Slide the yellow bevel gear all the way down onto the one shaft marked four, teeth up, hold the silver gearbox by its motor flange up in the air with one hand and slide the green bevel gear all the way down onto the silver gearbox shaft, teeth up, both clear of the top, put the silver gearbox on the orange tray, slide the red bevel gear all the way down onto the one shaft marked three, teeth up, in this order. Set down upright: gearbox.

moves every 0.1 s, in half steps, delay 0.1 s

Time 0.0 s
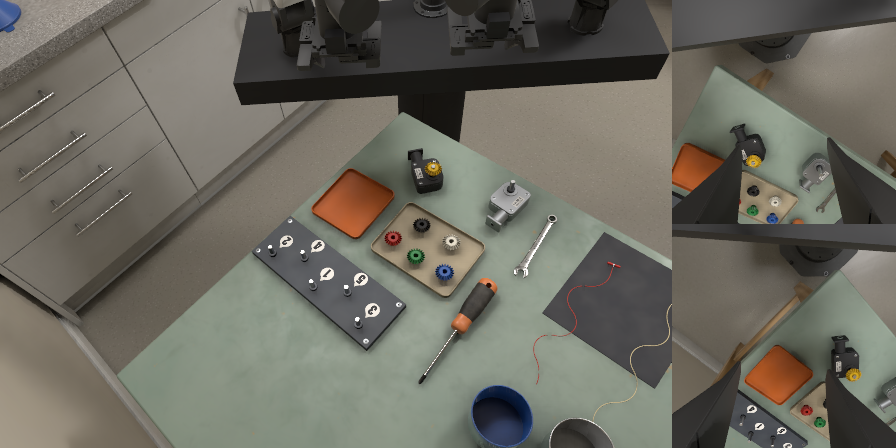C556 R488643430501600499600499497075 L544643431500600498600500496075

hold
R500506488 L498506489497502499500
R497514471496498501500 L492514474494506502500
R495524446493496500500 L485526455491512501500
R490530420490494499500 L477538436491516501500
R489536400488492500500 L470546422491520501500
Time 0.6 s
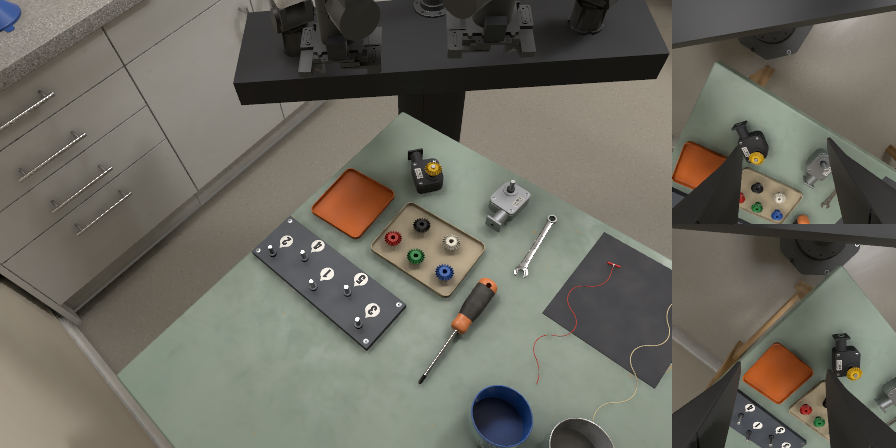C556 R487645426501600498600499498075 L543644428499600496600501492075

R489540390488490503500 L467550414491524504500
R488542388488490503500 L467552409489526505500
R487544386488490503500 L468556408489526505500
R485546386488490503500 L465558411489526505500
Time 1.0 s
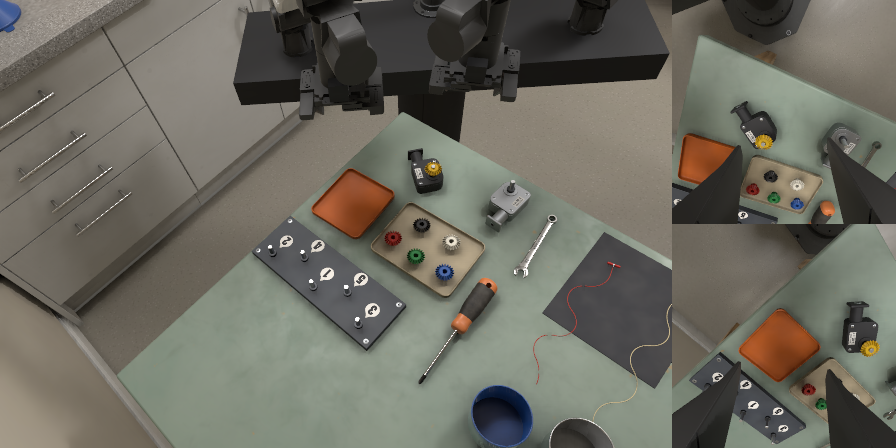C556 R486653405501600491600499505075 L537654412495599491597502475075

R485548386489492502500 L468554418492524506500
R486548387489492502500 L472544432493520504500
R487546389488490503500 L480532451496514505500
R485544397491490504500 L486520468
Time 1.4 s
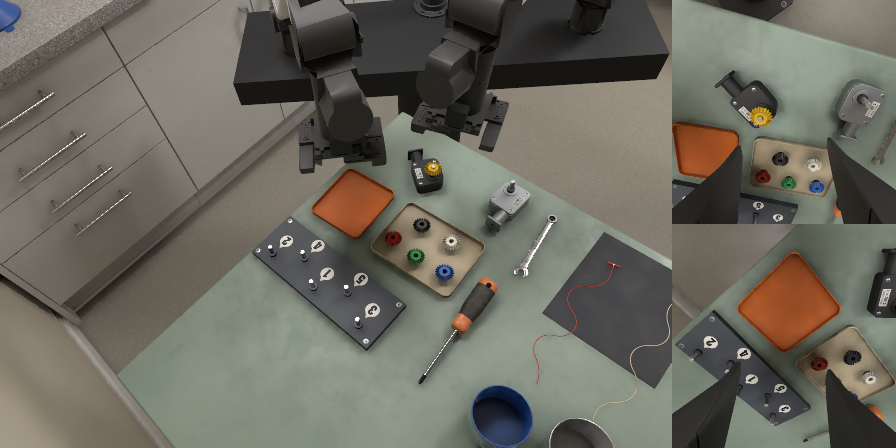C556 R484660387501599486600500510075 L532662400492599487593503462075

R482542411493492504500 L492512481499504503500
R482540428496494505500
R485534448
R490526466501496504500
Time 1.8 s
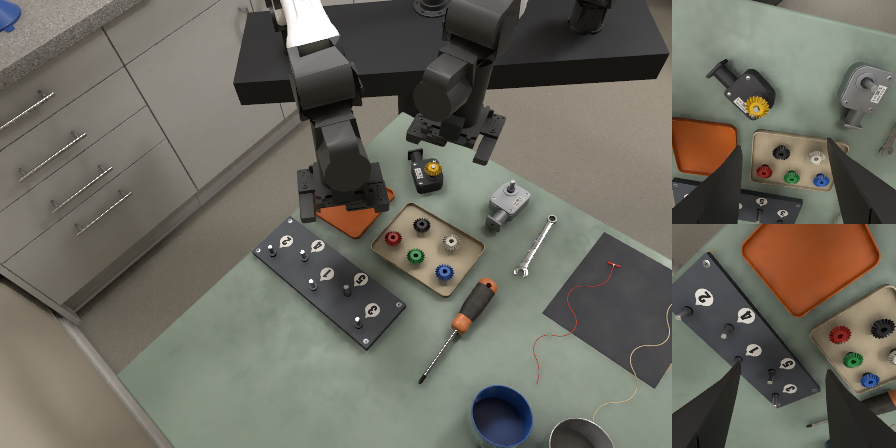C556 R482667369501598479599503516075 L530664397490599486591503459075

R491520479
R490516492
R491512497
hold
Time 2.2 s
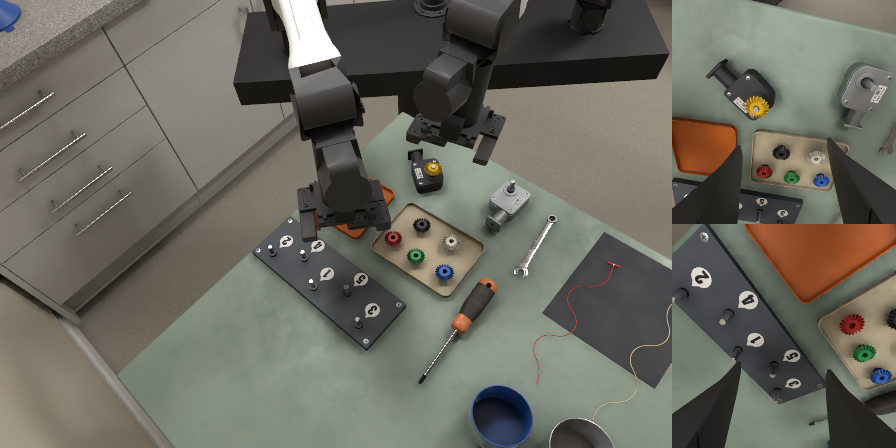C556 R482669365501598478598503517075 L530664397490599486591503459075

hold
R505498504500494500500 L514500488496496501500
R517490508498486497500 L536492481491492501500
R523490516498478497500 L564494474487484502500
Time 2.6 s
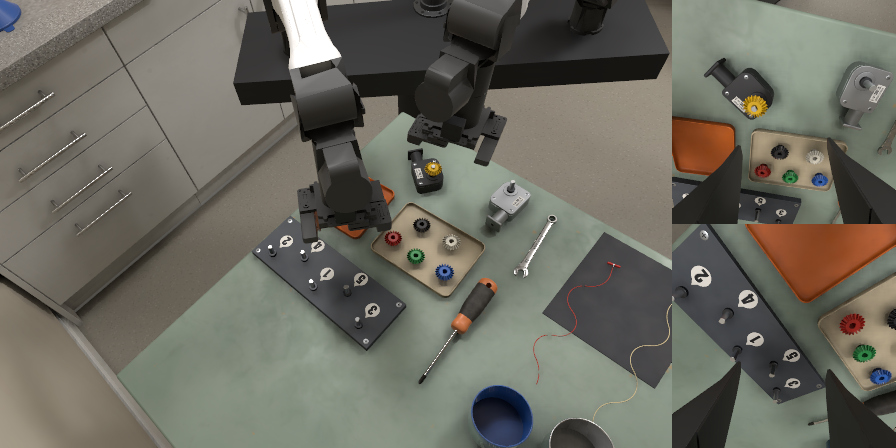C556 R484669365502598478598503519075 L532664396490598484592503460075

R534488526497472499495 L584496464483478504500
R546484530494464499500 L599496454480474506500
R551482531493458497477 L607498451477474505500
R550484532494456499500 L608500457479476504500
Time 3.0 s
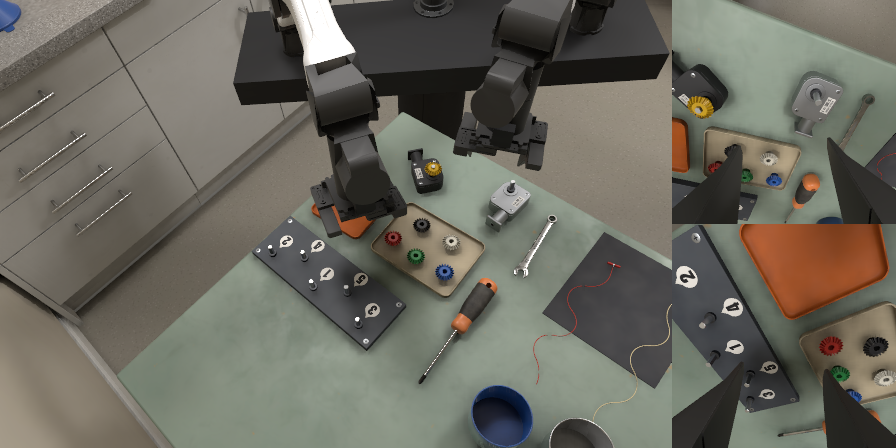C556 R490671372506598481591503541048 L551667388493596473597501476075

R545490532497458499497 L604504465481476503500
R545496535499458498500 L584504471485480503500
R544496538499458498500 L559500480488488500500
R545496540497456499500 L532494486491494501500
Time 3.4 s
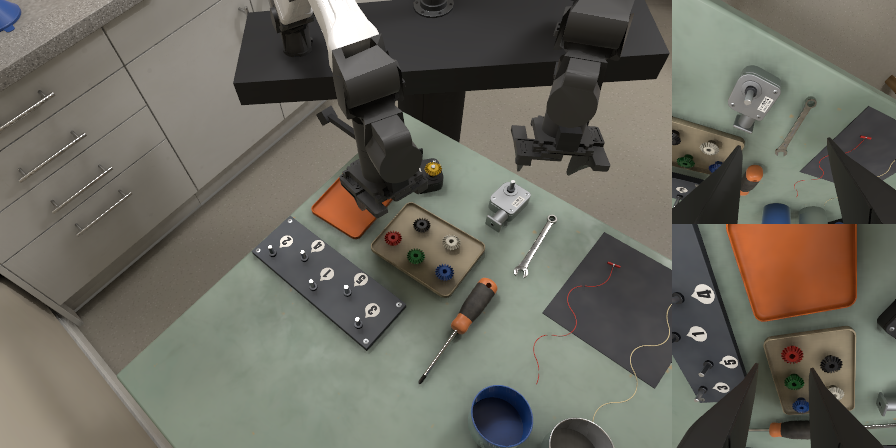C556 R497672378509598484579503561045 L566669384495594465599501488075

R549494537497456499500 L517492493
R549492535496456498500 L508490494
R548494536498458497500
R546496537499456498500
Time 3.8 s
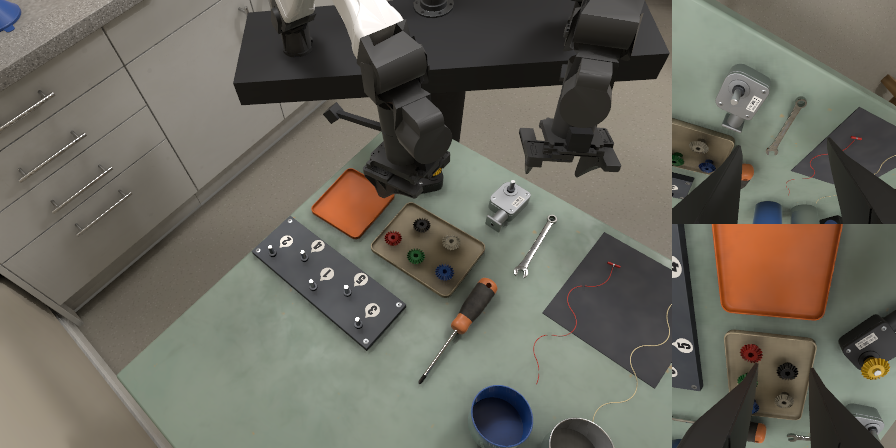C556 R505673387513599489556503583045 L568669383495593464599501489075

R548496536499456498500
R549496535498458497500
R548494536498458497500
R546494537499458498500
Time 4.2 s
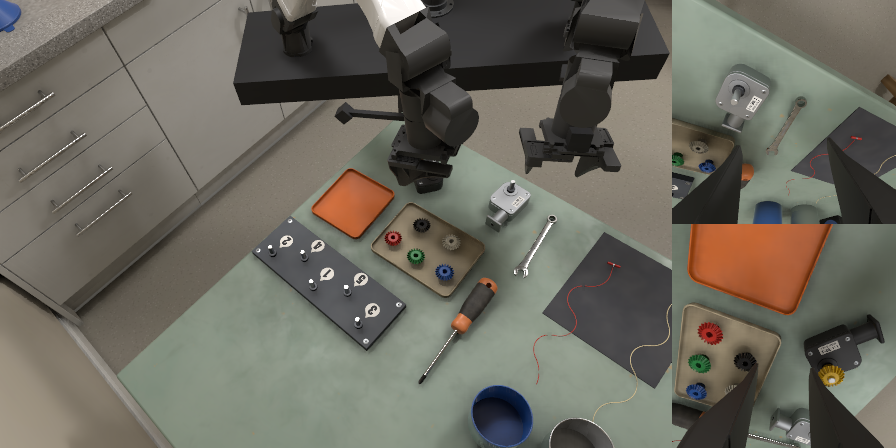C556 R513675394514599494531501595045 L568669383495593464599501489075

R545494535499458498500
R543494539499458498500
R536492541502460499500
R529492536502468499500
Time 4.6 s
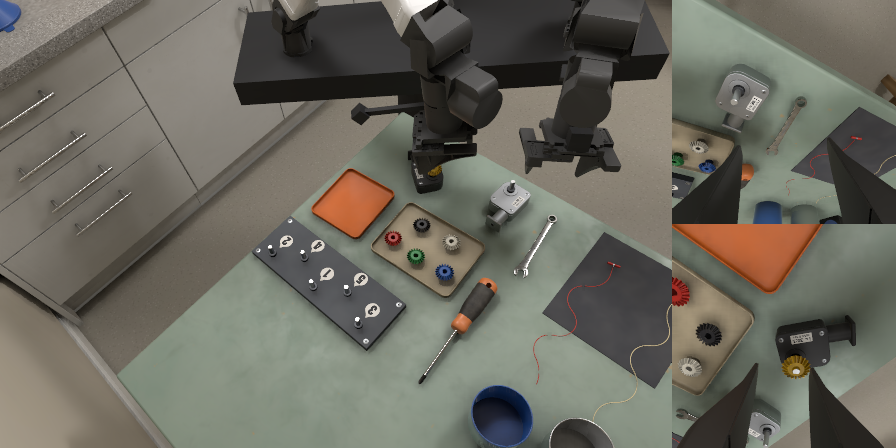C556 R520676400514599498508501600045 L568669383495593464599501489075

R519490526502480499500
R509490518502488499500
hold
hold
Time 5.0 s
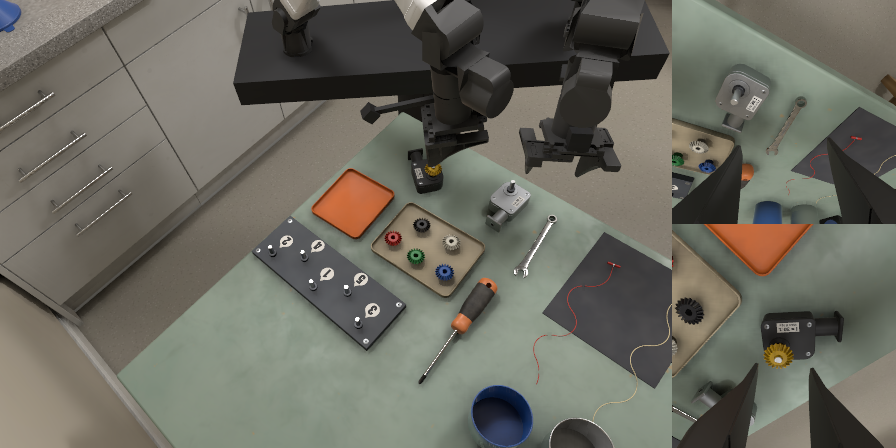C556 R523676403514599501496500600045 L568669383495593464599501489075

R501510504502496499500
R499530498
R502540496503494498500
R504546495503492498500
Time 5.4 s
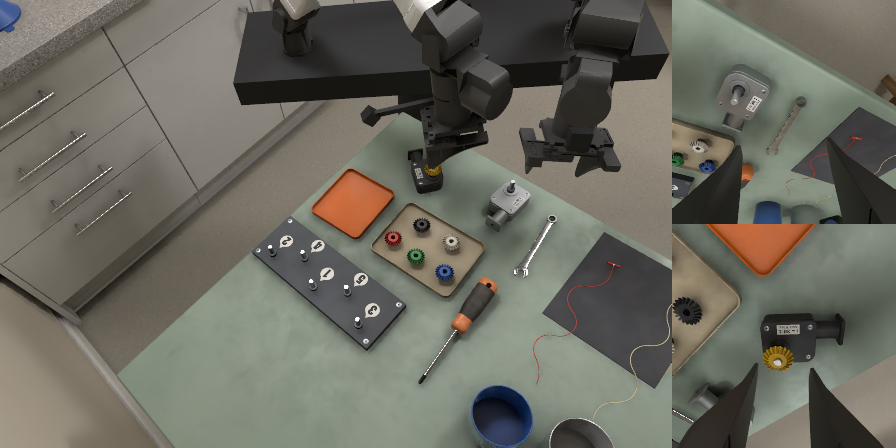C556 R523678403514599501495500600045 L568669383495593464599501489075

R499550498
R496548501506498501500
R496538501
R497528499
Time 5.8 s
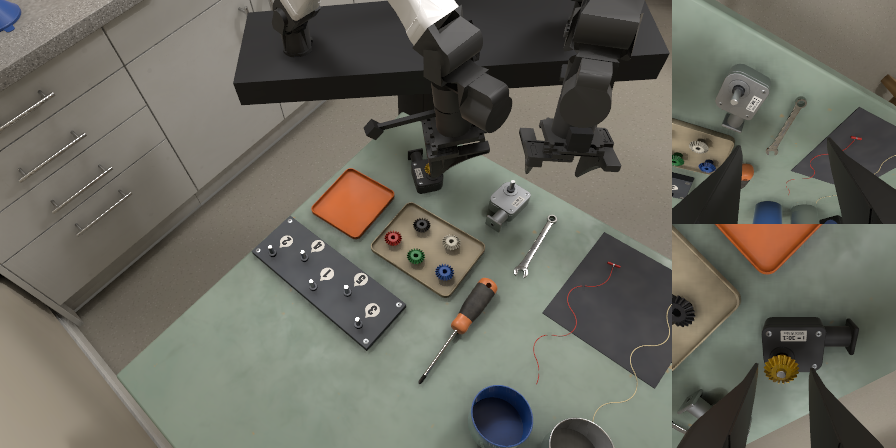C556 R523684402515599502492499600045 L568669383495593464599501489075

hold
R497516502
hold
hold
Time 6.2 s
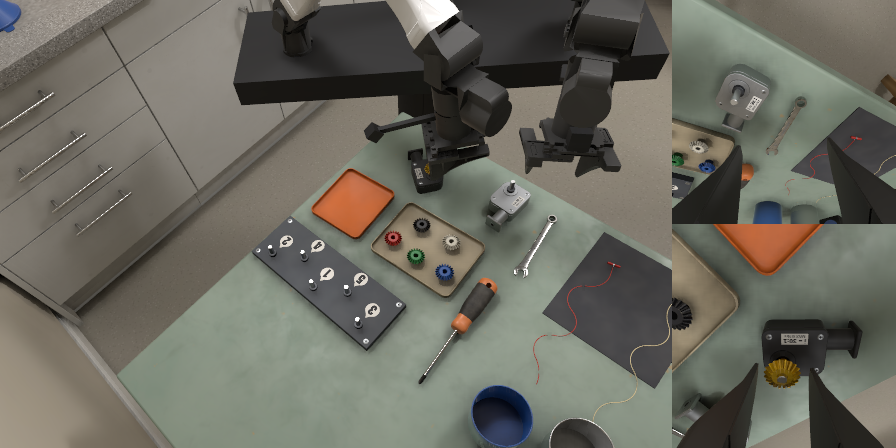C556 R523685402515599502492499600045 L568669383495593464599501489075

R498516501503498501460
R498516501503498501460
R497514499502500499460
hold
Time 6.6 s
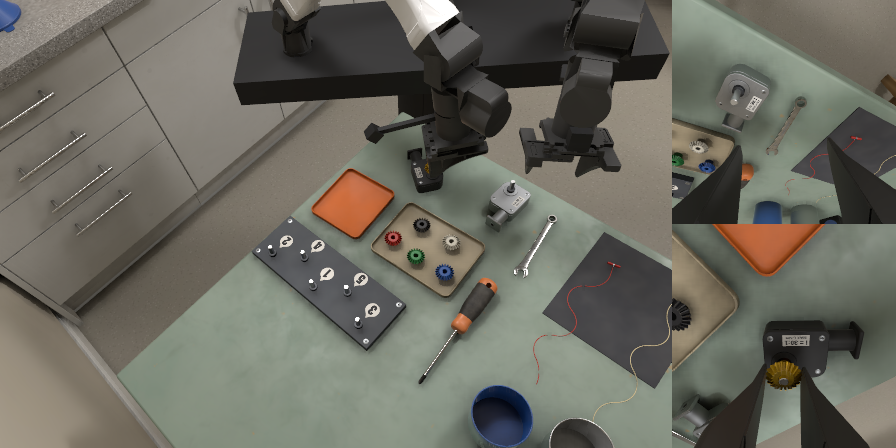C556 R523685402514599502492499600030 L568669383495593464599501489075

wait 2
R501500497496500498500
R502486496491500497500
R503480498489500495500
R503474498489500495500
R505466497
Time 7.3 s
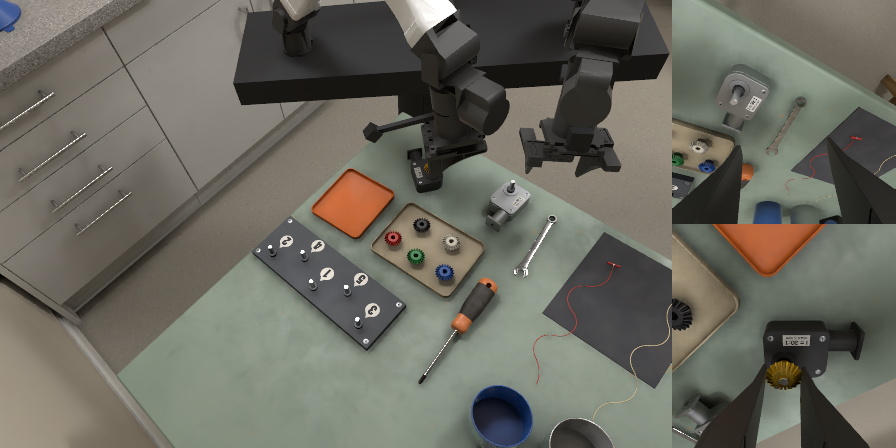C556 R523684402516599500491502600030 L568669383495593464599501489075

R507456496
R507450496
R508448494
R508448494
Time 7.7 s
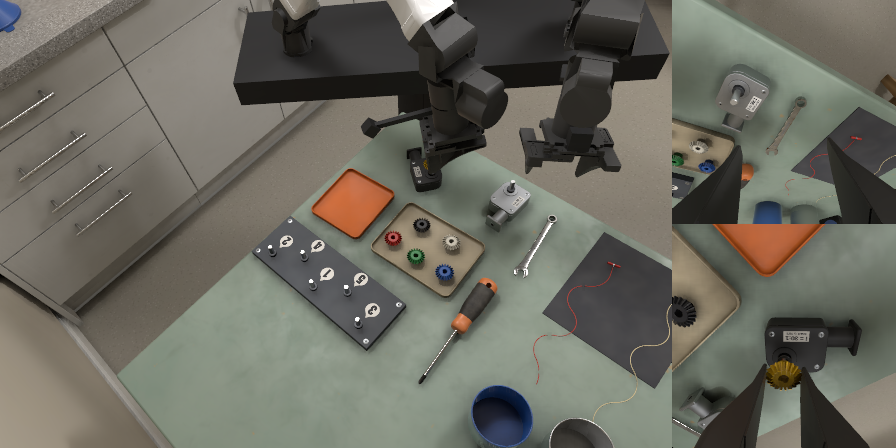C556 R523682403516599499491502600030 L568669383495593464599501489075

R508450494
R507460496
hold
hold
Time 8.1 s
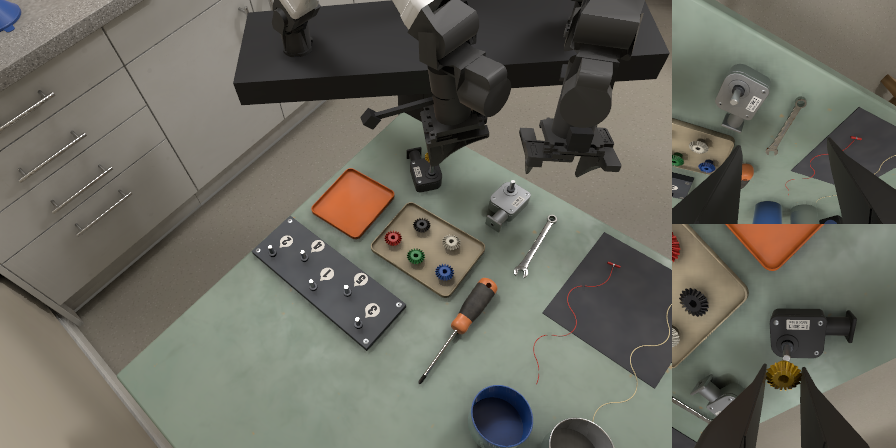C556 R524676402517599498491504600030 L568669383495593464599501489075

hold
R494488494498508501500
R486496490499516503500
R480498487502526503500
R473500484504534507500
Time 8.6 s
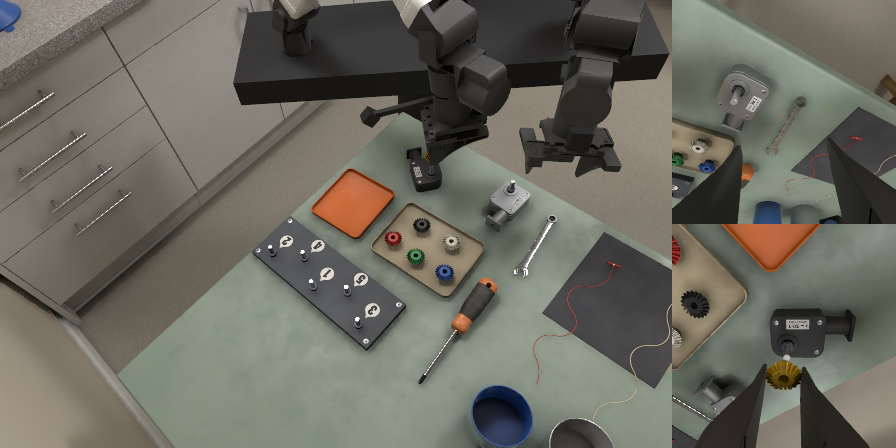C556 R523676402516599497495503600030 L568669383495593464599501489075

R468504480506540508500
R466506482506542508500
R466506484506544508500
R466504484506544508500
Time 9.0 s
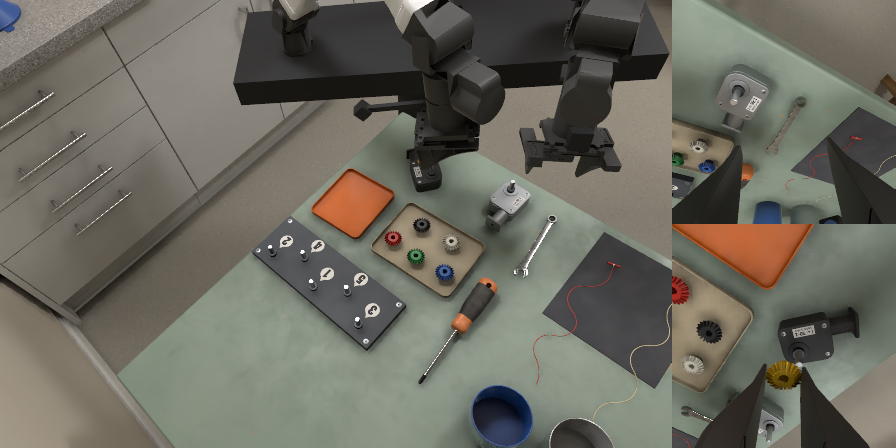C556 R518675398513599496519502598030 L568669383495593464599501489075

R467502483504544507500
R469500482504544507500
R469500482503544505500
R469502482503544505500
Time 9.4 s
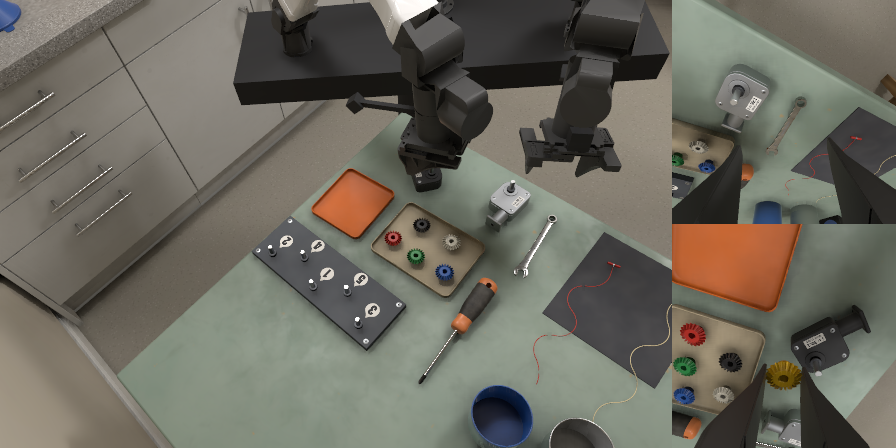C556 R513675396509599495545500589030 L568669383495593464599501489075

R466504484504544507500
R468504485503544508500
R468504485503544508500
R469506482502544506500
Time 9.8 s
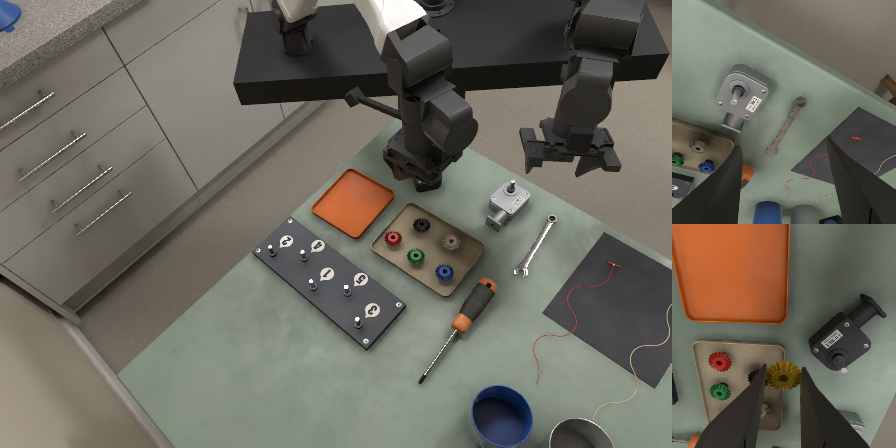C556 R508674392505600494569501572030 L568669383495593464599501489075

R469506482502544506500
R467506483502544506500
R468506485502542506500
R467506483502544506500
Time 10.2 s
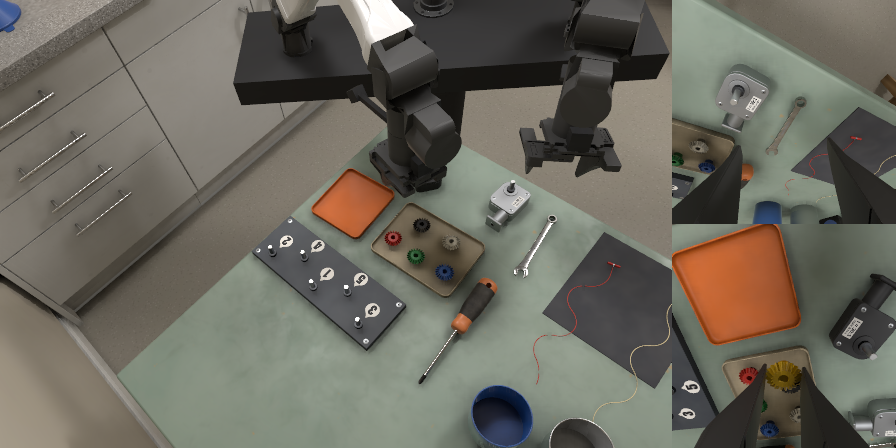C556 R503674389501600493588503547030 L568669383495593464599501489075

R470506484502544506500
R470504484502544506500
R468506485501544504500
R468506485501544504500
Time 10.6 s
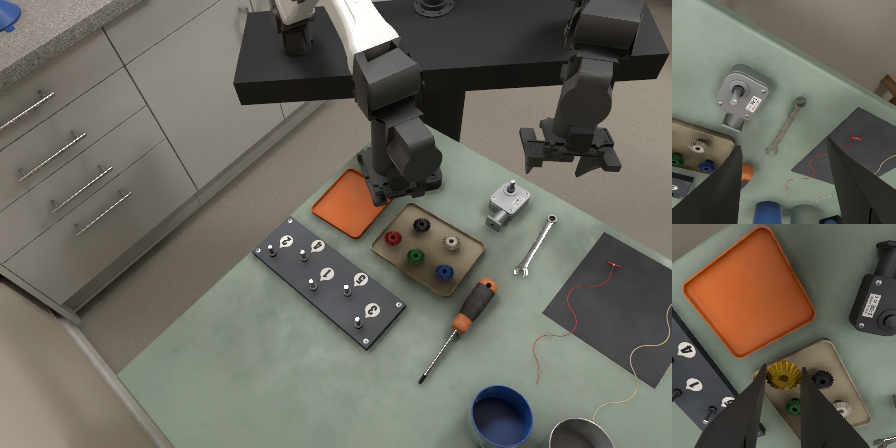C556 R498674386496600493598505520030 L568669383495593464599501489075

R467506486502544506500
R468506485500540507500
R476508489501528504500
hold
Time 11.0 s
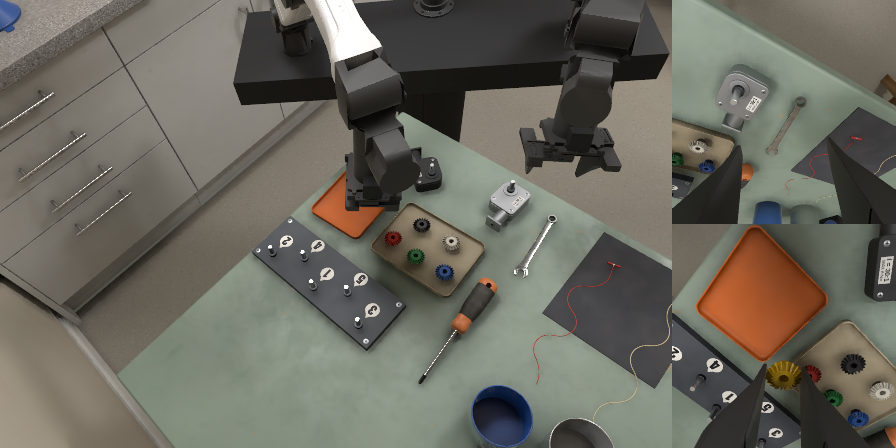C556 R493674383493599493600507496030 L568669383495593464599501489075

hold
R496506501502502503500
hold
R491506501502506503500
R485508495502518503500
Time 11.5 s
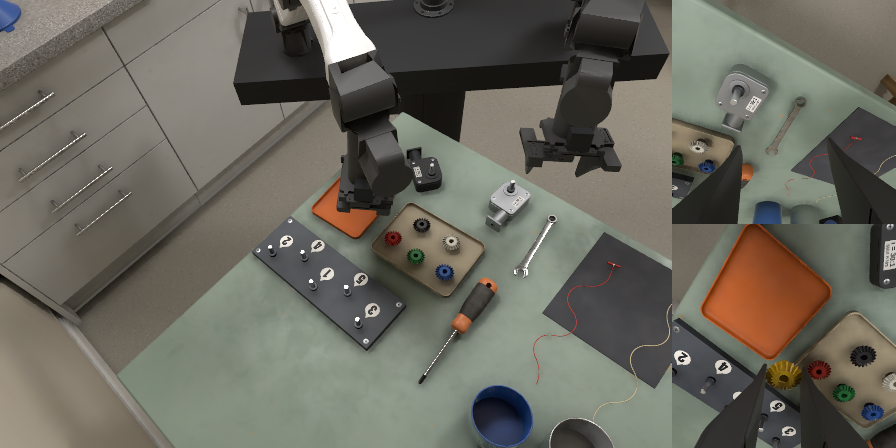C556 R492674382492599492599507490030 L568669383495593464599501489075

R477508491501532504500
R468508488499542506500
R464508485499544506500
R466510484500544507500
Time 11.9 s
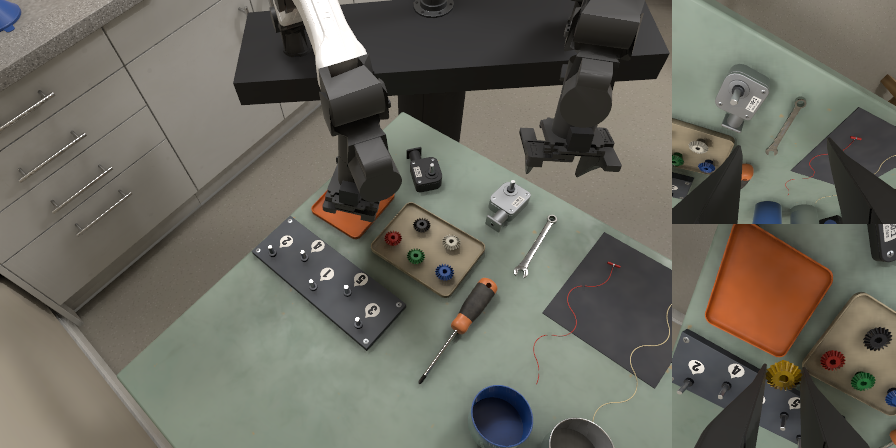C556 R488674380489599493594508468030 L568669383495593464599501489075

R467510483500544507500
R468510485497542507500
R467510486497544507500
R467512486499544506500
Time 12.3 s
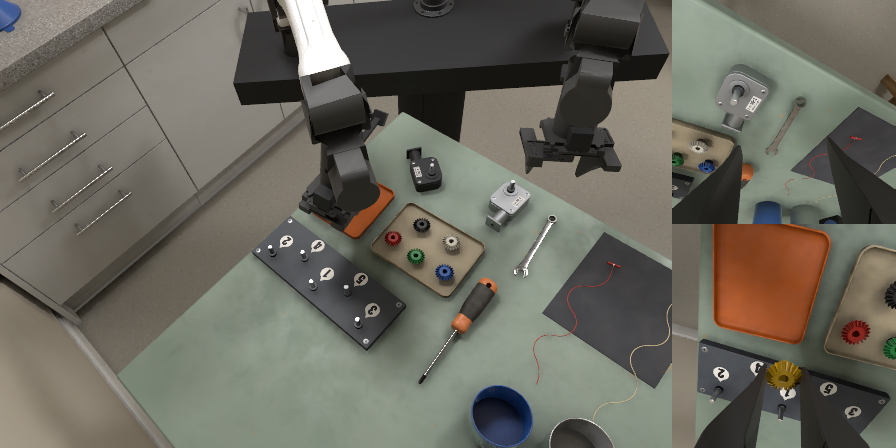C556 R484675377485599493583509446030 L568669383495593464599501489075

R467512486497544507500
R468512485497542507500
R468512485497542507500
R468512485497544507500
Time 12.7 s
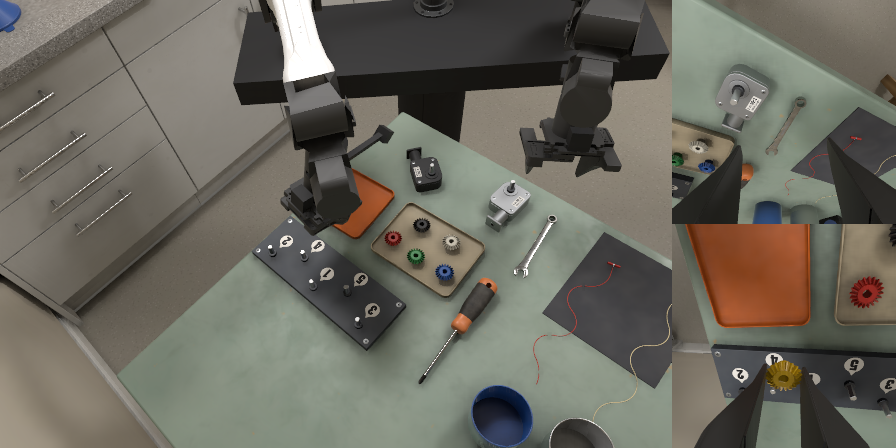C556 R478676373480598495562509422030 L568669383495593464599501489075

R468512485496544508500
R468512485494544506500
R468512485494542506500
R467514486496542508500
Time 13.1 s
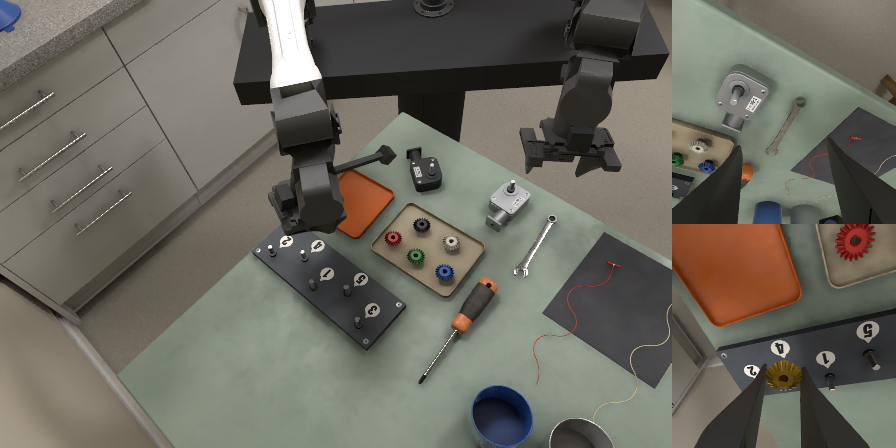C556 R474676370477597497538506407030 L568669383495593464599501489075

R467516486496544508500
R468516485496542508500
R467516483496542508500
R467514483496540508500
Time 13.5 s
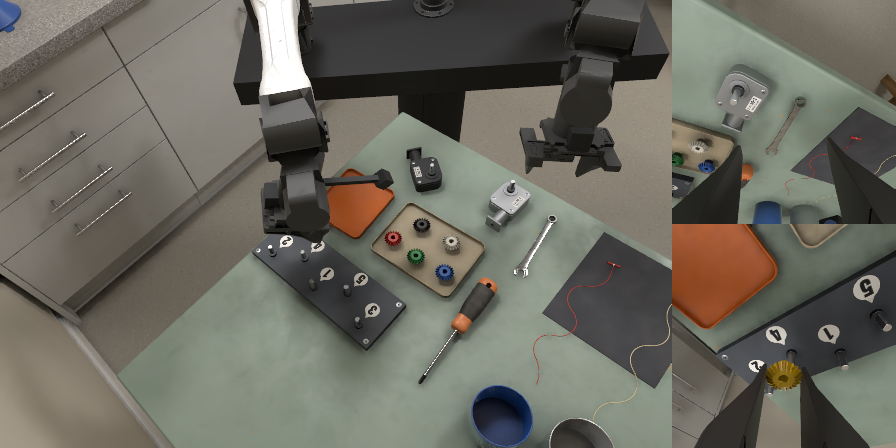C556 R469678366472596499510502401030 L568669383495593464599501489075

R470514487496538508500
R475512490497530507500
R481512496499522506500
hold
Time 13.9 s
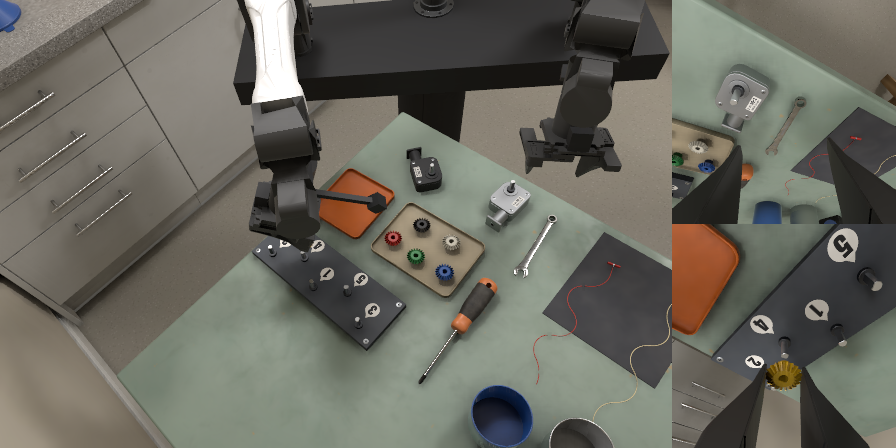C556 R465679364470595501492498400030 L568669383495593464599501489075

hold
hold
R489512502498504501500
R489514498494504502500
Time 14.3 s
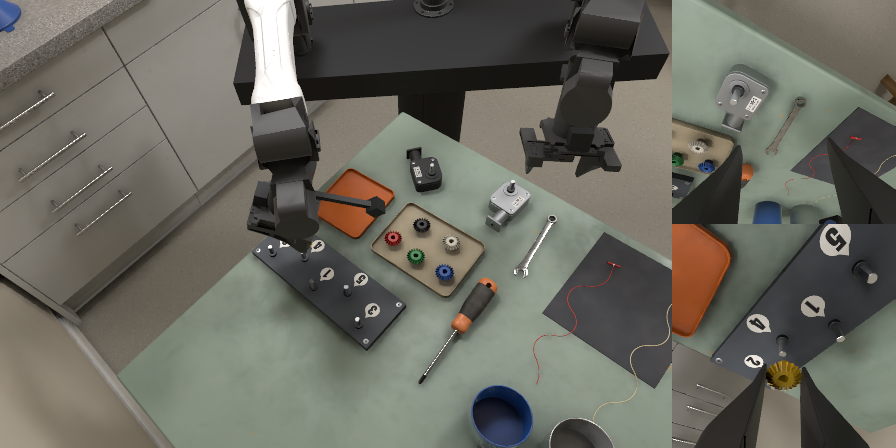C556 R465679363469595500489496401030 L568669383495593464599501489075

R489516502
R492506498
R492500496497502502500
R492510498498502501500
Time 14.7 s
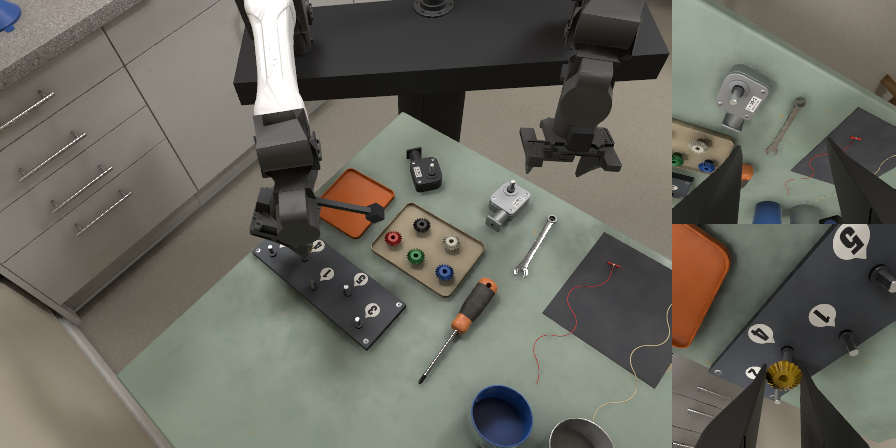C556 R464684365469595501489498401030 L568669383495593464599501489075

R488520503501502502500
R484526508504502502500
R476528514506502506500
R471528514507502507500
R473524496501502502500
R478520481496506493500
R476524497502514489500
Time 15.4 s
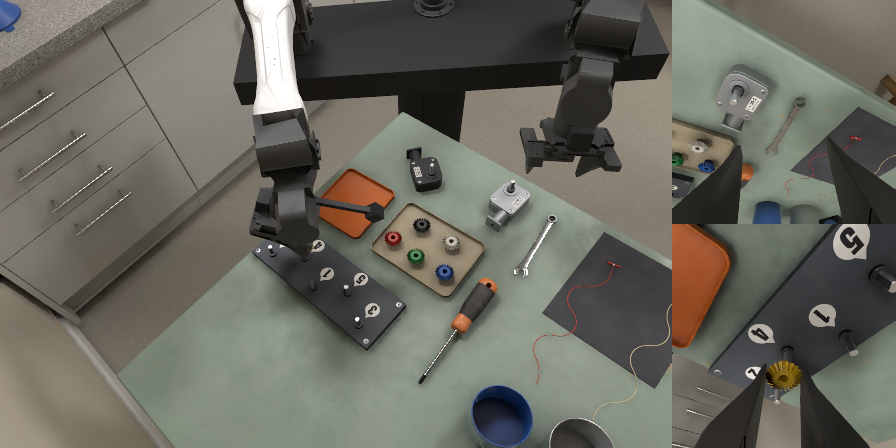C556 R464684365470595501489498401030 L568669383495593464599501489075

R474530515510518486500
R477534513510506486500
R479538502506492487500
R484540501507480488500
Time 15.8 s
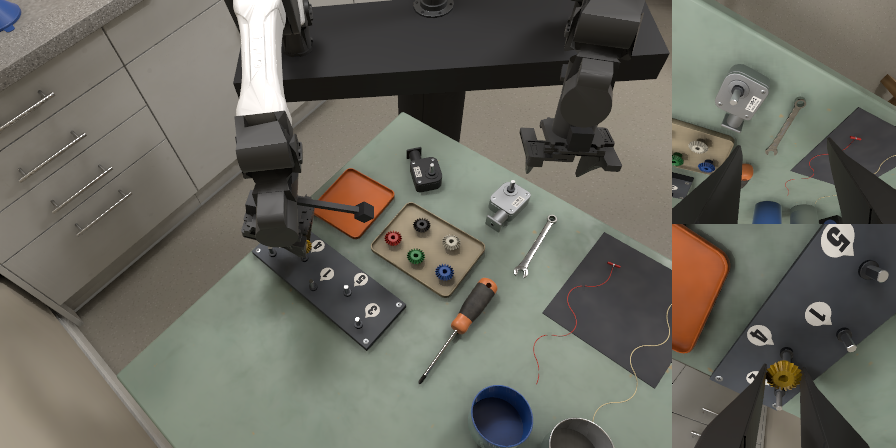C556 R464684364483598503485500401030 L568669383495593464599501489075

R486542504507478493500
R491544511508496494500
R494546516512516497500
R498542516511528498500
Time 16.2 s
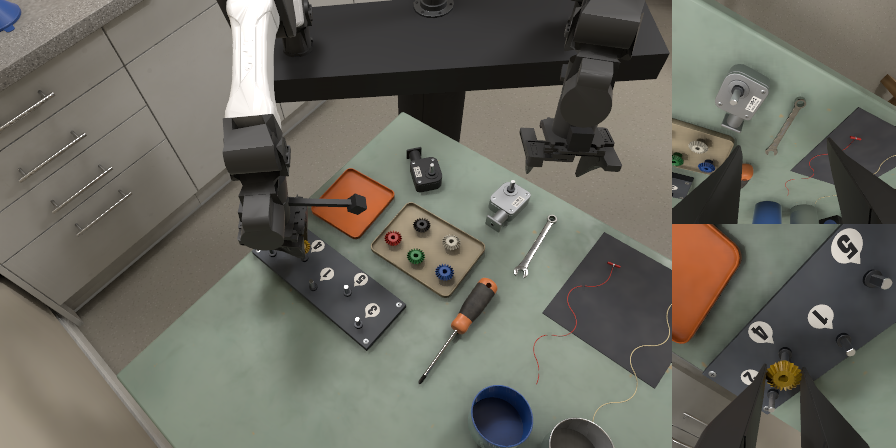C556 R463684364489599501493501400030 L568669383495593464599501489075

R501536516509526499500
R496536512507506500500
R491534511508488502500
R492528510507484503500
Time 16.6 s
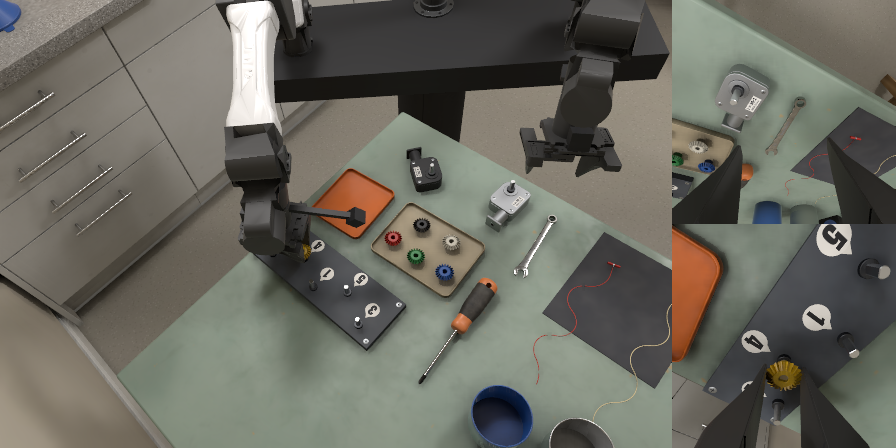C556 R463688364490599503483502401030 L568669383495593464599501489075

R494522509506492501500
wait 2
R496516505503498501500
R496514501500500500515
R494514499500500500500
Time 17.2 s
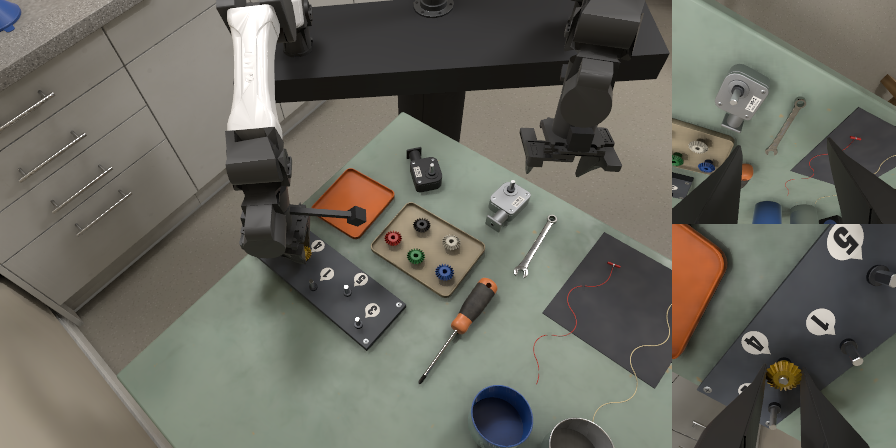C556 R464689364489599503488501401030 L568669383495593464599501489075

hold
hold
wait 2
R496490501 L489502495500506500500
R500470500499498498500 L476516497504514499484
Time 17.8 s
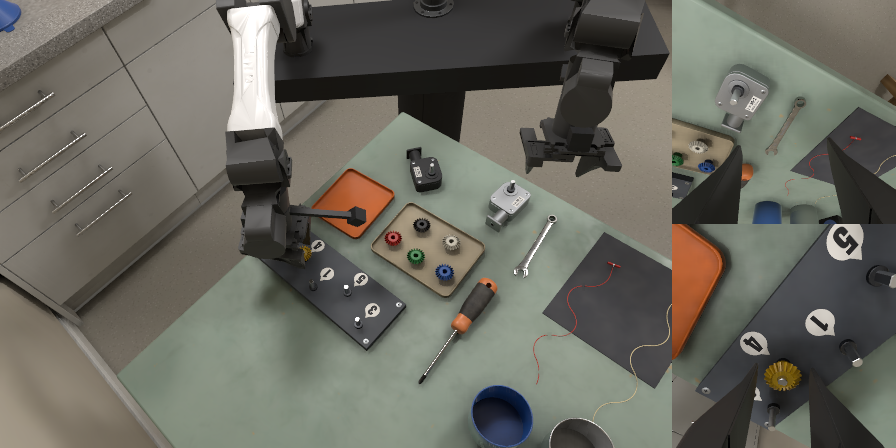C556 R463689363489599502488501401045 L568669383495593464599501489075

R516454499495492496500 L468524492506522498500
R533446495490484492500 L461532492507530496475
R547450495486476490500 L458536494508536494500
R564464499486468486500 L455538494510538493500
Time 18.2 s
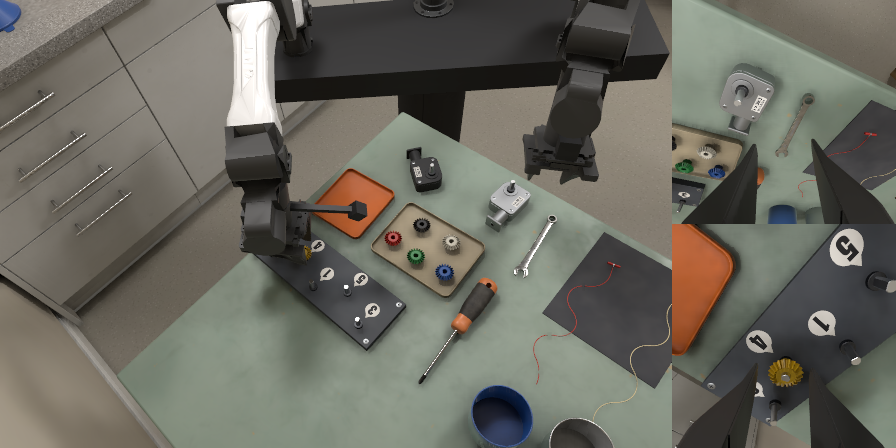C556 R467684364492600501494501400045 L563673381492594467597500475043

R572478500485462484500 L454536492510540493500
R572484500485460484500 L456536491510540493500
R570486504483460485500 L456536491510540493500
R565484505483460485500 L456536491508538494500
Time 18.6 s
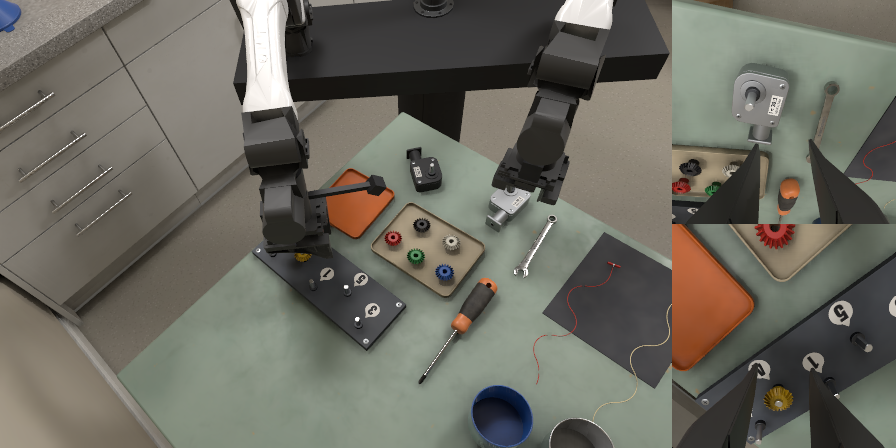C556 R479683365503600493518493402045 L555679379489596474588497452043

R563480509481462486500 L457536493508536494500
R566478509480462484500 L460534493508534494500
R564478513480462484500 L469528497508528494500
R557480510480464487500 L478520500508520497500
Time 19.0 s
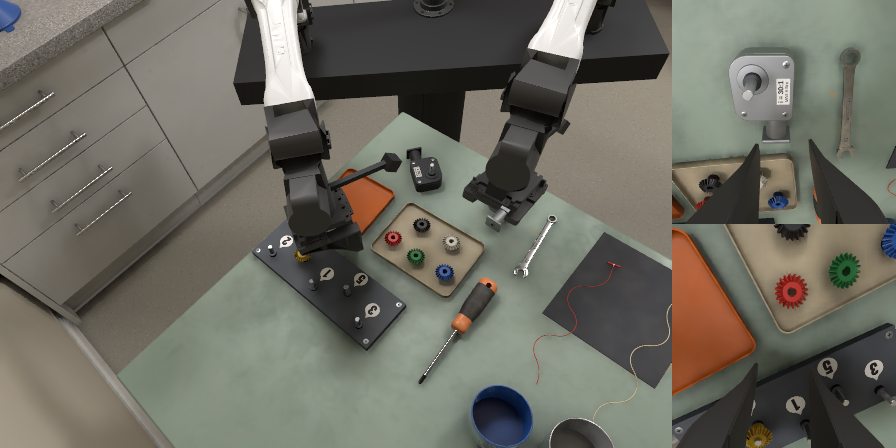C556 R490683367514598486540481410045 L548684376487597480575496434043

R544482509485470491500 L486514504
R533484507488480493500
R521484503491488494500 L494510506
hold
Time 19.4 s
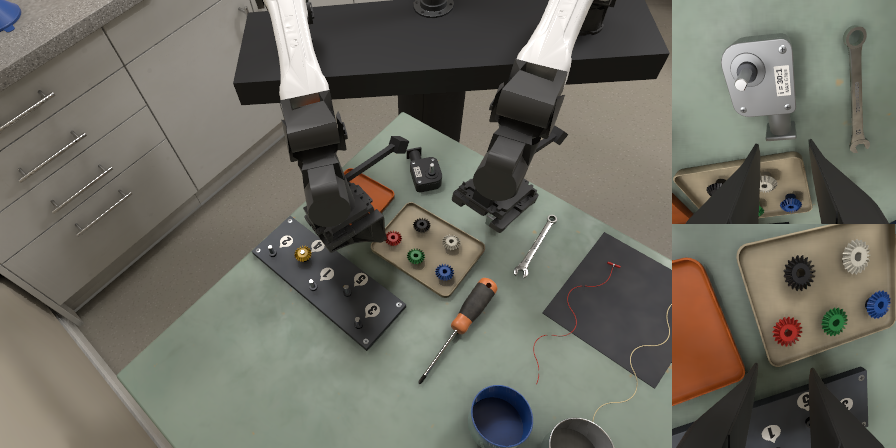C556 R497682370522596483552474419045 L546685375486597482571497430043

hold
R509482496
L496512508
L493524507
L491538508
L491550508
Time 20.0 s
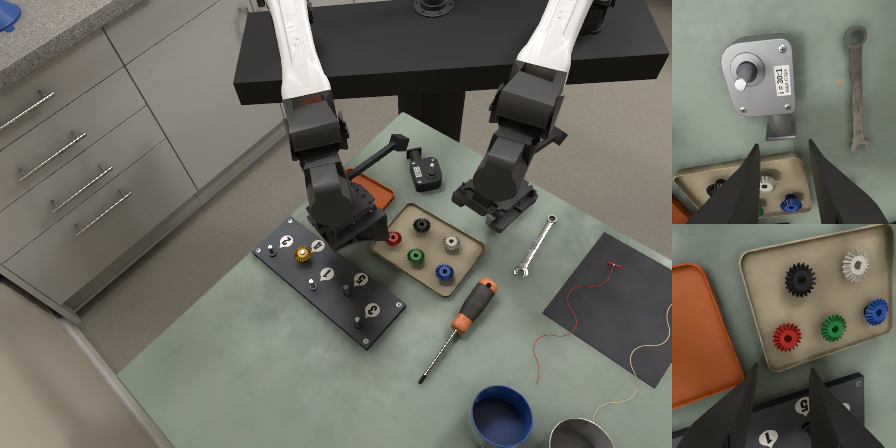C556 R497682370522596483553473420045 L546686375487597482571497430043

L494554509
L496550508
L496540508
hold
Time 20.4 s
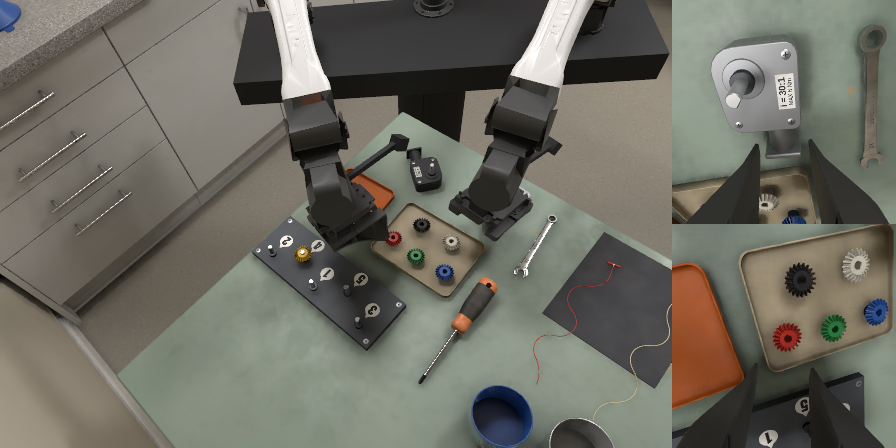C556 R497682370522596483553473420045 L545692375487597482571497430043

L496522508
hold
hold
L496518508503502501460
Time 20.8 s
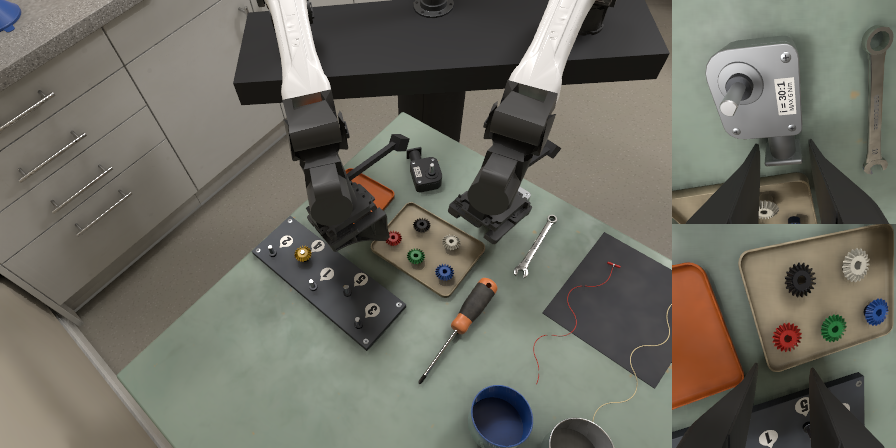C556 R498682370522596483553473420045 L545693375487597482571497430043

L496520508503502501460
L496520508503502501460
L496518508503502501490
L496518508503502501490
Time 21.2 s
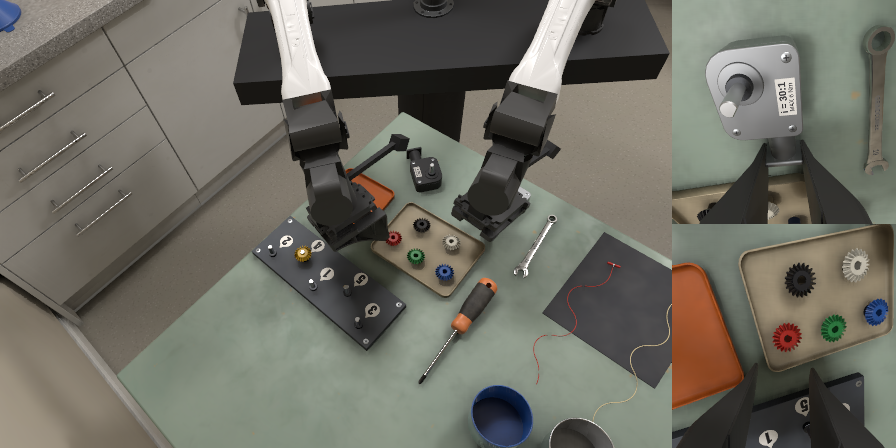C556 R498682370522596483553473420045 L545693375487597482571497430029

L496518508502502499490
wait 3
L496518508
hold
hold
L492496503500502500500
L489474498498504501500
L486456497497506502500
L486444497495510503500
L491448504496520501500
L493452512497528499500
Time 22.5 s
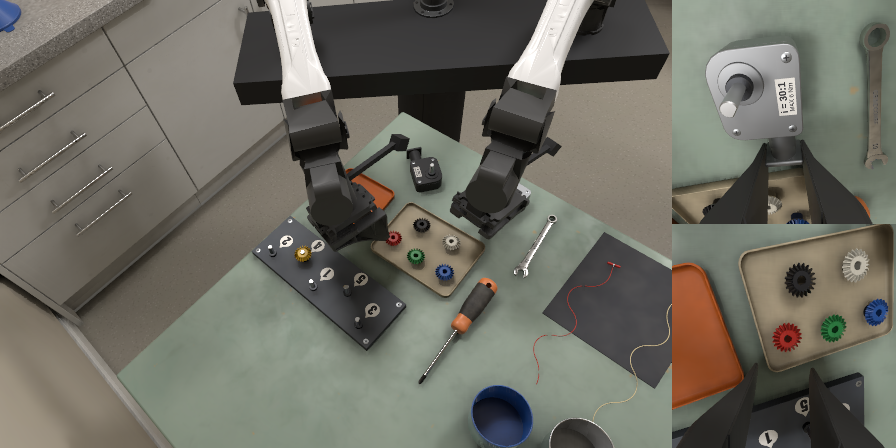C556 R498682370522596483553473420045 L545691376487598483568497427029

L493454514494536499500
L494458516497540499500
L496466519499542498500
L498472518499542498500
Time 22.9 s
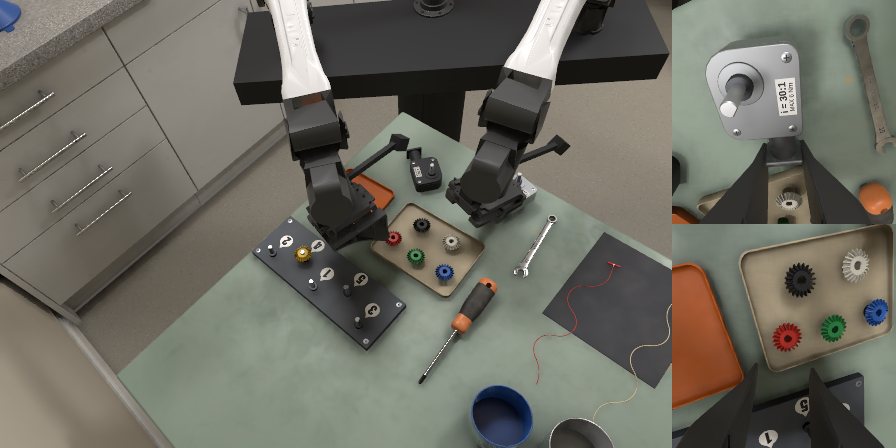C556 R498682370522596483553473420045 L545688379486598487550495413029

L499472520499542498500
L497472521499542498500
L497472521499542498500
L497472524499544498500
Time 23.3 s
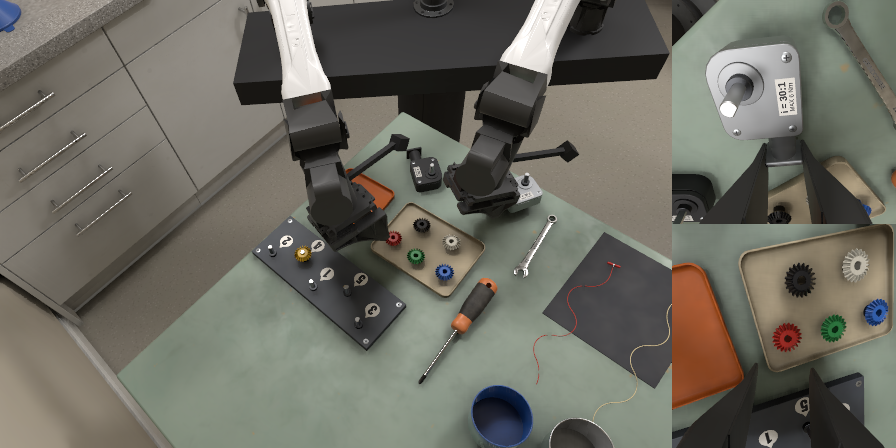C556 R498682370522596483553473420045 L545688382486599491528495404029

L497474521497544499500
L497474521497542499500
L498474518498542501500
L495474515498542501500
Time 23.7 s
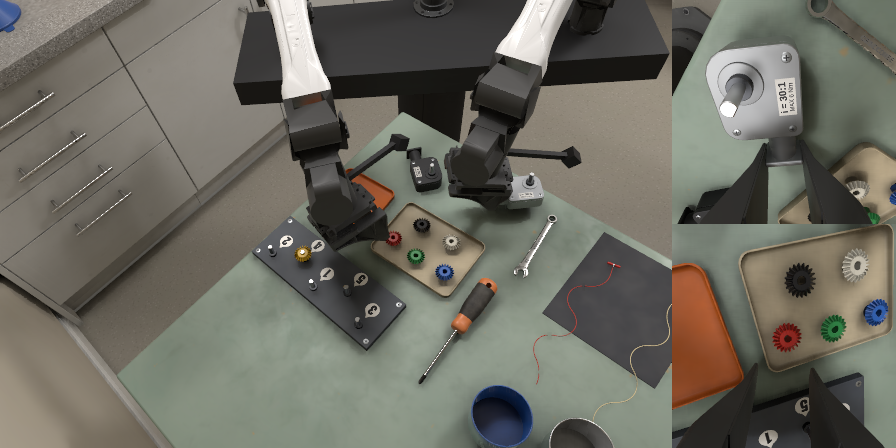C556 R498682370522596483553473420045 L545688386486599497497496400029

L497474517498542501500
L497472517498542501500
L498472518498542501500
L497474517498542501500
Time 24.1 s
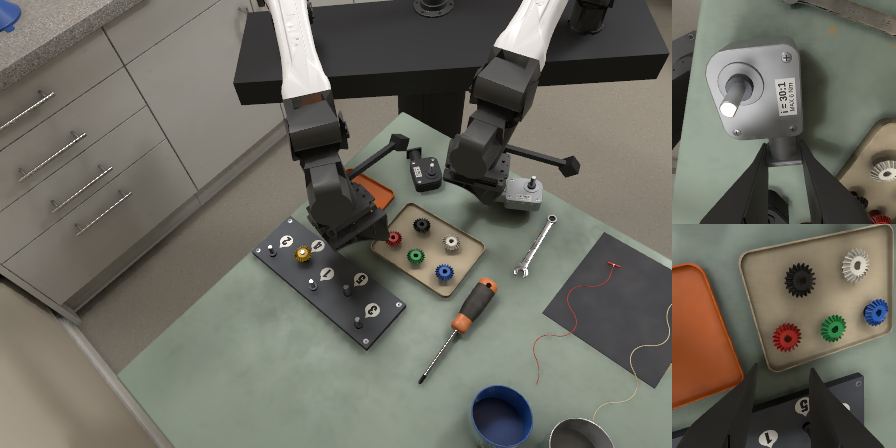C556 R498682370522596483553473420045 L545688389485599502470498405029

L498476518499544503500
L497476517498544504500
L499476517498542504500
L499476517498542504500
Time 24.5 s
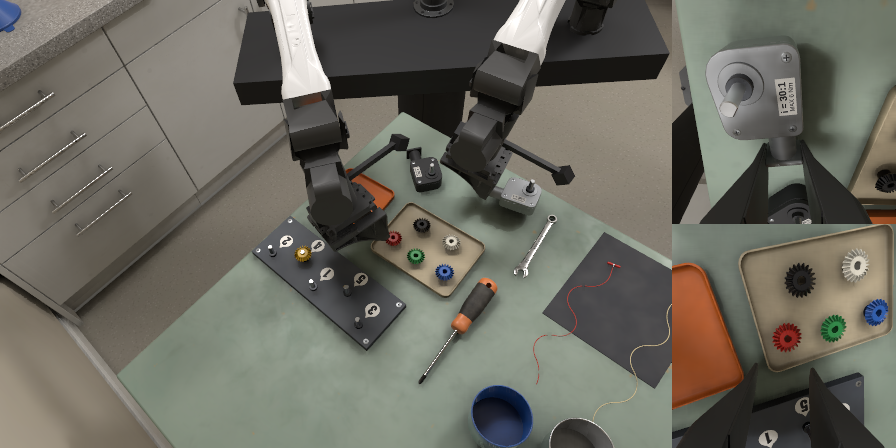C556 R498682370522596483553473420045 L545688392485599507448498415029

L495474515498540504500
L494474513498538504500
L495476511498530504500
L497478507498522504500
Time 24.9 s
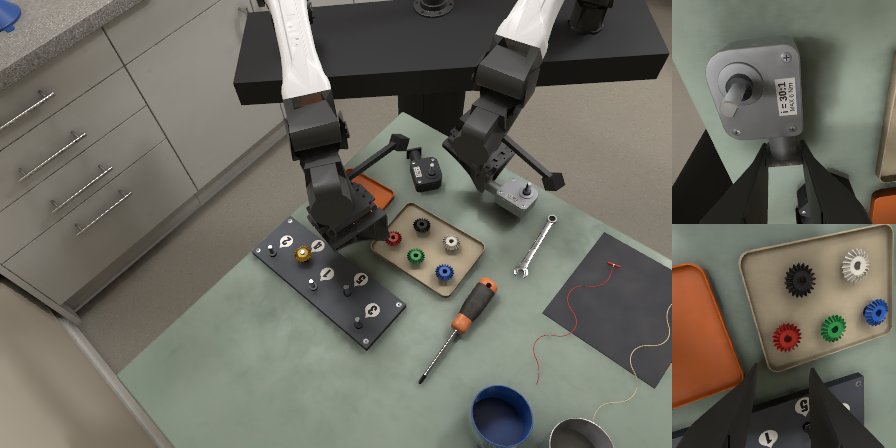C556 R498682370522596483553473420045 L545688395486598512428498431029

hold
L497476502
hold
hold
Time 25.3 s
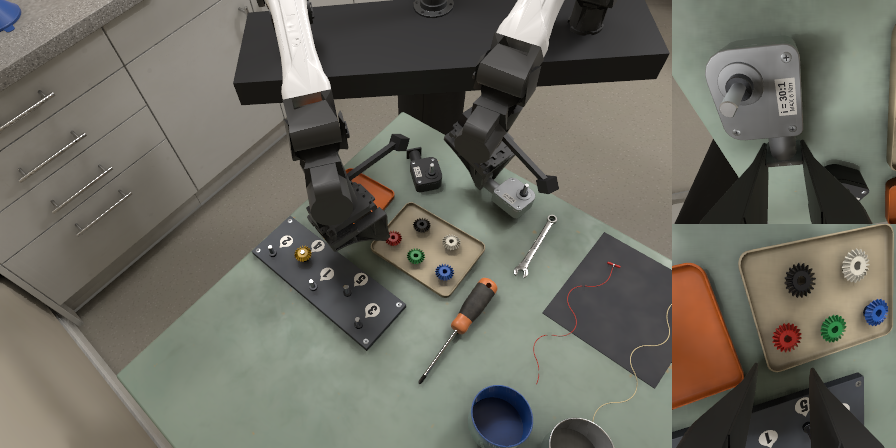C556 R498682370522596483553473420045 L545688396487598513422498437029

L496494498498502497500
L494510494497502492500
L494524494
L495530496497500495500
L498524497
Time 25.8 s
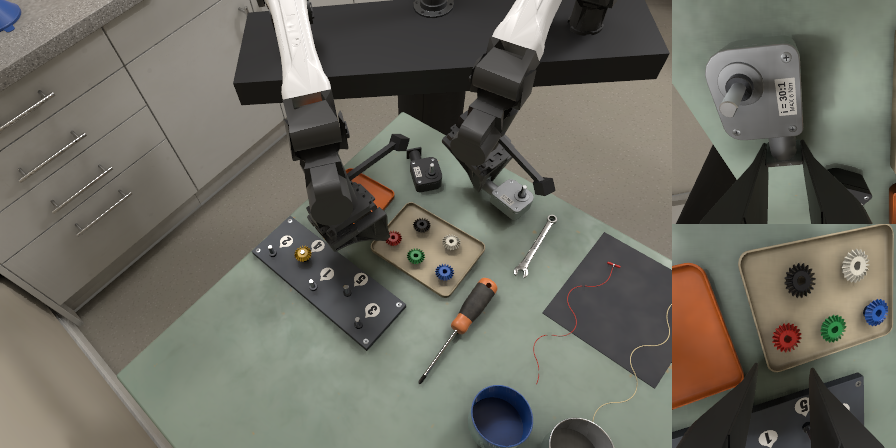C556 R498682370522596483553473420045 L544691396489598513422500438029

L502518499
L504516502499500496500
L503516505501500494500
L502514503
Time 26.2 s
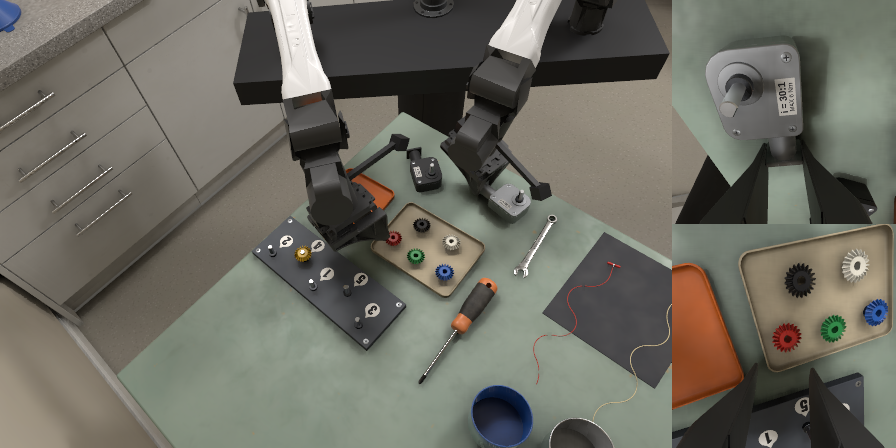C556 R498682370522596483553473420045 L544693396489599513422500438030

hold
hold
L504514502499500496521
hold
L502514503
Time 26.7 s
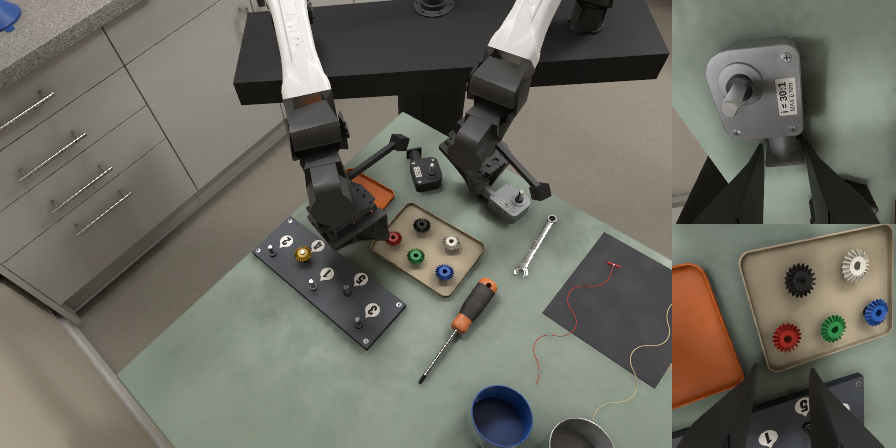C556 R498682370522596483553473420045 L544693396489599513422500438047

hold
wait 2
R508484497 L501486497499500498500
R509486499 L500462493494498499500
L500444493493494497500
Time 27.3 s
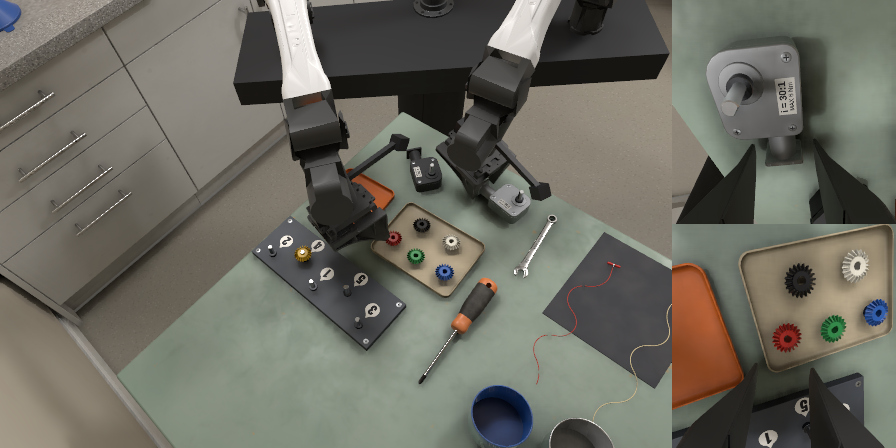C556 R498683370522596483553473420045 L544692396490599513422501438050

L501432494492488498500
L498430494489480498500
L501436497487470494500
L502448499487464492500
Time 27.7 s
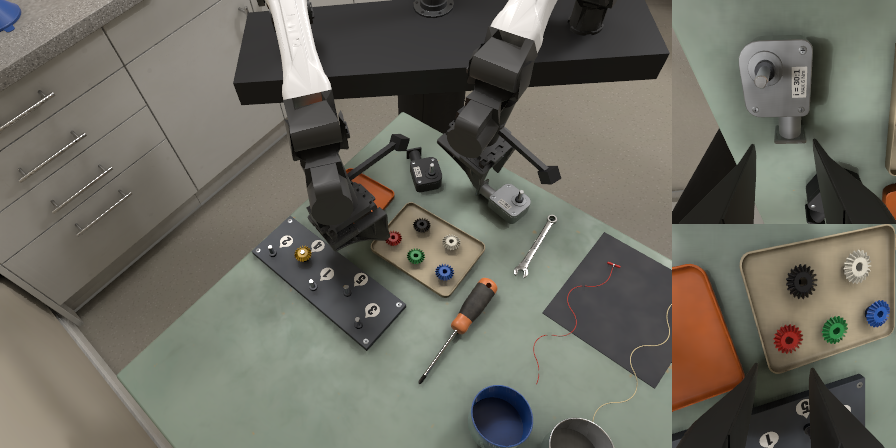C556 R498683370522596483553473420045 L546684396493599509431501428050

L505458504489462491500
L506462506489460491500
L505464504489460491500
L503464501487460492500
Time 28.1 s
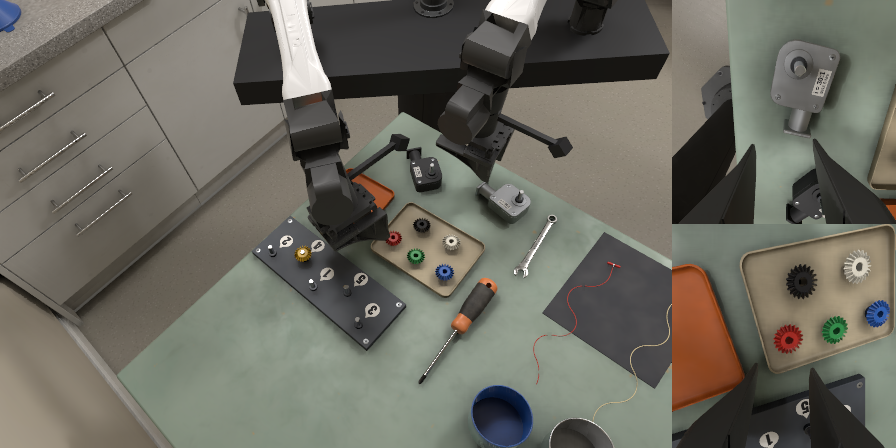C556 R498683370522596483553473420045 L548680398498600504449502414050

L501464502486462493500
L502472503486462493500
L503476505486460493500
L502478503486460493500
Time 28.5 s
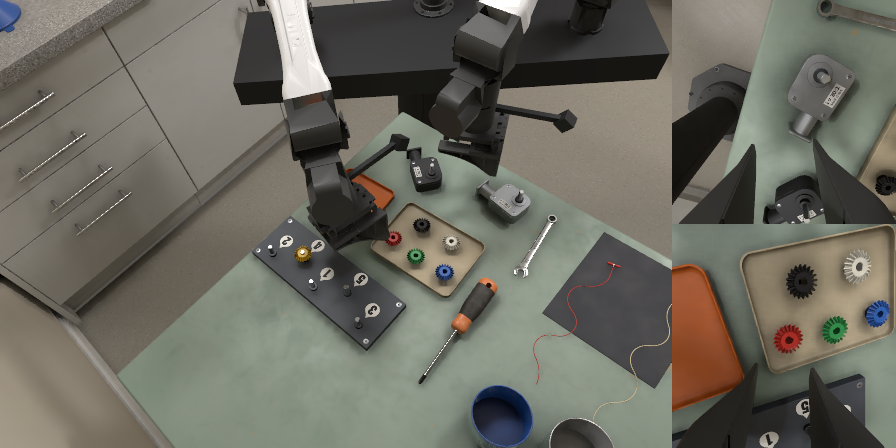C556 R498683370522596483553473420045 L549677399505600496477497403050

L502482503486460493500
L504490502486462493500
L505496504487462492500
L505500504487462492500
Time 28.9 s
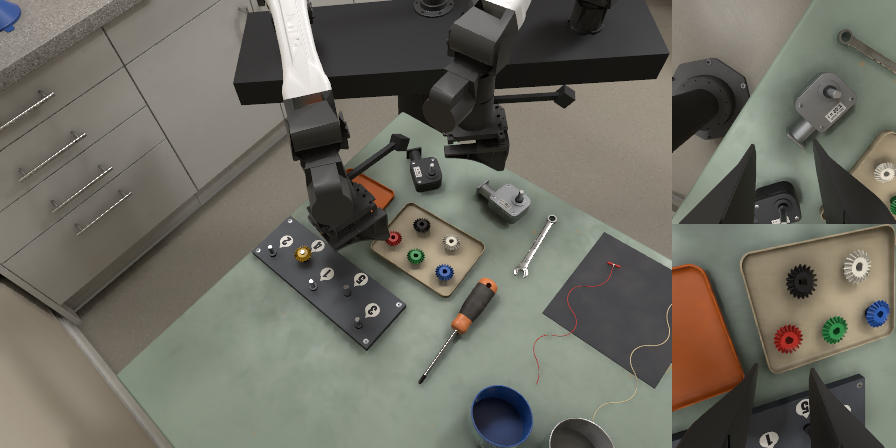C556 R498683370522596483553473420045 L550675399511599489502489401050

L502502503486462493500
L503504505486462493500
L502502503485462495500
L499500498482462498500
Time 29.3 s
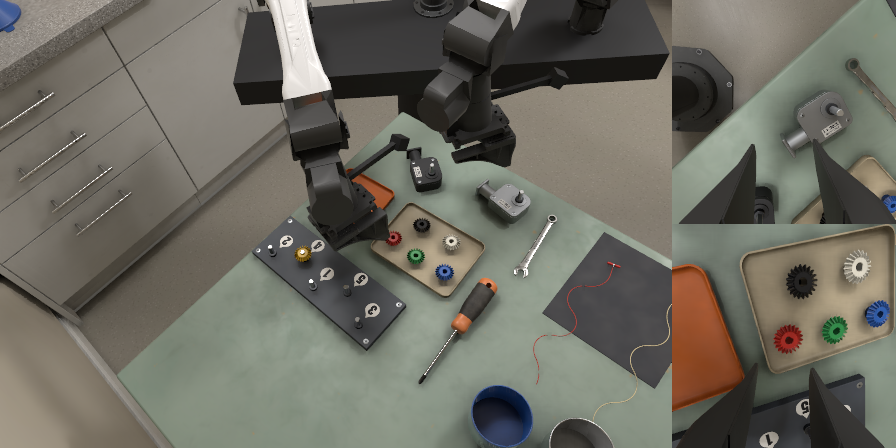C556 R498683370522596483553473420045 L551674400516597484525480405050

L498500497480462499500
L494502494479464502500
L490504492481466503500
L490504492485476503500
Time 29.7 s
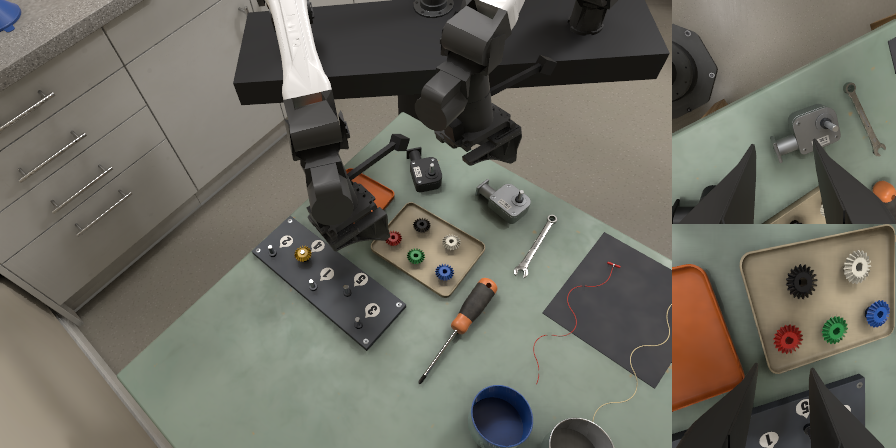C556 R498683370522596483553473420045 L551673400522595476550469419050

hold
hold
L493506497490486499500
L494506499484472501500
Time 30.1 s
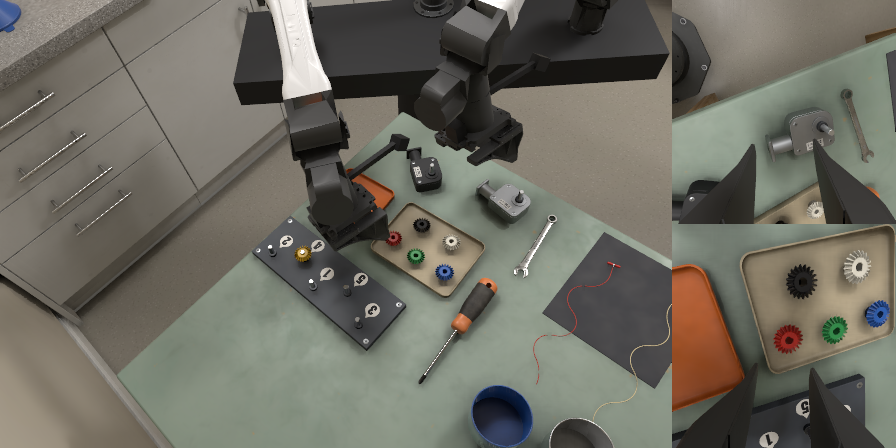C556 R498683370522596483553473420045 L551673400523594475556466424050

L494504499478466503500
L495502496476466504500
L496498498476464507500
L495494496475464509500
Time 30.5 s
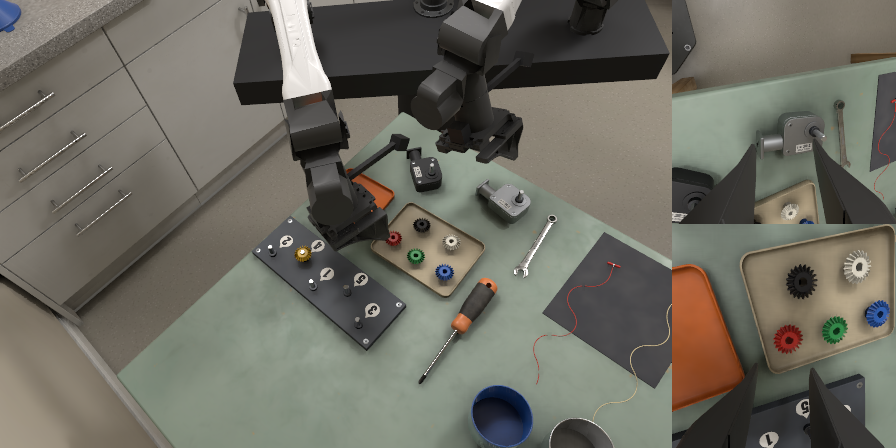C556 R498683370522596483553473420045 L551673399527591469570459442050

L493490497473464510500
L491486494472466512500
L490484492472466512500
R508484494 L492488491470466513500
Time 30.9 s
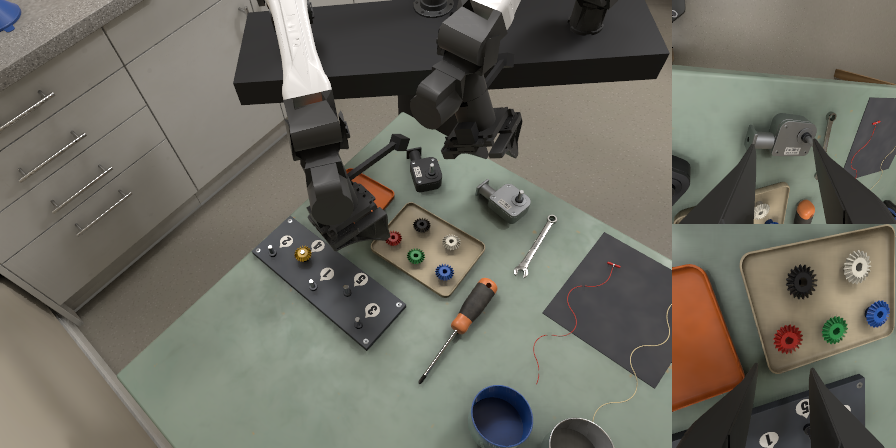C556 R498683370522596483553473420045 L550674399532587463583456467050

R511492495498494504500 L492490491470466513500
R517500493501490509500 L493492493470468513500
R529498486497484514500 L490494492471468514500
R539498479495478518500 L490496492471468514500
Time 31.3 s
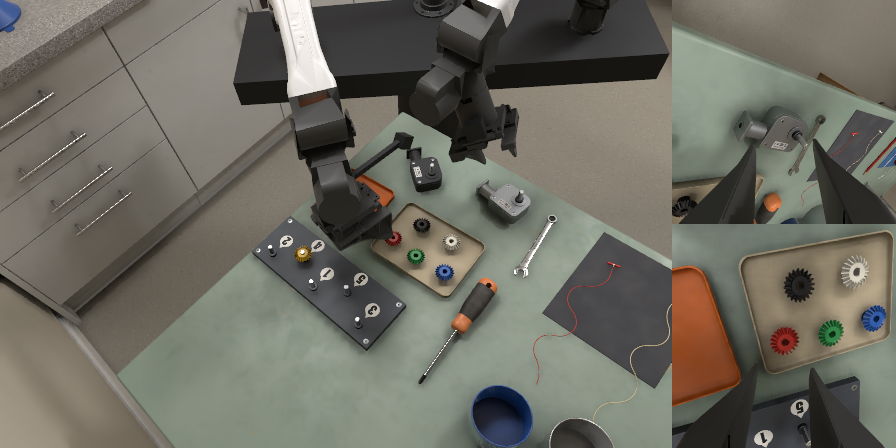C556 R500681369519597482558474423045 L549675398536582455591459497050

R544506483496474519500 L489498491471468514500
R545516485499474520500 L489498491469470515500
R537524490500478519500 L489498491469470515500
R529526493498482516500 L489498491469472515500
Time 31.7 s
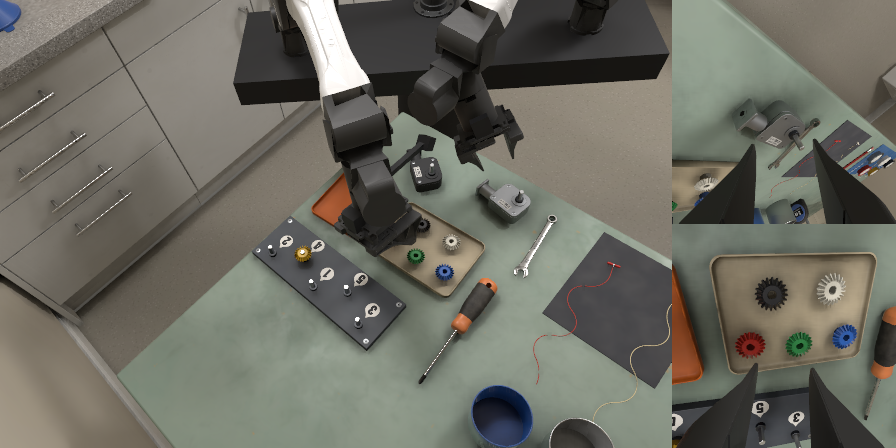C556 R508681365512597480571478433045 L548676397539578450592466520050

R522524493499484513500 L486500490469470518500
R517522493499488510500 L487504492469472518500
R512520497501492509500 L490512492471472517500
R507518503503494505500 L493522493471474514500
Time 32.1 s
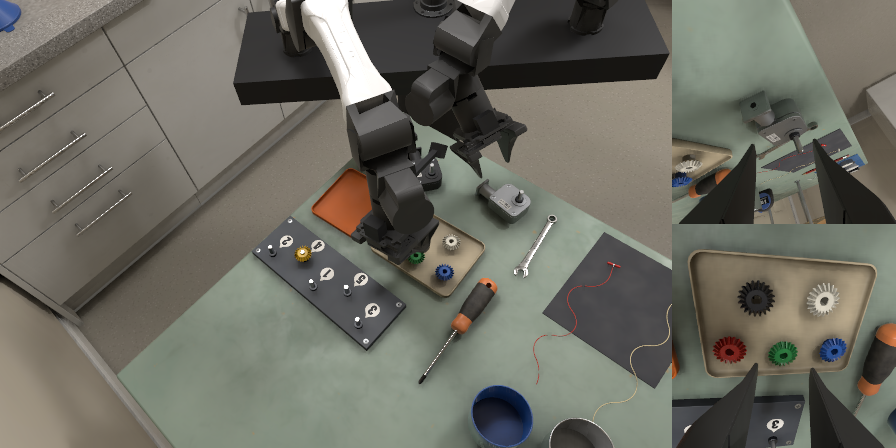C556 R512683362507597478577481439045 L547678395542572445588481543050

L492526491473474513500
R502514506502496503500 L491532494474476512500
R502512506 L495534496482482509500
L498532501489488505500
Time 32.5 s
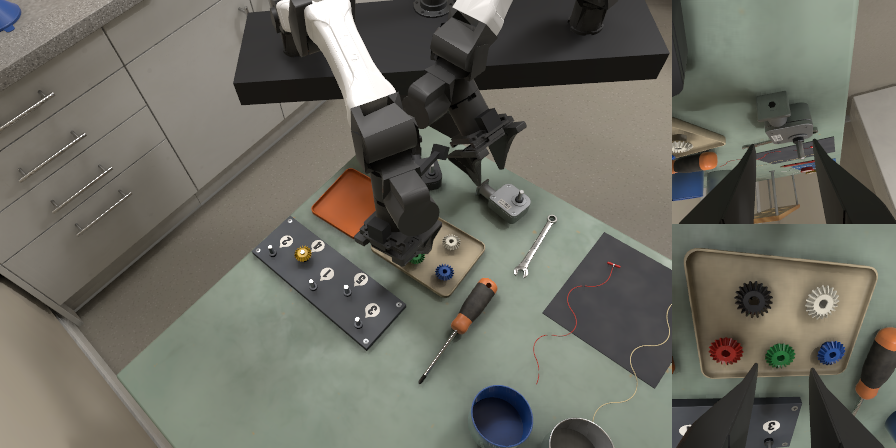C556 R513683362507597478578481441045 L545681393545567440581498559050

hold
L499516503496498498500
hold
hold
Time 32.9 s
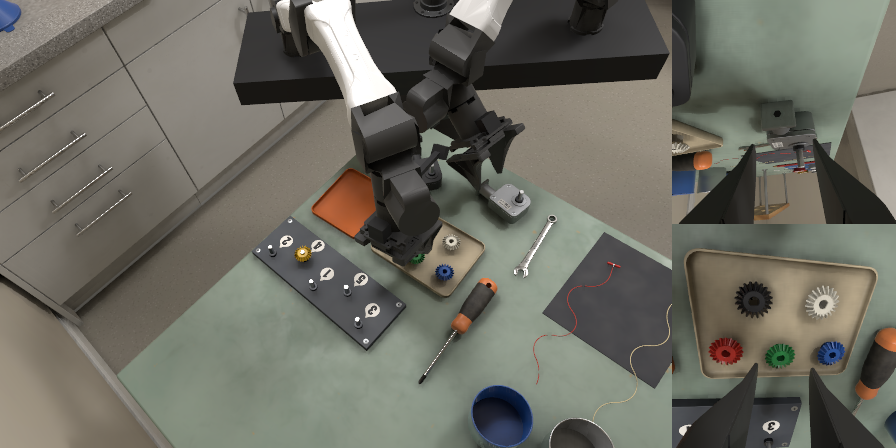C556 R513684362507597479578481441045 L545683393546565440578502562050

R502528506 L498526504500500500500
R502542503 L496538505501500504500
R504554502 L497548507
R504558502 L496550508
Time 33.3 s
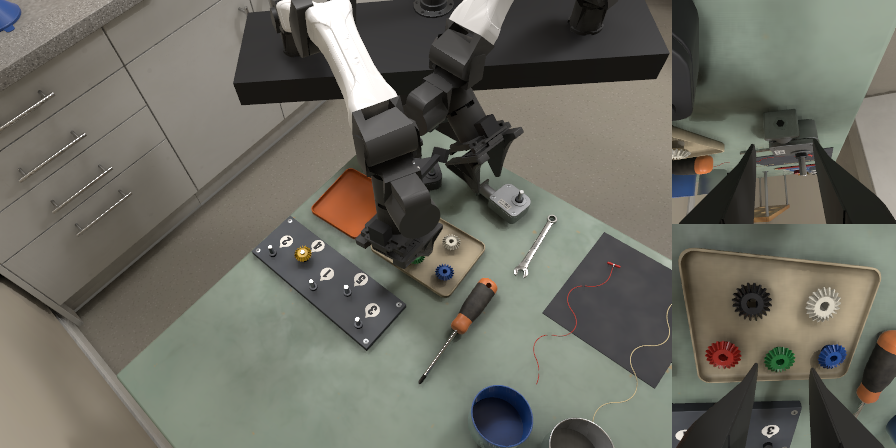C556 R513686362507597478578481441045 L544686393545566440578503562050

R502552503 L499544506
R501542504 L499532506501500502500
L499522506
L497518507
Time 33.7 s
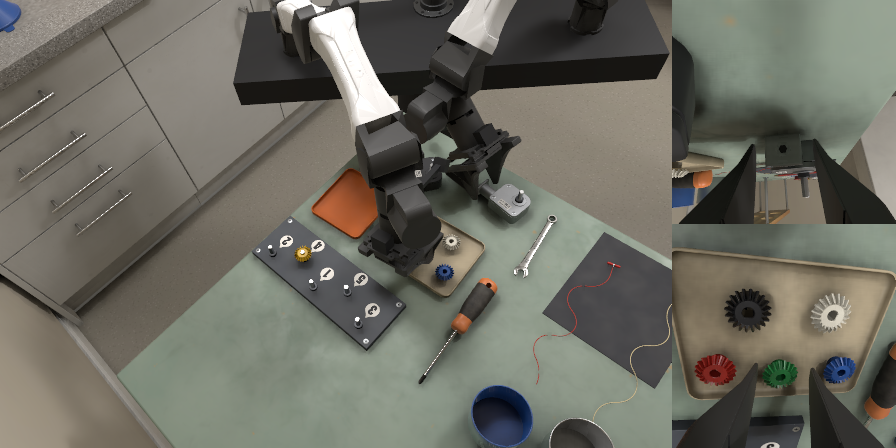C556 R513691361507597479579482441045 L544691393544566439578504562050

hold
hold
R501524504502500503460 L500516507502500499460
R501524504502500503460 L500516507502500499460
R501524504502500503460 L499516506503500501461
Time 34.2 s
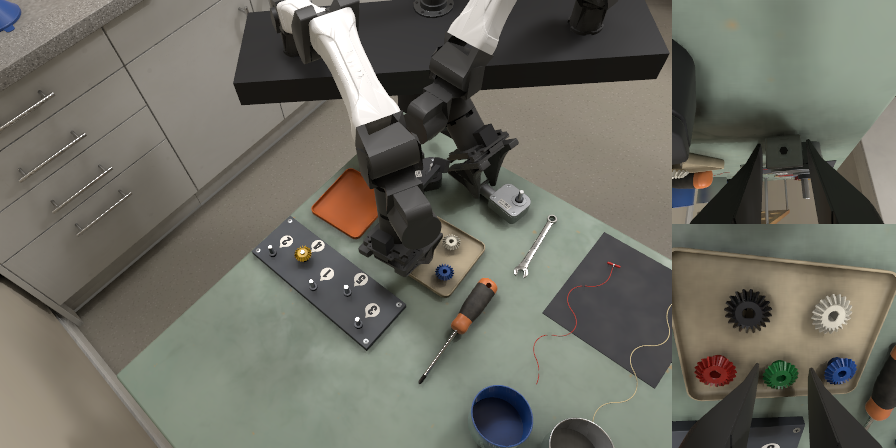C556 R513691361506598479578482441032 L544691393544566439578504562030

R500528507504498502490
R497532509505498504489
hold
R498530508
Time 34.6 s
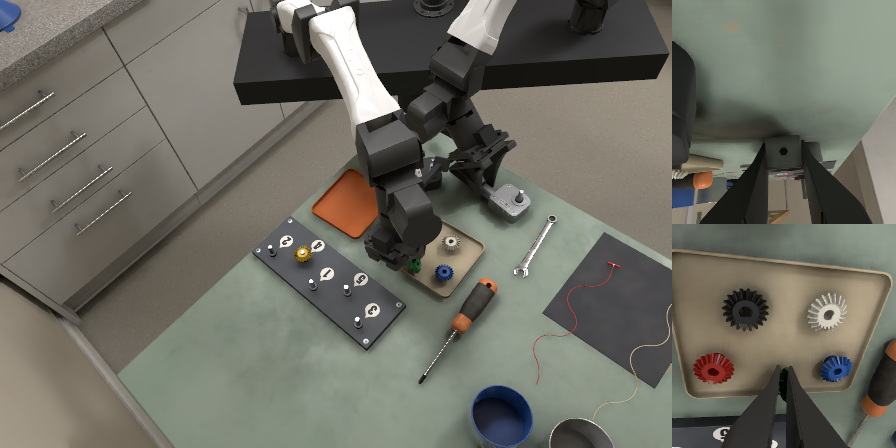C556 R514690361507597478579481441007 L544691393544566439578504562030

R498530508504500502500
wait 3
R498532508505500504538
hold
hold
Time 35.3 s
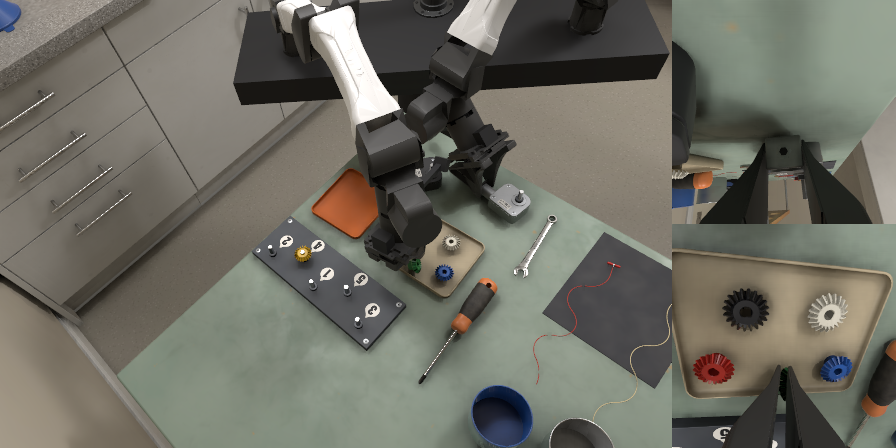C556 R514690361507597478579481441015 L544691393544566439578504562030

hold
hold
hold
hold
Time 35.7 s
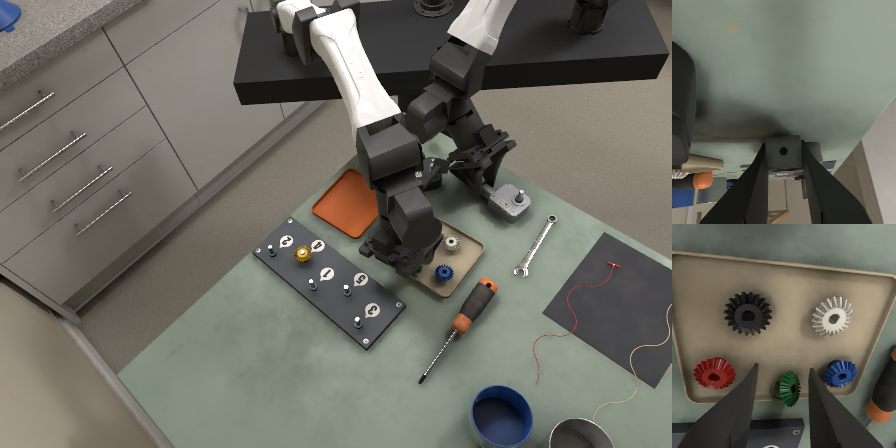C556 R514692361507598479579482441044 L544691393544566439578504562030

hold
hold
hold
R500504500498496504500
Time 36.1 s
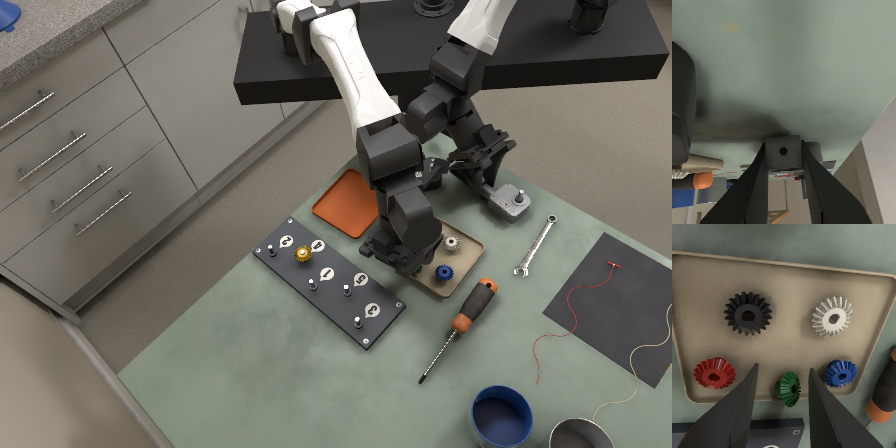C556 R514692361507598479579482441044 L544691393544566439578504562030

R501490494493490504500
R499480491488482508500
R498472487484476508500
R497466485482470509500
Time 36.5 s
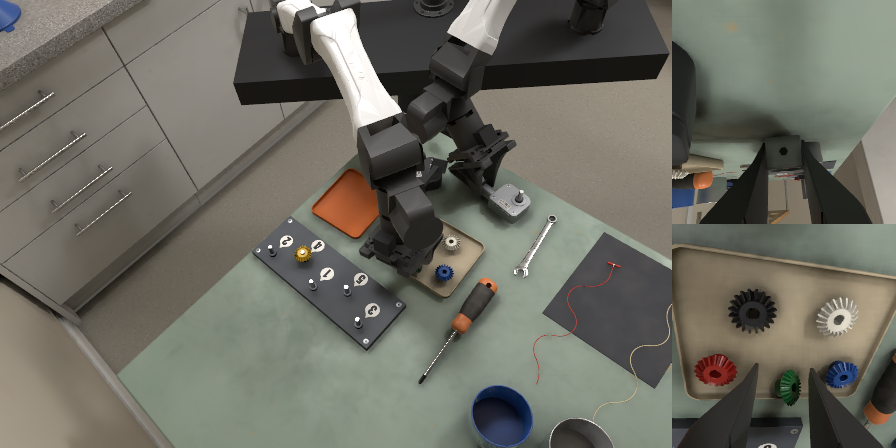C556 R513692361505597477584483448044 L544691393544566439578504562030

R498462482479468512500
R498462479477466513500
R497466481479468512500
R495474482481468510500
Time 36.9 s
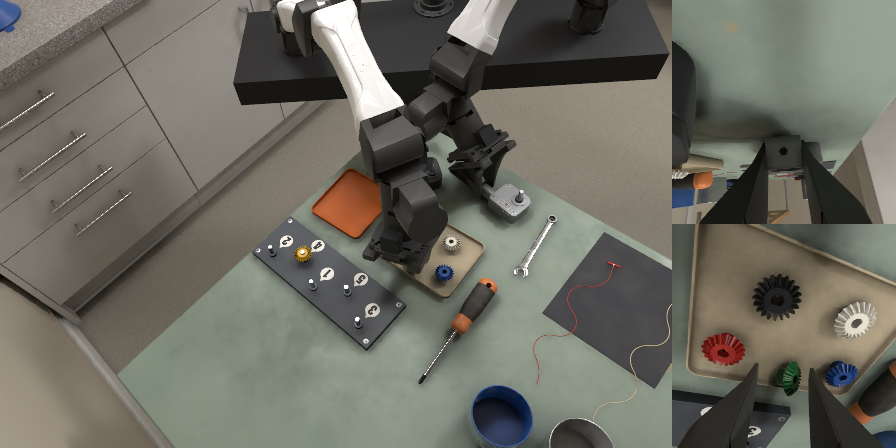C556 R511690360503595470593486465044 L544691393544566439578504562030

R495480484482468512500
R498482487482468512500
R498480487483472511500
R500480488486478507500
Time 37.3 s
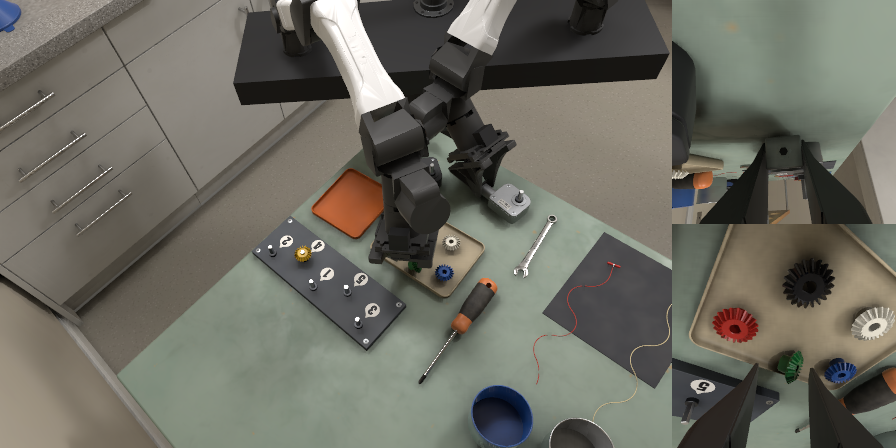C556 R510689357503592461599492489044 L544691393544566439578504562030

R501478490487484506500
R502478492
R504478492
hold
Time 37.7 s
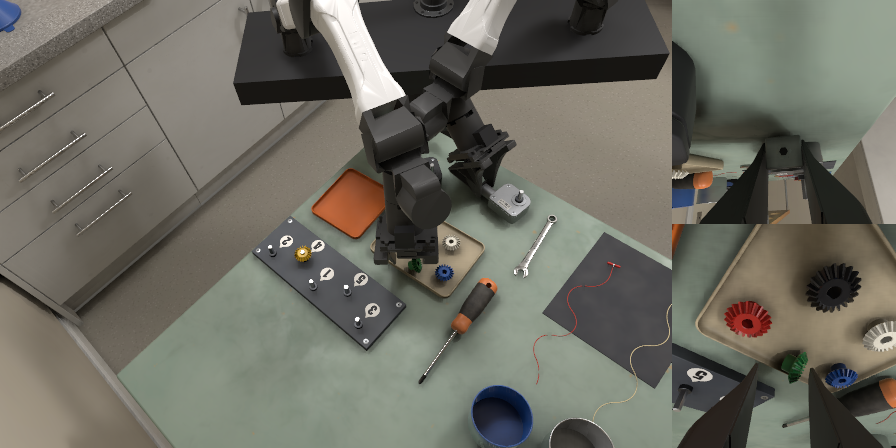C556 R509689357503591458600495497044 L544691393544566439578504562030

hold
R497478488493498497500
R487478484495500496500
R490478488
R487476487493500497500
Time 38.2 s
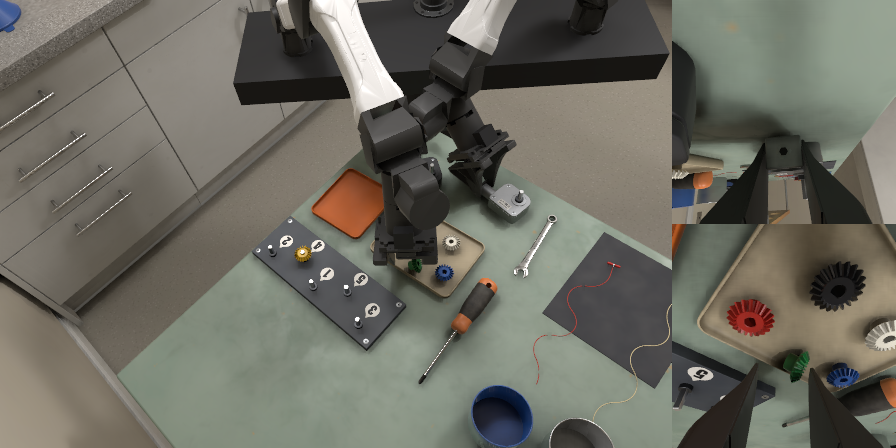C556 R508689356504591459600494497044 L544691393544566439578504562030

R486476490
R486476493
R487476494
R489476495
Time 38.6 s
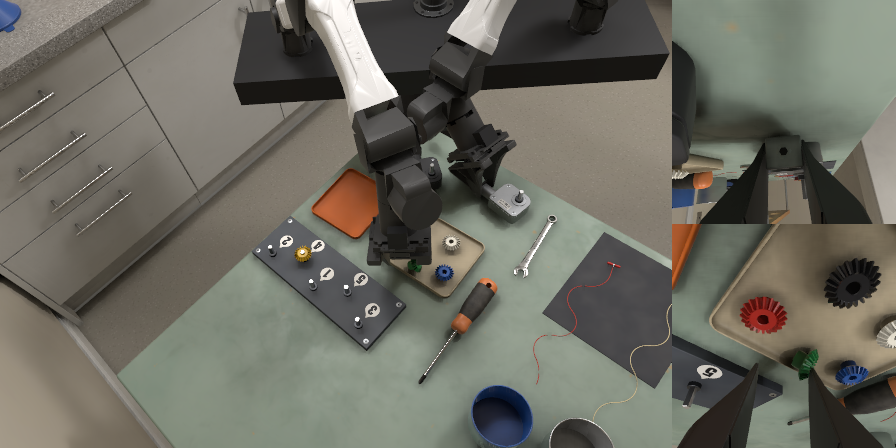C556 R505688356504591458600494497044 L544691393544566439578504562030

R488476496
R491474497
R497466495
R504458495496498498500
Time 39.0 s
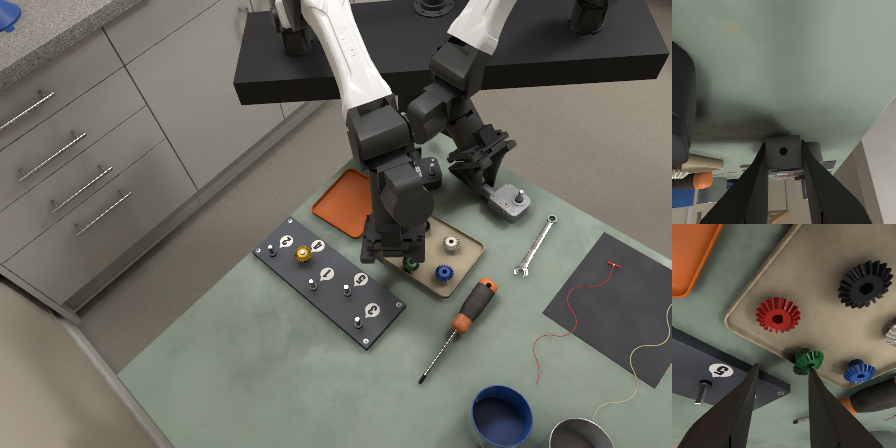C556 R504687357504591458600494497044 L544691393544566439578504562030

R512472500500498500500
R516484499503500501500
R516492495
hold
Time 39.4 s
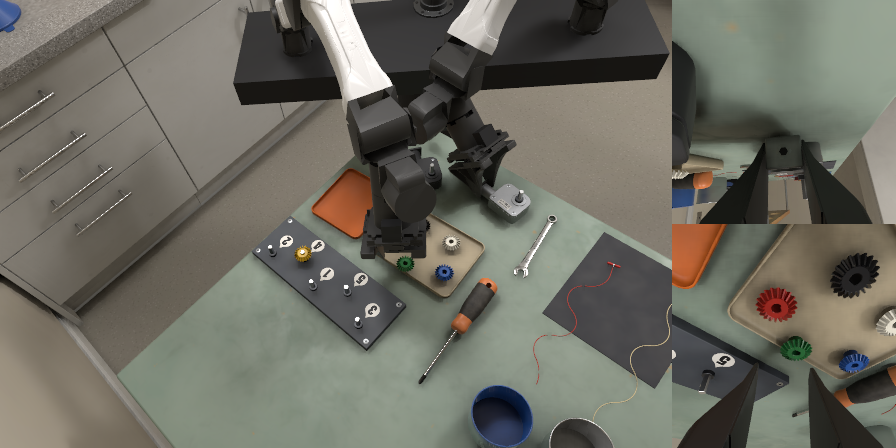C556 R505683356504591458600494496044 L544691393544566439578504562030

R506514506504500502500
hold
hold
R503496501497494499500
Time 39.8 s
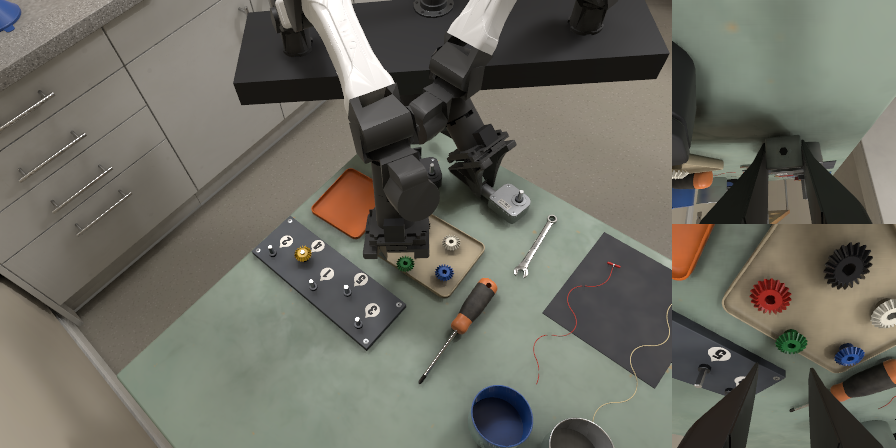C556 R505683356504591458600495497044 L544691393544566439578504562030

R501482494493488497500
R501480497493480497500
R501478497492472498500
R500474493489466498500
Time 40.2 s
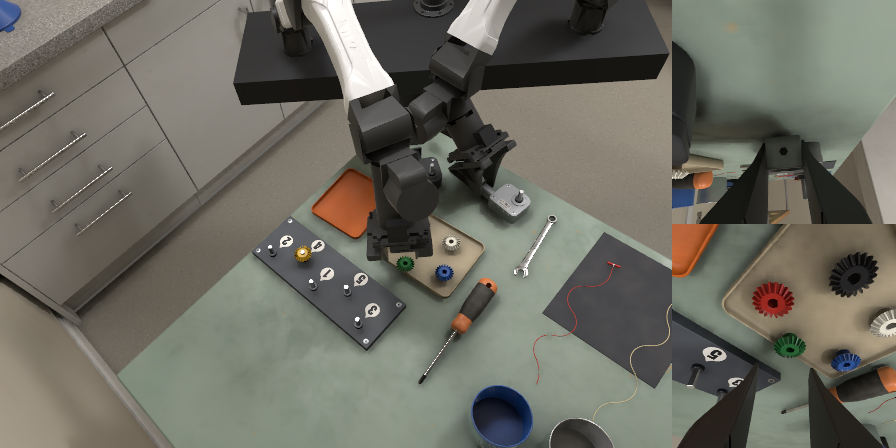C556 R505684357509590458599495509044 L544691393544566439578504562030

R501470487486464497500
R503472486485462495500
R504476488488462496500
R503482491489462498500
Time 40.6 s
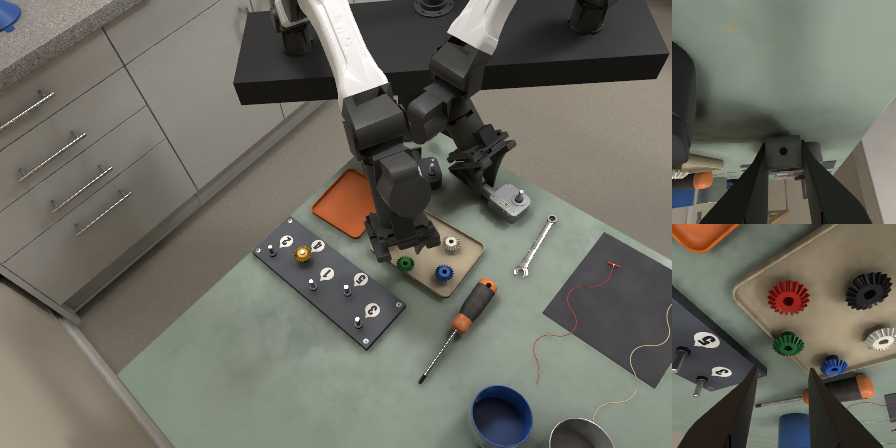C556 R506683356520588457594495533044 L544691393544566439578504562030

R503482493489462498500
R504484495489462498500
R504484495489462498500
R503488498492460498500
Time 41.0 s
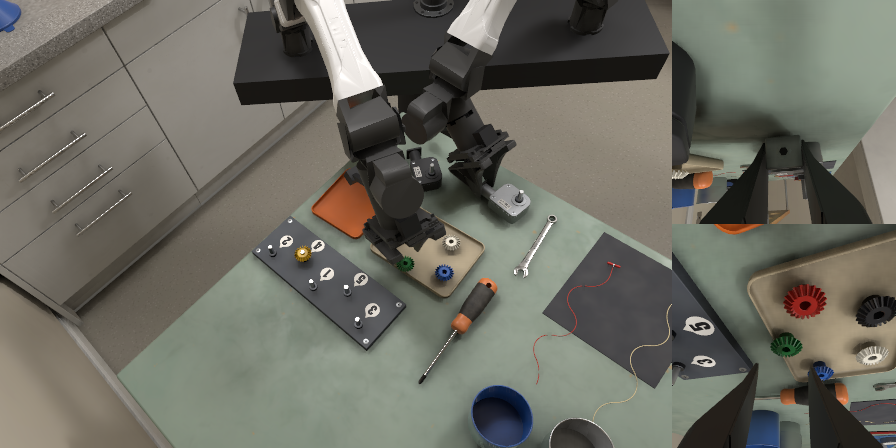C556 R507684356531587461583496556044 L544691393544566439578504562030

R502494499494462499500
R501504502497462499500
R503512501497462499500
R502516499496462498500
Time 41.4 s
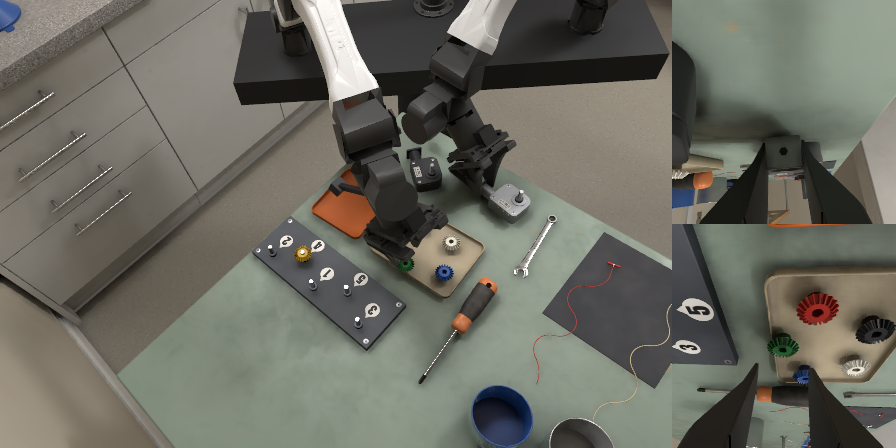C556 R507684357539586466568498573044 L544691393544566439578504562030

R499520503499466498500
R497520507503474501500
R497518507503482501500
hold
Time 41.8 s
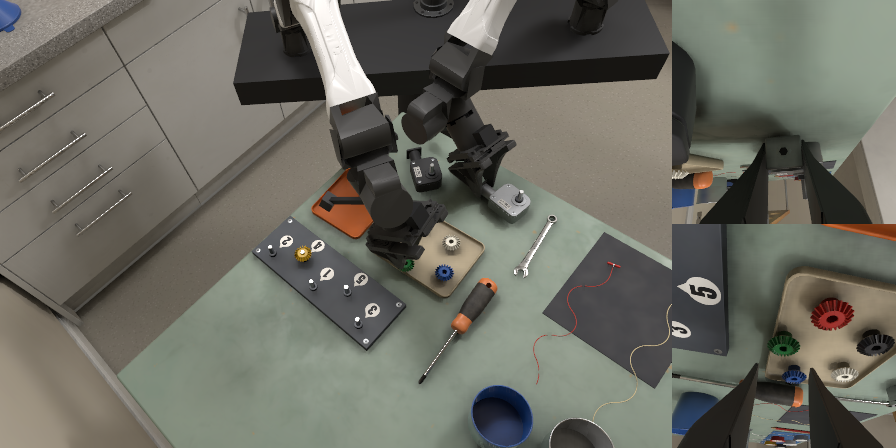C556 R508685357546584472552500586044 L544691393544566439578504562030

hold
hold
R495528503
R495542503502498499500
R496552501
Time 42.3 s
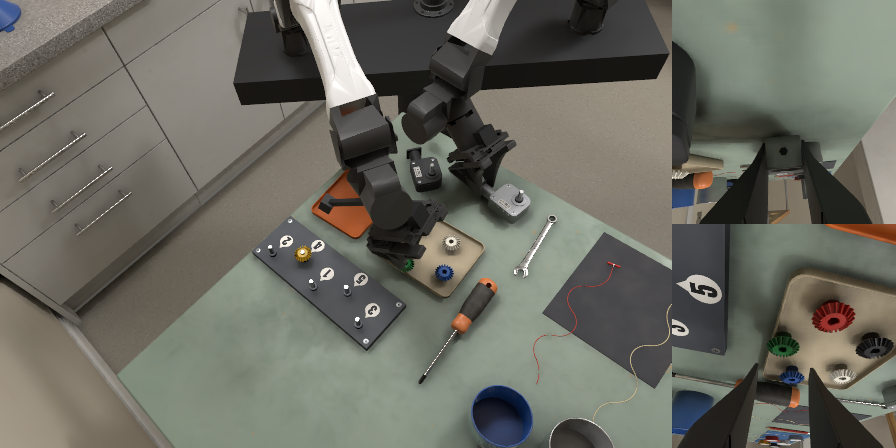C556 R508685357546584473550501587044 L544691393544566439578504562030

R496556501
R498548501
R497538502
hold
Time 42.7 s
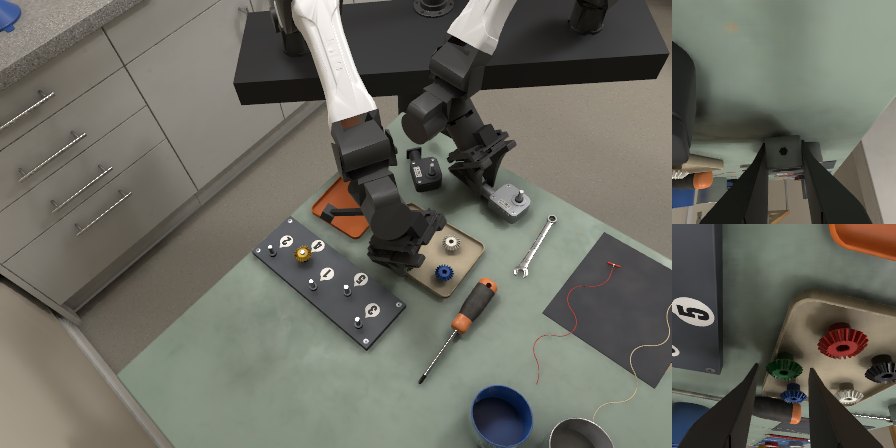C556 R508692356547584472550501587044 L544691393544566439578504562030

R498524504
hold
hold
R498522504503498498460
R498522504504498499460
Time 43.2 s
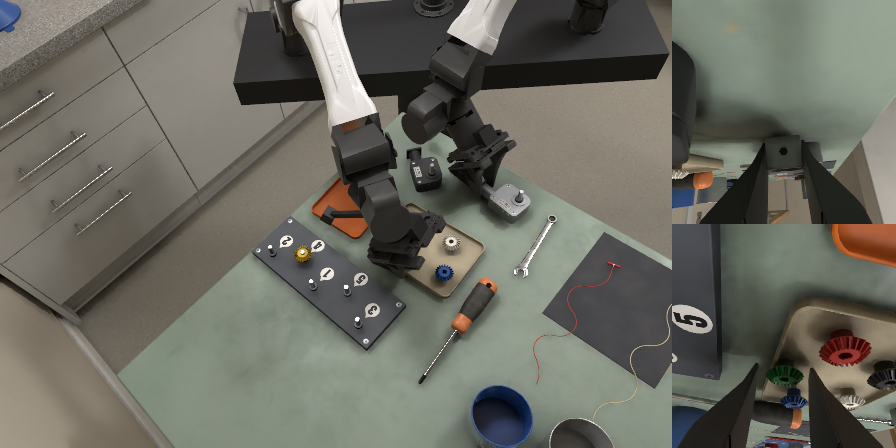C556 R508692356547584473550501587038 L544691393544566439578504562030

R498522504503500501462
hold
R494522502503500501500
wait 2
R497504502502500499500 L499494498497500499500
R497486499499498498500 L497472492493500500500
R497460499 L495450489491500501500
R494436506498496497500 L491430489492502503500
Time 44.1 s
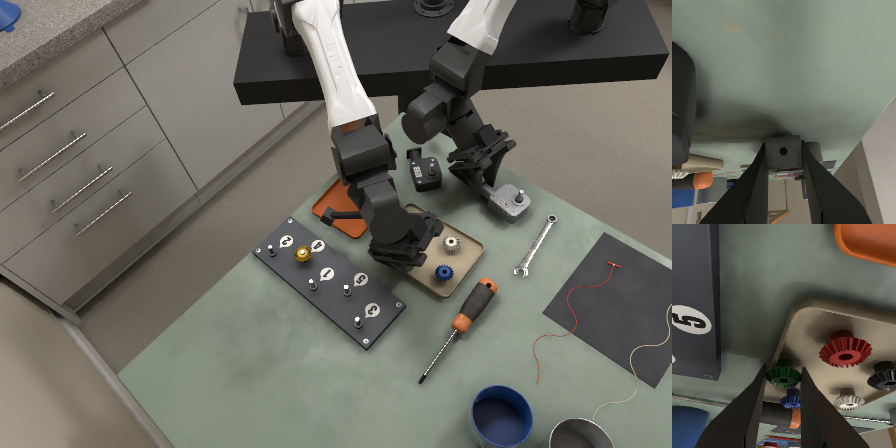C556 R508692356548584473549501587030 L544691393545566439578504562030

R489418527499488496500 L483414492491508504500
R481408548501480494500 L471408493489514505500
R474410573504472495500 L462412496488524503500
R466414590508466494500 L455424501489532502500
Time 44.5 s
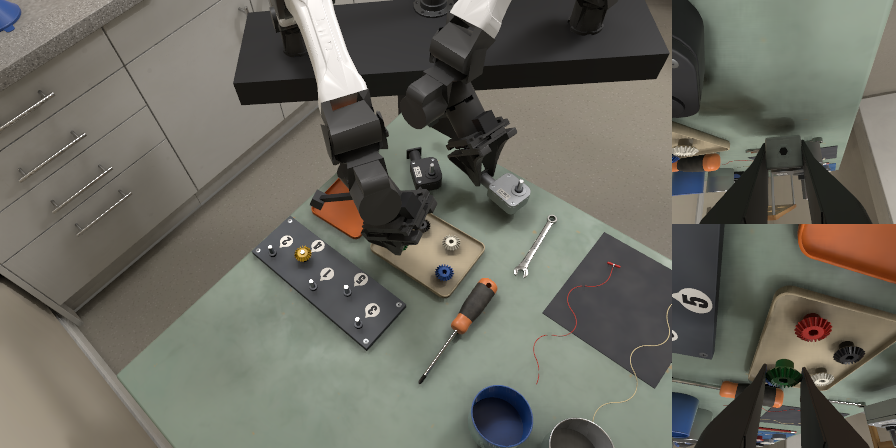C556 R506681363551584480541497591030 L543682394541566437582504557030

R461422600511462495500 L454436506489536502500
R461426607514462496500 L454446511492538503500
R462424609514462496500 L453450512492538503500
R463422601513464494500 L452450510492538503500
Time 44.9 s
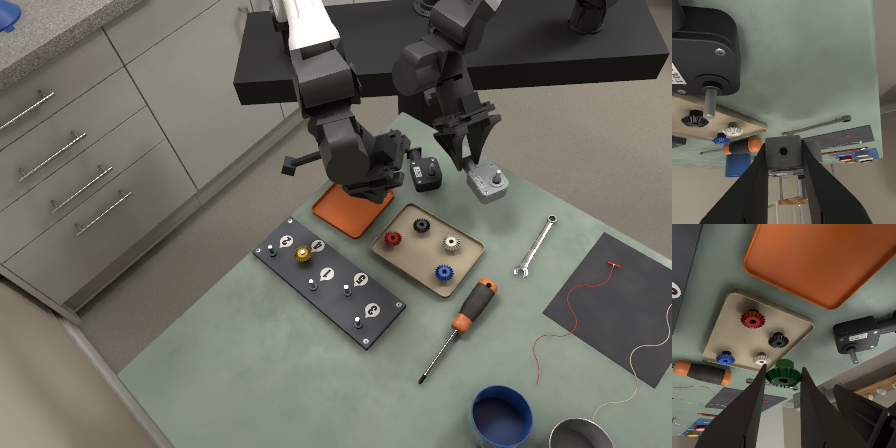C556 R499668381555583499517489598030 L535675397525565429593504536030

R463426594510466493500 L447450511491540504500
R467440581508472494500 L447448511489540505500
R478460558505480497500 L444450510490538507500
R490478535502488496500 L443452509490538507500
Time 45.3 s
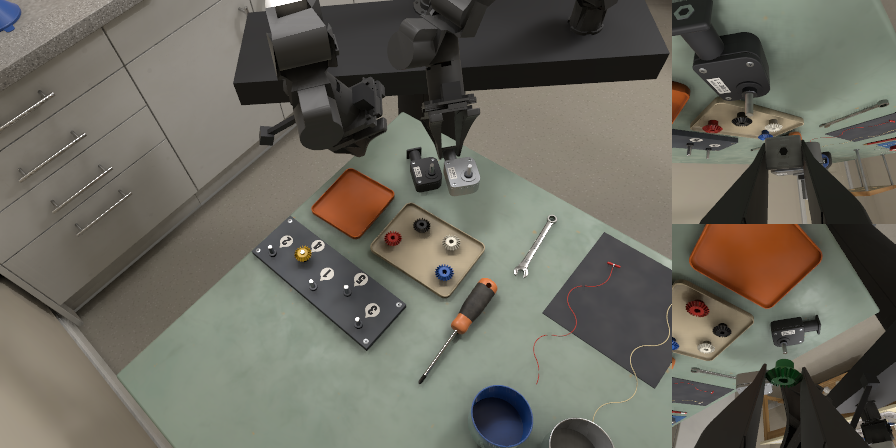C556 R492657397555582517496482598030 L527672401506565425599502510030

R494486520 L442456510491538508500
L444458510491540508500
L443458511491540508500
L441456512489540509500
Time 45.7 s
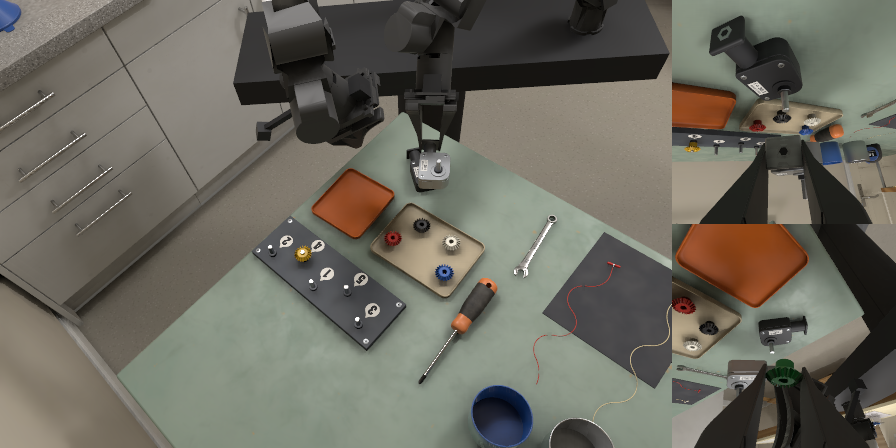C556 R491656400555581520492481598030 L518670404487566426599501484030

L438458512489540509500
L438462512489540509500
L437472510491540508500
L437482510493540507500
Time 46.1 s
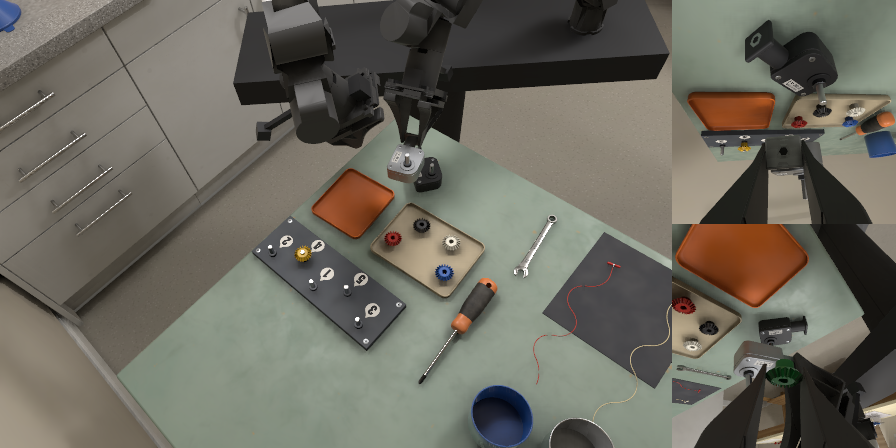C556 R491657400555581520492481598030 L510670408469567432591500459030

L434486510493540507500
L432486509491540508500
L429484509492540510500
L431480507491538511500
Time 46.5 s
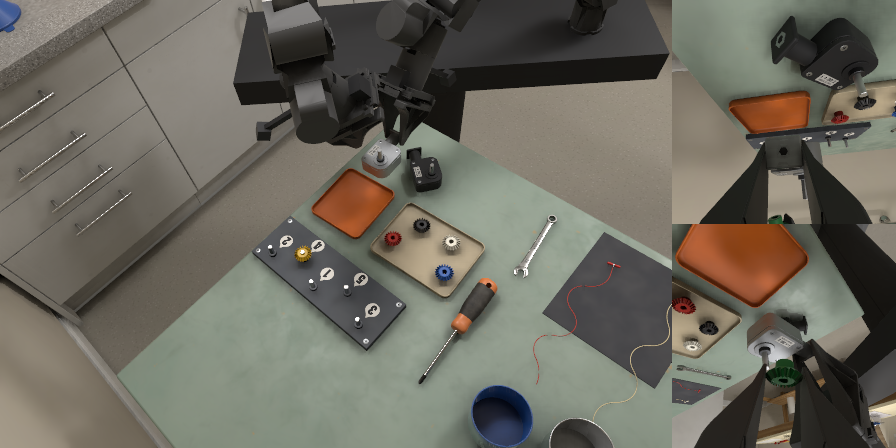C556 R491657400555581520492481598030 L503672412454568443577499436030

L439476502492528513500
L447472496490520514500
L456468491490512514500
hold
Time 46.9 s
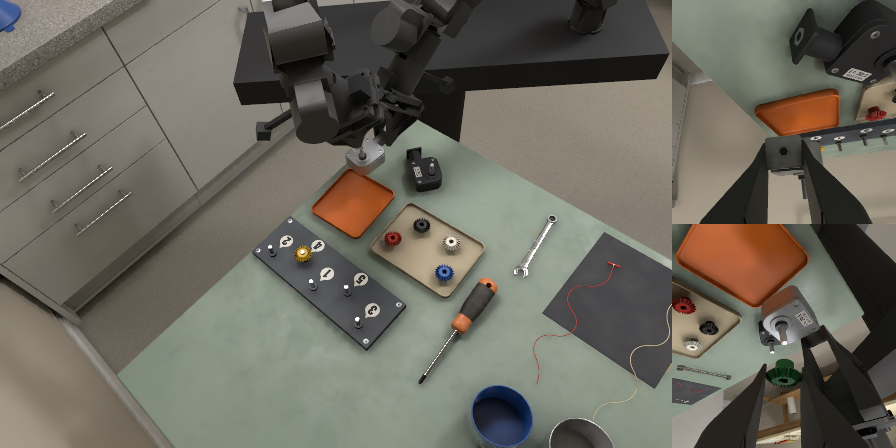C556 R491657400555581520492481598030 L498674415446568451566499424030

hold
hold
R503498505499500498500 L470464487
R509508503496500498500 L473462484492500513500
R509516503496500501500
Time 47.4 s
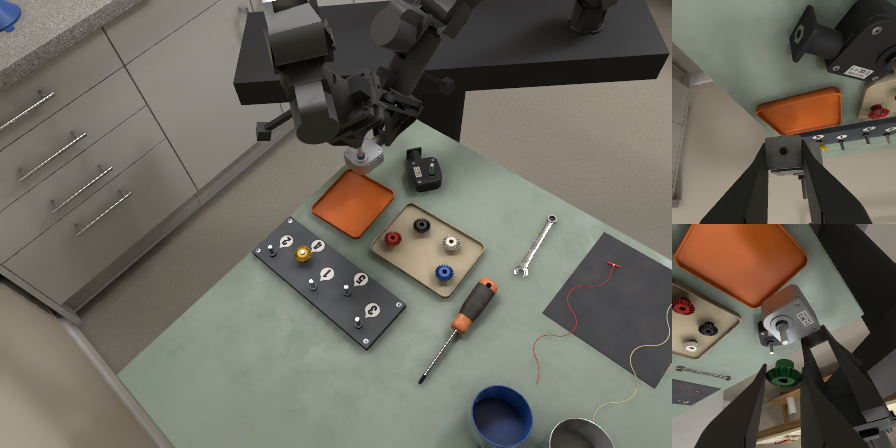C556 R492657400555581520492481598030 L498673415445568451565498424030

R511518502 L472464487
R511516502
R508514502498500501500 L472462487
R505514504 L471458485490500514500
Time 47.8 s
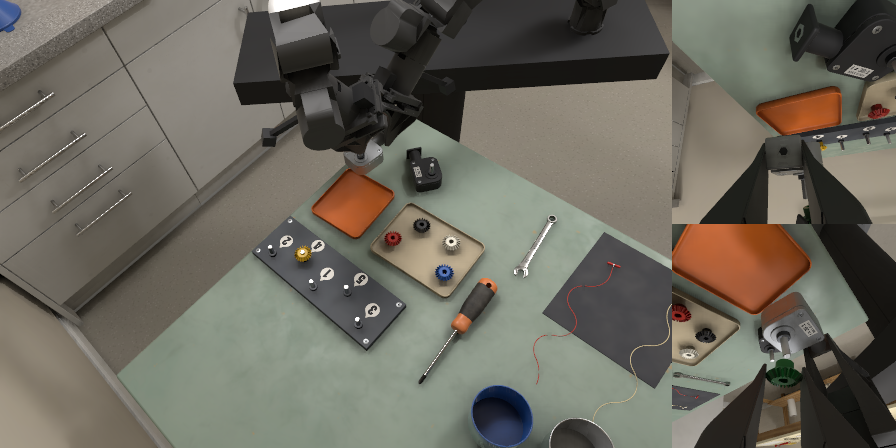C556 R493662401554582520492482598030 L498673415445568451565498424030

R504516502501500502500 L469454482489500517500
R501512504 L463440477485500522500
R500506507 L457428471483498525500
R501504516504500502500 L454422466480498528500
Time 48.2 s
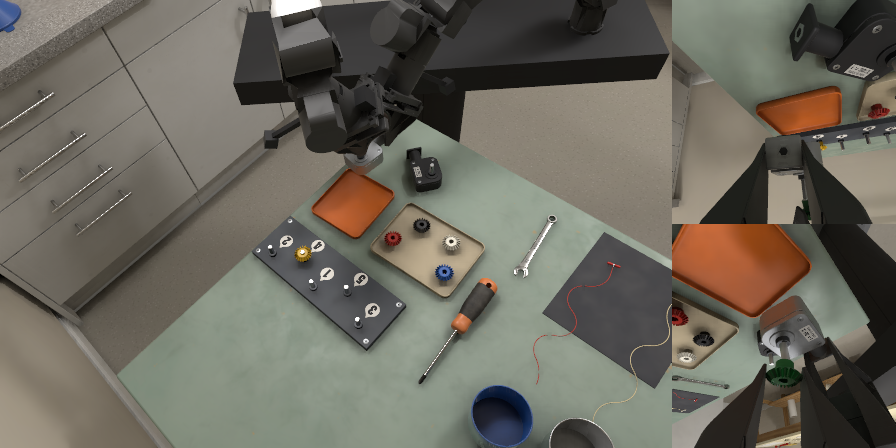C556 R493663401554582520492482598030 L498673414445568451566498425030

R501504523 L452418464480498528500
R494504520501502504500 L459422463480496525500
R490504521497502507500 L463426462480494525500
R495504522494508506500 L456422462480496528500
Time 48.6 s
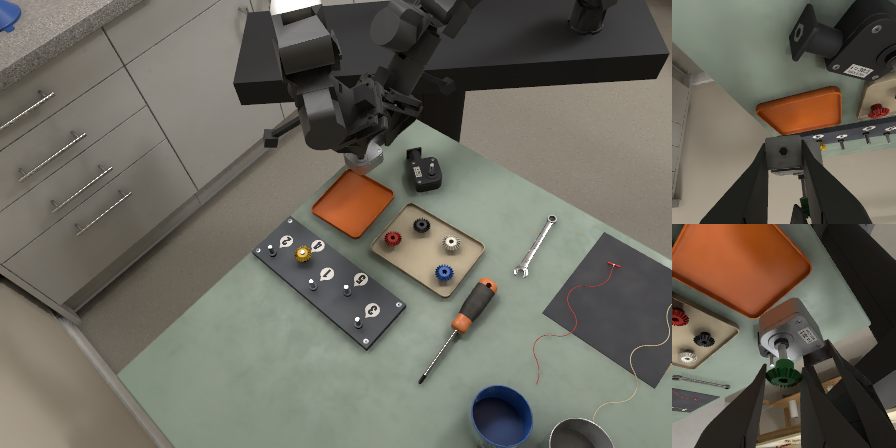C556 R493664402554582518493484598030 L498673414446568451566498425030

R503504522491512504500 L450418464481498529500
R500506519488504503500 L454424466482498527500
R497510517488490503500 L457428468482496524500
R497514521494480502500 L459430467482498524500
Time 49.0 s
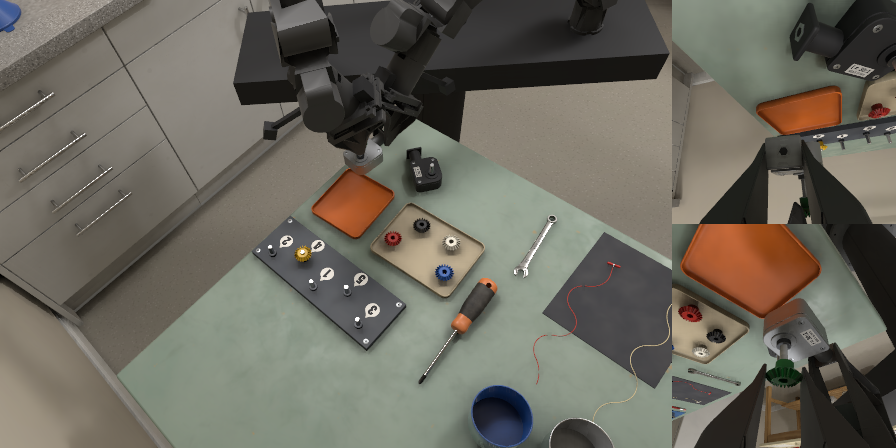C556 R493664401555584506496495600030 L498673414445568451565498424030

R499516524500478500500 L459432470
R499510517498494501500 L456432474
R500506507497512502500 L458434473485498524500
R499508506498522504500 L457434475485500524500
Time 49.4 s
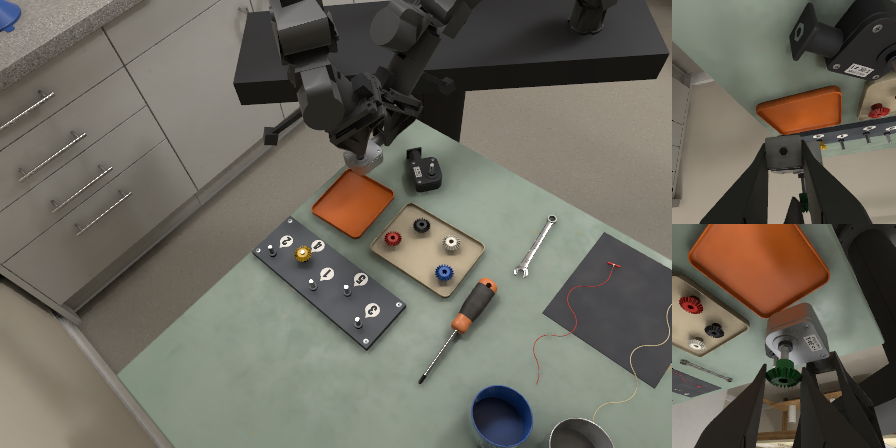C556 R493665402555583505489502599030 L498673415445568451565498424030

R499510506499522503500
R497518507504506502500 L457434475
R495526511510490501500
R495526511510486501500
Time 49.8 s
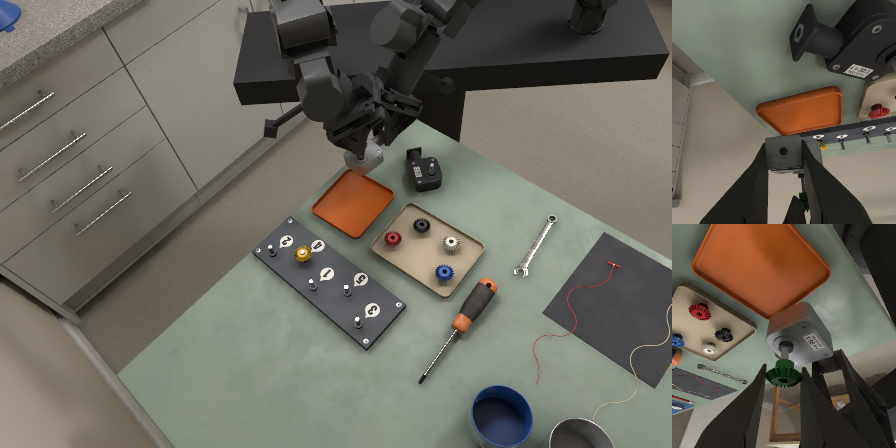C556 R492665401555583500496502600030 L498673415445568451565498424030

hold
hold
R497522509
R497522509508498502500
R494520509509490499500 L454428473
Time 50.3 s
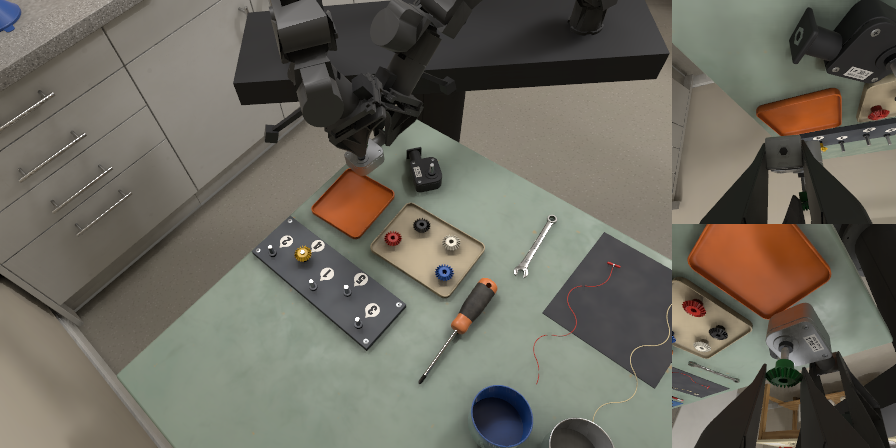C556 R493666401556583502493502600030 L498674415446569452565498424030

R494516509508484494500 L452426471
R493512507505496497500
R493506504501512502500
R494508506502522503500
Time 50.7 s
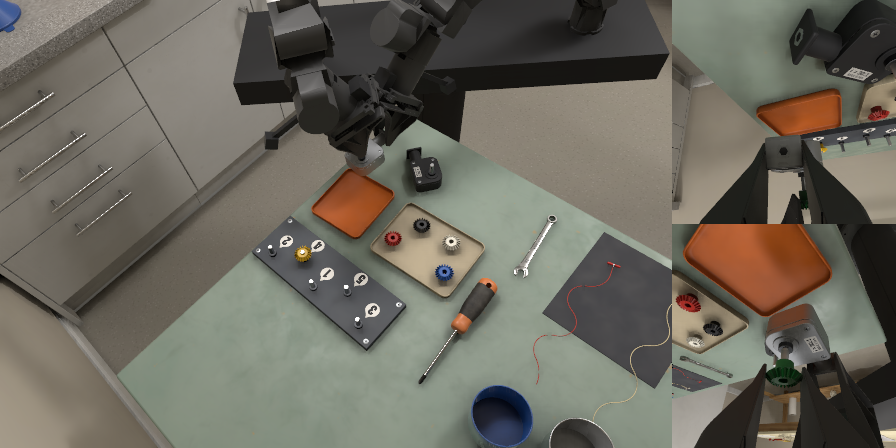C556 R493666401559581505491501600030 L498674415446569452565498424030

R494510506505522504500 L452426471
R493518507509506503500
R491528508513490501500
R495530511510478501500
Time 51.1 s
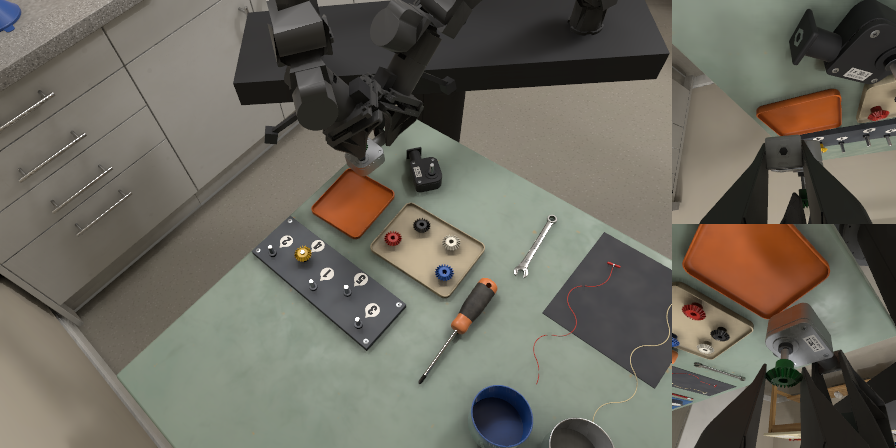C556 R492666401559581502497500600030 L498674415446569452565498424030

R495530511508478502500
R495522511501492504500
R496516508497510507500
R493518507496522508500
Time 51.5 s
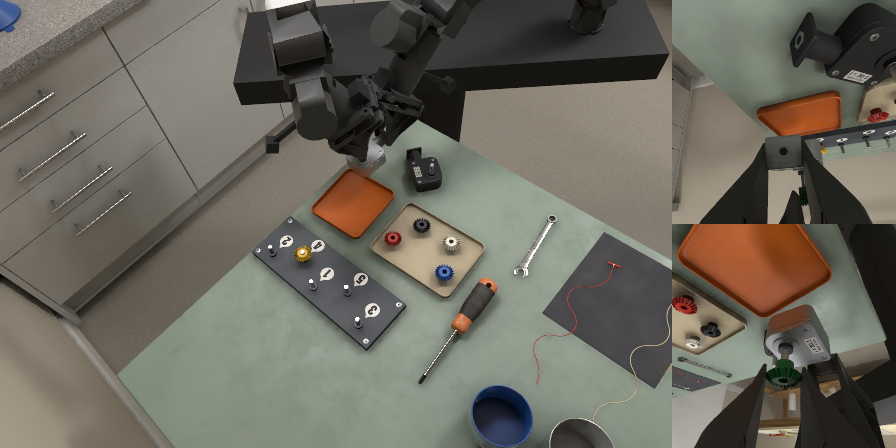C556 R493667402560580507489500599030 L498674415446569452565498424030

R493522507500522507500
R494530509504506507500
R494536509509490506500
R491536508507486507500 L446420469
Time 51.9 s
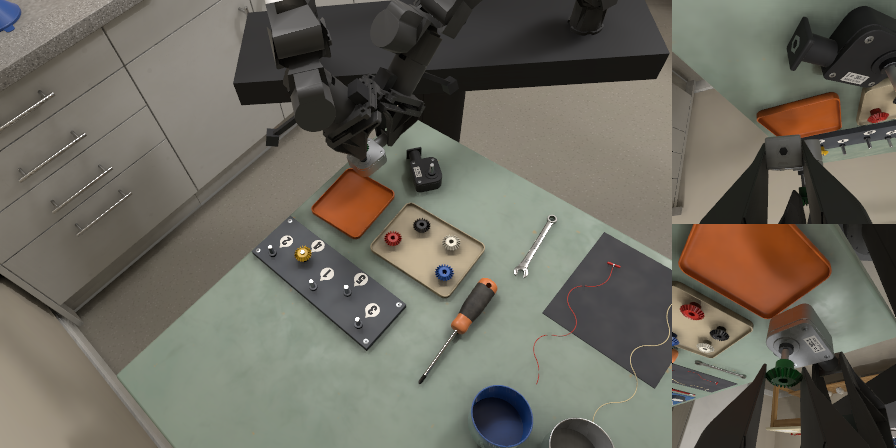C556 R493668402561579501497501600030 L499674415447570452564497424030

hold
L443418468480498532500
R487530506507496510500
R487530506
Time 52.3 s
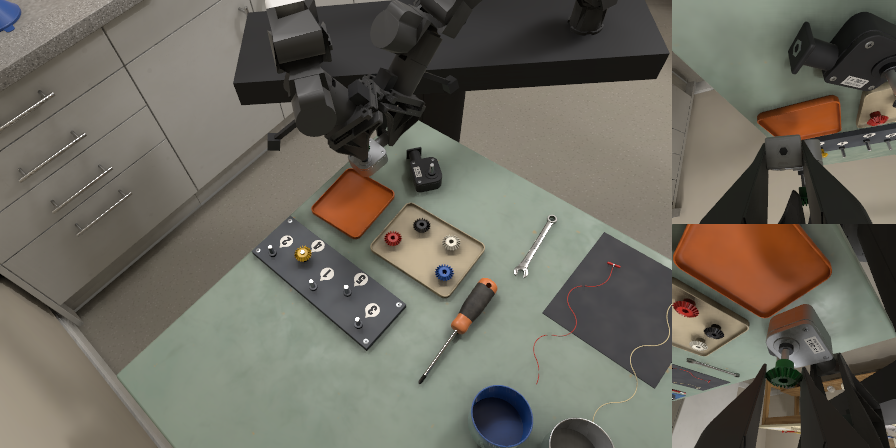C556 R494668402562579504494500600030 L499675416448571453565497424030

hold
R489528505506500508500 L444418465
R489524502511510505500 L447422468481498529500
R492520498517520501500 L451426470482500527500
R495520503516506499500 L453426469
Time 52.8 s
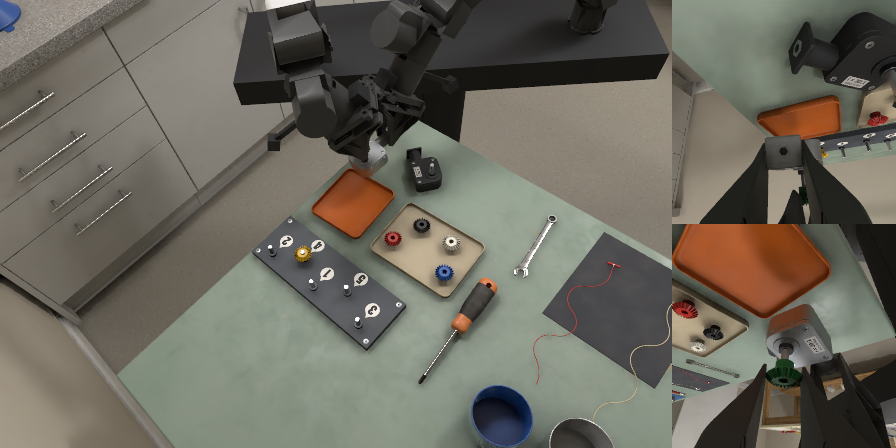C556 R493668402562578503496499600030 L499675416448571453565497424030

R494520509510486501500 L450426471
R495520511506472501500
R496520508501474502500
R497518507498492504500
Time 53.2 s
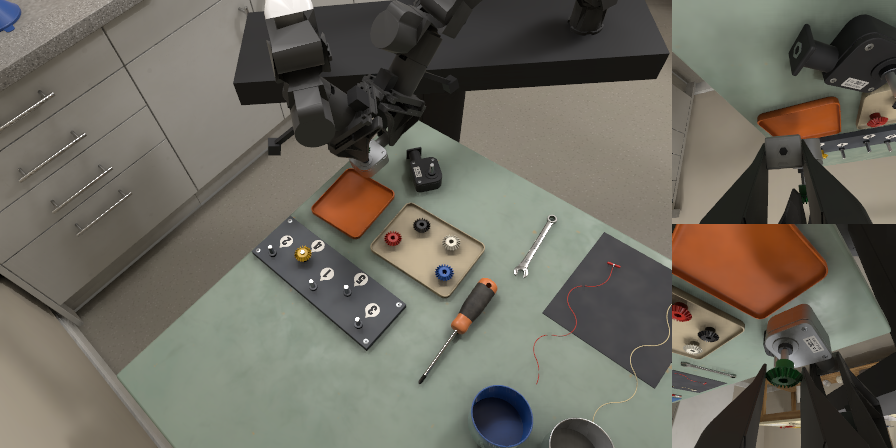C556 R494669402563577510491495599030 L500675416448571453565497424030

R497514507497514507500 L451426470482500527500
R497516507498526508500
R497520507500526507500
R498528508503506505500
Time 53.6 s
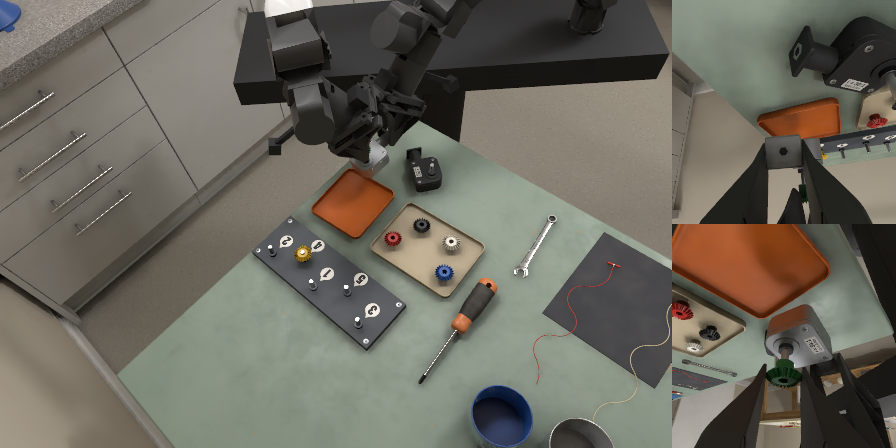C556 R494669402564577505496497600030 L500675416448572453565497424030

R497534509505484504500
R494536509508472504500
R491534508506472506500
R489526505504490507500
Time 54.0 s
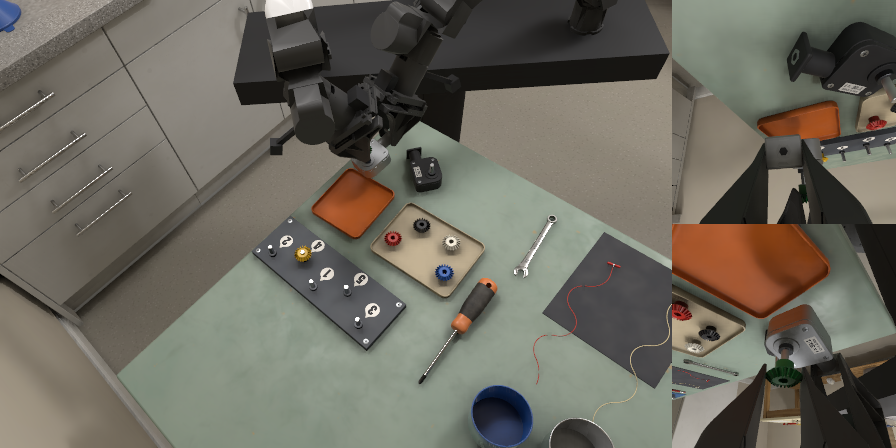C556 R495670402565576507492497600030 L501676416449572453564496424030

R488518500502510511500
R488518500502514511500
hold
hold
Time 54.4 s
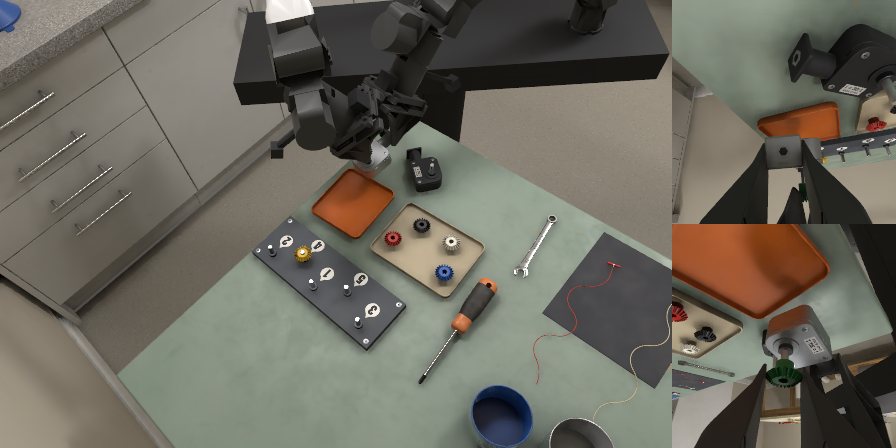C556 R495670402565576508494495600030 L501676416449573453565496424030

R493518504504486502500 L447424468481500529500
R497518507508476497500 L451428470482500527500
R501514509504490499500 L450430471483500525500
R503510508501514504500
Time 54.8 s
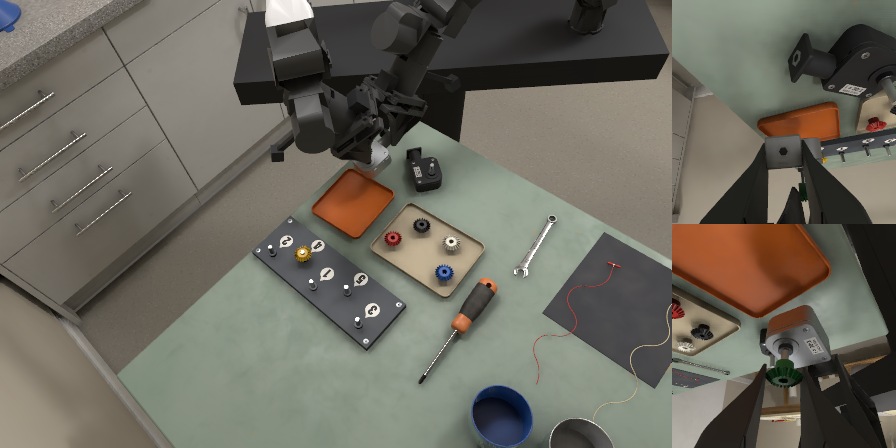C556 R495670402566574514485494599030 L501676416450573453565496424030

R499510506500530507500
R497514507503530508500
R499522510505508504500
R498530511506484501500 L449426469483498528500
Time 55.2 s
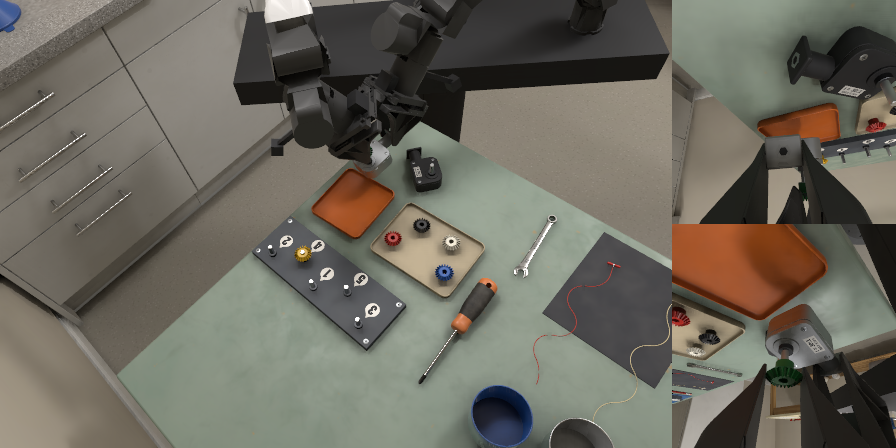C556 R495671403566575504501494600030 L501676416450573454564496423030

R497532509503468501500
R497532509504468502500
R494526509504488507500
R493520504505512511500
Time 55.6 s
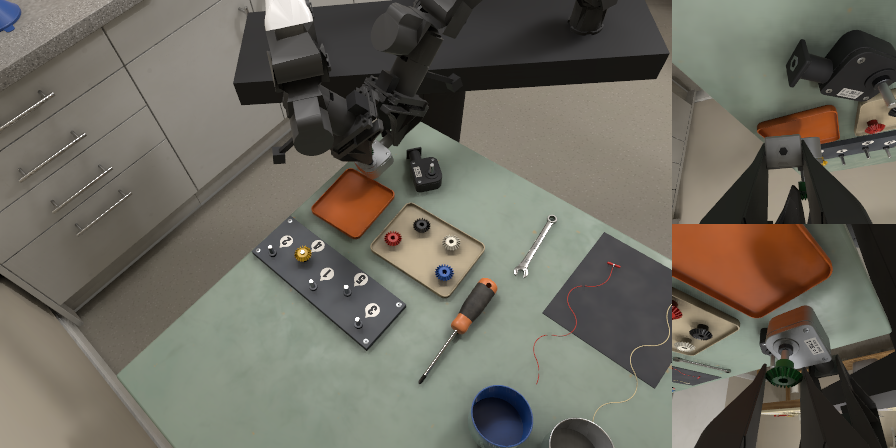C556 R496672403568573512488495599030 L502676417451574454565495424030

R494520506506526513500
R496522508506526513500
R497528509504506509500
R495534511503486505500
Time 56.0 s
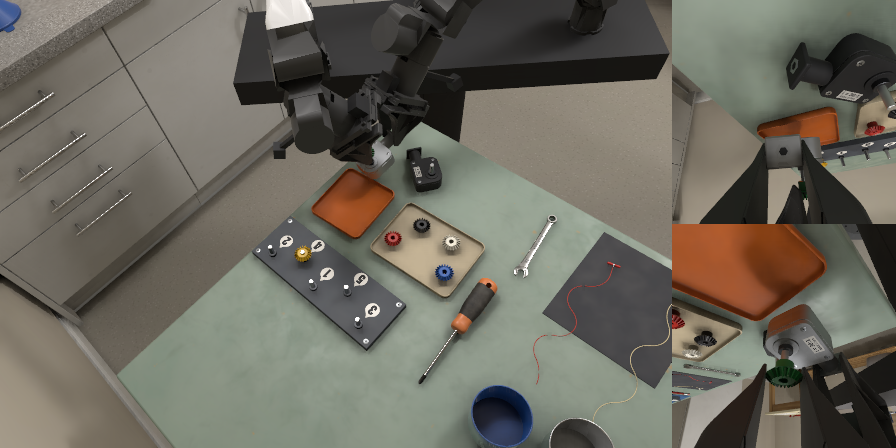C556 R496672403568573506502491600030 L502677417451574454564495424030

R495534511503482505500
hold
hold
R494516506508510504500 L446426466481500529500
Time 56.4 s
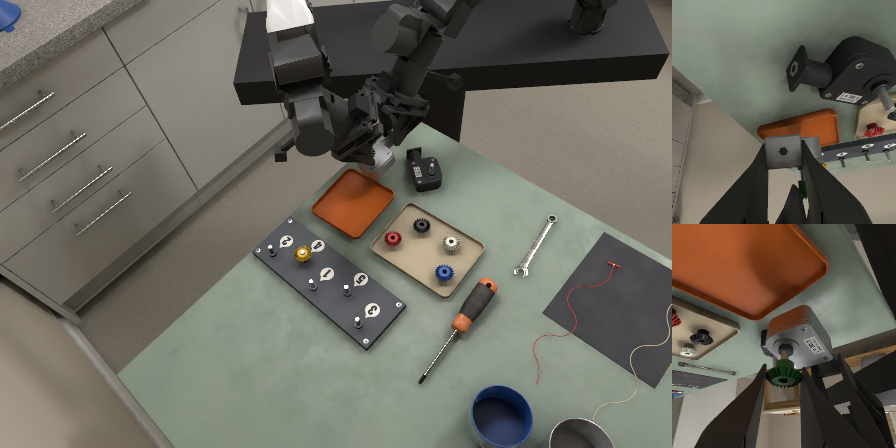C556 R496672403568572509495492600030 L502677417452575454564495424030

R496506505510522501500 L450430468482500527500
R498512508509508499500 L450432471483500525500
R499520510505484497500
R499522510502470496500 L449430469
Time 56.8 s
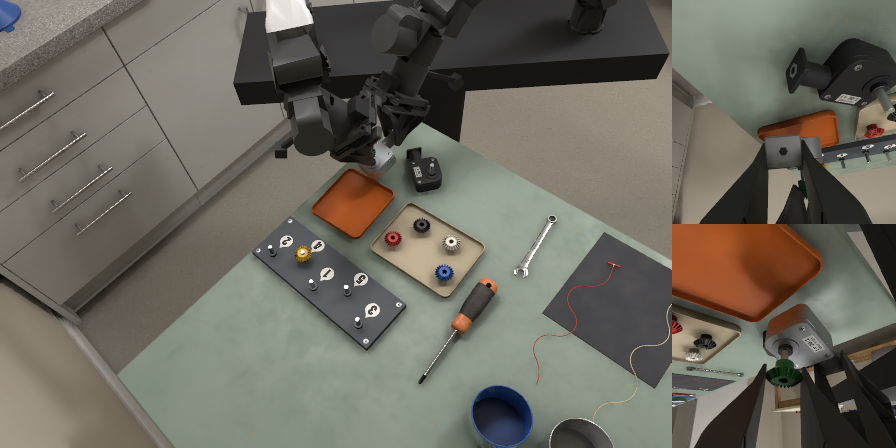C556 R496673403570572507502489599030 L503677417452575455564495424030

R501522509503470498500
R500514507504490502500
R499512503506514508500
R501514504508528509500
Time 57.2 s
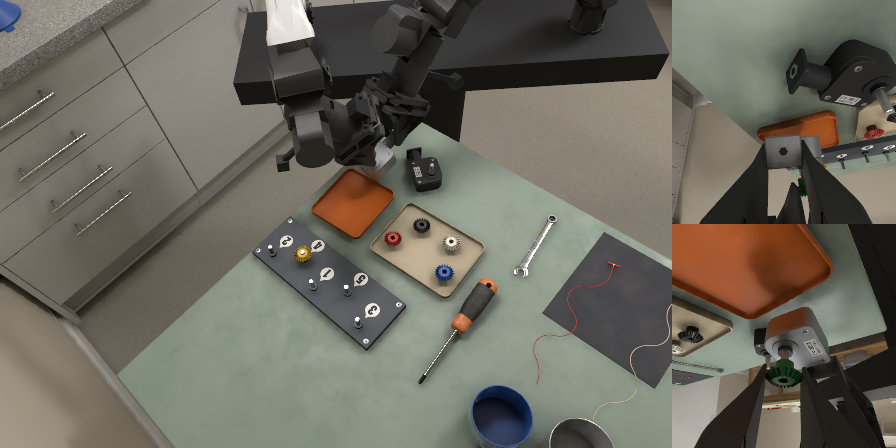C556 R497673403570570516487491599030 L503677417452575455564495424030

R501518509508528509500
R504526514506506506500
R507532517502482503500
R505534518498468501500
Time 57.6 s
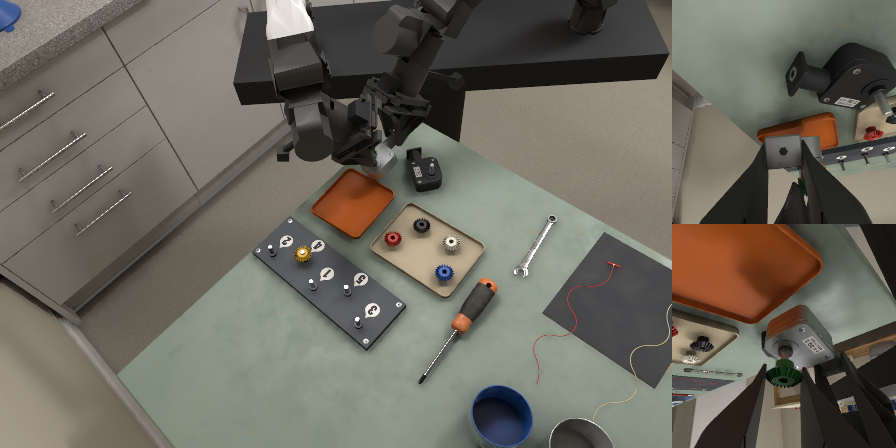C556 R497674403571570508501487599030 L503677417453576455564495424030

R504532517496468501500
R500524512497488507500
R497516507500510512500
R496514508500514512500
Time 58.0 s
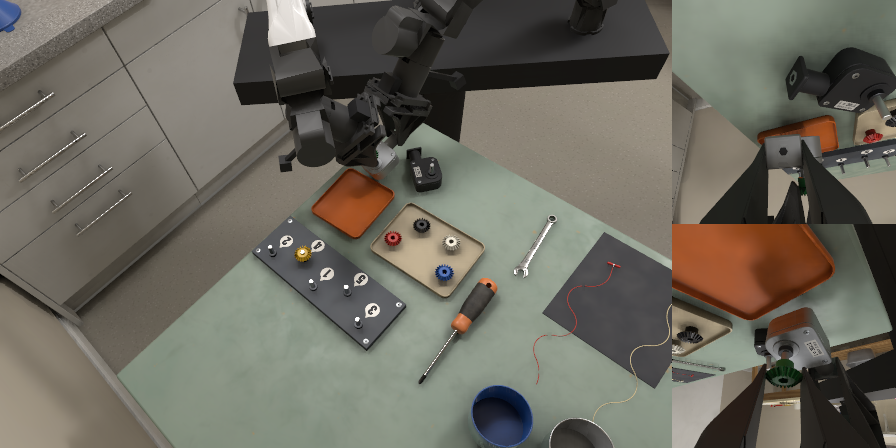C556 R498675404571569513490491599030 L504678418454577455565495424030

hold
hold
R492512506507496507500 L443420468479500533500
R485510503513496508500 L447418470477502534500
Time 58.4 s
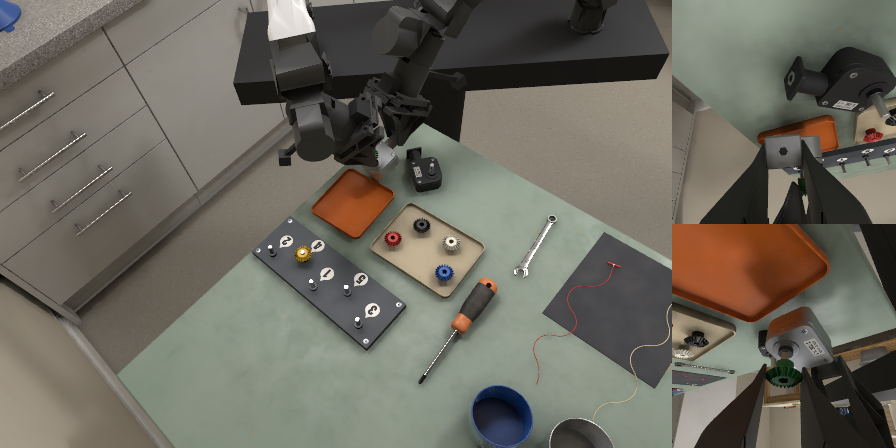C556 R498674404571570510495491599030 L504678417454577455564494423030

R484506501510490508500 L447414468475500535500
R487500502502488506500 L450414468475500535500
R486492500496498505500 L450412468475500535500
R487486499494512506500 L449410469475500535500
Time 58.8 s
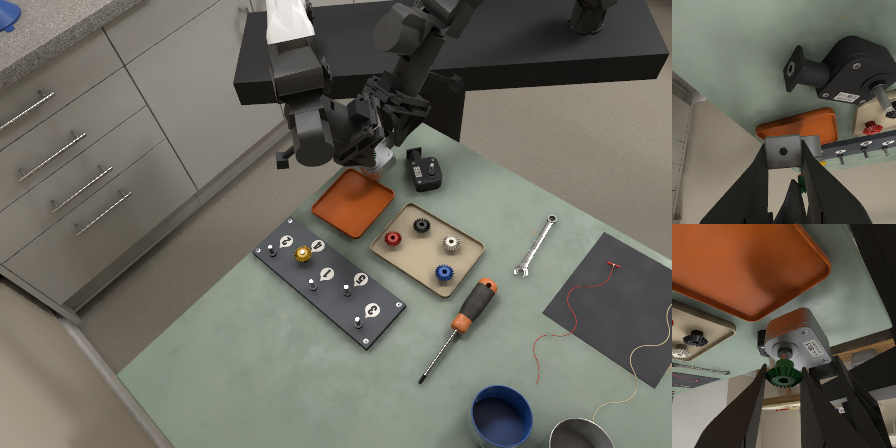C556 R496673403569571514490490599030 L502676416449572452564495424030

R488484500496520508500 L445402467475500535500
R491486504498520508500 L445398467
R494494509503504508500 L451404470483500528500
R496502512506488508500 L452404471
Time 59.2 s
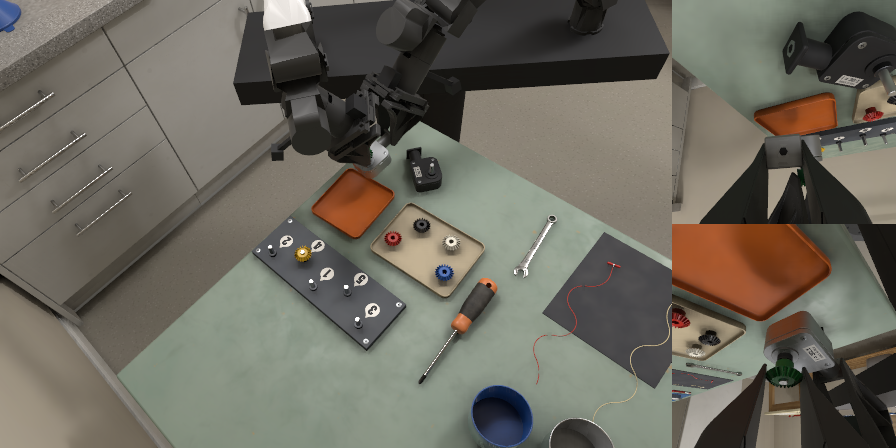C556 R495671402567574505500493600030 L500674415446568450565496424030

R497500509506478508500 L447396470484500530500
R499500506504478507500 L448394465480498532500
R501496504503492508500 L452406471478500532500
R503496505499508510500 L461418473476500533500
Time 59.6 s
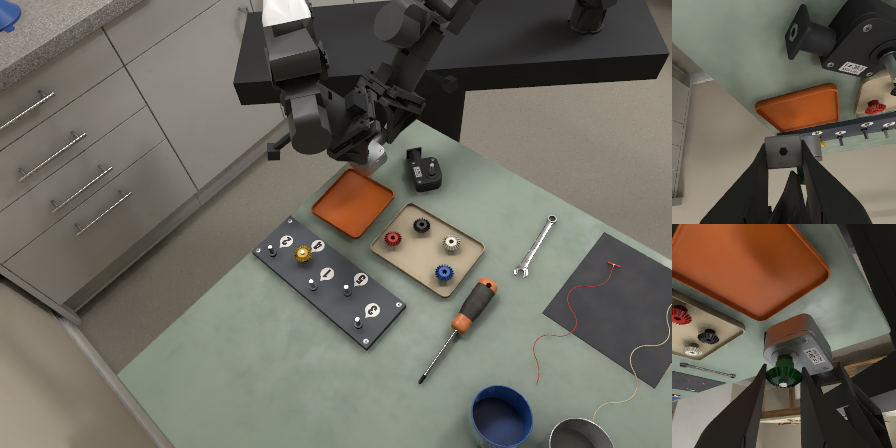C556 R493670401564576511491493599030 L499671415445567450565497424030

R504500507499518510500 L462422475474502534500
R504502509498518508500 L463420477476502533500
R500504514498506504500 L462416475479502530500
R500506519498492501500 L460412476483502528500
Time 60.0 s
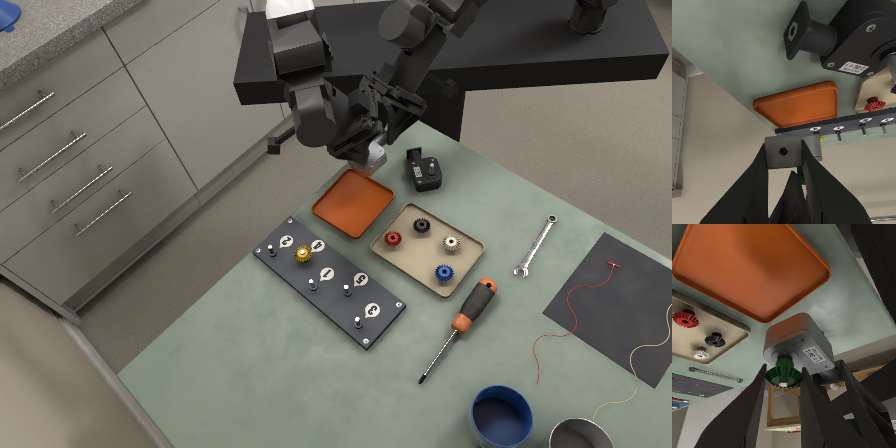C556 R494669401561579505499495600030 L499672414442563448565497424030

R502512518500482500500 L457412478483502525500
R503516512504482499500 L457412475483500525500
R504512509506492501500 L460412472
R502506506503506505500 L457412475481500529500
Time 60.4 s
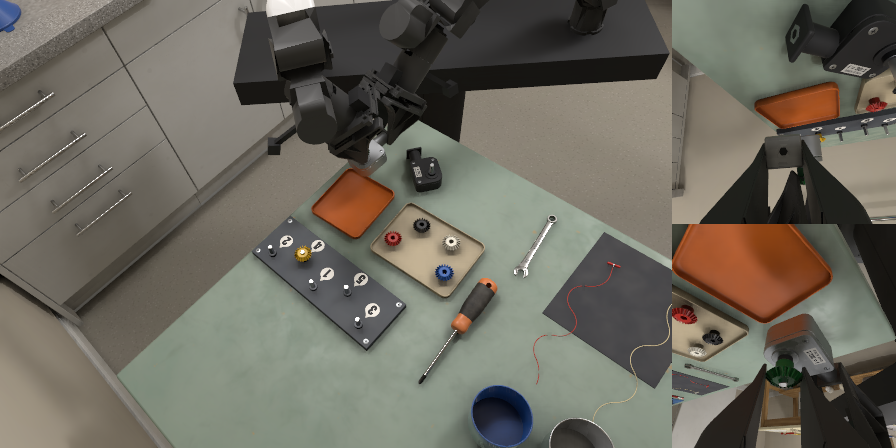C556 R494670402562578507492497600030 L499673415442564449565497424030

R501504504
hold
R500504507501500504500
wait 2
R501500504499500503500 L467436479485500522500
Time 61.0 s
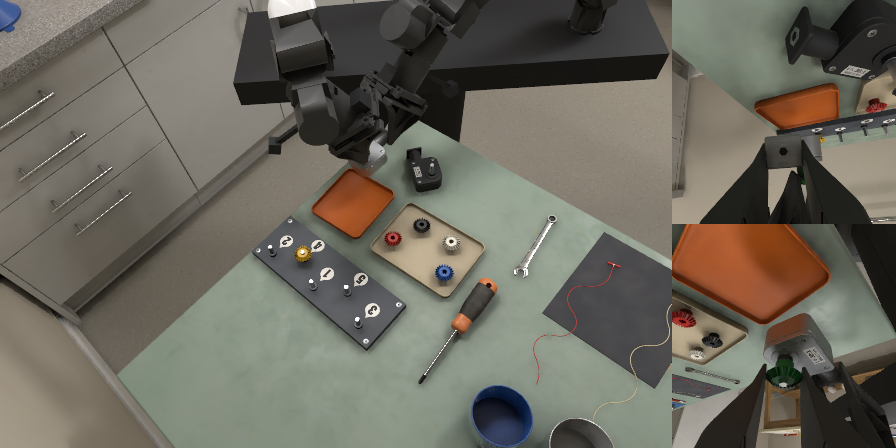C556 R494670402561579506496496600030 L499673415442563449565497424030

R501498502498500501514 L473456484489500517500
L475458483490500514500
R501498502 L476458482
hold
hold
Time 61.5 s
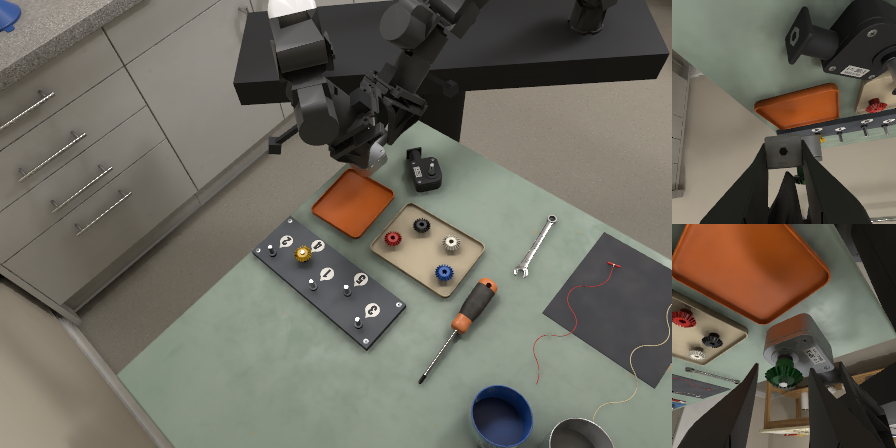C556 R494670402561579506496496600044 L499673415442563449564497424030

hold
L474456486491500515500
R502496499 L475452488489500517500
R502484499 L474452486489500517500
R501474497 L475454483
R495476489502504499500 L471466474489496517500
R490484473503510498500 L460478462489490517500
R488498448502518496500 L445488445487484520500
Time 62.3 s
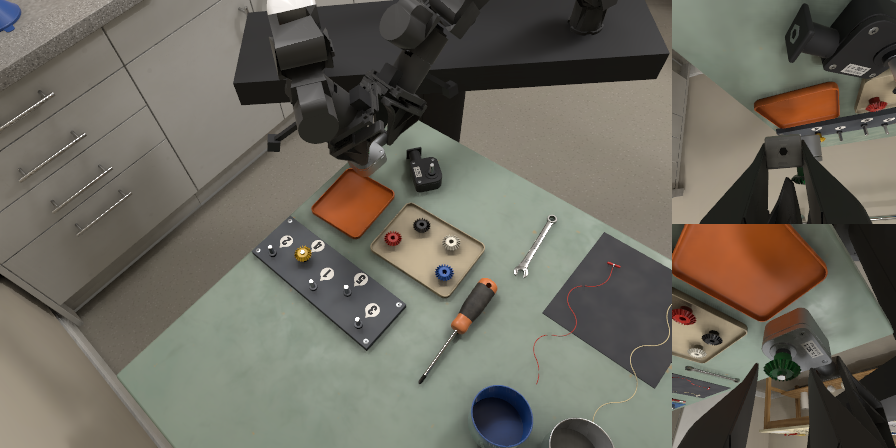C556 R493668401561579506497495600044 L499673414442563448565497424030

R481514424501526494500 L432494430487478523500
R476530408504532495500 L429496422484474527500
R473538401504536495500 L430494419484472527500
R476540401502536496500 L442486430486478526500
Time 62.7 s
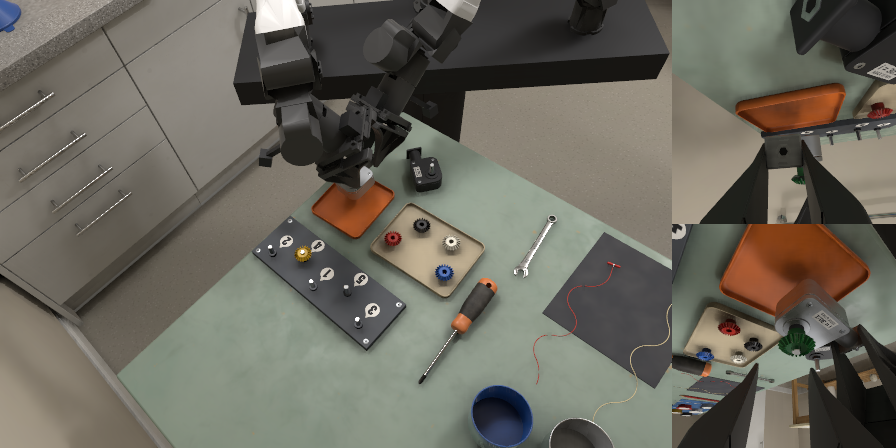C556 R490670387563578496514494599044 L491680405446558439574499433030

R477536410501532497500 L451478444488484522500
R480528429500524500500 L464470459489488519500
R484522451500518500500
R488514472
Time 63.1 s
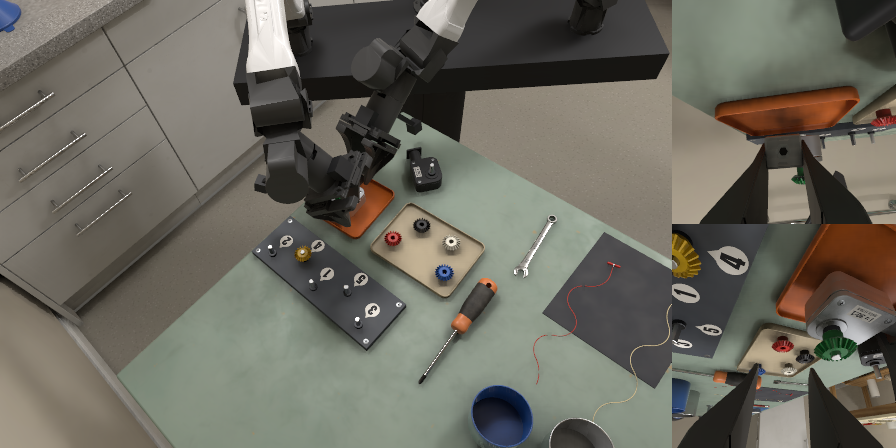C556 R486676373562577486531492595044 L486683400449555434579501439030

hold
hold
hold
L479476483493498514500
L480492487495500515500
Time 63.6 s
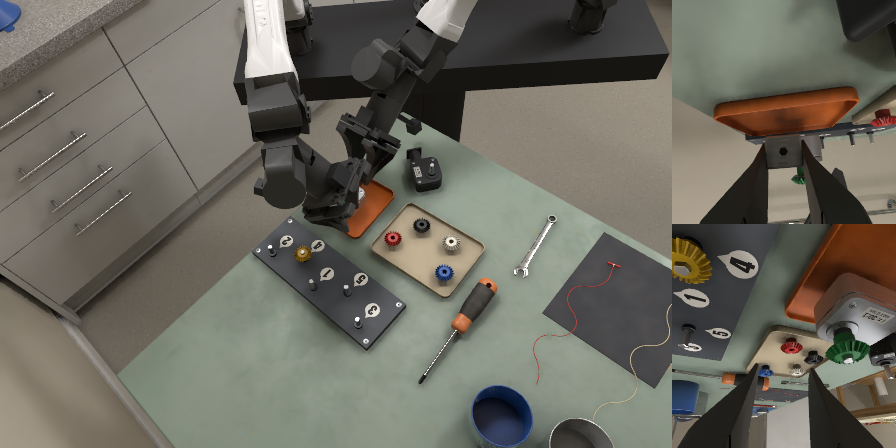C556 R486676371562577484533492594044 L487683400449555434579500439030

L481498489
L485500488494498513500
L492508488497498509500
L498516489499498506500
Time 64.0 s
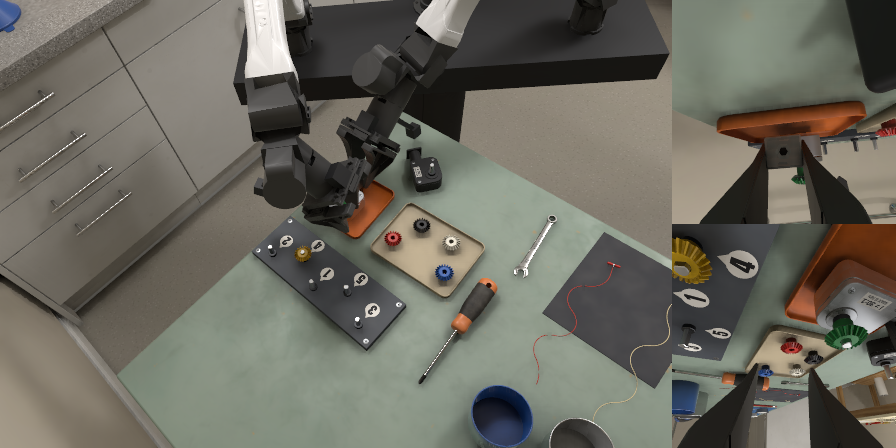C556 R486676371562577484533492594044 L486687400448555435579502438030

L501522494501498502500
L508530497503498498500
L504526495502498499500
L500518493499498503500
L500516493
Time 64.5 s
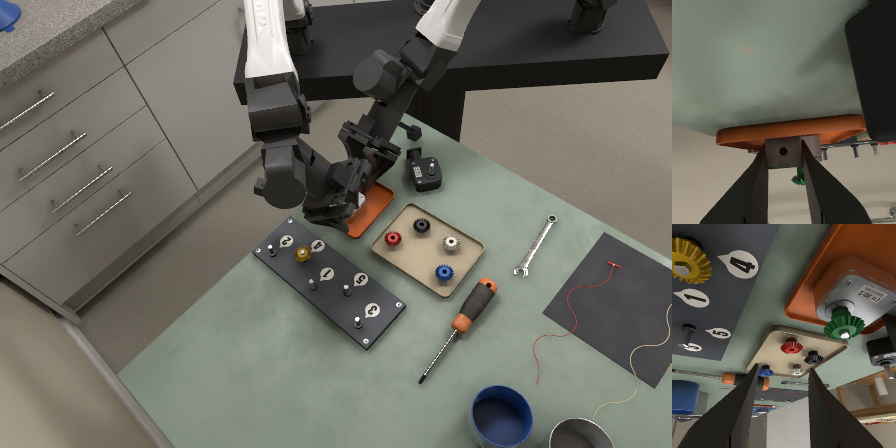C556 R486676371562577484533492594044 L486688400448555435579502438030

hold
hold
L502518492499498503521
hold
hold
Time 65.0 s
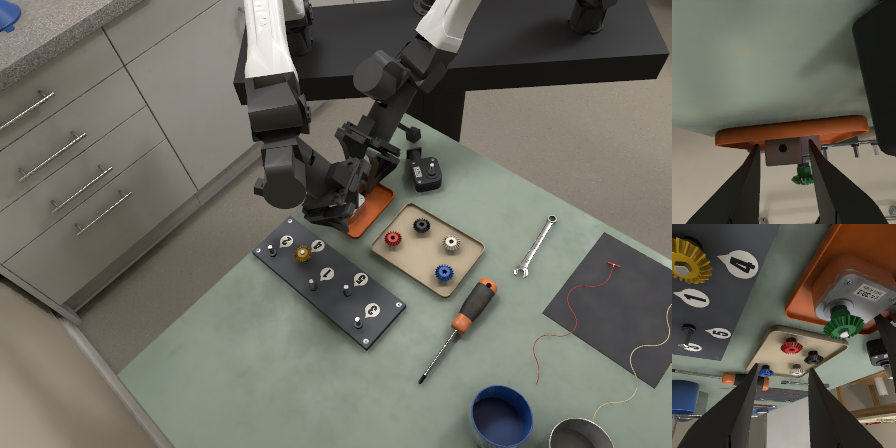C556 R486676371562577484533492594044 L486688400447554435579502439050

L503514498
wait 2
R507498493496506501500 L504496502
R520492494494510502500 L506474508501500502500
R525496498494518502500 L520456508504502499500
R535498499491524501500 L531438511507502500500
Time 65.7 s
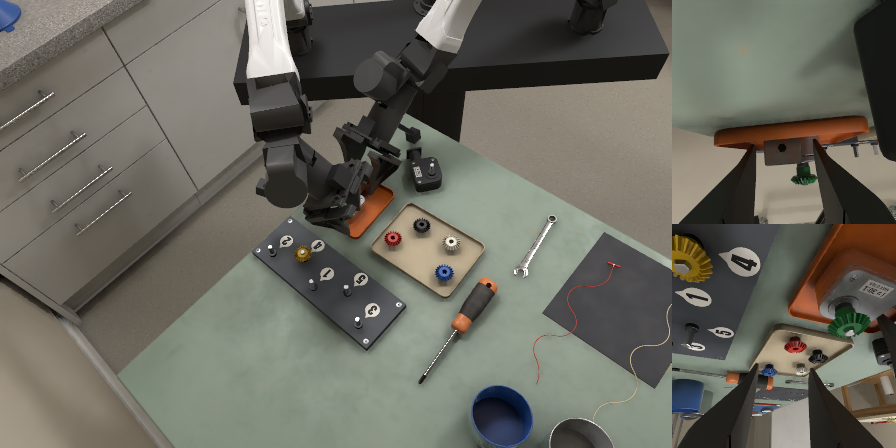C556 R487676371562576482536493593044 L486688401447554435579503438051

R542500494488530500500 L540424517512504500500
R544500487486532500500 L555418521517506496500
R543500486487534499500 L568426527521508491500
R543502489488536500500 L575440530523508487500
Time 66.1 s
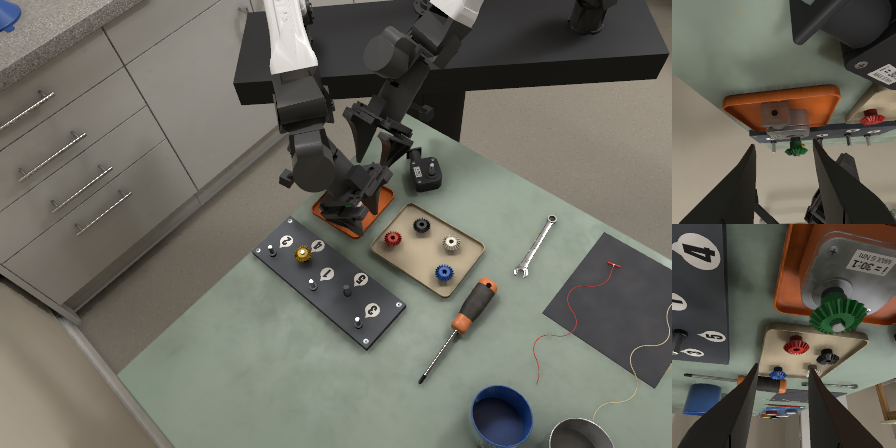C556 R495680370556575466555497584044 L494675404446561442576506436051

R541504492490536499500 L564460528521508488500
R537504495490530499500 L546474520514506493500
R528504496493522500500 L530486513508504494500
R519504497496516501500
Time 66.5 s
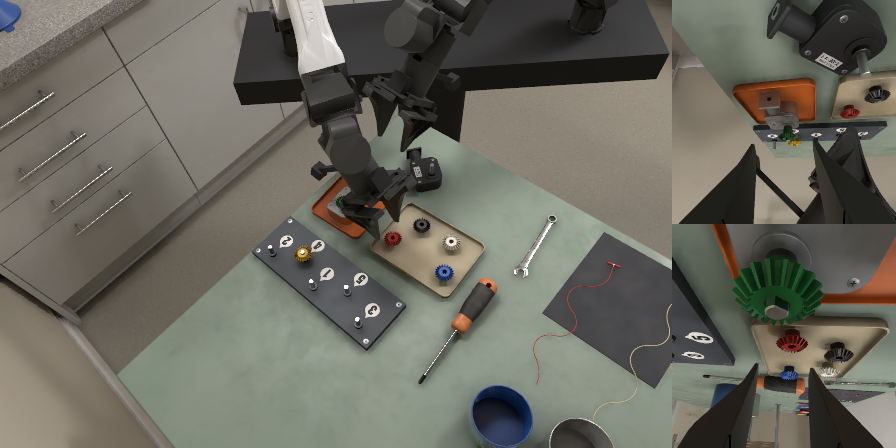C556 R502684369546574452572500570044 L504668408448570452574509433051

hold
R506500498
hold
hold
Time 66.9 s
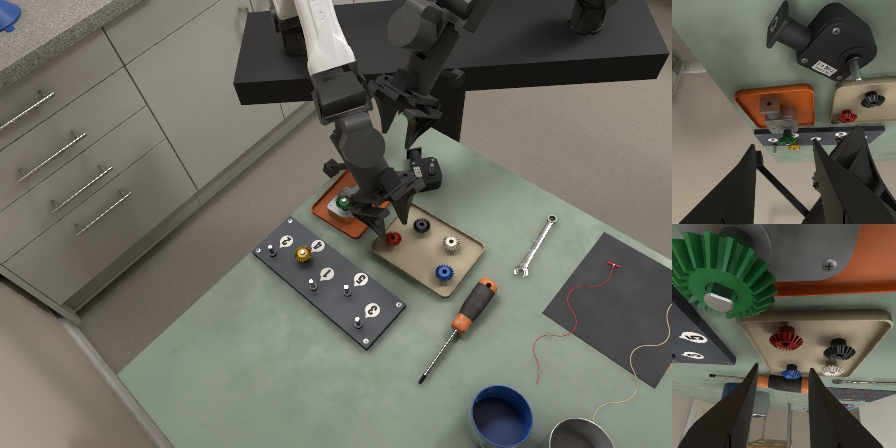C556 R504684369544574449575501566044 L505668409449571452574509433051

R502518503501502502500
R502536506504502502500
R502548506
R502552506
R502552506
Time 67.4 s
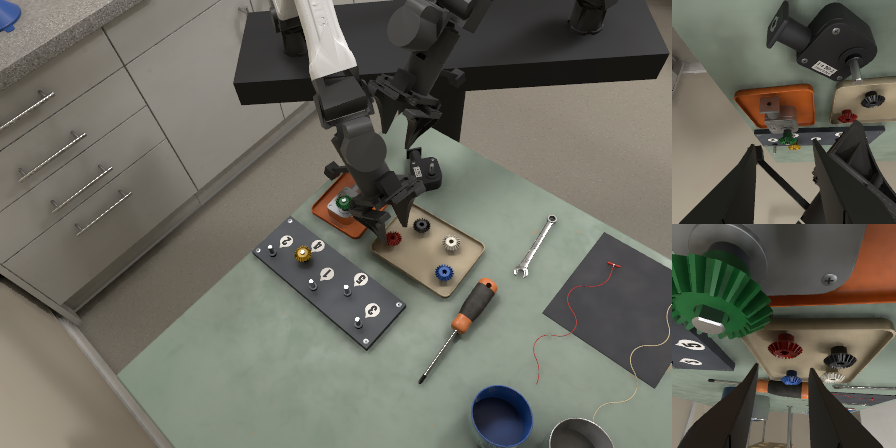C556 R504688369544574449575501566044 L505668409449571452574509433051

R500546507
R500536507
R502528506
hold
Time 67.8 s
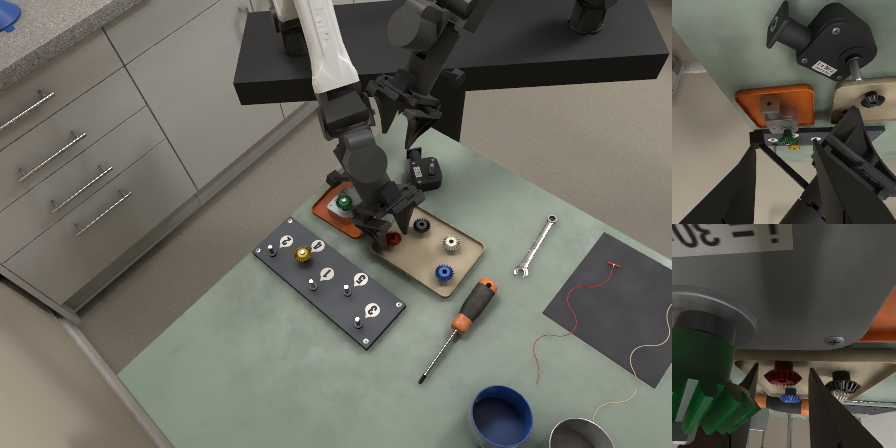C556 R504693369544574449575501566044 L505668409449571452574509433051

hold
hold
R500522507504502502460
R500522507504502502460
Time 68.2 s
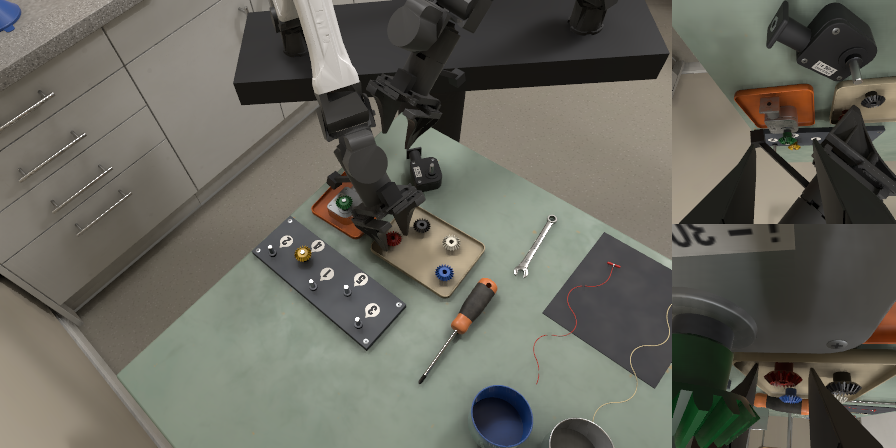C556 R504693369544574449575501566042 L505668409449571452574509433051

R500520507504502502469
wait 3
R502506506503502501500
R502490503501502502500
R502468496498502501500
R501446490497504499500
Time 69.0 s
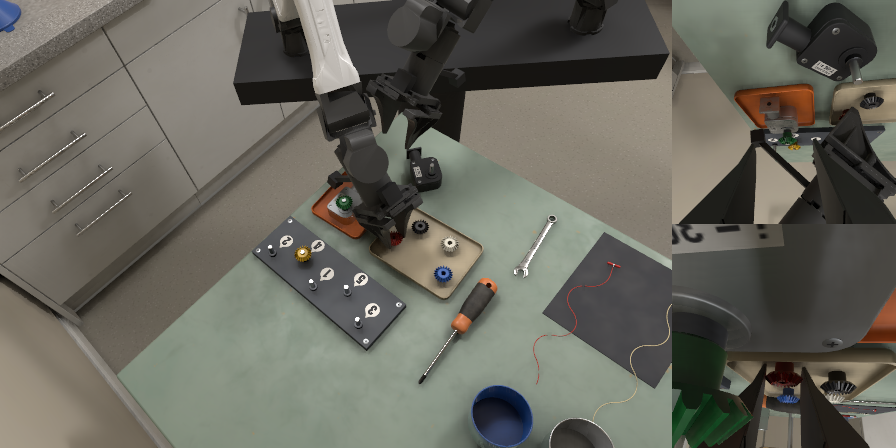C556 R505692369543574449575501566030 L505668409449571452574509433051

R491426472497508495500
R484418453494514492500
R470438433500522488500
R459468419507528488500
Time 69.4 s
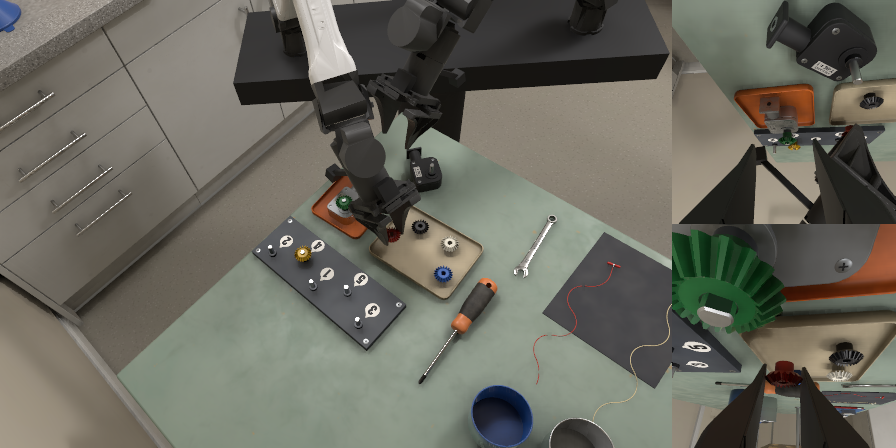C556 R501683363542574447580497560030 L505668409449571452574509433051

R452486405508534487500
R446502404511536488500
R444516412513536487500
R447524415514536488500
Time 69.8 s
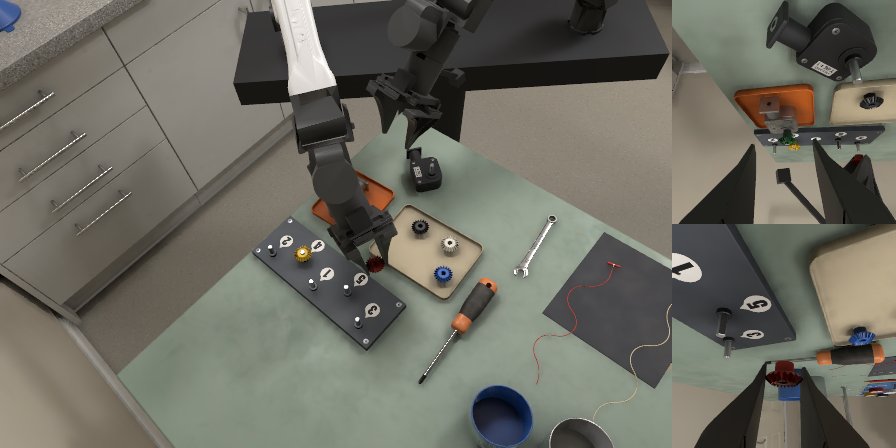C556 R494678346537571441590490543030 L505668409449571452574509433051

R450526425512532490500
R458524437511526491500
R467520457507520493500
R475518473505514497500
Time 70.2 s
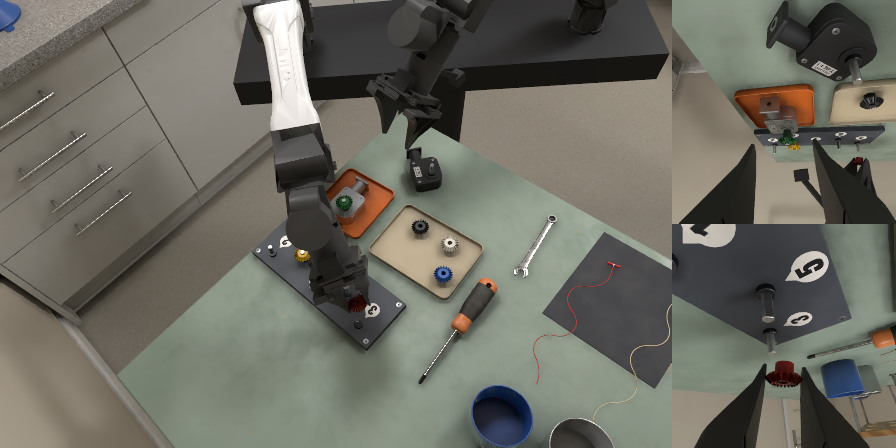C556 R487680332531572438595481526030 L505668409449571452574509433051

R485518491
hold
hold
R491516501
hold
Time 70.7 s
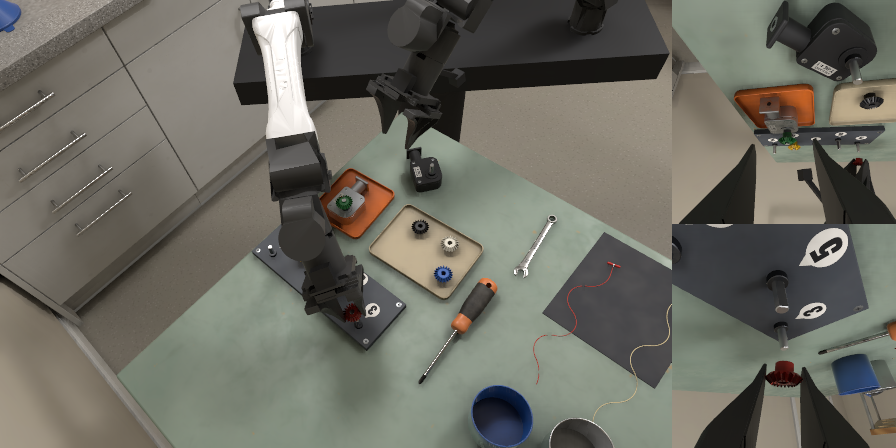C556 R485681329530572437595480523030 L505668409449571452574509433051

hold
R492524498503504501500
R491532497
R492536498
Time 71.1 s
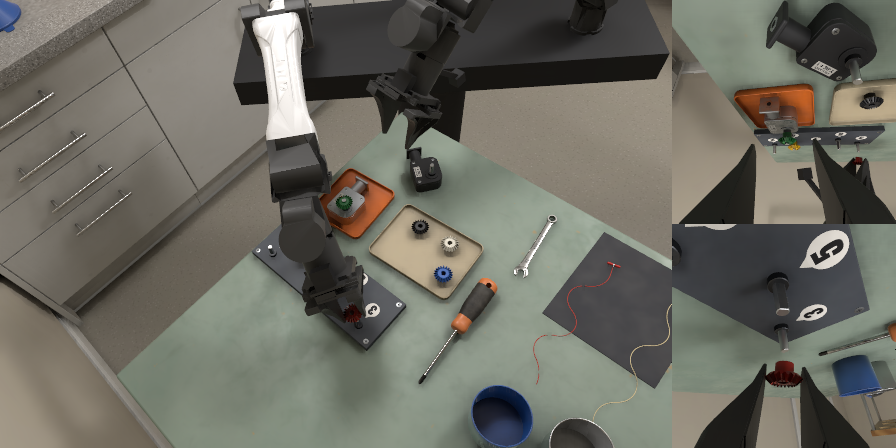C556 R485682329530572437595480523030 L505668409449571452574509433051

R492536503503504501500
R491542508506504501500
R492554517511504502500
R499568532517502503500
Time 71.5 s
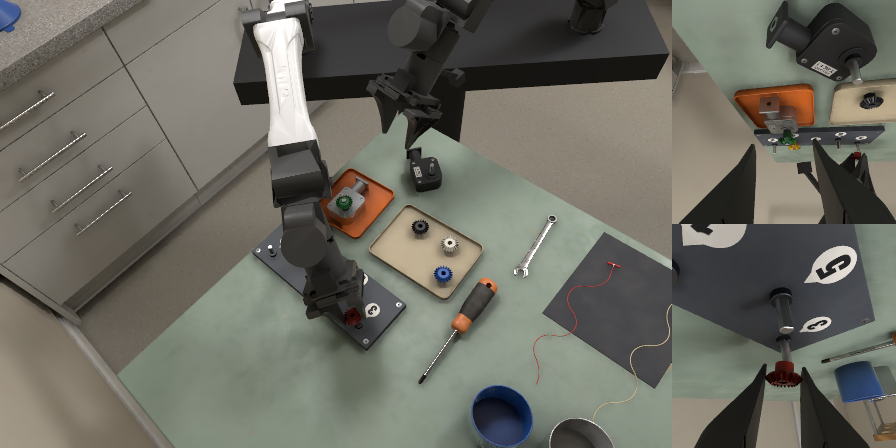C556 R485684329530572438595480522030 L505668409449571452574509433051

R504584543521502503500
R515582541520500501500
R529576541520496501500
R530580552526494507500
R528582561530494513500
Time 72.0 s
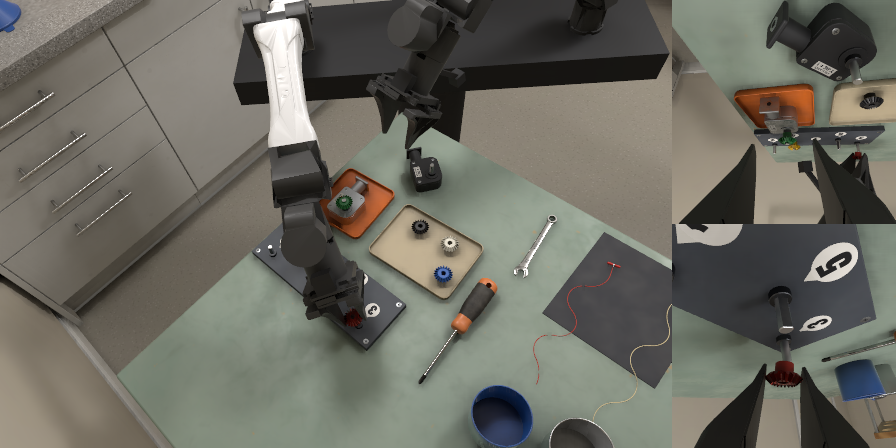C556 R486685329531572437595479523030 L505668409449571452574509433051

R529574551525500517500
R529568541521506517500
R522570541519498518500
R518570546523482516500
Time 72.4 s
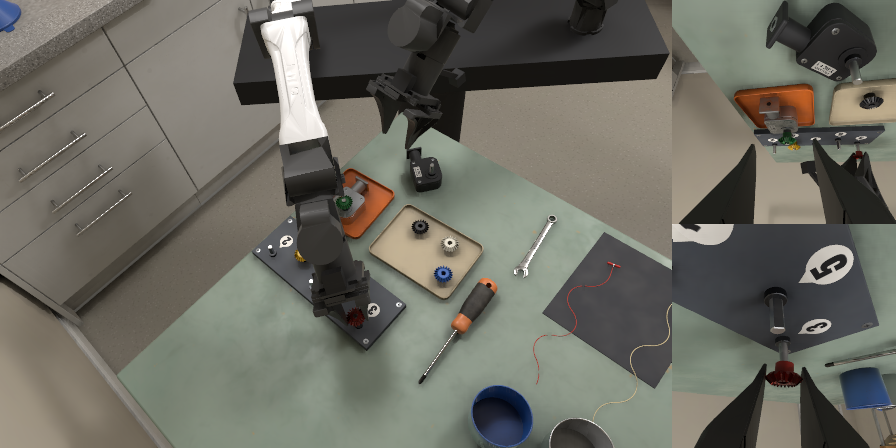C556 R487685329521574436598488519030 L505668409449571452574509433051

R509570542520474513500
R501564538518476510500
R501562535515492509500
R506564534515512509500
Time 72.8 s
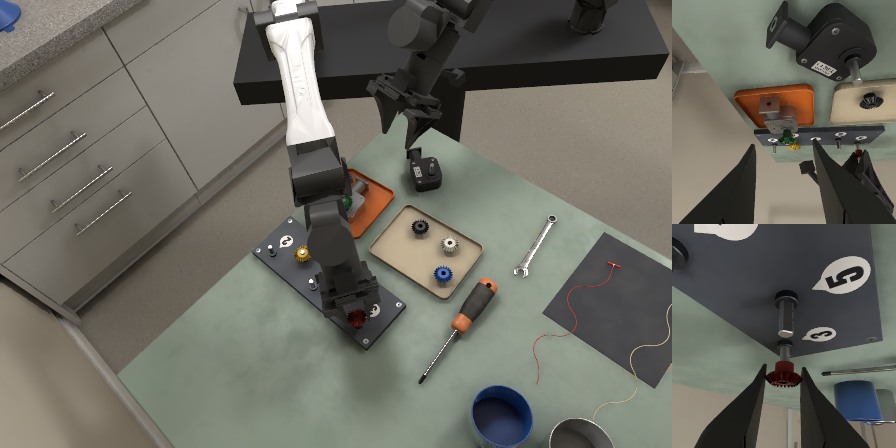C556 R487686329521575437596497529030 L505668409449571452574509433051

R500570536517526508500
R495568537520526506500
R493564536521506503500
R488566537521486503500
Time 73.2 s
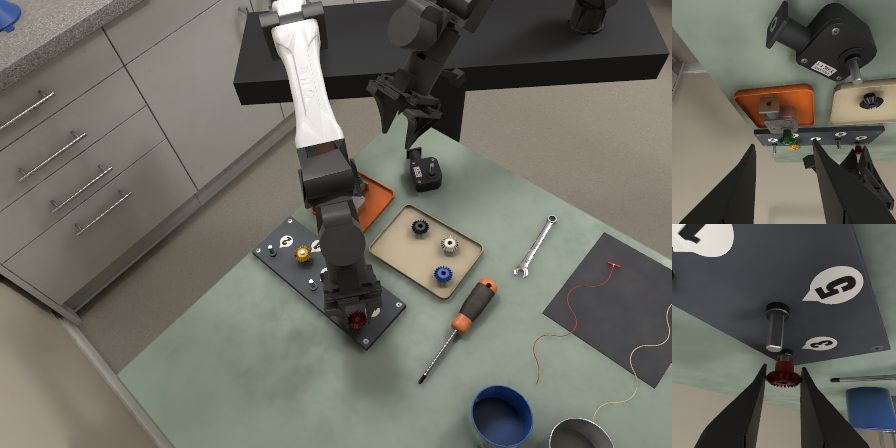C556 R487688329511575435599500516030 L505668409449571452574509433051

hold
R494566538520492501500
hold
hold
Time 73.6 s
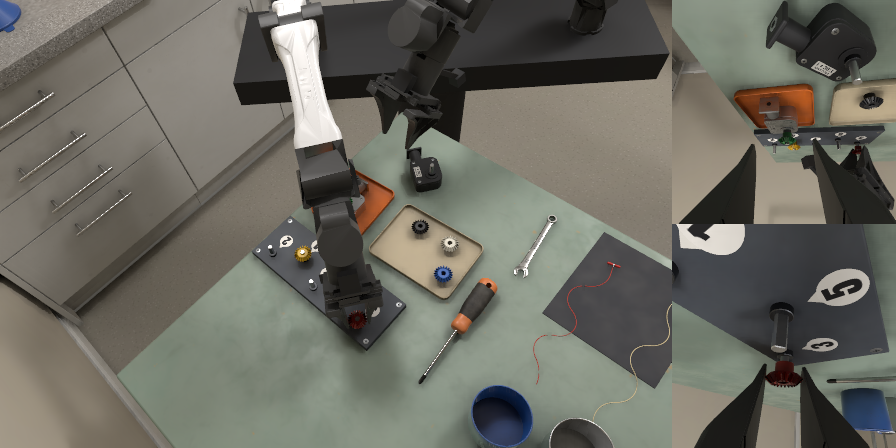C556 R486688329514575436598500522030 L505668409449571452574509433051

R492586553528488506500
R491602566533484507500
R496602567533496507500
R499604568533512507500
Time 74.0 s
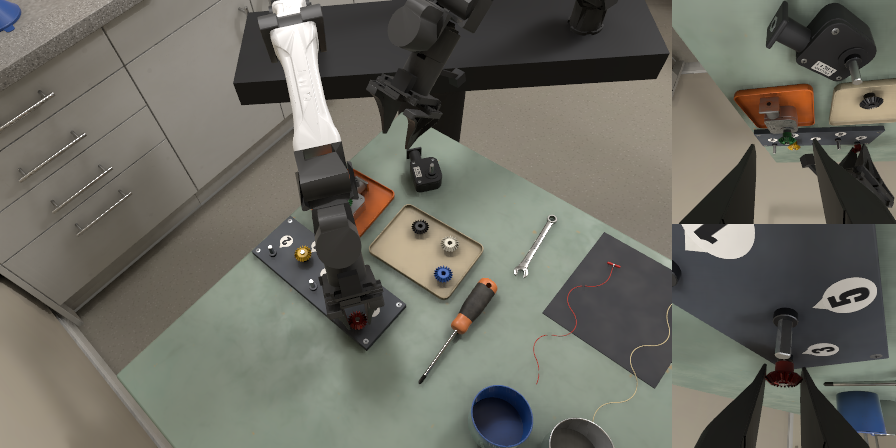C556 R487689329517575437596501527030 L505668409449571452574509433051

R494608567533520507500
R492606568534520504500
R489606567533506502500
R484604566533490502500
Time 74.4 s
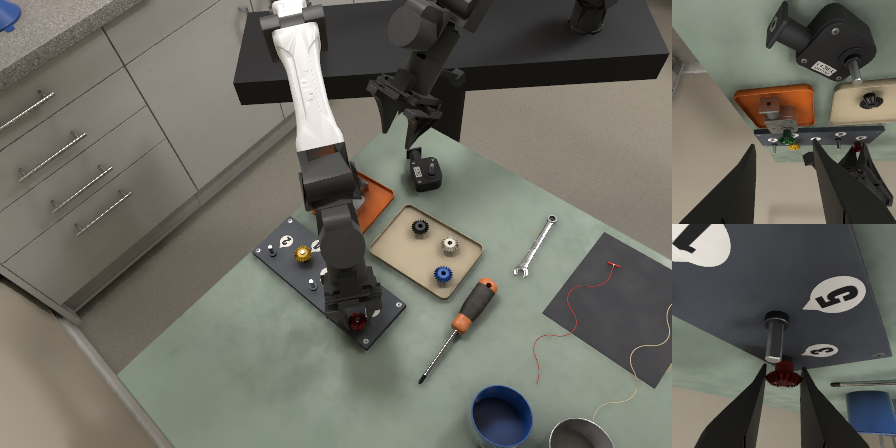C556 R486690329511575435599499516030 L505668409449571452574509433051

R489604567533486502500
hold
hold
R494566538520498501500
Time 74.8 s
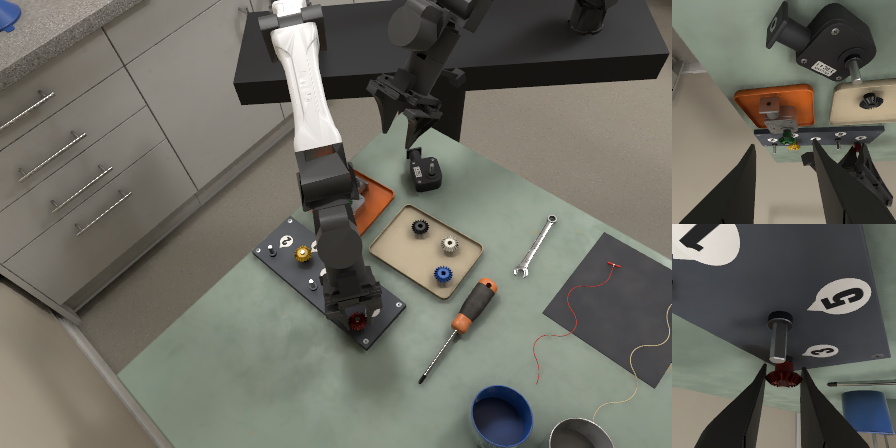C556 R486690329515575436598499521030 L505668409449571452574509433051

R498532511507500500515
R499524506504500499500
R496522505
hold
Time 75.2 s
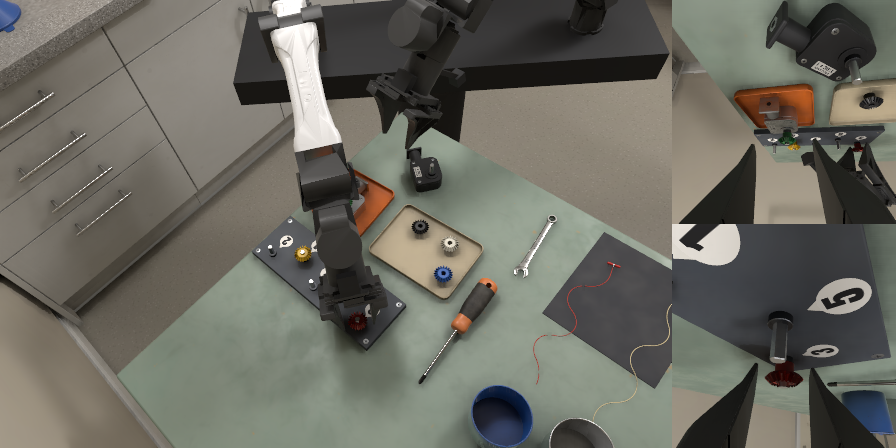C556 R486689329514575435598500521045 L505668409449571452574509433051

R501522504
R499520503502498499500
hold
R501518504
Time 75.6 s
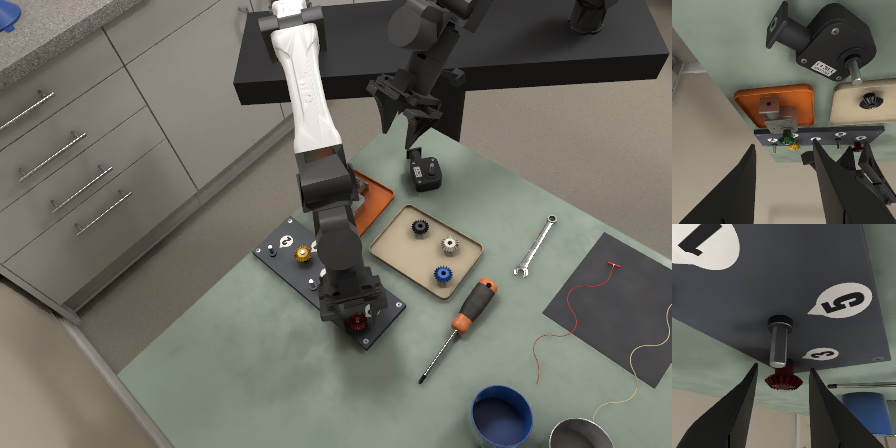C556 R486690329515575435598499522045 L505668409449571452574509433051

hold
R496514505
R497486499500500500500
R499454496496500498530
R495434503497500499500
R495418511499500498500
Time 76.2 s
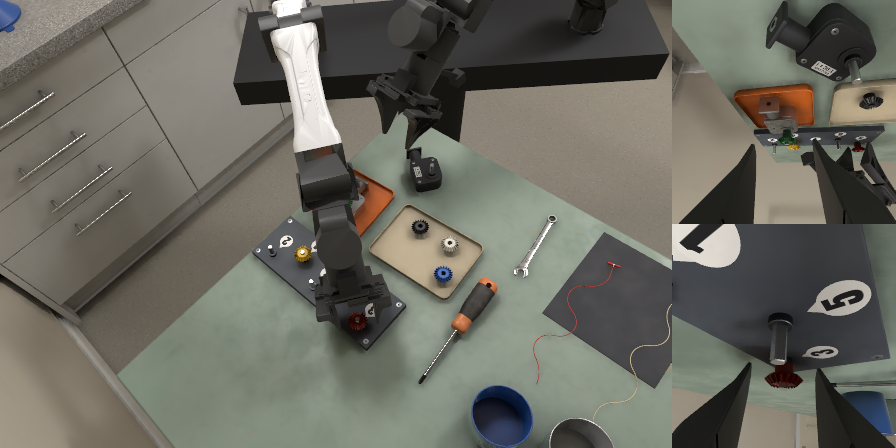C556 R486688330515576436598499522075 L505668409449571452574509433051

R494398516
R492386520
R490402521
R490434518
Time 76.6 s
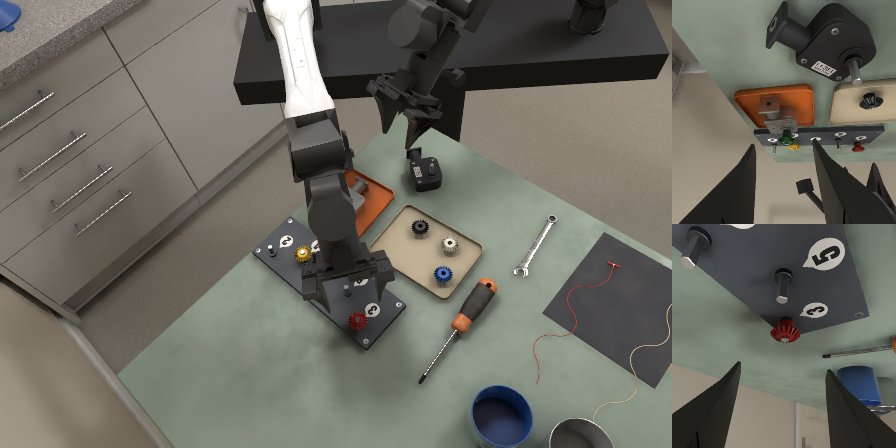C556 R485672333515574434598499522075 L505668409449571452574509433051

R494470516
hold
R496492512504498499500
hold
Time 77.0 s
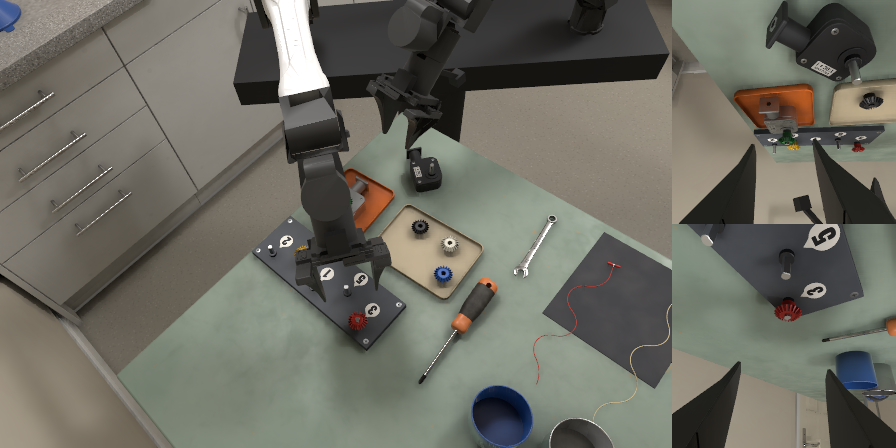C556 R485669334515574435598499522075 L505668409449571452574509433051

hold
hold
hold
hold
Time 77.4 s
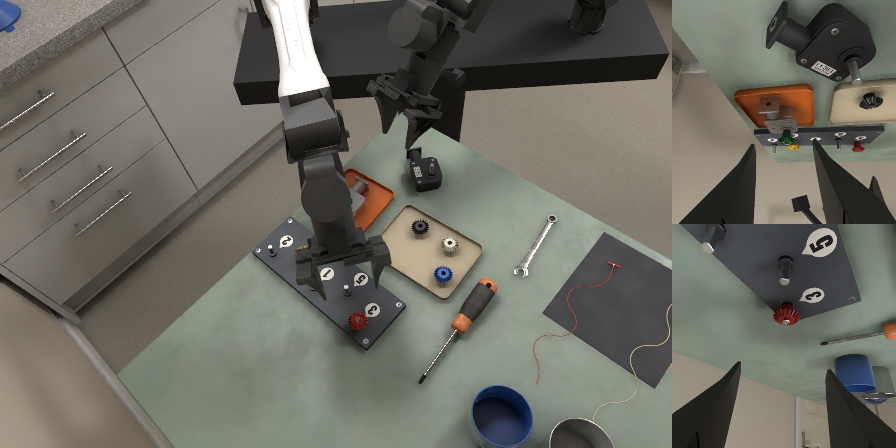C556 R485670335515575436598499522075 L505668409449571452574509433051

hold
hold
hold
hold
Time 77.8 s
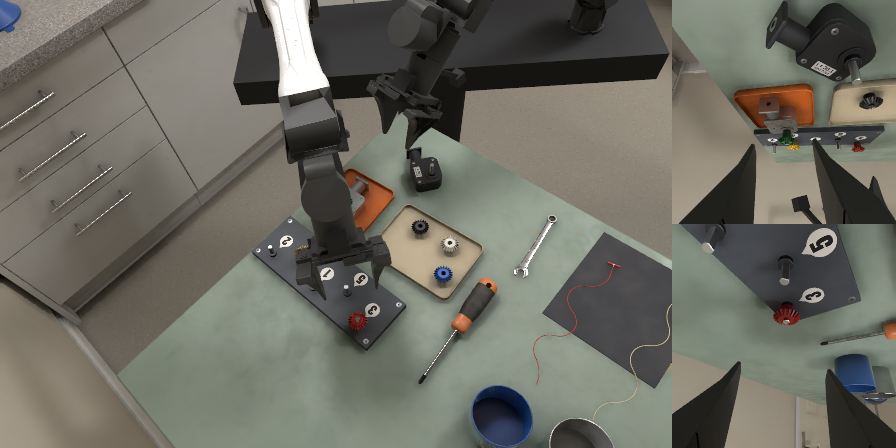C556 R485670334515575436598499522075 L505668409449571452574509433051

hold
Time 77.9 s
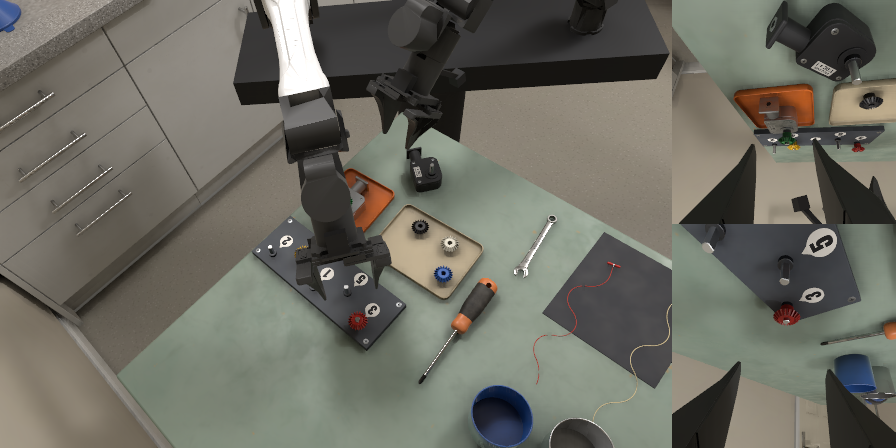C556 R485670334515575436598499522075 L505668409449571452574509433051

hold
hold
L506490501
done
